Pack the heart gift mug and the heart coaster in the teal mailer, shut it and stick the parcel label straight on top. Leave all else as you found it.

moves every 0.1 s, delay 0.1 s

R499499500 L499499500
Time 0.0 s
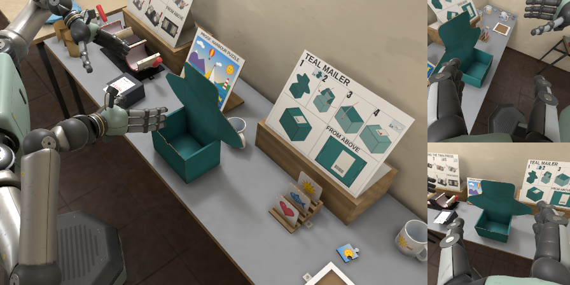C548 R456692450555536575582494443126t500425645i523574647m500574647r477574647e411707335 L419697509565550443442484420126t500576645i523426647m500426647r477426647e342700604

R499498500 L499498500
R499493500e500494500 L499493500e501494500
R498487500e500487500 L498487500e500488500
R498481500e500482500 L498482499e499482501
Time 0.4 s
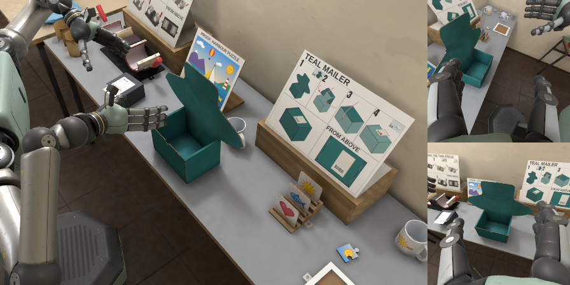C548 R456690450555536575582494443126t500425645i523574647m500574647r477574647e412705335 L420695509565550442442484420126t500576645i523426647m500426647r477426647e342699604

R498477499e503481502 L498477499e502479500
R499473499e506480504 L499474500e504478499
R499476500e504480503 L499477500e503480499
R499482500e501482501 L499481500e502483500
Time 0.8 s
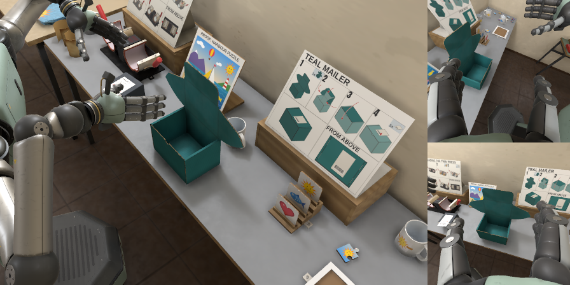C548 R456680449555536575582494443126t500425645i523574647m500574647r477574647e413697335 L419685509565550442442484420126t500576645i523426647m500426647r477426647e342690604

R499480500e501481501 L499480500e501481500
R498478500e501479500 L498478500e500479500
R498479500e500481500 L498479500e500480500
R499480500e500481500 L499480500e501481500
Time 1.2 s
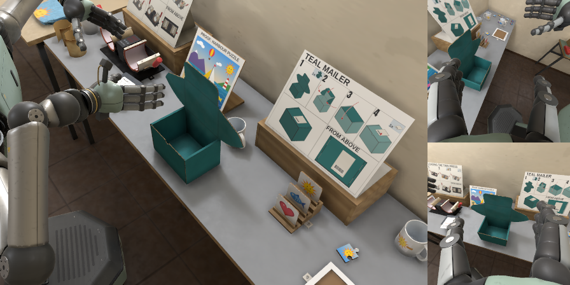C548 R456671450555536575582494443126t500425645i523574647m500574647r477574647e413688336 L419676509565550443442484420126t500576645i523426647m500426647r477426647e343681604

R499480500e500481500 L499480500e501480499
R499478499e501480501 L499479500e500479500
R499478500e501479500 L499478500e500479500
R498481500e501482500 L498481500e501482500
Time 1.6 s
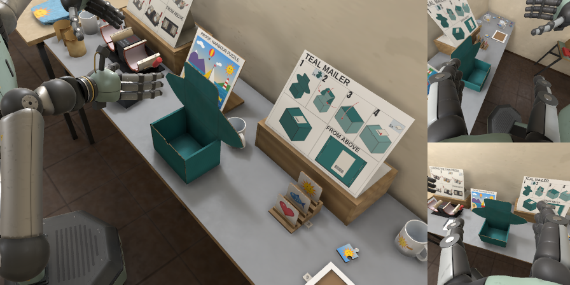C548 R456662450555536575582494443126t500425645i523574647m500574647r477574647e413679336 L419667509565550443442484420126t500576645i523426647m500426647r477426647e343672604

R498481499e500482500 L498481499e501482500
R499481500e500482500 L499481499e501481500
R499481500e500481500 L499481500e500482501
R498484500e497481498 L498484500e497482501
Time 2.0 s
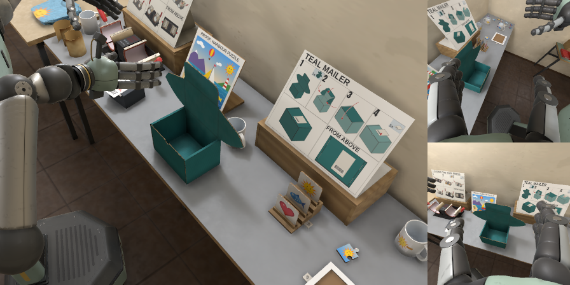C548 R456654450555536575582494443126t500425645i523574647m500574647r477574647e413670335 L419659509565550443442484420126t500576645i523426647m500426647r477426647e343664604

R498489500e496486497 L498489500e497487501
R498494500 Le499494499
L499498500
hold
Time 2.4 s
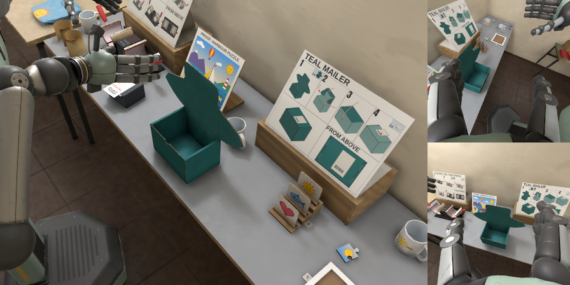C548 R455650450555536575582494443126t500425645i523574647m500574647r477574647e411664334 L419655509565550443442484420126t500576645i523426647m500426647r477426647e341658604

hold
hold
hold
B503496503
B510489510
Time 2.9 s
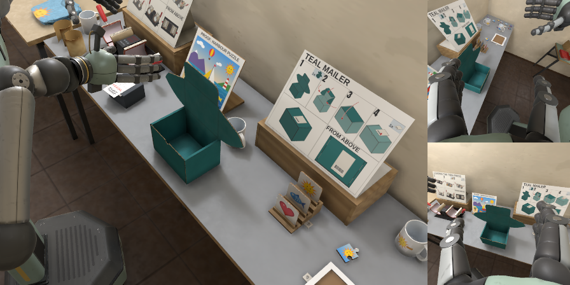C548 R456650450555536575582494443126t500425645i523574647m500574647r477574647e411664334 L419655509565550442442484420126t500576645i523426647m500426647r477426647e342658604

B518481518
B525473524
B532466530
B537461535
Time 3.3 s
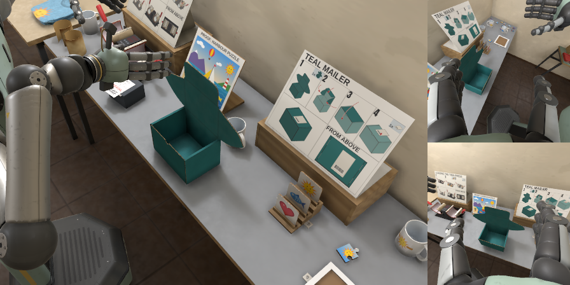C548 R464650451551536578585493447126t500425645i523574647m500574647r477574647e426664334 L425655509567550446446484418126t500576645i523426647m500426647r477426647e344658600

B541457539
B544455542
B546453544
B545453544
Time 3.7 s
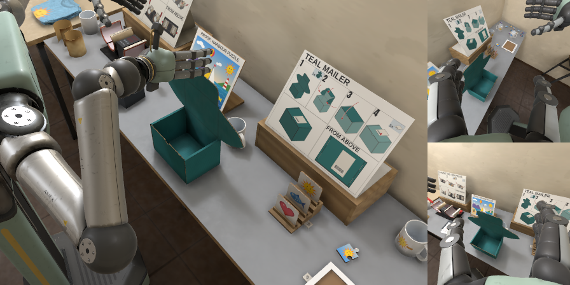C548 R487650455542536583590494457126t500425645i523574647m500574647r477574647e463664334 L442655507573550454456484412126t500576645i523426647m500426647r477426647e349658589

B543455542
B540458538
B536463534
B531468530
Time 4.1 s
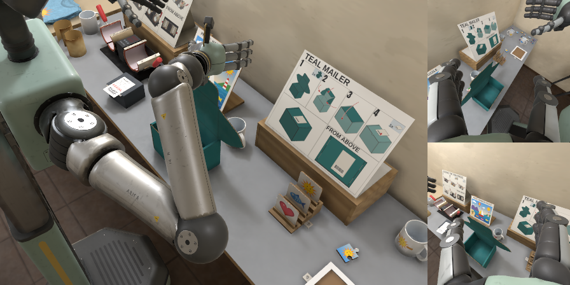C548 R512650462531536588595494469126t500425645i523574647m500574647r477574647e502664339 L460655508578551464468484407126t500576645i523426647m500426647r477426647e357658577

B524474524
B517481517
B509490509
hold
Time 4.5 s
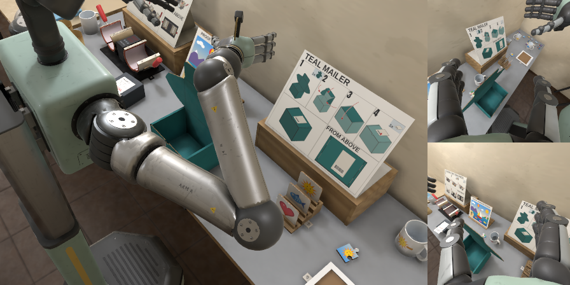C548 R525650468524536590597494477126t500425645i523574647m500574647r477574647e525664345 L470655511581551470475484405126t500576645i523426647m500426647r477426647e361658571

hold
hold
hold
hold
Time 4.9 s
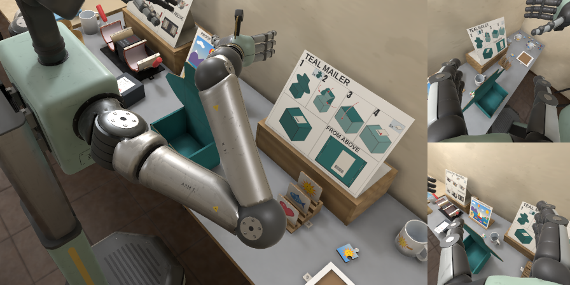C548 R524650469524536590597493477126t500425645i523574647m500574647r477574647e526664345 L468655511581550470475484405126t500576645i523426647m500426647r477426647e362658571

hold
hold
hold
hold
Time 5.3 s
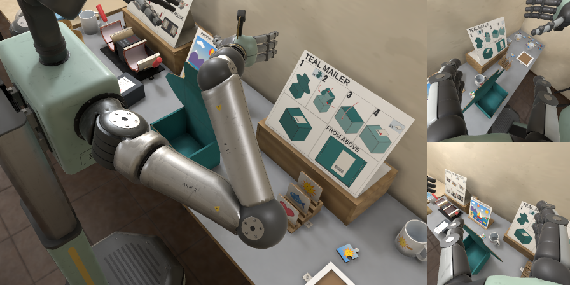C548 R525650469524536590597494477126t500425645i523574647m500574647r477574647e526664346 L470655511581550470475483405126t500576645i523426647m500426647r477426647e362658571

hold
R515502497499504506500t500503500i500497500m500497500r500497500 L509499510495496504500t500497500i500503500m500503500r500503500
R532505495497508513500t500506500i500494500m500494500r500494500 L519498521489493509500t500493500i500507500m500507500r500507500
R537507494496510515500t500509500i500491500m500491500r500491500 L524497525487492510500t500490500i500510500m500510500r500510500
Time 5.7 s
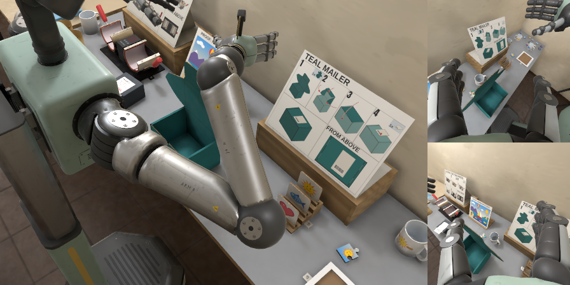C548 R527650468525538589597497475126t500425645i523573647m500573647r477573647e526664346 L470655513581551471478480405126t500575645i523427647m500427647r477427647e364658571

R535508494497510515500t500511500i500490500m500490500r500490500e503494504 L523498525487491510500t500496501i500501500m500501500r500501500e518493501
R529511492497511514500t500510500i500489500m500489500r500489500e498489497 L520499523488490510500t500486503i500506502m500506502r500506502e514489501
R523513489497512513500t500508500i500489500m500489500r500489500e498491497 L517499521488490509500t500501500i500501500m500501500r500501500e512489500
R516518488497512513500t500506499i500489499m500489499r500489499e497494496 L516502517488491509500t500499499i500504500m500504500r500504500e512490500
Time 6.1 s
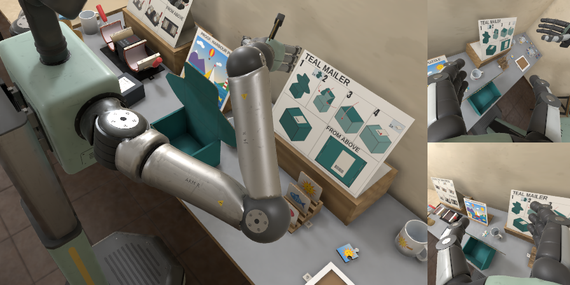C548 R544655466528549583590517460107t500436646i523561647m500561647r477561647e527662347 L481655524576558470495459409116t500567646i523433647m500433647r477433647e372655573

R513524488497512513500t500506499i500489499m500489499r500489499e497497495 L517507515488491509500t500502498e511490499
R509529488498513512500t500506500i500489500m500489500r500489500 L516513512489490510500t500489501i500504501m500504501r500504501e511491499
R505533487498514512500t500507499i500489500m500489500r500489500 L515517509489489510500t500501499i500499499m500499499r500499499e514498500
R502534485497514512500t500509499i500489500m500489500r500489500 L513521505489489509500t500498500i500500499m500500499r500500499e515504500
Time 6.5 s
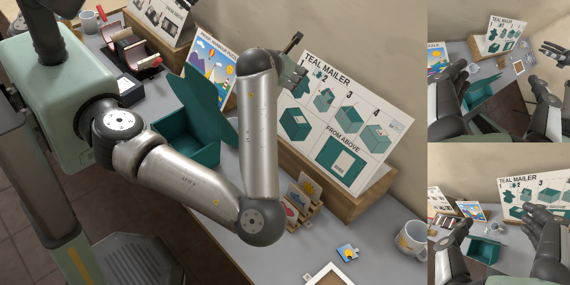C548 R550666461532558575576531443087t500443645i523548646m500548646r477548646e525661344 L489658531571563469515443419109t500564646i523437647m500437647r477437647e377651572

R501533485497513511500t500510500i500488500m500488500r500488500 L510525501489489509500t500488501i500506501m500506501r500506501e513507500
R501534485497513511500t500510500i500488500m500488500r500488500 L508528498489489510500t500502499i500499500m500499500r500499500
R502534486498513512500t500510500i500488500m500488500r500488500 L508529497489489510500i500499500m500499500r500499500
R502534486498514512500t500510500i500488500m500488500r500488500 L509531496489489510500
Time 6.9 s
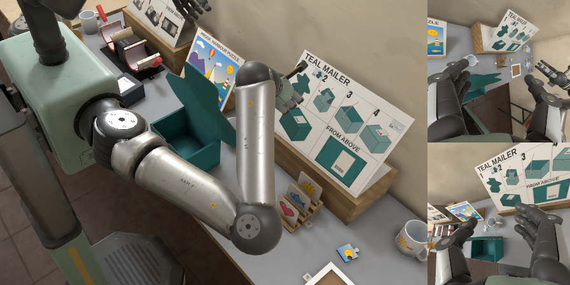C548 R552682454535568565556540428065t500452645i523535647m500535647r477535647e523662341 L494669532567568469536434434099t500557647i523440648m500440648r477440648e382654573

R502535486497514511500t500510500i500488500m500488500r500488500 L509531496490489510500
R502534486497514511500t500511500i500490500m500490500r500490500 L509531496490489510500
R502534486498514510500t500512500i500495500m500495500r500495500 L508531496490488509500
R502534486498515509500t500512500i500496500m500496500r500496500 L508532496491488510500
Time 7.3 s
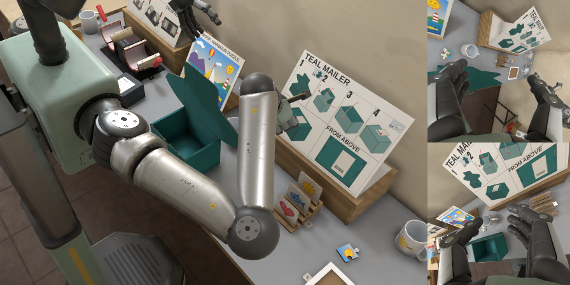C548 R553698448535576554532545417041t500463645i523522647m500522647r477522647e521663339 L498683531561572468556432453109t500564645i523437647m500437647r477437647e389659573

R501534485498516509500t500512500r500498500 L508531496491488510500
R501533486498516508500t500503500i500499500m500499500r500499500 L508530496491488509500
R502533486498516507500t500508498i500495499m500495499r500495499 L508531497491488510500
R502534486498517506500t500501500i500499500m500499500r500499500 L508531497491487510500
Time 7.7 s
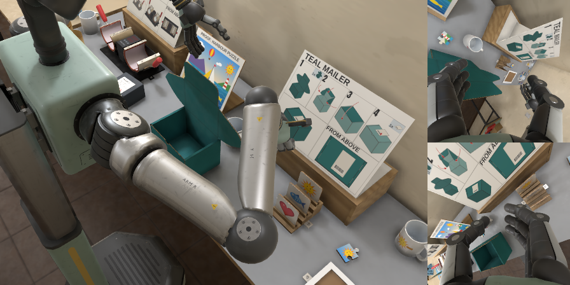C548 R555714442536583543505545411025t500475645i523518647m500518647r477518647e521665339 L502698529556576468573436475109t500564645i523437647m500437647r477437647e395664572

R502535486498517506500t500505500i500501500m500501500 L508531496492487510500
R502534486498517506500t500502500i500501500m500501500r500501500 L508531496492487510500
R502534486497517506500t500512496i500494498m500494498r500495498 L509531496493487510500
R502534486497517506500t500501500i500501500m500501500r500501500 L508531496493487510500
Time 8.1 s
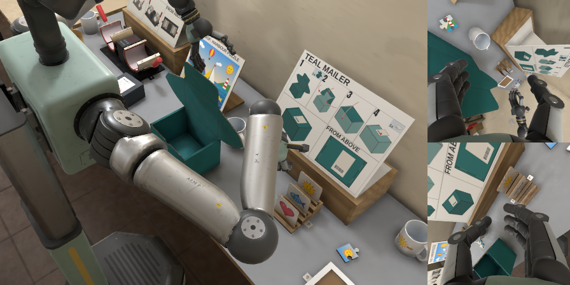C548 R556729435537587531478541411021t500478645i523518646m500518646r477517646e522669340 L507712527550580468585447499109t500564645i523437647m500437647r477437647e402670570

R502534487498517506500t500502500i500499500m500499500r500499500 L508531497493487509500
R502534487498517506500t500497502i500504501m500504501r500503501 L508531497493486509500
R503533488498517505500i500502501m500502501 L508531497493486510500
R505534492498517505500e508512515 L508531496494486510500
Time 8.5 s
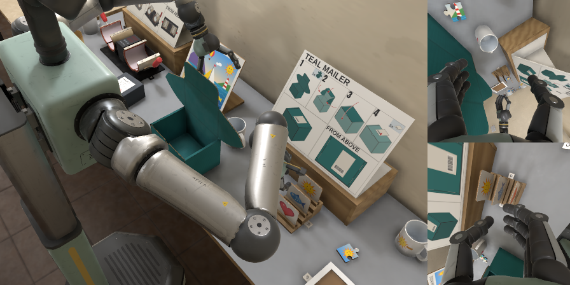C548 R558745429535592518452534419017t500481644i523516646m500516646r477516646e524674344 L511726526544584468590461522109t500564645i523437647m500437647r477437647e409675567

R508533497498517504500e511511520 L508530496495486510500
R512534501497518503500e515510527 L508531497494486510500
R512531504497516502500e515509529 L507528497494487509500
R507517504498510501500e510505520 L503518498497492505500
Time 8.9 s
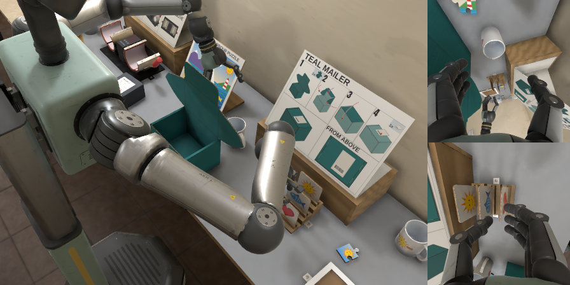C548 R562761426532595505430527434020t500480645i523518647m500518647r477517646e528679352 L515740524537587468587479544109t500564645i523437647m500437647r477437647e417681563

R501505501
hold
hold
hold
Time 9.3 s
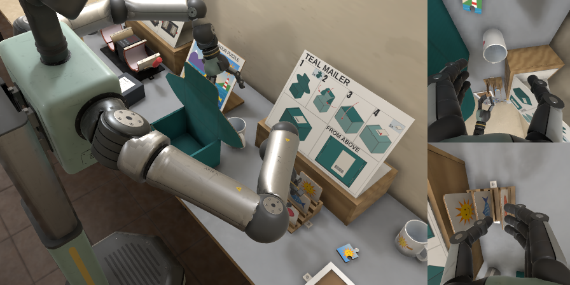C548 R564766427532595500424526440020t500480645i523518647m500518647r477517646e530680356 L516745524535588468585484551109t500564645i523437647m500437647r477437647e419683561

R500499501
R500498502 L500499501
hold
hold
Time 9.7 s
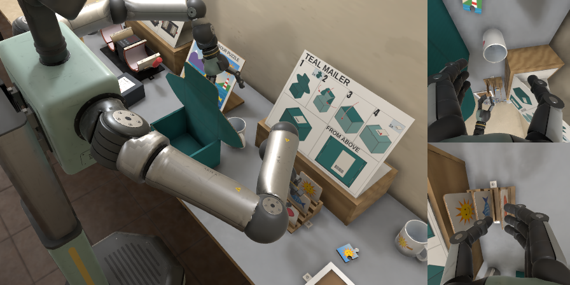C548 R564766427532595501424526440020t500480645i523518647m500518647r477517646e530680356 L516745524535588468585484551109t500564645i523437647m500437647r477437647e419683561

hold
R502511499 L498499501
R505523499500499500500
R504526498
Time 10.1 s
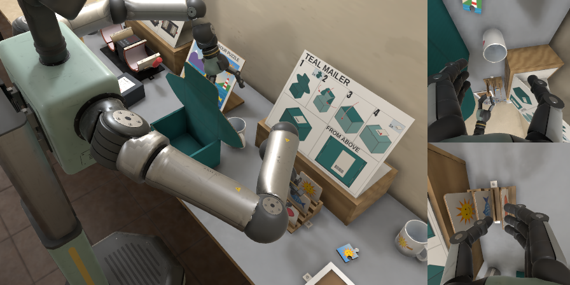C548 R565768427532595501424526440020t500480645i523518647m500518647r477517646e530681357 L516745524535588468585484551109t500564645i523437647m500437647r477437647e419682561

R502522497
R500512498
R498503499
hold
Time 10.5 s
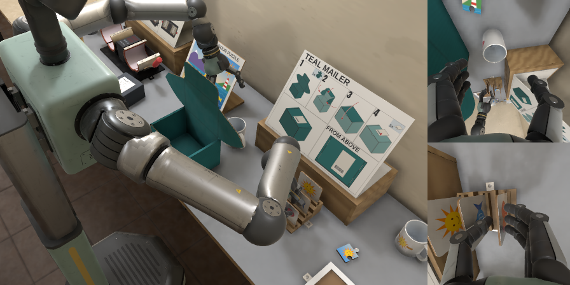C548 R567777426531595501425525439020t500480645i523518647m500518647r477517646e529684357 L517745524535588468585484551109t500564645i523437647m500437647r477437647e419682561

hold
hold
hold
hold
R498498500
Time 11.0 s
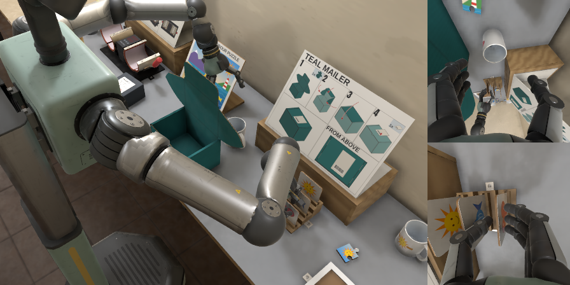C548 R566777426532595501425526439020t500480645i523518647m500518647r477517646e529684357 L516745524535588468585484551109t500564645i523437647m500437647r477437647e419682561

hold
R498499500
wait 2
Rt500503500i500496500m500496500r500497500
Rt500505500i500495500m500495500r500496500
Ri500494500m500495500r500496500
Rt500505500i500494500m500494500r500496500
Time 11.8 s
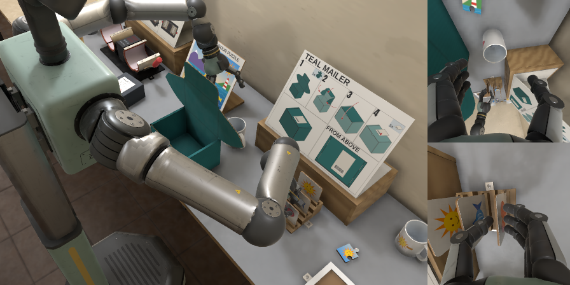C548 R566777426532595501425526439016t500482645i523516647m500516647r477516646e529684357 L516745524535588468585484551109t500564645i523437647m500437647r477437647e419682561

Rt500505500i500494500m500494500r500496500
Rt500505500i500494500m500494500r500496500
Rt500505500i500494500m500494500r500496500
Rt500505500i500495500m500495500r500496500
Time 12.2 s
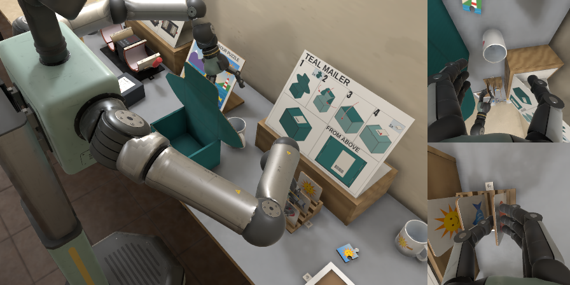C548 R566777426532595501425526439004t500487645i523509647m500509647r477511646e529684357 L516745524535588468585484551109t500564645i523437647m500437647r477437647e419682561

Rt500500499i500499499m500499499r500495500
Rt500502499i500498499m500497499r500499500
Rt500508497i500495498m500494498r500498499
Rt500515494i500493497m500492497r500495497
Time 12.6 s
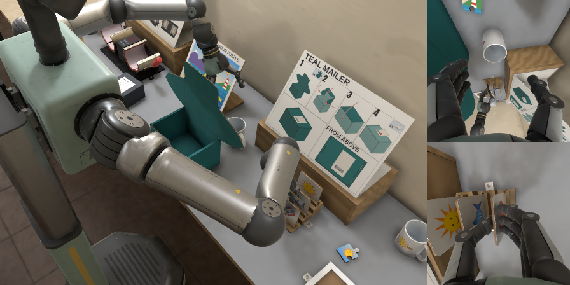C548 R566777426532595501425526439003t500487646i523507647m500508647r477509647e529684357 L516745524535588468585484551109t500564645i523437647m500437647r477437647e419682561

Rt500518491i500491496m500490495r500493496
hold
R499492500m500490496r500493497 L501506499498497502500
R499481500t500516492 L504520497496491506500
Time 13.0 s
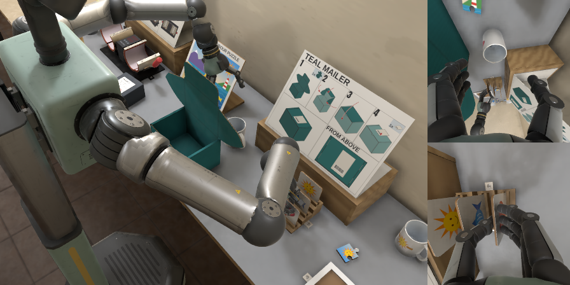C548 R566778426531595501425525439000t500489645i523506647m500507647r477508646e529684357 L516745524535588468585484551109t500564645i523437647m500437647r477437647e419682561

R499473500i500491496 L506529495495487509500
R499470500 L507531493495485510500
R494470501e503488499 L506531492496485510500
R485469503501499501500e503483498 L505531492496485510500
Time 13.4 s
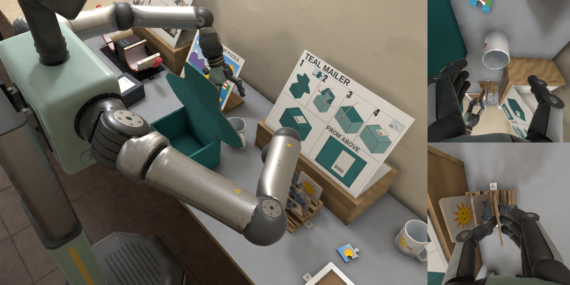C548 R566768426532595501425526439000t500491644i523506647m500507647r477509646e529680355 L519756522530590468576498565109t500564645i523437647m500437647r477437647e425687556

R475467506503499502500e503477499 L503524494497488507500
R467465509504499503500e503475499 L500510497499494503500
R461467510504499504500e502478498
R458473511504499504500t500514494m500489495r500492496e502480500
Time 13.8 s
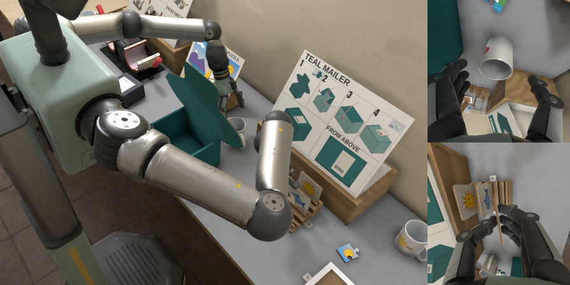C548 R557754429529595506425527439000t500491644i523506647m500507647r477509646e530671353 L521766519525591468563509577109t500564645i523437647m500437647r477437647e430691551

R456483512504499504500e504481505
R454494513504498504500e506483508 L499500500
R453500516504498503500e509486516
R453502521504499502500e513483529
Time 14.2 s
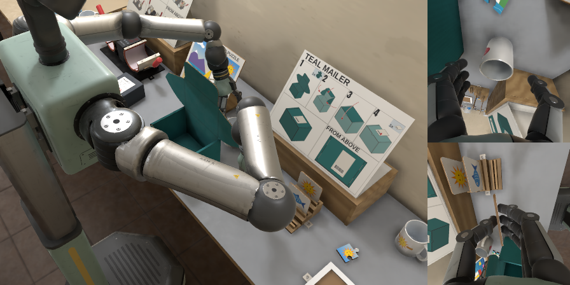C548 R538746433524596512425527440000t500491644i523506647m500507647r477509646e531663354 L521766519525591468563509577109t500564645i523437647m500437647r477437647e430691551

R456501527503500501500e518479545 Le502498500
R461498534502500499500e519471565
R464496538502500497500e515466580
R466494539502500496500e506471586
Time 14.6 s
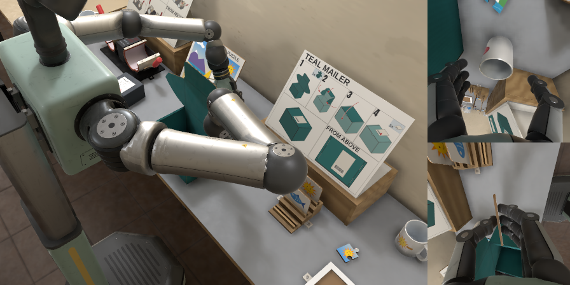C548 R520746445524596517425529441000t500491644i523506647m500507647r477509646e538653374 L522766519525591468564509577109t500564645i523437647m500437647r477437647e430690551

R466493541502501496500e495470591
R466494540502501496500e481468592
R466494541501500495500e469468590
R466495540501500495500e459471581
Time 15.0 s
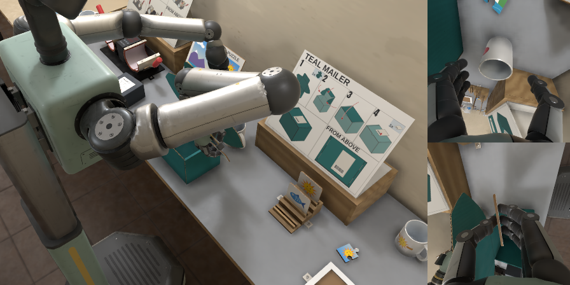C548 R505744463531593520427536442000t500491644i523506647m500507647r477509646e535638414 L521766520525591468564509577109t500564645i523437647m500437647r477437647e431690551

R468497541500501495500e449475574
R469501541498502494500e446485567
R471505542497503493500e448501559
R472509542496504493500e450515552
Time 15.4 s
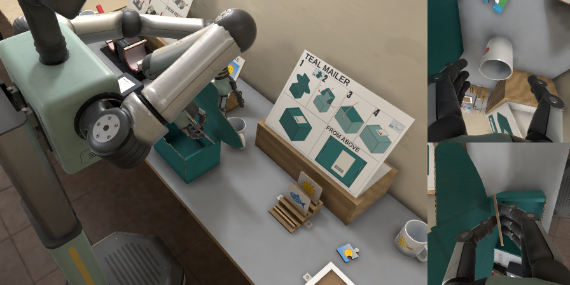C548 R491743481539590519429543443000t500491644i523506647m500507647r477509646e512627448 L521766520525591468564509577109t500564645i523437647m500437647r477437647e430690551

R478509532496503495500e462515536
R489504514498501498500e483508515
hold
R501499497501500500500
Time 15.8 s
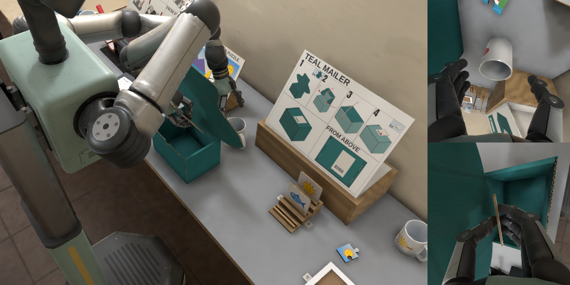C548 R482746495547588512430545444000t500491644i523506647m500507647r477509646e495632464 L521766520525591468564509577109t500564645i523437647m500437647r477437647e431690551

hold
hold
R499499499
hold
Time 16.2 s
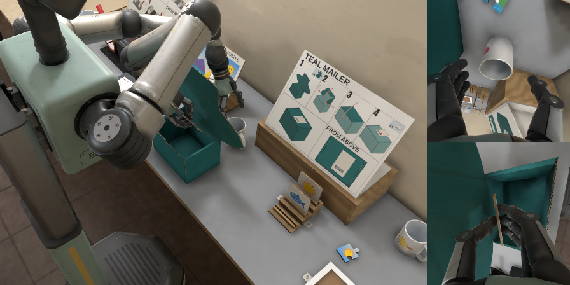C548 R482746494547587513430545445000t500491644i523506647m500507647r477509646e495632464 L521766520525591468564509577109t500564645i523437647m500437647r477437647e431690551

L499499498
Rt500513494m500488494
hold
hold
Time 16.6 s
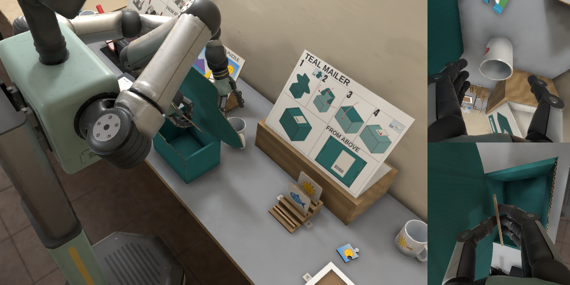C548 R482746494547587513430545444000t500491644i523506647m500507647r477509646e495632464 L521766520525591468564509577109t500564645i523437647m500437647r477437647e430690551

R501517502499500500500 L500507493
R502535505499500501500 L501515488
R502542505499500502500 L502519488
R503541505 L504518490
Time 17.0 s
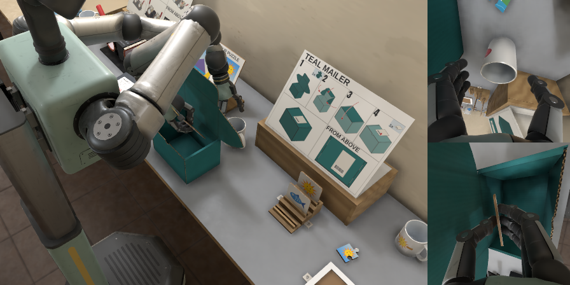C548 R483756496546588512430544444000t500491644i523506647m500507647r477508646e495638466 L522770517525591468564509577109t500564645i523437647m500437647r477437647e431692550

R502539505500500501500e507538504 L505519490
R502536504500500501500e509540501 L504518491
R502528501e509534498 L502510495
R501521500e509529497
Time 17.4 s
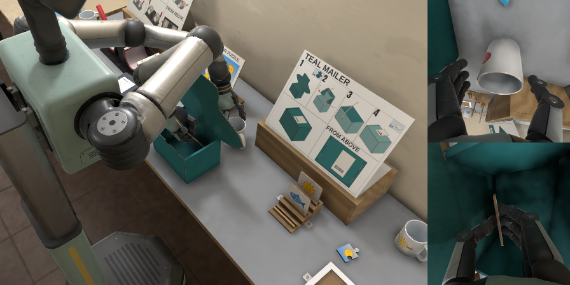C548 R484773498545589511429542444000t500491644i523506647m500507647r477508646e497654469 L524778513525591468564509577109t500564645i523437647m500437647r477437647e434696546

R500517500e506521498 L499499499
R500515500500500500500
R499509499
hold
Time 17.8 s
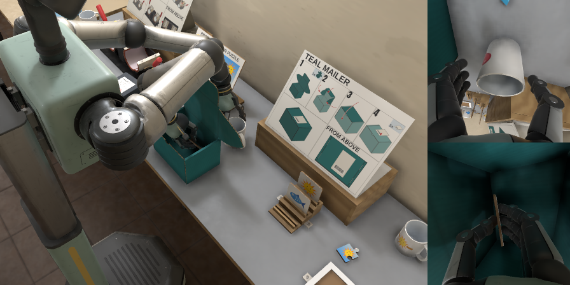C548 R485781499545589511429542443000t500491644i523506647m500507647r477508646e498664468 L524779513525591468563509577109t500564645i523437647m500437647r477437647e434696545

hold
R500500499
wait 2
L500499499
hold
L500499498
hold
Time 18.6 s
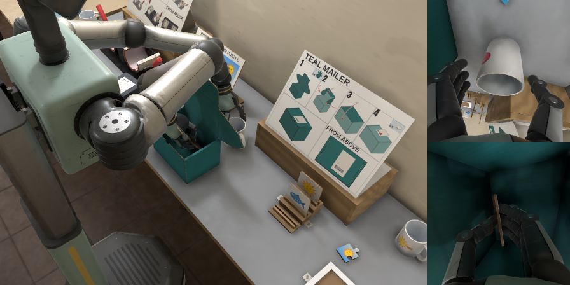C548 R485781499545589511429542444000t500491644i523506647m500507647r477508646e498664468 L524779513525591468564509577109t500564645i523437647m500437647r477437647e434696545

Rt500512495i500489495m500488494r500492497
hold
Rt500506498i500495498m500494497r500496499 Lt500496500i500502500m500502500r500502500
R499501499499500501500t500501500i500501500m500500501r500500499 Lt500492500i500506500m500506500r500506500
R498502499499500502500t500499500m500501500r500501500 Lt500489500i500509500m500509500r500509500
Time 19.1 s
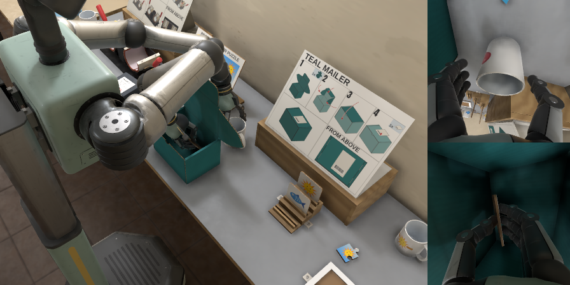C548 R484781499544589511429542443000t500490644i523507647m500507647r477508646e498664468 L524779513525591468563509577107t500563645i523438647m500438647r477438647e434696545

R498502498499500502500e507507495 Lt500490500i500511500m500511500r500511500
R498502498498500502500t500499500i500500499m500500499r500501500e508510494 Lt500493500i500511500m500511500r500511500
R497503497497500503500t500499499m500501499e510509493 Lt500495500i500511500m500511500r500511500
R496505496497500505500t500495499i500505499m500505499r500505499 Lt500495500i500511500m500511500r500511500
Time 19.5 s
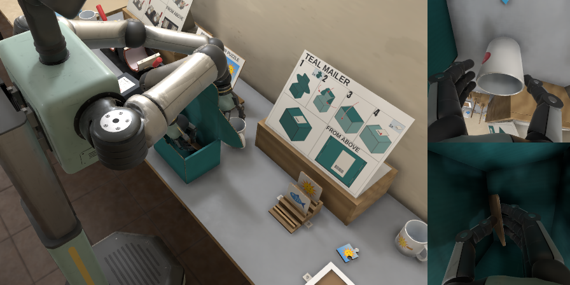C548 R484782498541591508428538442002t500489645i523509647m500509647r477510646e500667467 L524779513525591468563509577085t500553645i523450647m500450647r477450647e434696545

R495506496496500506500t500489500i500511499m500512499r500509500 Lt500494500i500510500m500510500r500510500
R495507497495500506500t500484500i500516499m500513500r500512501 Lt500504500i500504500m500499500r500504500
R496509497495500507500t500487501i500513500m500512500r500512501 Lt500501500i500500499m500500499r500500499
R497510497495500508500t500493501i500507500m500507500 Lt500490500i500503499m500505499r500503499
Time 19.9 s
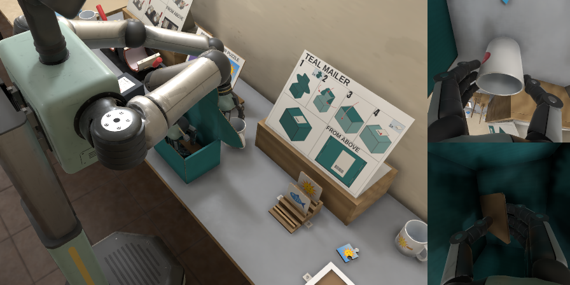C548 R481786497533594501425527440023t500478644i523520646m500519647r477519646e503669465 L524779513526591468563509577080t500553645i523460647m500455647r477459647e434696545

R498510497494500508500m500503500r500503500 Lt500478499i500509499m500512499r500510499
R498510497494500508500r500501500 L499492499t500470497i500513499m500515499r500514499
R497510498495500508500 L499479499m500516499r500515499
R497508498495500507500 L500468499t500470496i500515498m500520498r500518498
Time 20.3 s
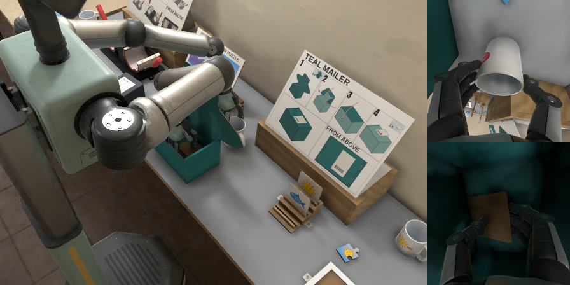C548 R481791496522597493422513438032t500474645i523525646m500524647r477524646e505673463 L524777513525591468563509577076t500549645i523462646m500456646r477460646e434695545

R496506497496500506500i500498500e503510496 L500463498
R496504496497500505500t500502500e504511495 L500459498t500470495
R496497495t500506498i500497499m500495498r500496499 L501455500e504474507
R498485496t500512496i500496498m500493498r500493498 L501452500e504463509
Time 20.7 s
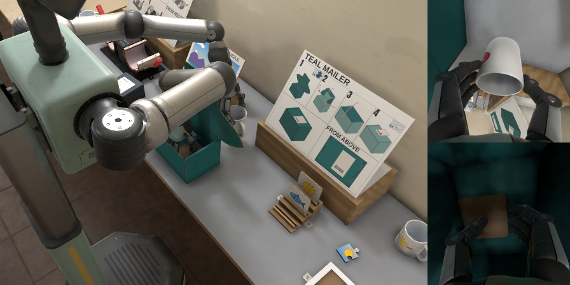C548 R479793495515598488422504438035t500472645i523525647m500525647r477526647e507676461 L524760513526591468563509577075t500549645i523463646m500457646r477460647e434689549

R498472498t500501500i500499500m500499500r500499500 L499450499e503454510
R499462498502500499500 L499450498e503453507
R498453496505500498500 L499451499e503451504
R498448495507499497500i500501500e509455493 L500451499e502456501
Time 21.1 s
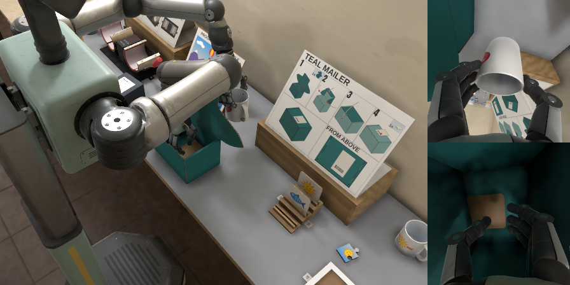C548 R479780494515598490422506438029t500476645i523523646m500523646r477523646e510669460 L524739513525591469563509577075t500549645i523463646m500457646r477460647e434671553

R499447495508499497500m500501500e506451492 L501450499e501460499
R499451494508500499500e512461483 L500452499e500462497
R499455493508500504500e520471472 L500451499e499459495
R501461492508499509500e528478460 L500451498e499462493
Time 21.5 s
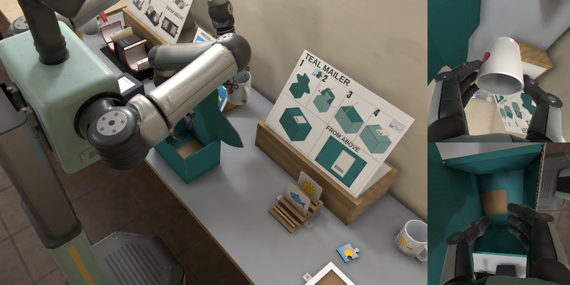C548 R478757493517599503422515439031t500475645i523524646m500524647r477524646e515650455 L524718514525591469563509577075t500549645i523463646m500457646r477460647e434653554

R503467491509498513500 L501452498e498462490
R502476493507499512500 L501452499500500500500e497464489
R501488496 L500450499e496463487
R499497499501500501500 L498451500e497462483
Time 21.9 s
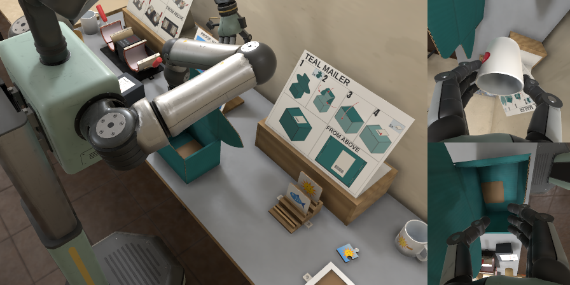C548 R479745490501599513421509439031t500475645i523524646m500524647r477524646e527643436 L525697514525592469563509577075t500549645i523463646m500457646r477460647e432635550

L498451502e497463480
R498500500 L498463501e499475484
L499482499
hold
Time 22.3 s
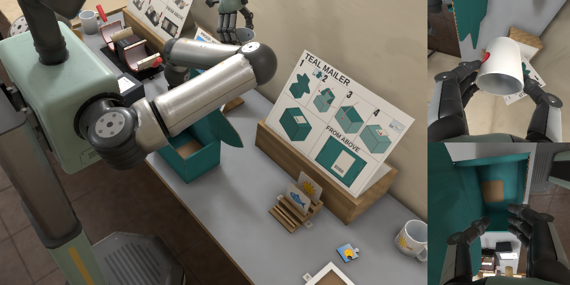C548 R478744490501599514421509439031t500475645i523524646m500524647r477524646e528643435 L525679514525591469563509577075t500549645i523463646m500457646r477460647e430620544

L500500499
hold
hold
hold
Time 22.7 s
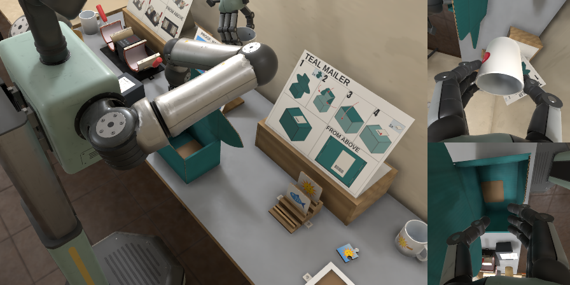C548 R479745490501599514421509439031t500475645i523524646m500524647r477524646e528643435 L526680514525592469563509577075t500549645i523463646m500457646r477460647e431620543

R498500498 L497499499
L497499499
hold
hold
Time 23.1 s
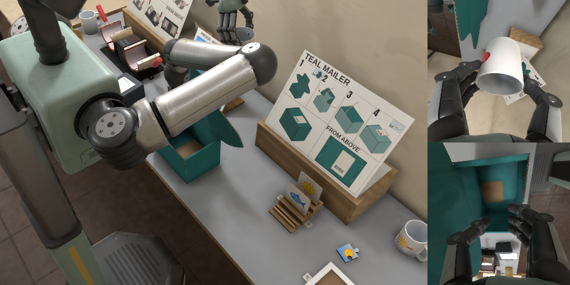C548 R479745490501599514421509439031t500475645i523524646m500524647r477524646e528643435 L525680514525592469563509577075t500549645i523463646m500457646r477460647e430620543

hold
B493502500
B480506500
B466510500
B455513500
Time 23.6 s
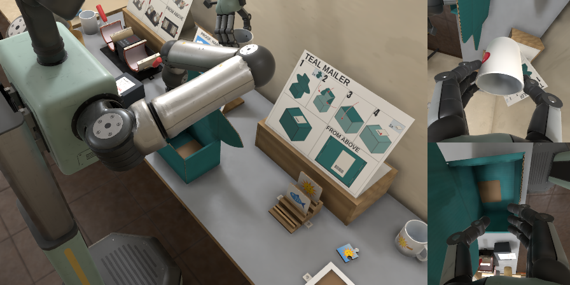C548 R475746488500599514421508439031t500475645i523524646m500524647r477524646e524643434 L521681513524592468563510577075t500549645i523463646m500457647r477460647e427620542

B448515500
B444517500
B444517500
L503502502499500500500 B449515500
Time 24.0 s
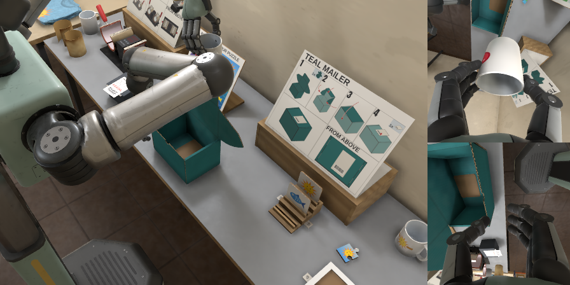C548 R450744478501599514421510439031t500475645i523524646m500524647r477524646e503643425 L496679502525592469564508577075t500549645i523463646m500457646r477460647e405620533

B456513500
B468510500
B479506500
hold
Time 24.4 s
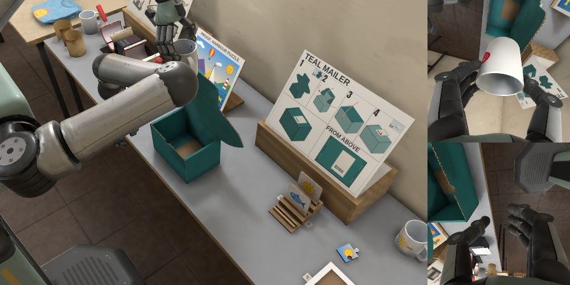C548 R433745472501599514421509439031t500475645i523524646m500524647r477524646e484643417 L479679496526591468563509577075t500549645i523463646m500457646r477460647e387620526

hold
hold
hold
hold
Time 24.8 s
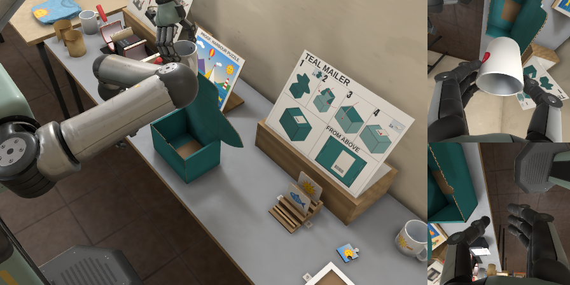C548 R434745472500599514421509439031t500475645i523524646m500524647r477524646e482643417 L481680496525591468563510577075t500549645i523463646m500457646r477460647e385620525

hold
hold
hold
hold
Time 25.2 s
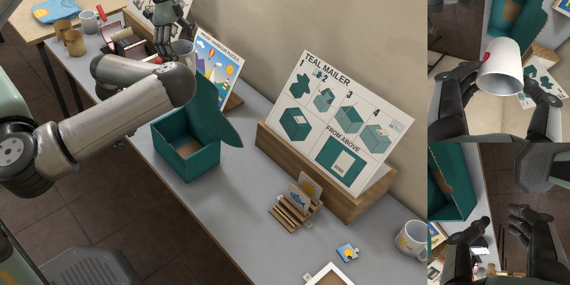C548 R433745471501599514421509439031t500475645i523524646m500524647r477524646e482643417 L479679496526591468563509577075t500549645i523463646m500457646r477460647e385620525

hold
R520494496501500501500t500502500i500498500m500498500r500498500 L498514498500493500500
R539487492502500502500t500504499i500499500 L496528497501485501500
R548485491502500503500t500501500r500499500 L497533497501482502500
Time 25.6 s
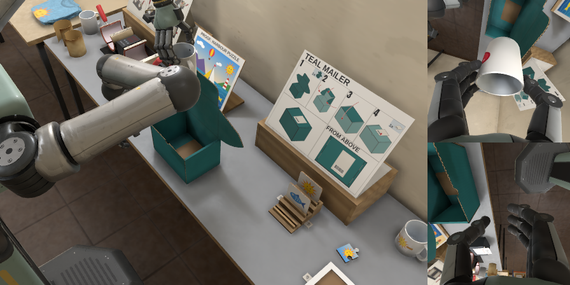C548 R439743471500599514421509439030t500475645i523523646m500523647r477523646e484643413 L479684496527592470557509581075t500549645i523463646m500457646r477460647e384622527

R549486491502499503500i500499500 L499533496501482501500
R548487492502499503500 L499534497501483501500
R547486492502500503500e505495464 L497534498501483501500
R547486492501500503500e503495469 L497533499501483501500
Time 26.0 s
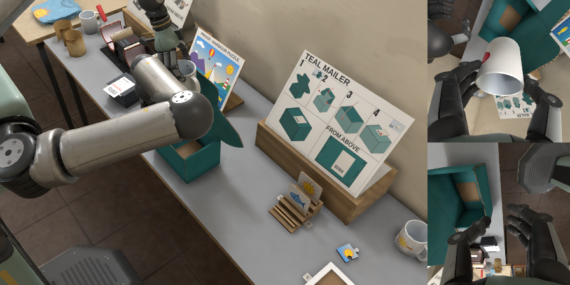C548 R461737467494598517421506439028t500476645i523522646m500522647r477522646e491642392 L479699495532593480533509594075t500549645i523463646m500457646r477460647e384631532

R547486493501500502500 L497533499500482500500
R547486493502500502500 L497533498500482499500
R547486493502500502500 L497533498500483499500e506517501
R547487492502500503500 L497534498500483499500e507518500
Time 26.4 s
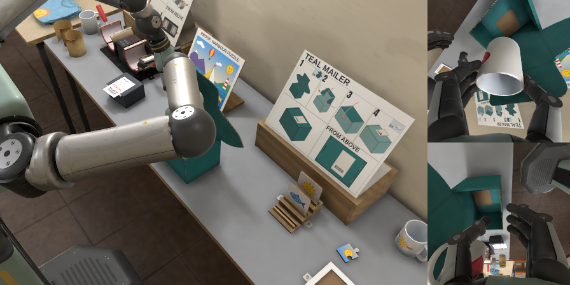C548 R483731465490598520421504439028t500476645i523522646m500522647r477522646e492640380 L478715495536593490506508599075t500549645i523463646m500457646r477460647e386639534

R547487492502499503500 L497533498500483499500e508519499
R547486493501499502500 L497533498500483499500e509518497
R546488494501500502500 L497533499500483498500
R546494498502500502500 L497534500500482498500
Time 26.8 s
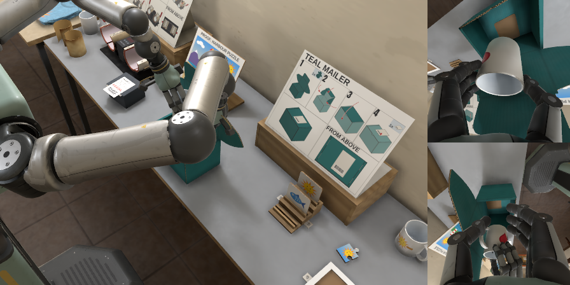C548 R504726462486597521422502438028t500476645i523522646m500522647r477522646e492639375 L478730494538592500480508598075t500549645i523463646m500457646r477460647e389647534

R545502502502500503500 L497531499500484498500
R545509507501500503500 L498518499500491498500
R542513510501500502500 L498505500500497499500
R524509508
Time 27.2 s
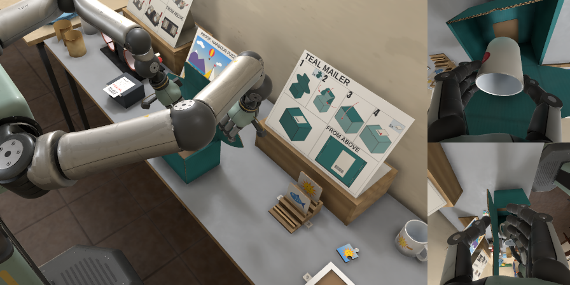C548 R525728463480595524422499438028t500476645i523522646m500522647r477522646e492641385 L478741494540591507463509592075t500549645i523463646m500457646r477460647e392655532

R506502503
hold
L498498498
hold
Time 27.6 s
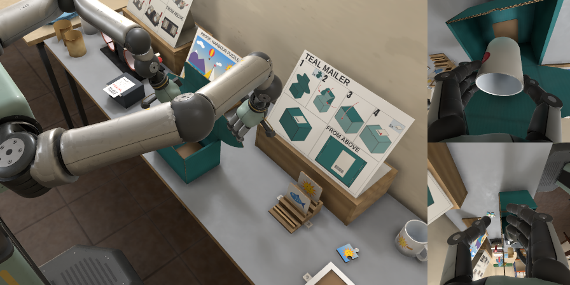C548 R529729465481595524422500438028t500476645i523522646m500522647r477522646e491643392 L478740494540591507463509592075t500549645i523463646m500457646r477460647e392654532

hold
L499500502
R498499502 L499500502
L499499501
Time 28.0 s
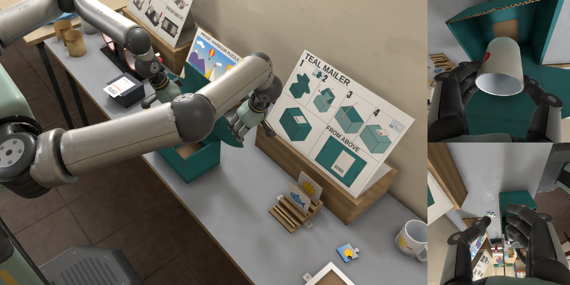C548 R529730465481595524422500438028t500476645i523522646m500522647r477522646e491643392 L478741494540591507463509592075t500549645i523463646m500457646r477460647e392655532

R497499500
hold
hold
L502518498
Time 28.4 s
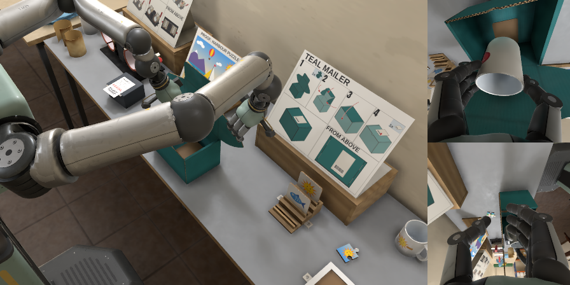C548 R529730465481595524422500438028t500476645i523522646m500522647r477522646e491643392 L478741494540591507463509592075t500549645i523463646m500457646r477460647e392655532

L505537496
L503545497e508526492
L501544499e506525493
L498544500e504526494
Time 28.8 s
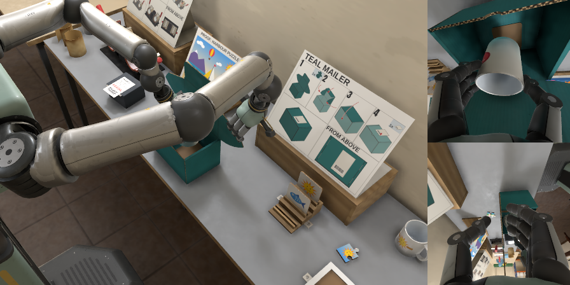C548 R529730465481595524422500438028t500476645i523522646m500522647r477522646e491643392 L480757493539592507463509592075t500549645i523463646m500457646r477460647e395663530

L497541501
L498531501
L498522500
L498518500
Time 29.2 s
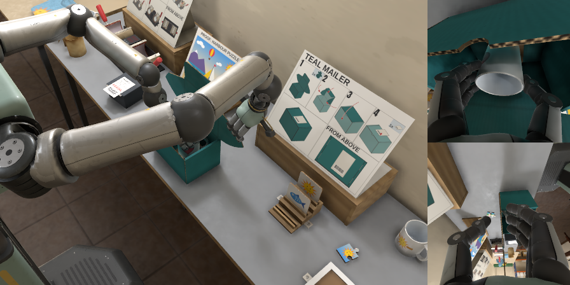C548 R529730465481595524422500438028t500476645i523522646m500522647r477522646e491643392 L480773493540592507462509592075t500549645i523463646m500457646r477460647e396673528

L498515500
L498508501
hold
L498504501
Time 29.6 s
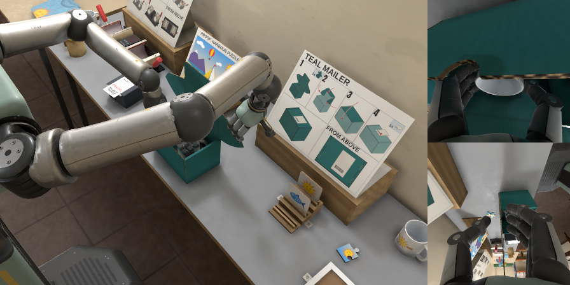C548 R529729465481595524422500438028t500476645i523522646m500522647r477522646e491643392 L480777493540591507463509592075t500549645i523463646m500456646r477460647e396677527

hold
Lt500477498i500511498m500515499r500513498
Lt500492500i500504500m500505500r500505500
Lt500501500i500499500m500499500r500499500
hold
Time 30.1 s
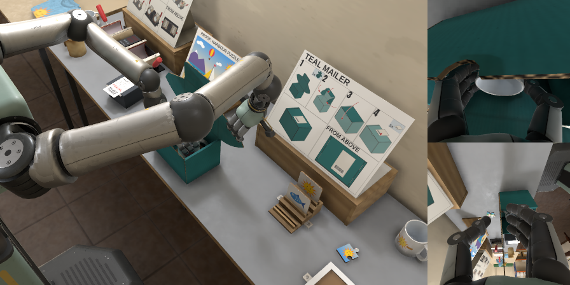C548 R529730465481595524422500438028t500476645i523522646m500522647r477522646e491643393 L480778493540591507463509592076t500550644i523462646m500456646r477460647e396677527

Li500499500m500499500r500499500
Lt500501500i500499500m500499500r500499500
Lt500502500i500497500m500497500r500497500
Lt500506500i500491500m500493500r500491500
Lt500509500i500483500m500491500r500487500
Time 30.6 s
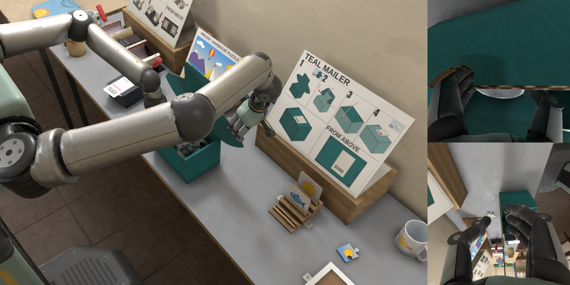C548 R529730465481595524422500438028t500476645i523522646m500522647r477522646e491643392 L480779493540591507463509592081t500552644i523460646m500454646r477457647e396677527

Lm500492500r500488500
Lt500504501i500491500
Lt500500501r500497500
Lt500498500
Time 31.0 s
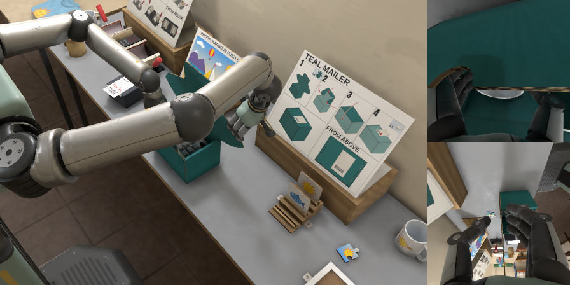C548 R529730465481595524422500438028t500476645i523522646m500522647r477522646e491643392 L480779493540591507463509592097t500560645i523445646m500445647r477445647e396677527

Lt500498500
L499497500
L499486500
L498474500
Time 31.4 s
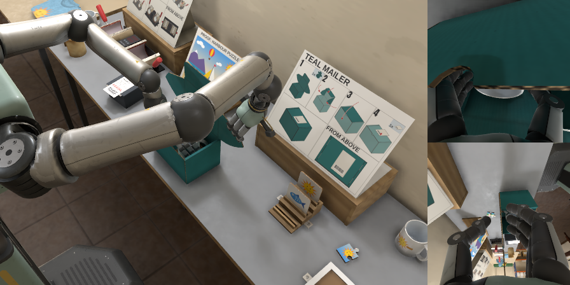C548 R529730465481595524422500438028t500476645i523522646m500522647r477522646e491643392 L480778493540591507463509592095t500558645i523444646m500444647r477444647e396677527

L498464500e501478503
L498459499
L499454499
L499456499
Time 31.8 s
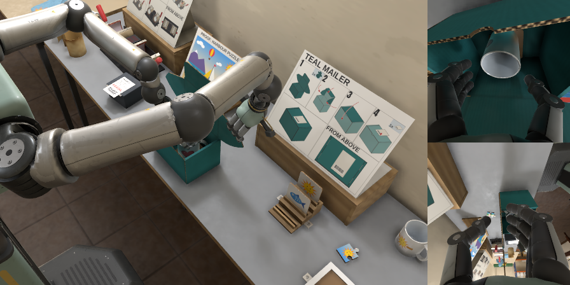C548 R529730465481595524422500438028t500476645i523522646m500522647r477522646e491643392 L480764493540591507463509592095t500558645i523444646m500444647r477444647e396668529

L499472500
hold
L498499500
hold
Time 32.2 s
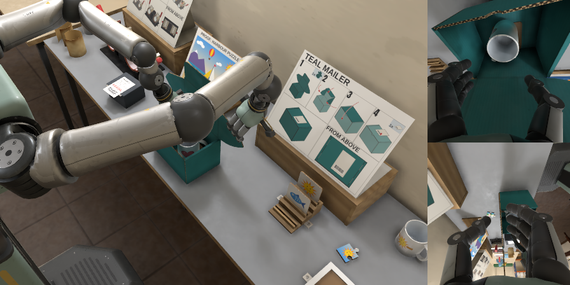C548 R529730465481595524422500438028t500476645i523522646m500522647r477522646e491643392 L480752493540591507463509592095t500558645i523444646m500444647r477444647e395662530

Li500501500m500501500
L494495506501504501500t500496500i500504500m500504500r500503500
L487487517502511502500t500493500i500508500m500507500r500506500
L483483524502515502500t500490500i500510500m500510500r500510500e478483519
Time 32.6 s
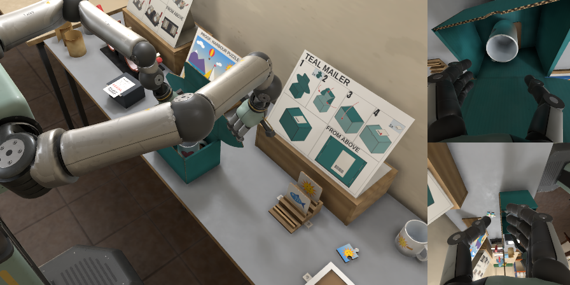C548 R529730465481595524422500438028t500476645i523522646m500522647r477522646e491643392 L479752494539592507465508593094t500557645i523445646m500445647r477444647e394661531

L481482526502517503500t500490500i500512500m500511500r500511500
L482482525502517503500t500492500i500512500m500512500r500511500
L483482524501516503500t500494500i500512500m500512500r500511500
L483482524501516503500t500494500i500512500m500512500r500512500
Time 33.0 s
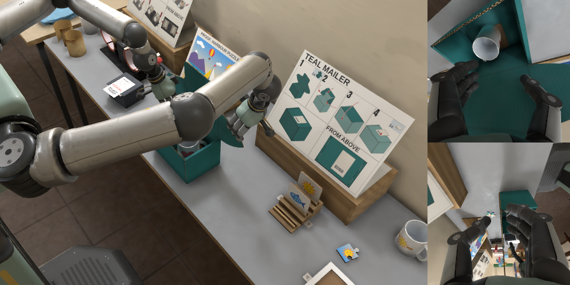C548 R529730466481595524422500438028t500476645i523522646m500522647r477522646e491643392 L472744504537593501489504599073t500548645i523458646m500457646r477456647e383654539

L482483524502517503500t500493500i500512500m500512500r500512500
L482482525502517502500t500492500i500512500m500512500r500512500
L482482524501517502500t500491500i500510500m500511500r500512500
L482483524501517502500t500489500i500505500m500505500r500506500
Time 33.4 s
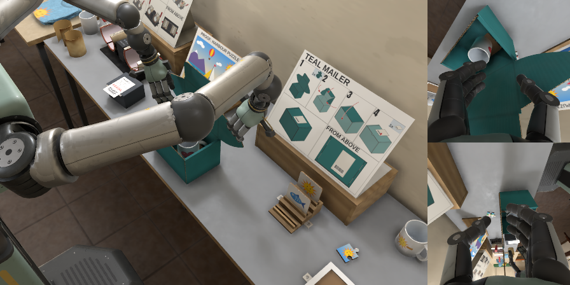C548 R529730465481595524422500438028t500476645i523522646m500522647r477522646e491643392 L464737515533594494514502599053t500541645i523471647m500471647r477469647e373648545

L482482525501517501500t500488500i500504500m500504500r500506500
L483483524501517501500t500488500i500502500e484487504
L484484524501516501500t500497499i500503499m500503499r500504499
L488486525501516501500t500489497i500507499m500507499r500508498
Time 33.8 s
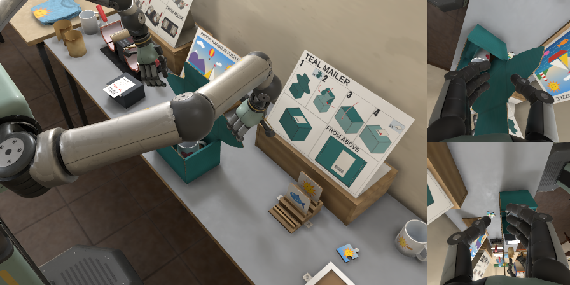C548 R529730466481595524422500438028t500476645i523522646m500522647r477522646e491643392 L457729526528595487539501592035t500530645i523477646m500477647r477477647e364643547

L493491525501517501500t500498500i500500501m500501500r500501500
L501497526501517500500t500496499i500501500m500501500r500501500
L507504526501517500500t500489497i500504499m500504499r500503499
L512507526500517500500t500500501i500498500m500498501r500497501
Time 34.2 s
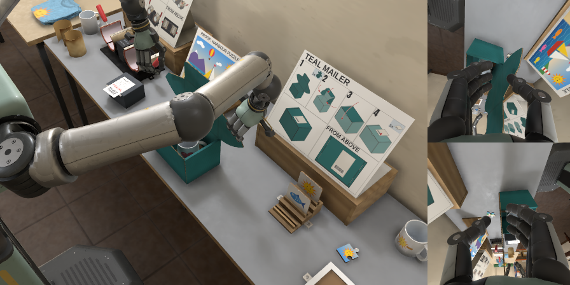C548 R529729466481595524422500438028t500476645i523522646m500522647r477522646e491643392 L454726537524595481561500579026t500524644i523480647m500480646r477481646e362640547

L514509526500517499500
L511508519501512499500m500496501r500496501
L504503508501505500500
hold
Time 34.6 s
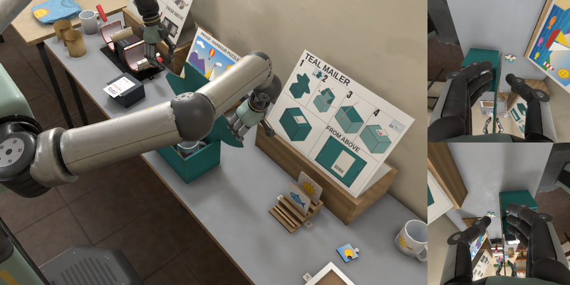C548 R529730466481595524422500438028t500476645i523522646m500522647r477522646e491643392 L459730548519595476578500563026t500523645i523479646m500479647r477479647e373641543

hold
hold
hold
hold
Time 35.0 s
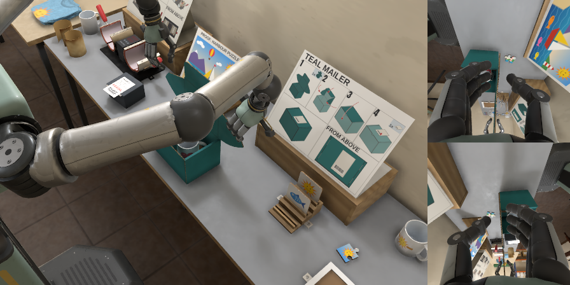C548 R529729465481595524422500438028t500476645i523522646m500522647r477522646e491643392 L459730548519595476578500562028t500524645i523478646m500478647r477478647e374641543

L499499498
hold
hold
hold
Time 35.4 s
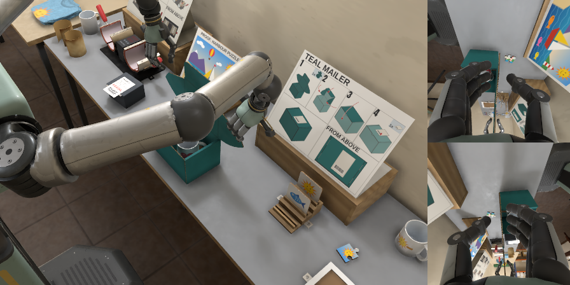C548 R529730466481595524422500438028t500476645i523522646m500522647r477522646e491643392 L459730548519595476578500562028t500524645i523478646m500478647r477478647e374641543

hold
hold
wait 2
R496511499 L500511497
R494522499 L501522496
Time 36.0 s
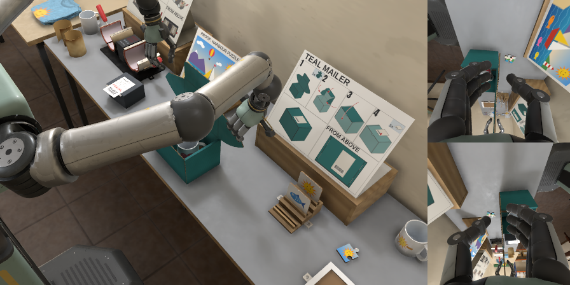C548 R529730466481595524422500438028t500476645i523522646m500522647r477522646e491643392 L459730548519595476578500562028t500524645i523478646m500478647r477478647e374641543

R494525501 L502525495
R495522503 L503521495
R495520503 L502519495
R495517503 L501516495
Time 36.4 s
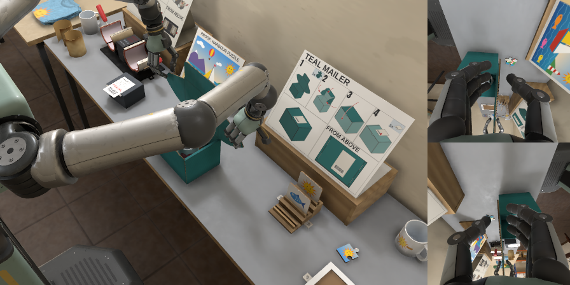C548 R527740466481595524422500438028t500476645i523522646m500522647r477522646e492649392 L461740546518595476578501562028t500524645i523478646m500478647r477478647e376647543

R496509502 L500510496
hold
hold
hold
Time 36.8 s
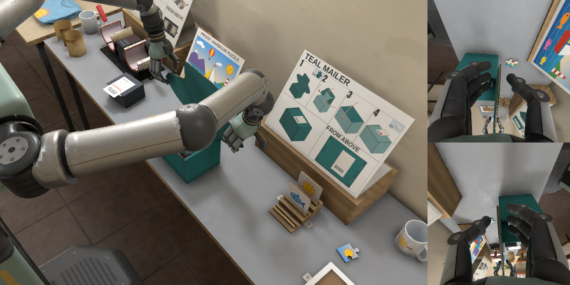C548 R526745467481595524422500438028t500476645i523522646m500522647r477522646e493652393 L462744545519595476578500562028t500524645i523478646m500478647r477478647e377650543

hold
hold
R499499498 L498499500
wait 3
Rt500504500i500497500m500497500r500497500 Lt500496500i500503500m500504500r500504500
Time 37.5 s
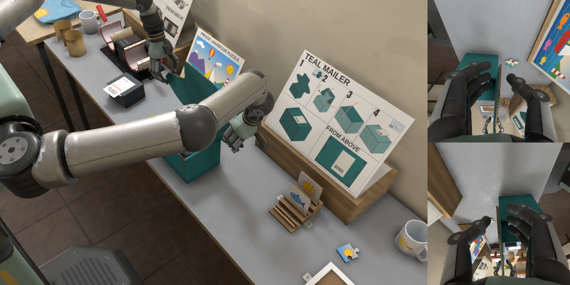C548 R526745467481595524422500438028t500476645i523522646m500522647r477522646e493652393 L461744545519595476578500562028t500524645i523478646m500478647r477478647e377650543

Rt500505500i500496500m500495500r500495500 Lt500495500i500505500m500505500r500505500
Rt500505500i500496500m500495500 Lt500495500m500505500r500505500
Rt500505500i500496500m500495500r500495500 Lt500495500i500505500m500505500r500505500
Rt500505500i500496500m500495500r500495500 Lt500495500i500505500m500505500r500505500
Rt500505500i500496500m500495500r500495500 Lt500495500i500505500m500505500r500505500
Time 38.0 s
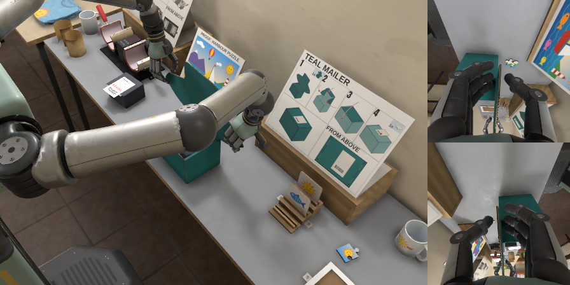C548 R526745467481595524422500438018t500481645i523518646m500517647r477518646e493652393 L461744545519595476578500562018t500519645i523483647m500483647r477483647e377650543

Rt500505500i500496500m500495500r500495500 Lt500495500i500505500m500506500r500506500
Rt500505500i500496500m500495500r500495500 Lt500495500i500505500m500506500r500506500
Rt500505500i500496500m500495500r500495500 Lt500495500i500505500m500506500r500506500
Rt500505500i500496500m500495500r500495500 Lt500495500i500505500m500506500r500506500
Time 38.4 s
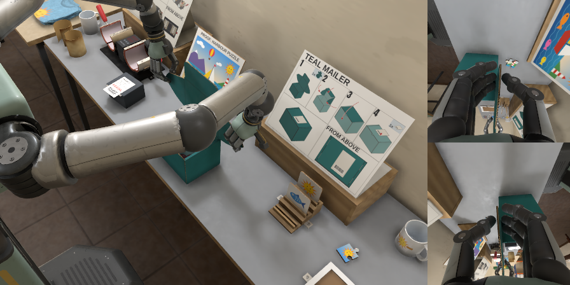C548 R526745467481595524422500438007t500486645i523514646m500512647r477512647e493652393 L461744545519595476578500562007t500514645i523488647m500489647r477489647e377650543

Rt500505500i500496500m500495500r500495500 Lt500495500i500505500m500505500r500505500
Rt500505500i500496500m500495500r500495500 Lt500499499i500500499m500501499r500501499
Rt500500499i500496501m500499500r500499500 Lt500488494i500505497m500506496r500506496
Rt500499499i500495500m500500499 Lt500478487i500510495m500512494r500512494
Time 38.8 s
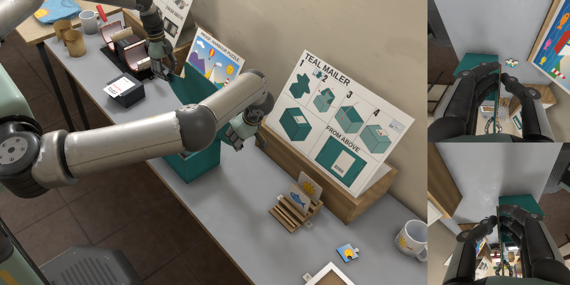C548 R526745467481595524422500438000t500490646i523509646m500508647r477508647e493652393 L461744545519595476578500562000t500511646i523493647m500493648r477493647e377650543

Rt500503499i500500499m500497499r500498499 Lt500471481i500515493m500516492r500516492
Rt500515494i500496497m500491497r500492497 Lt500473482
Rt500526487i500491495m500486494r500487494 Lt500473483
Rt500531480i500485493m500482491r500482491 Lm500516492
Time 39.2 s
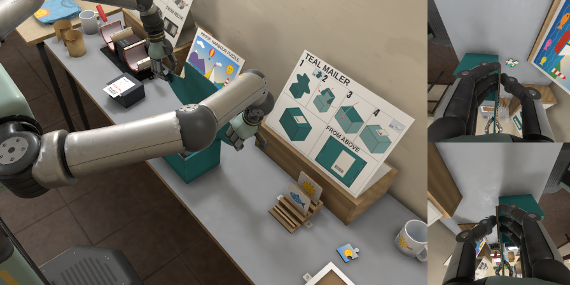C548 R526745467481595524422500438000t500490645i523507646m500507647r477507647e493652393 L461745545519595476578500562000t500509644i523494645m500494646r477494646e377650543

R495498497500504500500t500529481m500481490 L496499497500496499500
R489498493501512500500 L490499491500489499500
R484498491501516499500e504500468 L486499487501484499500
R482498490501518499500t500528482e502502471 L486499485501482499500e480502510
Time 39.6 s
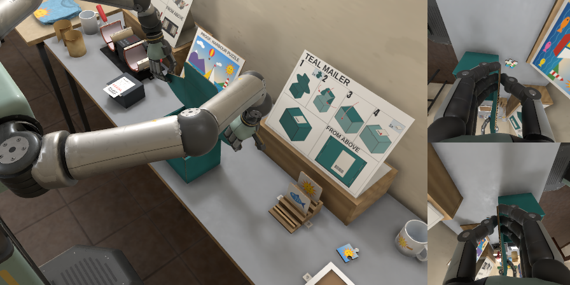C548 R525745466483595526417500444000t500492645i523507646m500507647r477507647e494652387 L460745544521595477573500568000t500509644i523494645m500494646r477494646e373650545

R482498492501518499500 L488499486500482499500
R483499494501518500500 L490499486500482499500
R484499496500518501500 L491500485499482499500
R483499497500518500500 L492500485499482499500
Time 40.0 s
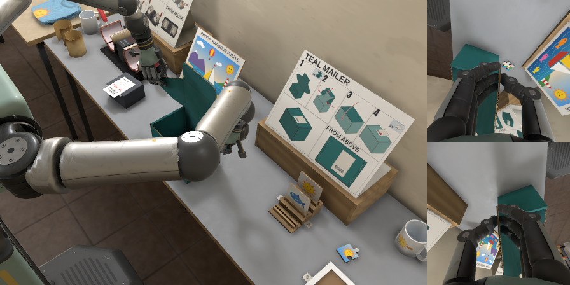C548 R518745462492595531405502469000t500492645i523507646m500506647r477507647e494653374 L455744538527595485552498585000t500509644i523494645m500494646r477494646e363651549

R482499498500518500500 L492500485500482499500
R482499498500517500500 L493499483500482500500
R482498499501517500500 L494500483499482500500
R482499500501518501500 L496500483500482499500
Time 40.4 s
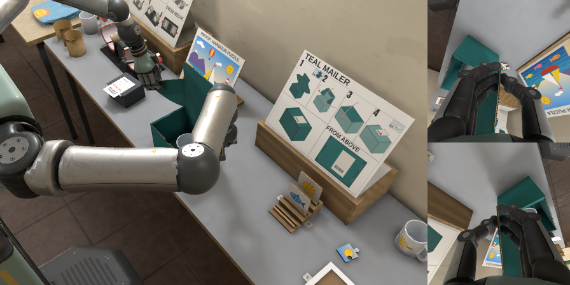C548 R511745461500595532400502495000t500492645i523507646m500506647r477507647e494655368 L452744531531595493527498596000t500509644i523494645m500494646r477494646e359653550

R483499502500518501500 L497500483500483500500e509500497
R483500503500518500500 L498500483500483500500e513498495
R483500504500518500500 L499500483500482500500
R483499505500518500500e501498514 L500499483500482500500
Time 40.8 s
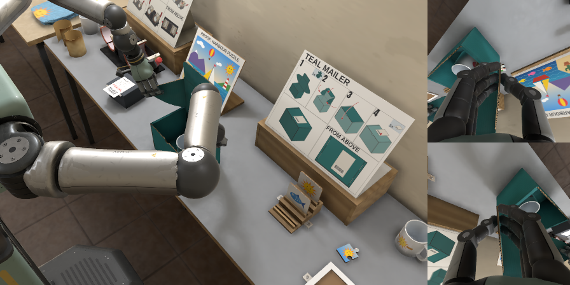C548 R504745462508595531403501523000t500492645i523507646m500506647r477507647e494656367 L451745524532595501501499600000t500509644i523494645m500494646r477494646e362653550

R484498506500518500500 L501499484500482499500
R484499507500518500500 L502499483500482499500
R485499508500518501500i500487494m500480489 L503499484500482500500
R485499509500518501500 L504500484500482500500i500512494r500516492
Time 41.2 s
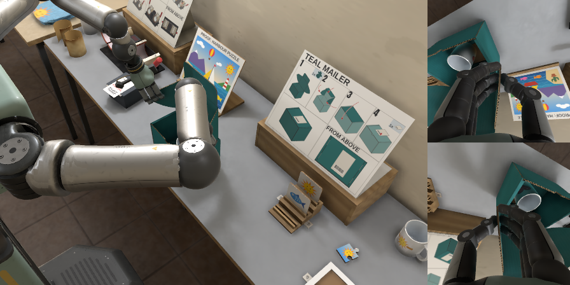C548 R497745465516594528412501548000t500492645i523507646m500506647r477507647e495656374 L452745517531595510473499596000t500509644i523494645m500494646r477494646e369654547

R486500509500517500500 L505500484500482499500
R486500509500518499500 L506500484500482499500e526497484
R486500510501518499500 L506501485500482498500e527490481
R487501510502517499500e497498527 L506502486501483498500e525487480
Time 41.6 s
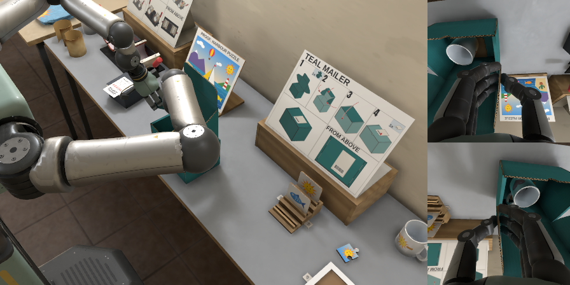C548 R491745469523594523429500570000t500492645i523507646m500506647r477507647e494656384 L455745510528594517448500586000t500509644i523494645m500494646r477494646e380653541

R488505507504514496500e496495523 L503505487503486495500e522488481
R489510501506508492500e497497515 L497511490506491491500e517495485
R489514496508504489500 L493515492509496488500
R490516493510501487500 L491517494510499487500
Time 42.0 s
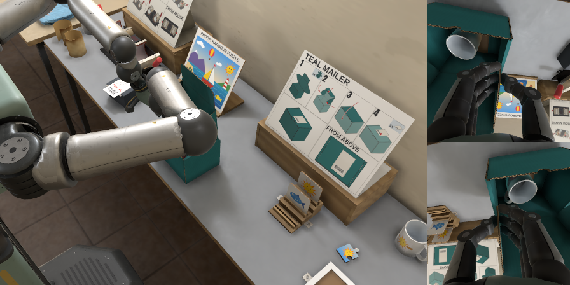C548 R487748471534591524443499582000t500492645i523507646m500506647r477507647e493654393 L457748505531591527433501574000t500509644i523495645m500494646r477493646e389648534

R492517493510499487500 L491518496511501487500
R494519493509498487500e500527498 L491519497511502488500i500511495r500517491
R495515494507498489500 L492515498509502490500
L496507498
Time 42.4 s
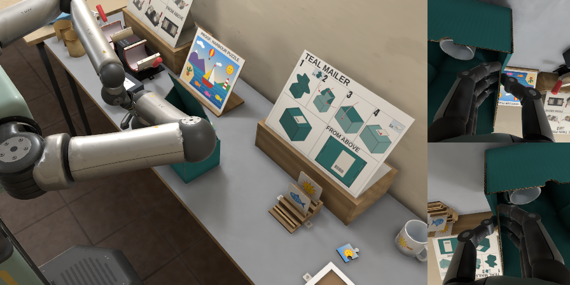C548 R484755469550578538442498582000t500492645i523507646m500506647r477507647e493663393 L454755503548578541434502575000t500509644i523495645m500494646r477493646e395655529

R498501499501500499500
L498499500
R498499499500501500500
hold
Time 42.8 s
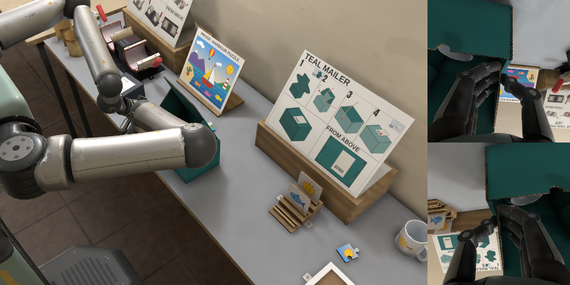C548 R484757468553574541441498581000t500492645i523507646m500506647r477507647e493666393 L453757503551574543434502575000t500509644i523495645m500494646r477494646e397657528

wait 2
Rt500515492i500494497m500489495r500491496
Rt500501500i500499500m500499500r500499500
Rt500499500i500501500m500501500r500501500
hold
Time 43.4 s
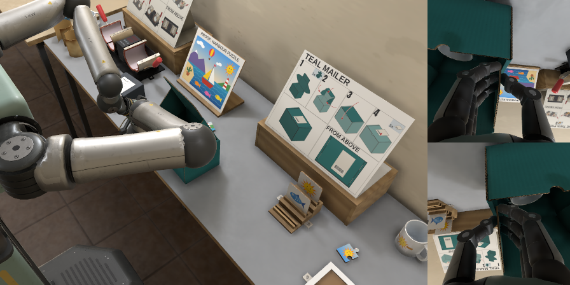C548 R483757468553574540442498581000t500491645i523507646m500507647r477508647e493666393 L453757503551575543435502576000t500509644i523495645m500494646r477493646e397657528

Rt500500499i500501499m500501499r500501499
Ri500502500m500501500 Li500510496r500518491
Rt500496499i500505500m500505500r500505500
Rt500491500i500509501m500509500r500509500
Rt500486499i500512500m500511499r500511500
Rt500483499i500513501m500512500r500512500
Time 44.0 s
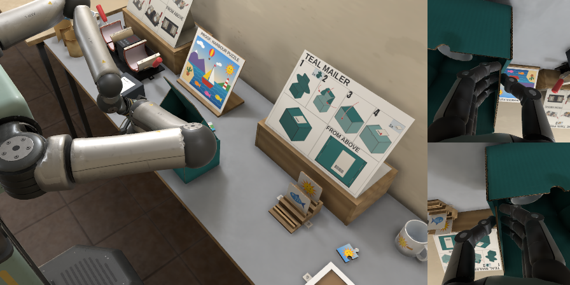C548 R484757468553574540442498581007t500486645i523512646m500512647r477512647e493666393 L453757503551575543434502576000t500509644i523494645m500494646r477494646e397657528

Rt500486500i500513500m500512500r500512500
Rt500489500i500513500m500512500r500512500
Rt500493501i500510500m500510500r500510500
Ri500506500
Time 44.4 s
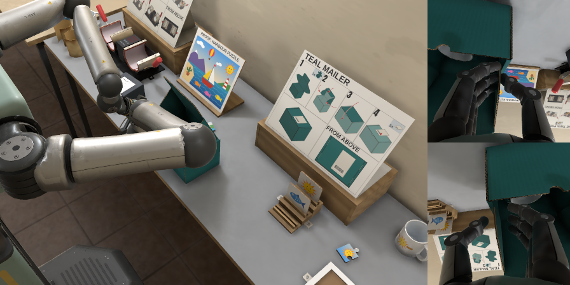C548 R483757468553574540442498581036t500471644i523526646m500525647r477526647e493666394 L453757503551575543434502576000t500509644i523494645m500494646r477494646e397657528

Rr500503500
hold
R498498499t500499500
R496496498
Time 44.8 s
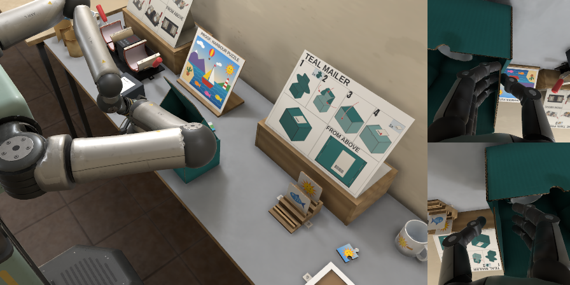C548 R483757468553574540442498581046t500467645i523532646m500531647r477532647e493666394 L453757503551575543434502576000t500509644i523494645m500494646r477494646e397657528

R492489495
R486480491499499500500e499487507
R485474491497495500500e499472506
R488472494494491500500e498461501
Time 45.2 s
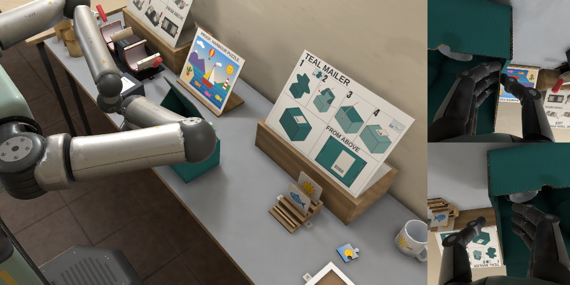C548 R480751465552575541440498580047t500467645i523532646m500532647r477532647e493663395 L453757503551575543434502575000t500509644i523494645m500494646r477494646e397657528

R492472497492488500500e497458496
R494472500491486500500e497464489
R496472501490485500500e498473483
R496472501490485500500e498477482
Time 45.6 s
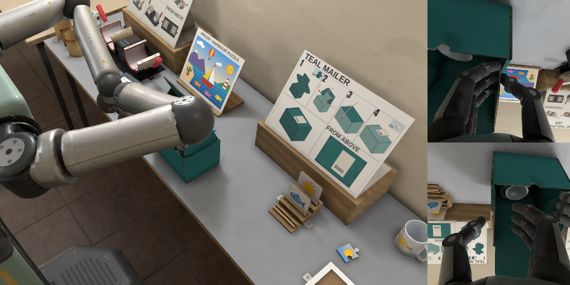C548 R477739465545580540426507567047t500467645i523532646m500532647r477532647e492646393 L453757503551575543434502575000t500509644i523494645m500494646r477494646e397657528

R496471501490485501500
R495472501490485501500
R496472503491484500500
R497473505491484500500
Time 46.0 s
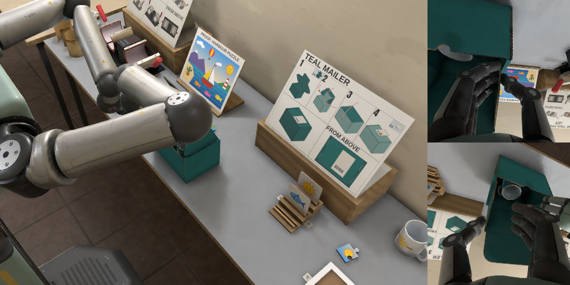C548 R475727465535586537413516546047t500467645i523532646m500532647r477532647e490636386 L453757503551575543434502575000t500509644i523494645m500494646r477494646e397657528

R498475507492485501500
R500478510492484501500
R501480513493484501500
R502481516494484501500
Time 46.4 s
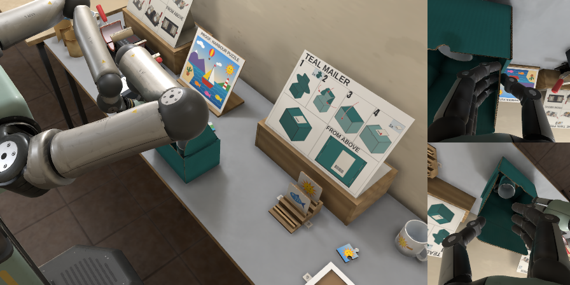C548 R475717469526591534404519522047t500467645i523532646m500532647r477532647e489631382 L453757503551575543434502575000t500509644i523494645m500494646r477494646e397657528

R503482519495483501500e496491507
R505484521495483501500
R505486522495483502500
R505486524495482502500
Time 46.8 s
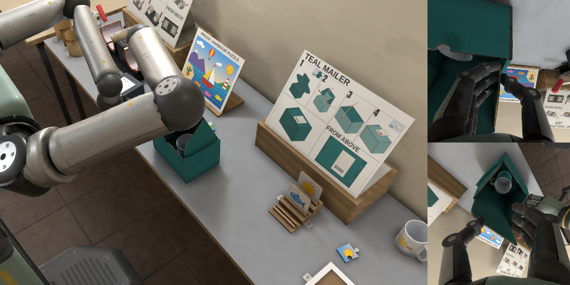C548 R477710477515594531402518495047t500467645i523532646m500532647r477532647e487627385 L453757503551575543434502575000t500509644i523494645m500494646r477494646e397657528

R506486524495482502500 Lt500474484m500517491
R506486523495483502500
R505487523496483501500
R505489524496483501500
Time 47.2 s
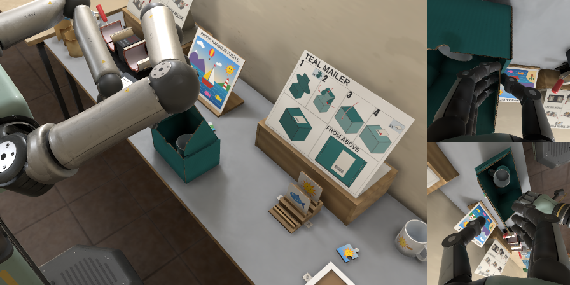C548 R479704488504596526406513468047t500467645i523532646m500532647r477532647e484624394 L453757503551575543434502575000t500509644i523494645m500494646r477494646e397657528

R504491524497483502500
R503494525497483503500
R502498525497483503500
R501501525498482503500
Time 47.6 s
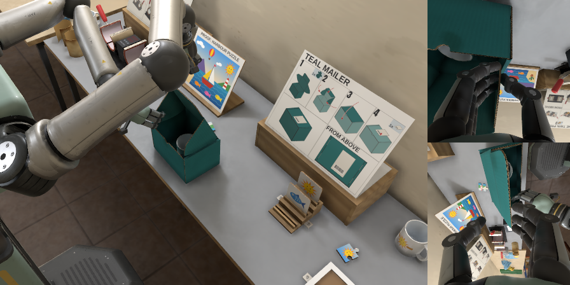C548 R481701499494598520418507444047t500467645i523532646m500532647r477532647e479622407 L453757503551575543434502575000t500509644i523494645m500494646r477494646e397657528

R501504525499482503500
R501507526500483503500
R499509524500484503500
R498511522500484503500
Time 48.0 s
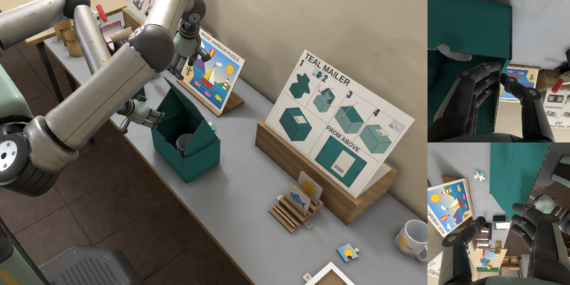C548 R481703510484598516436502424047t500467645i523532646m500532647r477532647e471624423 L453757503551575543434502575000t500509644i523494645m500494646r477494646e397657528

R497515516500488502500
R495521506500493501500
R495520499
R497509497
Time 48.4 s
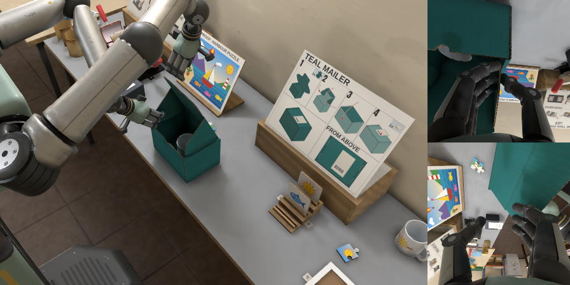C548 R480711516479597512449499414047t500467645i523532646m500532647r477532647e463631435 L453757503551575543434502576000t500509644i523494645m500494646r477494646e397657528

hold
hold
hold
R492504495
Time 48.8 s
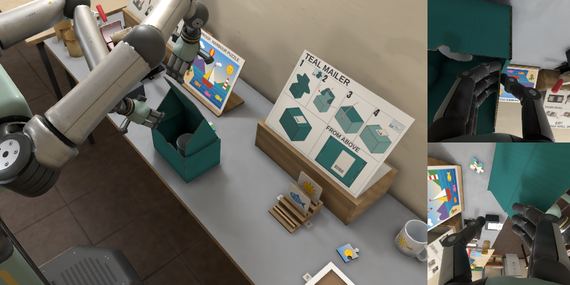C548 R479712516479597512448500414047t500467645i523532646m500532647r477532647e464632434 L453757503551575543434502575000t500509644i523494645m500494646r477494646e397657528

R486508491
R485509489
R486510488
R487512489500501500500
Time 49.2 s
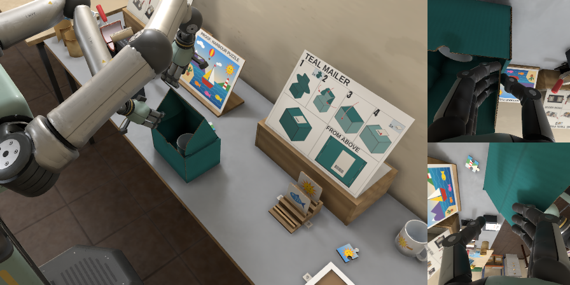C548 R475716513479597512448500415047t500467645i523532646m500532647r477531647e468632430 L453757503551575543434502575000t500509644i523494645m500494646r477494646e397657528

R489514491500504500500
R492517493498509501500r500503501
R497518494497514502500
R500519495496517502500m500502500r500501500
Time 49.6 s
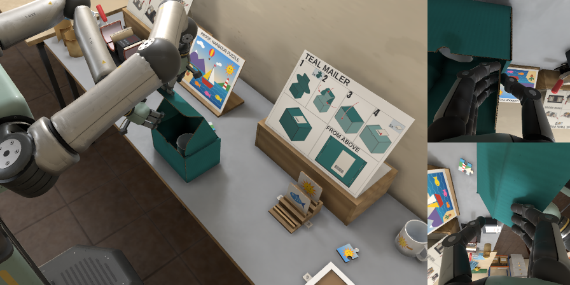C548 R471722509479597512440497420046t500467645i523529645m500531646r477532647e473634426 L453757503551575543434502575000t500509644i523494646m500494646r477494646e397658528

R502521496496518502500i500504502m500501500
R503522498498514502500i500505503
R502522498499509502500i500507503
R502521499499505501500
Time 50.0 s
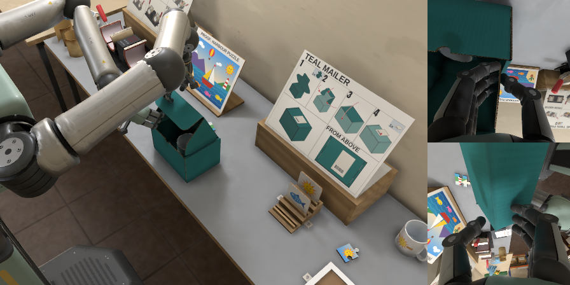C548 R473730508479597512424492436048t500467645i523531646m500532647r477532647e475640426 L453757503551574543434502575000t500509644i523494646m500494646r477494646e397658528

R502518501500502500500i500503501
R500511501
Ri500498500
Ri500497500
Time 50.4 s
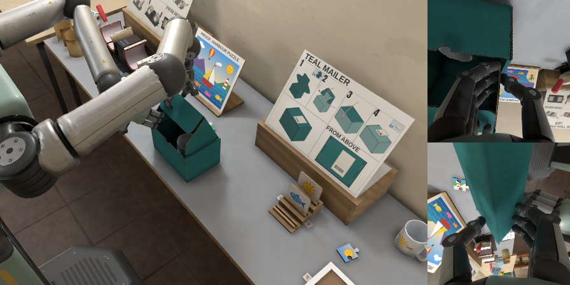C548 R473736509479597512422490438048t500467645i523537648m500532647r477532647e476645427 L453757503551575543434502575000t500509644i523494646m500494646r477494646e397657528

Ri500496499
R500501500t500502500i500499499r500498500
Rt500506500i500499499r500495500
Rt500509500r500491500
Rt500511500i500499500r500489500
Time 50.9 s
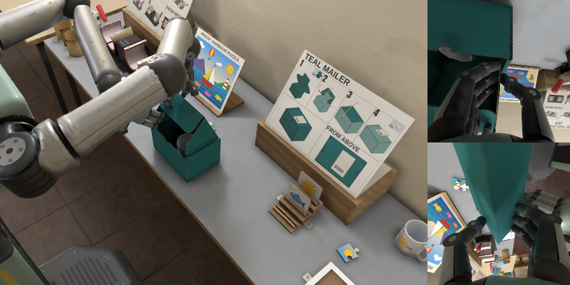C548 R473736509479597512422491438046t500469645i523537647m500533647r477530647e476645427 L453757503551575543434502575000t500509644i523494646m500494646r477494646e397657528

Rt500502499m500499500r500499500
Rt500504498i500496499m500496499r500498498
Rr500498498
Rt500506499i500493500m500494500r500495499
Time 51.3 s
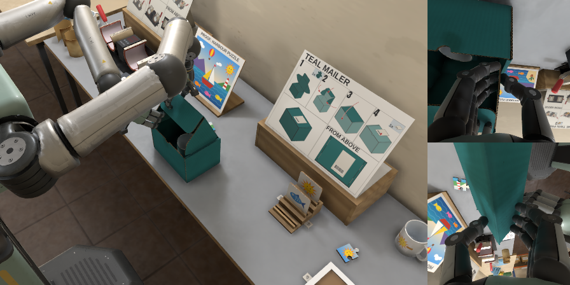C548 R473736509479597512422491438043t500472645i523537647m500532646r477528647e476645427 L453757503551575543434502575000t500509644i523494646m500494646r477494646e397657528

R499500499t500506499i500494500m500495500
Ri500495500
hold
hold
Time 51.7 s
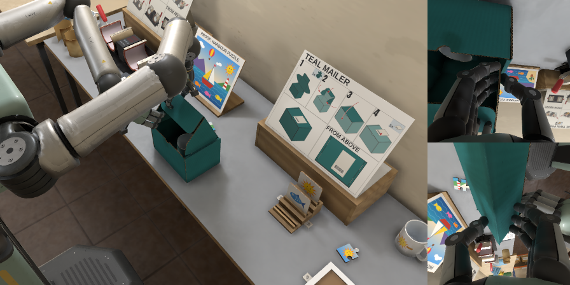C548 R473736509479597512422491438040t500472645i523535647m500530647r477526647e476645427 L453757503551575543434502575000t500509644i523494646m500494646r477494646e397657528

L499499500t500480489i500508497m500513494r500514493
L499498501t500493497i500503499m500505498r500505498
L497495500t500501500i500499500m500499500r500499500
L494491498
L486482492500500499500m500499500e505479492
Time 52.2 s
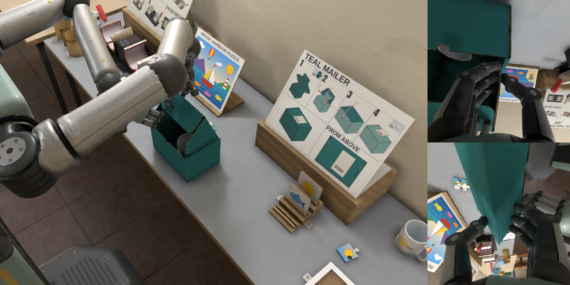C548 R474736509479597512422491438040t500472645i523534647m500530647r477526647e476645427 L452756503551575543434502575000t500511645i523493646m500493646r477492647e397657528

L477474490t500500499i500498500r500500499e507460485
L467475500t500502499i500496500m500497499r500498499e501451486
L459481515t500507500i500492500m500492500r500493499e489458498
L456485523t500511501i500489501m500488501r500488501e476473516
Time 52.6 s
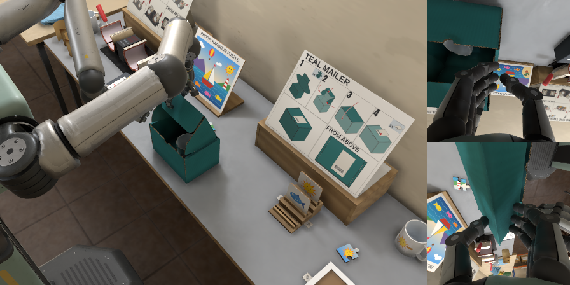C548 R473736509479597512422491438038t500473645i523533647m500530647r477526646e476645427 L441746503552574543435502576002t500512644i523491646m500492646r477491646e398642523

L459488525498499500500t500510501i500490501m500489501r500489501e462490534
L476494521494499499500i500493501e445504549
R498502499501501499500 L496499518490498498500i500496500e429518556
R492506494504500494500 L510503518487497497500e420534553
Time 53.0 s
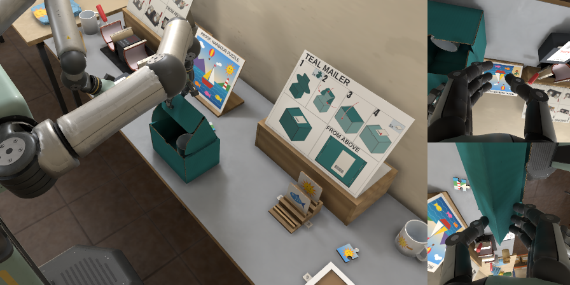C548 R473736509480597512422491438038t500473645i523533647m500530646r477526646e476645427 L428743512552576538434508575023t500521645i523481647m500480647r477480647e382636535

R486510489508500489500 L516505520485495495500m500499500e422541541
R484513487510500487500 L512504524485493493500e428535527
R484515487511500487500 L506503528486492491500
R485517488511500486500 L500503530487490490500
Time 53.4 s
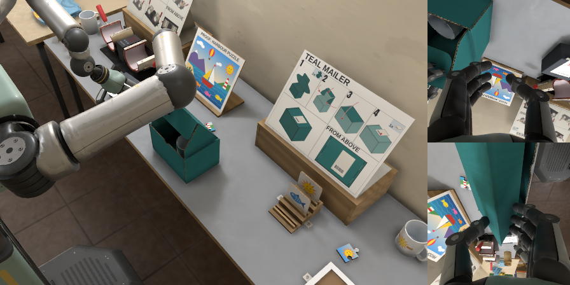C548 R469740505495597524422512438037t500475644i523533647m500529647r477526647e482646418 L433745522556579527429529564026t500522645i523479646m500479647r477479647e350650552

R486518490511501487500 L495503529488490490500
R487519491510501487500 L492503528489489490500
R489520491510500487500 L490504526489489489500
R490521492511500487500 L490503523489489489500
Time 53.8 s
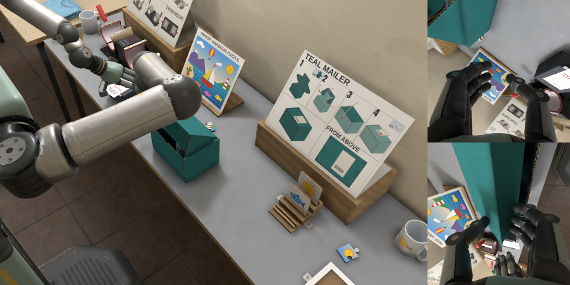C548 R463748501515591539427537442037t500474644i523533647m500530647r477526647e485649413 L430746535563574524425549545026t500522645i523479646m500479647r477479647e326659554

R491520493510500488500 L490502519490490489500
R494513495506500492500 L494501511494494493500
hold
hold
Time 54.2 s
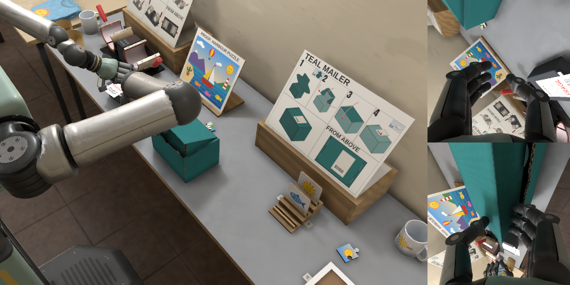C548 R461754499527582550434554447038t500474645i523533647m500530647r477526647e485655415 L427747542569568523428563529026t500522645i523479646m500479647r477479647e311664551

hold
hold
hold
L501499497
hold
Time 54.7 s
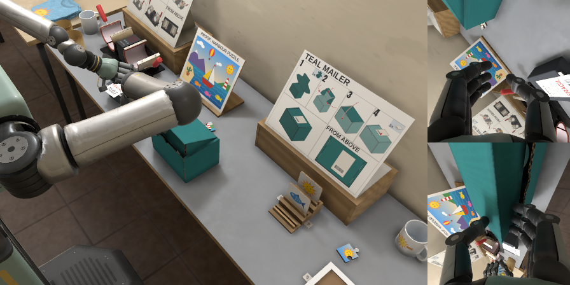C548 R461754499527582550434553448038t500474645i523533647m500530647r477526647e485655415 L427747542569568523428563529026t500522645i523479646m500479647r477479647e311664551

hold
hold
R499499498499500503500t500502500i500499500m500499500r500498500 L497500504495496494500
R497499497497500505500t500501500i500500501m500500501r500499500 L494501508491492489500
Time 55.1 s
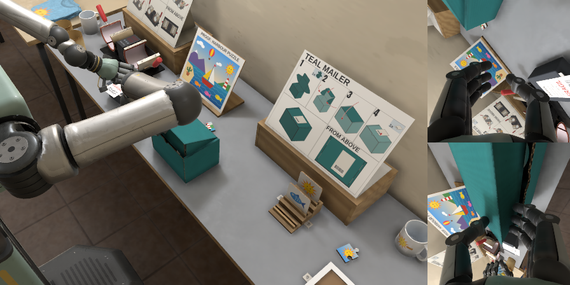C548 R461754499527583550433553447038t500474645i523533647m500530647r477526647e485655415 L428747542570568523429564528026t500522645i523479646m500479647r477479647e312664552

R496499496496500505500t500499500i500501500m500501500r500501500 L494501506490492487500
R496499496496500505500 L498500502490493486500
R495501495496500506500t500501499i500501499m500501499r500502499 L502500498490494485500e493515496
R495504494495500506500t500500499m500502500r500502500 L505500495491494485500
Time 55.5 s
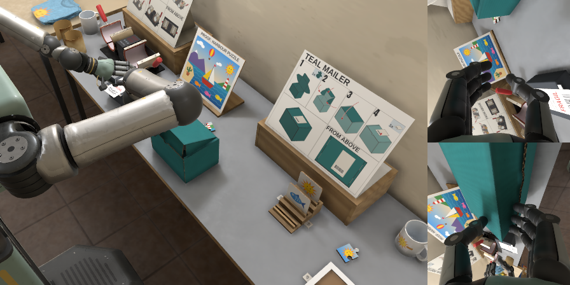C548 R459754498520587545429545445042t500470645i523534647m500530647r477527647e486654414 L426748545580556522441580509026t500522645i523479646m500479647r477479647e304668549

R494506494495500506500t500496499i500505500m500505500r500506500 L505501494492494484500
R493507494496500505500t500490499i500508500m500508500r500509500 L506501494493494484500
R494511494498500503500t500487500i500508500m500508500r500510500e499505503 L503504496495493484500
R494516494t500489500i500505500m500505500 L499507498497491485500
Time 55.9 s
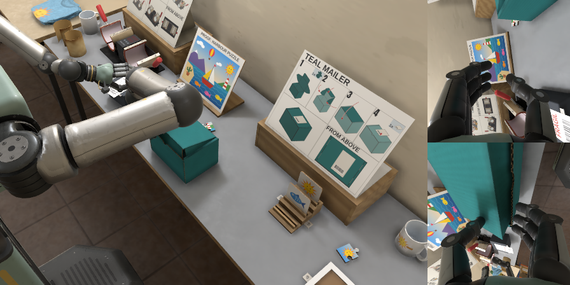C548 R456757496513591539426535442054t500464644i523539647m500536647r477533647e486655414 L429748543589539525461592493026t500522645i523479646m500479647r477479647e306675549

R496517496500500501500t500491500i500502500m500502500 L492511503499488487500e521527500
R498517497i500499500 L487514508501486489500
R499514498i500498500 L484516512503484490500
R499510499i500497500 L483517512503484491500e512540488
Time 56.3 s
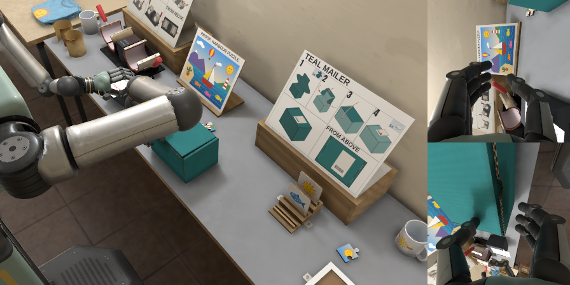C548 R455764494512592538426534442066t500455644i523542647m500539647r477539647e486659415 L425753546588523541480597487026t500522645i523479646m500479647r477479647e313686548

R502495501t500499501 L488510507502490495500
R506478501t500501501 L495503501
R516471498499500500500t500504501
R527471492498500500500t500505500
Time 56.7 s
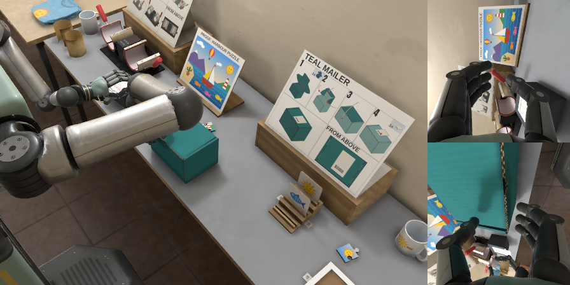C548 R457760495512592538426534442067t500454645i523540647m500539647r477539647e486658414 L421757549584517552488598487026t500522645i523479646m500479647r477479647e316697545

R535472487498501500500
R539473485497501500500e506479476
R540473485497500500500e504479478
R538475486497501500500
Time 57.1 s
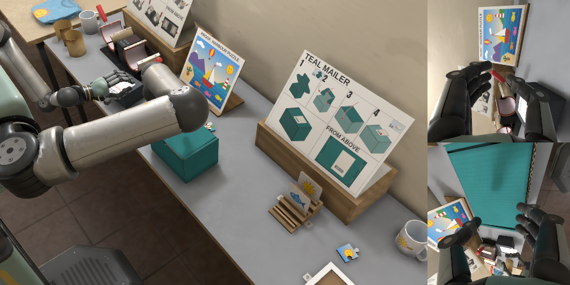C548 R473748490513593534425532441063t500458645i523540647m500539647r477539647e489649404 L421757549584517552488598487026t500522645i523479646m500479647r477479647e316697545

R524484490
hold
R500499499
hold
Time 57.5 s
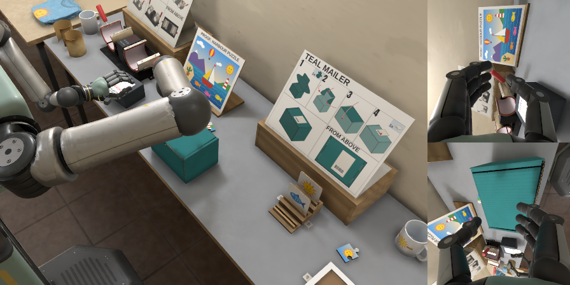C548 R481743487513594532425530441062t500459645i523540647m500539647r477539647e490645398 L421757549584517552488598487026t500522645i523479646m500479647r477479647e316697545

hold
hold
R500500498
R500500497
hold
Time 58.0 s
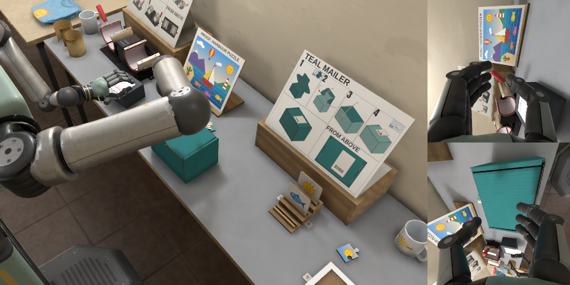C548 R481743487513594532425531441062t500459645i523540647m500539647r477539647e490645398 L421757549584517552488598487026t500522645i523479646m500479647r477479647e316697545

hold
R500500499
hold
B496503500
B487511500
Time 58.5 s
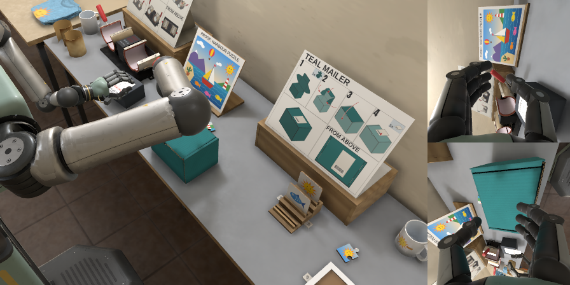C548 R481743487513594532425530441062t500459645i523540647m500539647r477539647e490645398 L421757549584517552488598487026t500522645i523479646m500479647r477479647e316697545

B476521500
L494498499500500499500 B469528500
B468528500
B475522501
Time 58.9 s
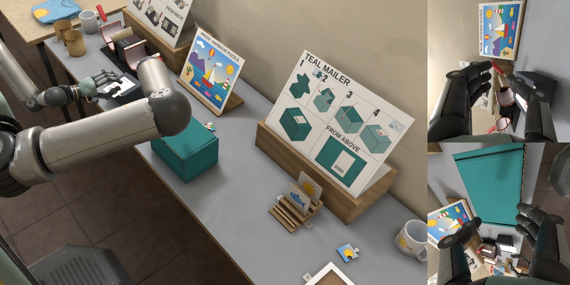C548 R467743487513594532425531442062t500459645i523540647m500539647r477539647e478645398 L407757549584517552488598488026t500522645i523479646m500479647r477479647e304697546

B487512501
hold
hold
hold
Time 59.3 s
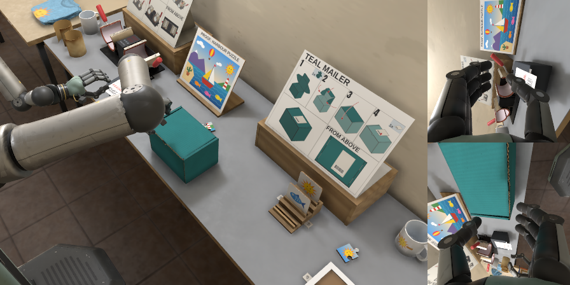C548 R460743489513594532425531441062t500459645i523540647m500539647r477539647e469645399 L399757550584517552488598487026t500522645i523479646m500479647r477479647e295697546

R496497499
hold
hold
hold
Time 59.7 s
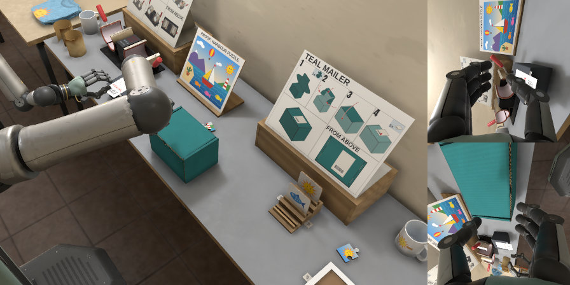C548 R460743488513594532425531441062t500459645i523540647m500539647r477539647e469645399 L400757550584517552488598487026t500522645i523479646m500479647r477479647e295697546

hold
L502499499
L499499498
L482504499e486501496
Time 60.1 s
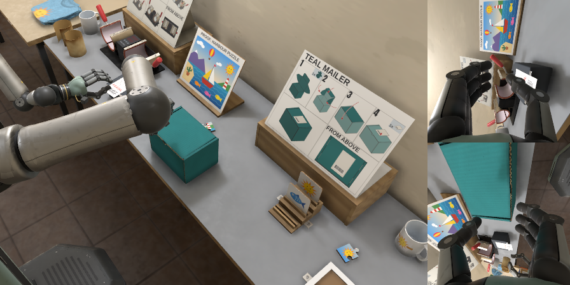C548 R461743488513594532425530441062t500459645i523540647m500539647r477539647e469645399 L400757550584517552488598487026t500522645i523479646m500479647r477479647e295697546

L461512500e469502491
L452517502e468501490
L456519503e474502490
L478525507e491510492
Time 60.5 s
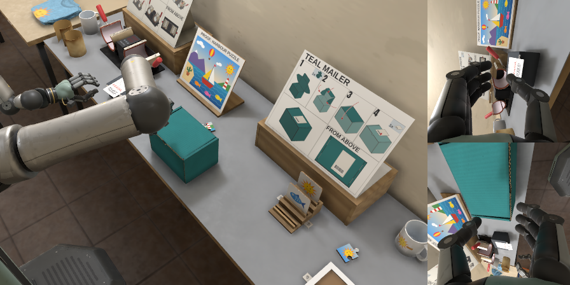C548 R460743488513594532425531441062t500459645i523540647m500539647r477539647e469645399 L384763551584517552488598487026t500522645i523479646m500479647r477479647e285697543

L503533511
L512526509
L507511503500500500500
hold
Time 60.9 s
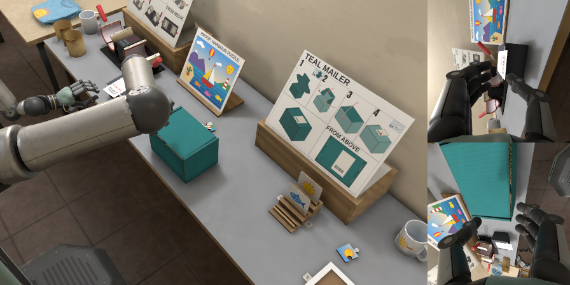C548 R461743489513594532425530441062t500459645i523540647m500539647r477539647e469645399 L383775555584517552488599487026t500522645i523479646m500479647r477479647e285704540

hold
hold
hold
L500499500
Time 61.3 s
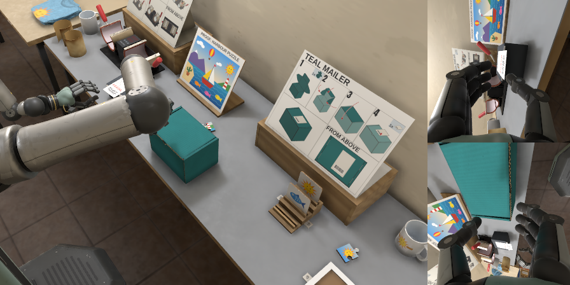C548 R460743488513594532425531441062t500459645i523540647m500539647r477539647e469645399 L383775555584517552488599487026t500522645i523479646m500479647r477479647e286704540

L500499500
hold
L500498499
hold
hold
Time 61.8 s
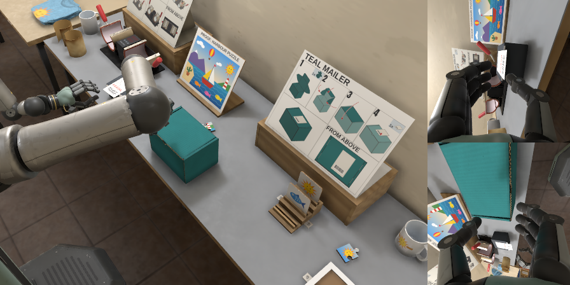C548 R460743488513594532425530441062t500459645i523540647m500539647r477539647e469645399 L383775555584517552488598487026t500522645i523479646m500479647r477479647e285704540

L507504503
L515509507
L517509508
L515508508
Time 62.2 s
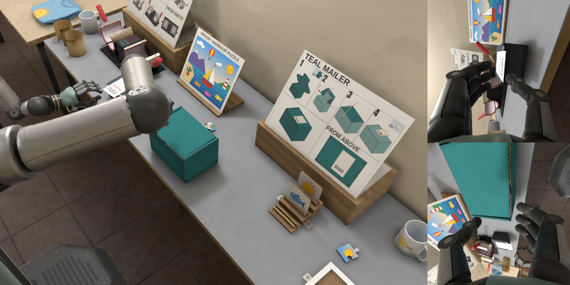C548 R460743488513594532425531441062t500459645i523540647m500539647r477539647e469645399 L386777557584516552488599487026t500522645i523479646m500479647r477479647e288705540

L514506507
L512503506
L512502505
L510501505
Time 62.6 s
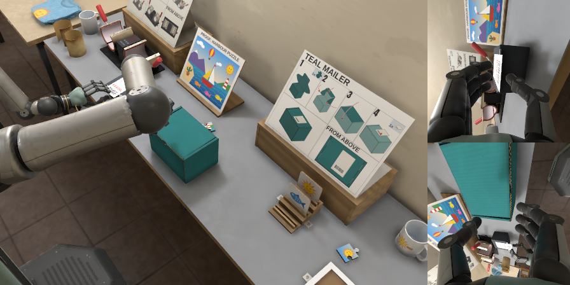C548 R460743488513594532425530441062t500459645i523540647m500539647r477539647e469645399 L393780561584516552488599487026t500522645i523479646m500479647r477479647e292708539

L507500503
hold
hold
hold
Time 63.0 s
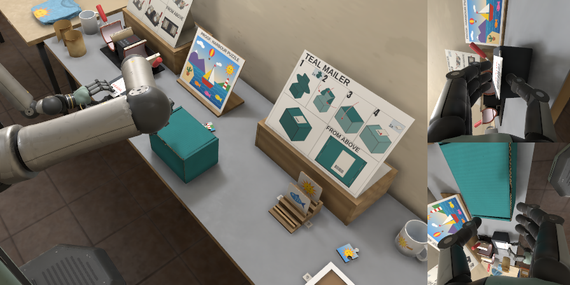C548 R460743488513594532425531441062t500459645i523540647m500539647r477539647e469645399 L396781563584517552488598487026t500522645i523479646m500479647r477479647e294709539

hold
Lt500491500i500509500m500509500r500509500
Lt500485499i500509501m500510500r500510500
Li500509500m500511499r500510500
Lt500491499i500506500m500510499
hold
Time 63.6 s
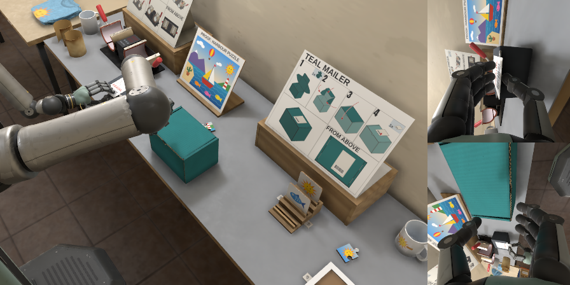C548 R460743488513594532425530441062t500459645i523540647m500539647r477539647e469645399 L396781563584517552488598487007t500512645i523487647m500487647r477487647e294709539

Lm500504499
Lm500503499
Lt500497500m500504498
Lt500496500m500505497
Lt500495499m500507496
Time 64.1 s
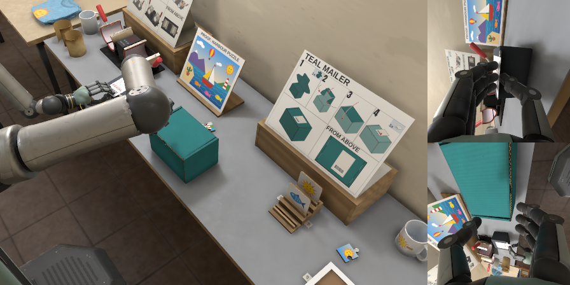C548 R460743488513594532425531441062t500459645i523540647m500539647r477539647e469645399 L396781562584517552488598487000t500509644i523490647m500492646r477490647e294709539

Lm500508495
Lm500510495
R503499500 L499498498t500496498m500511495
R518499504498500499500 L497493497t500497497m500512495e500494503
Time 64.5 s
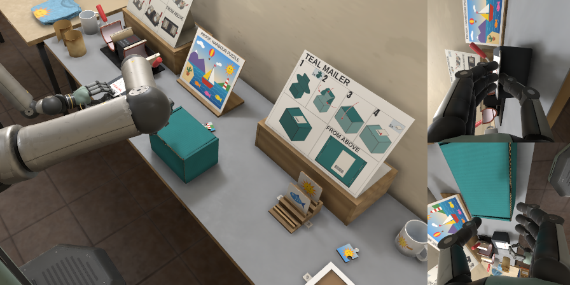C548 R460743488513594532425530441062t500459645i523540647m500539647r477539647e469645399 L396781562584517552488598487000t500508645i523490647m500492645r477490647e294709539

R535499508496500497500 L494487495m500513495
R543499510496500497500 L492480494t500496496
R544499511496501497500 L491474494t500495496m500511496
R544499511496501497500 L493470493
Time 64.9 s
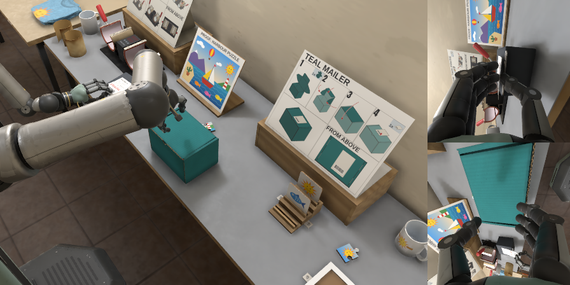C548 R473743492516595528426530440062t500459645i523540647m500539647r477539647e468645403 L394776561584517552488598487000t500510644i523490647m500496645r477490647e291705541

R543499511496500497500 L496470491
R544499510496500496500 L505471484
R541499510496501496500 L514474477501501499500
R526500505 L523476471501502499500e513503503
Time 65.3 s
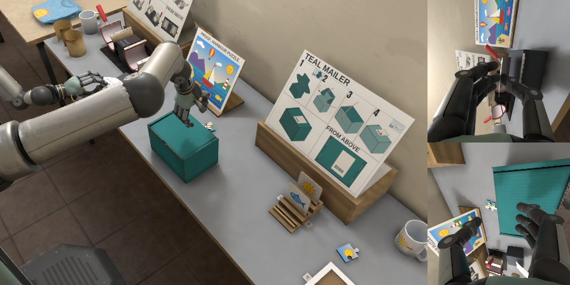C548 R493743498520596521427529438062t500459645i523540647m500539647r477539647e464647413 L393763557584517552488598487000t500511644i523490647m500497645r477490647e286698543

R508499501 L528478468
R500498498500500499500 L530478466501501499500
L530478465501502499500
R499499498 L530479466
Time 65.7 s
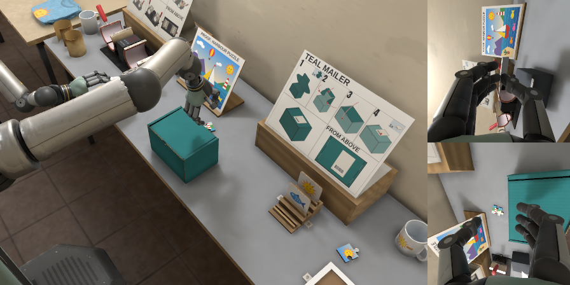C548 R500743500522596519427529438062t500459645i523540647m500539647r477539647e462648418 L405753544585516550489599488000t500511644i523490647m500497645r477490647e292702543

L530479466501501499500e530516496
L530482466501501499500e532518493
L531485465501502499500e528525486
L531489464e526529481
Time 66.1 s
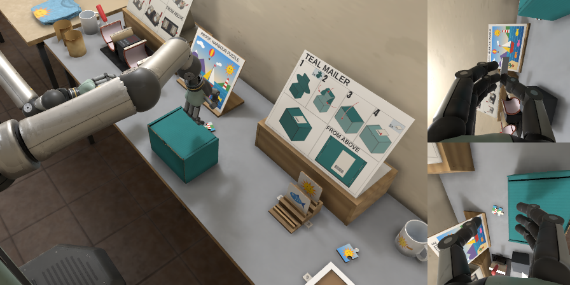C548 R500743500522596519427529438062t500459645i523540647m500539647r477539647e462648418 L419745530586514548489599490000t500511644i523490647m500497645r477490647e304709541

L531492463e526532475
L532496463501501499500e528530472
L532499463501502499500e526529469
L532500463e528525469
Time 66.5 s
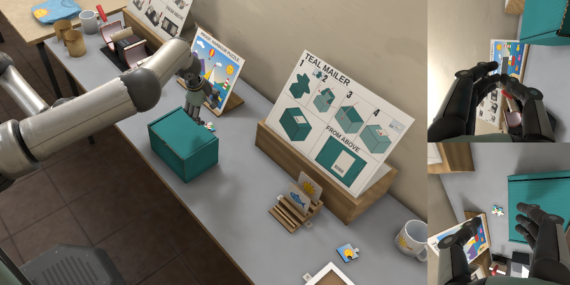C548 R500743500523596519427529438062t500459645i523540647m500539647r477539647e462648418 L433741515587513547490599491000t500511644i523490647m500497645r477490647e316723530

L532500463500502500500
L533500464501502499500
L533502465
L533505467500501499500e534507472
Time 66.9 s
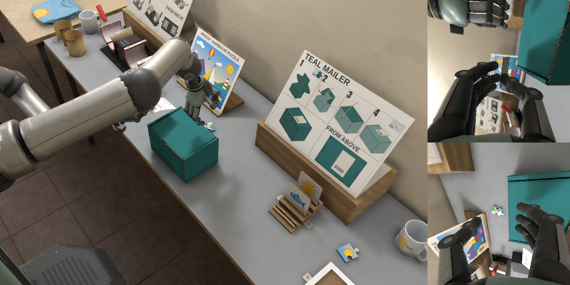C548 R500743500522596519427529438062t500459645i523540647m500539647r477539647e462648418 L449741500589512545491599492000t500511644i523490647m500497645r477490647e330732517

L534508469500502499500e533503474
L536510472501502500500e531502473
L535511475e528501473
L520507484500501500500e517499484
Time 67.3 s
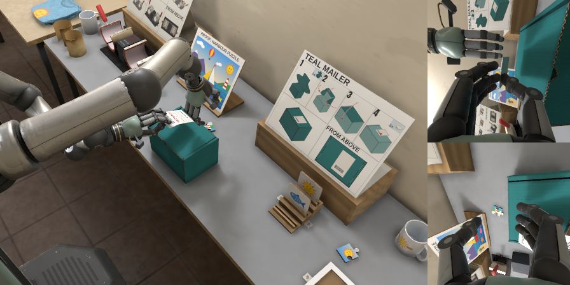C548 R500743499522596519427529438062t500459645i523540647m500539647r477539647e462648418 L465745486589510543492599493000t500511644i523490647m500497645r477490647e345735504

L505502494
hold
hold
hold
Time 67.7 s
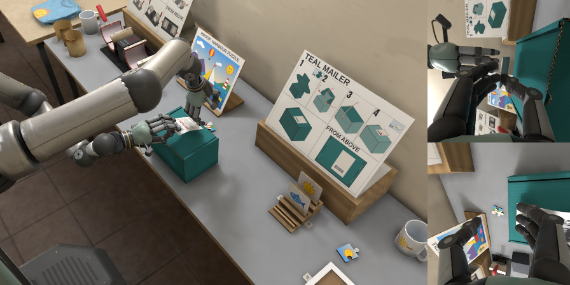C548 R500743499522596519427529438062t500459645i523540647m500539647r477539647e462648418 L471747482590510543492599493000t500511644i523490647m500497645r477490647e349735499

hold
R498499500 L498499501
R498499501
hold
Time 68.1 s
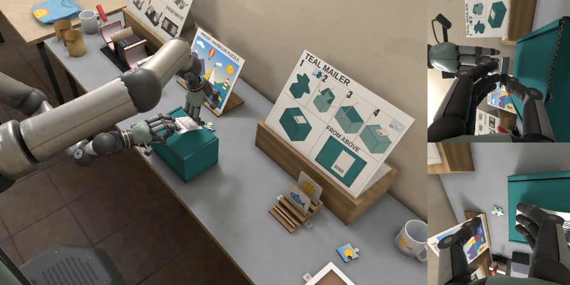C548 R500743499522596519427529438062t500459645i523540647m500539647r477539647e462648418 L470747483590510543492599493000t500511644i523490647m500497645r477490647e349735500

hold
hold
R496504501 L500504500499500502500
R492508503 L501510500497500504500
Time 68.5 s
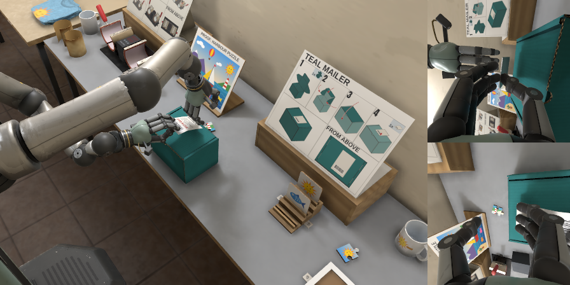C548 R499743500522596519427529438062t500459645i523540647m500539647r477539647e462648418 L470747483590510543492599493000t500511644i523490647m500497645r477490647e349735500

R491510505 L502511501495500505500
R491510505 L502510501494500506500
R492510503 L500509500493500508500
R494510502e496504508 L499507499492500510500
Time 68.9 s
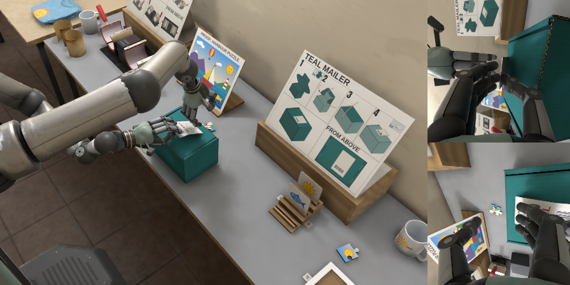C548 R496747502522596519427529438062t500459645i523540647m500539647r477539647e461651420 L471752483589520542484598487000t500511644i523490647m500497645r477490647e348735500

R495512501e497508507 L498503500495500507500
R497513500e498511506
R498514498
R498513499 L500499499
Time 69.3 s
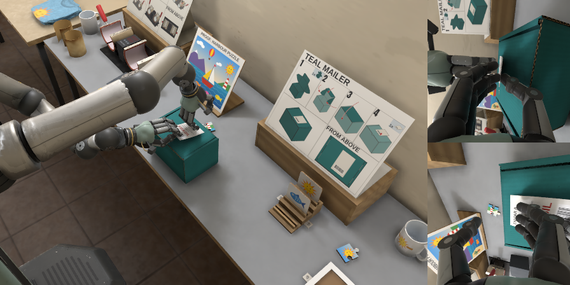C548 R495753502522596519427529438062t500459645i523540647m500539647r477539647e460653422 L471755483586531540475595479000t500511644i523490647m500497645r477490647e348735501

R498513499
R498513499
R498508499
hold
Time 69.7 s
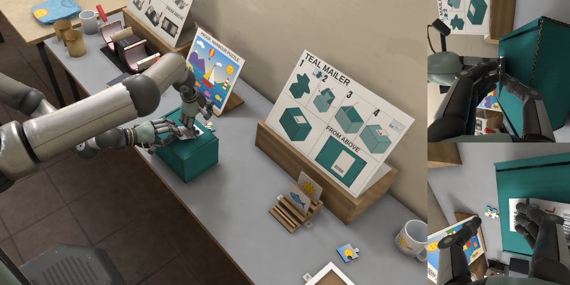C548 R495758502522596519427529438061t500459645i523538646m500538646r477538646e460656423 L471755483586531540475595479000t500511644i523490647m500497645r477490647e348735500

Ri500502501
Rm500503501r500503501
Ri500503501
Ri500503502m500504501
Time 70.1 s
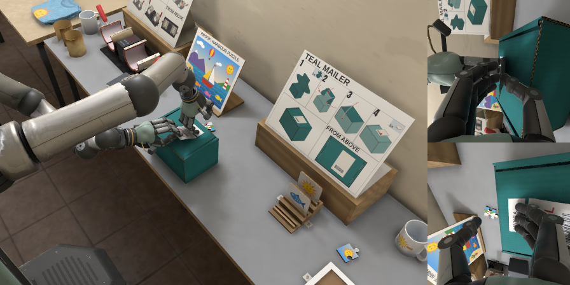C548 R494758502522596518427529438060t500459645i523537646m500537646r477537646e460657423 L471755483586531540475595479000t500511644i523490647m500497645r477490647e348735500

Ri500504502r500504501
hold
Rm500505501r500504501
Ri500504502r500504501
R499508499i500505502r500505501
Rm500505501 Lt500497501m500497501
Rm500505501 Lt500498500m500498500
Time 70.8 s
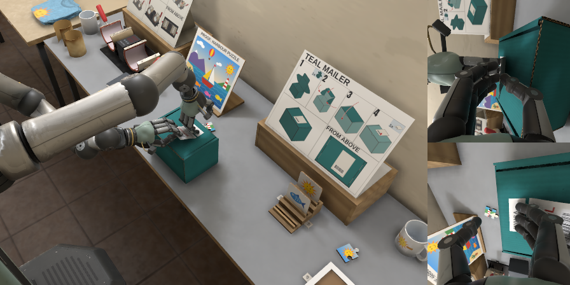C548 R495758502522596518427529438061t500459645i523538646m500538646r477538647e460656424 L471755483586531540475595479000t500511644i523490647m500497645r477490647e348735500

Rm500505501 Lt500501500m500501500
Ri500505501 Li500499500m500501499r500499500
Lt500502499
Rm500506501r500505500 Li500498500m500499499r500498500
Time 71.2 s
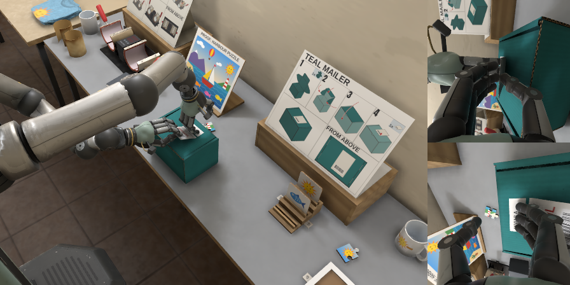C548 R495758502522596518427529438062t500459645i523538647m500538647r477538647e460657424 L471755483586531540475595479000t500512644i523490647m500496645r477490647e348735500

Lt500502500i500497500m500498500r500497500
Lt500506500i500494500m500494501r500494500
Ri500506501 Lt500509500i500493500m500488501r500493500
Lt500510501
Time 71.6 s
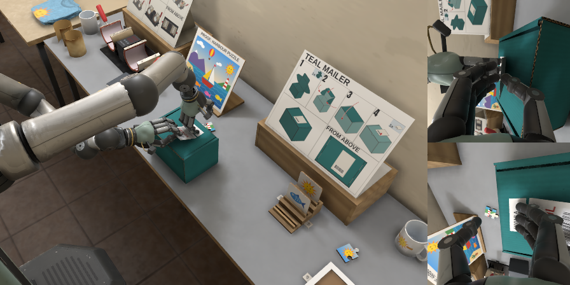C548 R495758502522596518427529438062t500459645i523538647m500538647r477539647e460657424 L471755483586531540475595479002t500514644i523487647m500494645r477487647e348735500

Rr500504501 Lt500509501m500492501r500497500
Lt500508501i500499500m500495501
Rm500506501
hold
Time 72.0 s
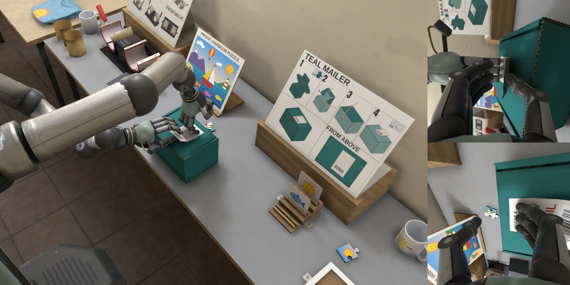C548 R495758502522596518427529438062t500459645i523539647m500538647r477540647e460657424 L471754483586531540476595479021t500522644i523482647m500484646r477482647e348735501

Ri500506501m500507500
L495501497
L489501492499500501500t500503501
L486500489e497501499
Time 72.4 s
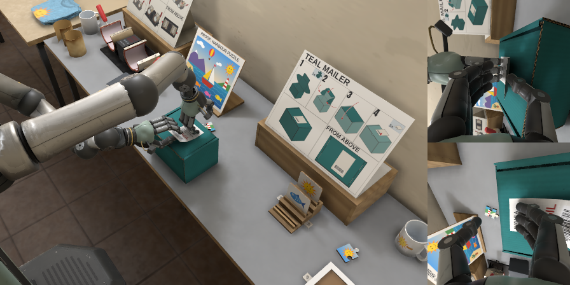C548 R495758502522596518427529438062t500459645i523539647m500539647r477540647e460657424 L470754482586531540475595479025t500525645i523482647m500482646r477482647e348735500

Ri500506501 L485499488t500498500
R501508501r500503500 L482496498500501500500t500495500
R504507504m500505501 L476494513t500494500
R503507502 L472492528500502501500
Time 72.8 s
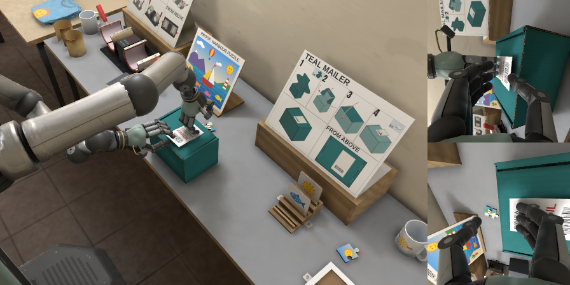C548 R495757503522596518427528438064t500459645i523540647m500541646r477541647e459657424 L464754479586533539474594478025t500525645i523482647m500482646r477482647e345736501

R497507498r500499500 L470491534500503500500e466490541
R490507492502500498500i500502501m500500501r500497500 L469491536500503500500e463485543
R483506487i500502501m500500501 L469490536500503500500e460482541
R479506482502500499500r500499500 L471488537499503500500e459477540
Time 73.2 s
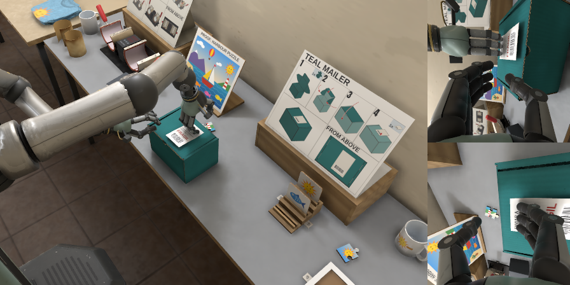C548 R494757502523596518427529438062t500459645i523538647m500539647r477540646e460656423 L451750492588533535473594479021t500520645i523482647m500482646r477482647e330733516

R478505481502500498500i500507501 L475486538499503500500e461470539
R478505481502500498500 L479485541500503501500e463464538
R477505481502500499500i500509500m500507500 L483485544499503501500
R479504482502500499500i500510500m500508500 L485484544499504502500
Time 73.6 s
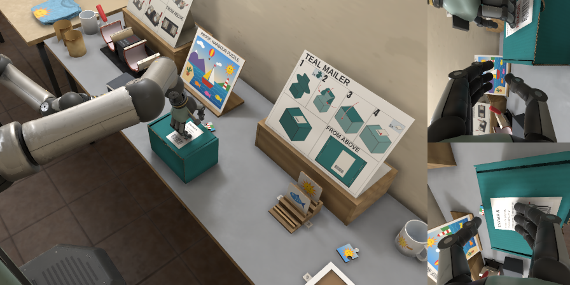C548 R486758496525595520428532439059t500459645i523536647m500536647r477538646e464653415 L439745509589534531471594480020t500520645i523482647m500482646r477482647e312720533

R481501483i500510500m500508500r500502500 L485483543499504502500
R485492486501500499500i500510500m500508500r500501500 L488488532
R491478491502500498500 L494495513
R497476496i500499500m500499500
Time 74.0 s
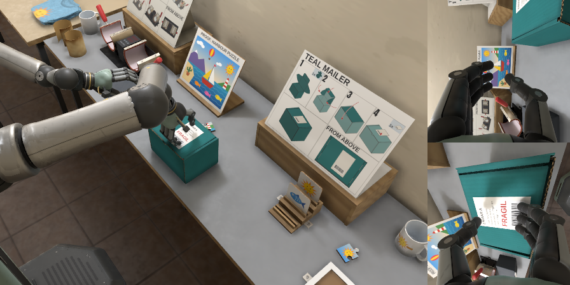C548 R479757489526594522429534439066t500459645i523543647m500542647r477539646e467651409 L433739527589536527469593480020t500520645i523482647m500482646r477482647e298704543

R499488497i500495500m500496500
Ri500493500m500495500 L500499499
hold
hold
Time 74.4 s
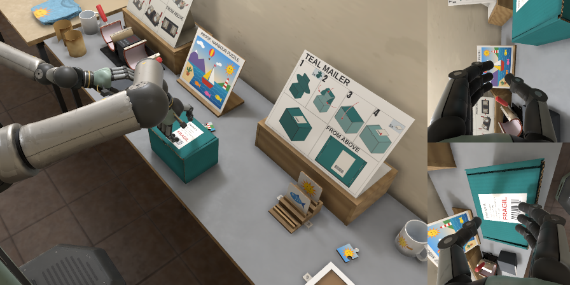C548 R478751488527593523429536440065t500459645i523542647m500541647r477539646e467648406 L432738527589536526468593480020t500520645i523482647m500482646r477482647e297703543

R499499499
Rm500499500
L501500497
L501500497
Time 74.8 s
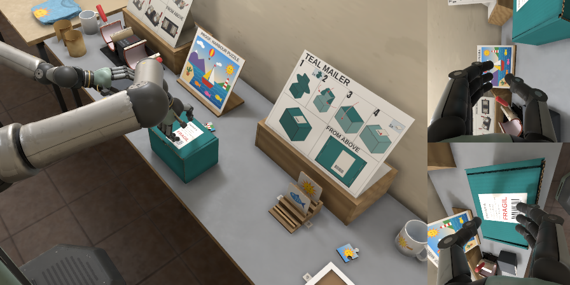C548 R478751488527593523429536440063t500459645i523539647m500540647r477539646e467648406 L432738527589536527469593480020t500520645i523482647m500482646r477482647e297703543

hold
hold
R498498496i500501500m500501500r500501500
R491492482503499502500t500497500i500504500m500504500r500504500e505492479 Lt500503500i500496500m500496500r500497500
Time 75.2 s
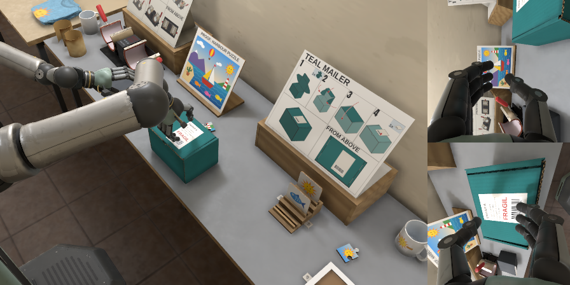C548 R478751488527593523429536440063t500459645i523539647m500539647r477539646e467648406 L433739527589536527468593480020t500520645i523482647m500482646r477482647e298704543

R485485467505498504500e509489459 Lt500507500i500493500m500493500r500493500
R489482459505497504500t500497500m500503500 Lt500510500i500490500m500490500r500490500
R497483457505497504500 Lt500512500i500489500m500489500r500488500
R507483460505497504500 Lt500512500i500488500m500488500r500488500
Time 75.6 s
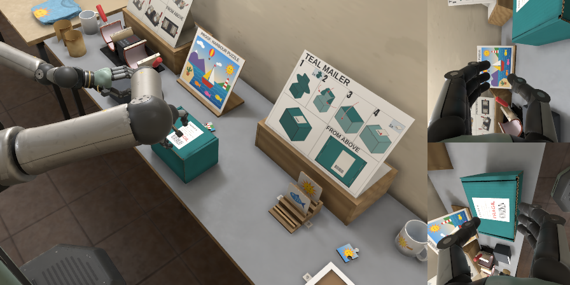C548 R474745475522593530429536439068t500456645i523543647m500543647r477542646e471644391 L433738527589536526469593480034t500526645i523475647m500475646r477475647e297704543

R514483461505498504500 Lt500513500i500488500m500488500r500488500
R517483461504498504500 Lt500513500i500488500m500488500r500488500
R517482460504498504500e490500445 Li500491500m500491500r500491500
R517482460504498503500 Lm500494500
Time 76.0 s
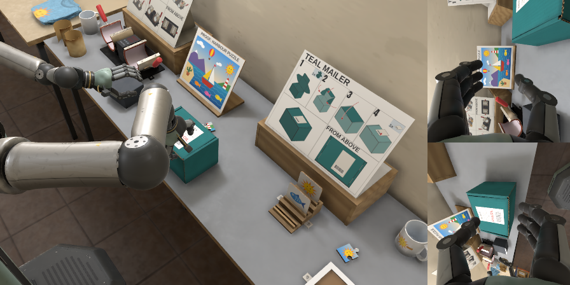C548 R481738457515592537429536440069t500456645i523543647m500543647r477543646e471644364 L433739527589536526468593480061t500540646i523461647m500461647r477461647e298704543

R516482462504498503500
R509490477
R502497493
hold
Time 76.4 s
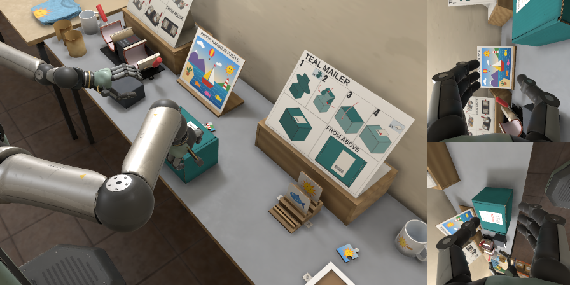C548 R486732445511590541429536440069t500456645i523543647m500543647r477543646e466646344 L433738526589536527468593480069t500544645i523458647m500457647r477458647e298704543

hold
R499499500
hold
hold
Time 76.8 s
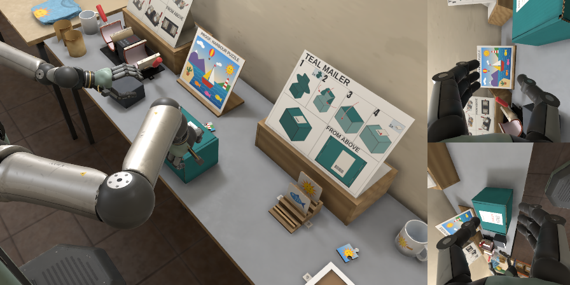C548 R486732445511591541429536440069t500456645i523543647m500543647r477543646e466646344 L433739527589536527468593480069t500544645i523458647m500457647r477458647e298704543

L498499499
hold
hold
hold
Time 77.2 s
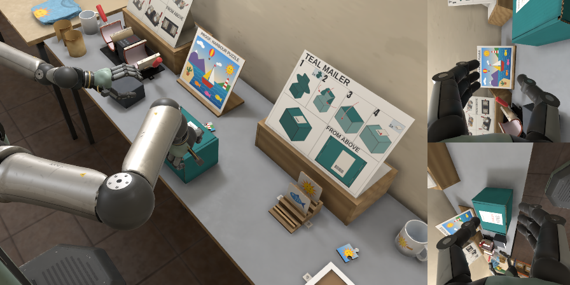C548 R486732445511591541429536440069t500456645i523543647m500543647r477543646e466646344 L433738527589536527468593480069t500544645i523458647m500457647r477458647e297704543

hold
hold
hold
hold
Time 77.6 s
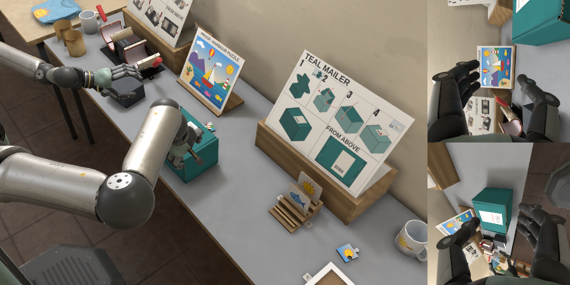C548 R486732445511591541429536440069t500456645i523543647m500543647r477543646e466646344 L433738527589536527468593480069t500544645i523458647m500457647r477458647e297704543

hold
hold
hold
hold
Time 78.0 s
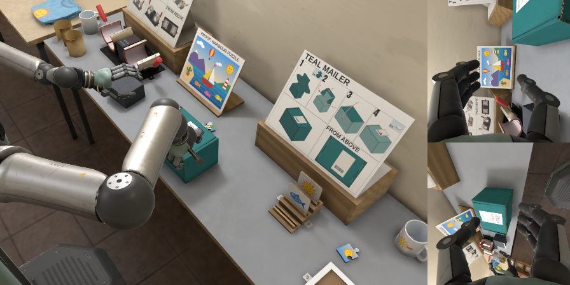C548 R486732445511591541429536440069t500456645i523543647m500543647r477543646e466646344 L433738527589536527468593480069t500544645i523458647m500457647r477458647e297704543

done
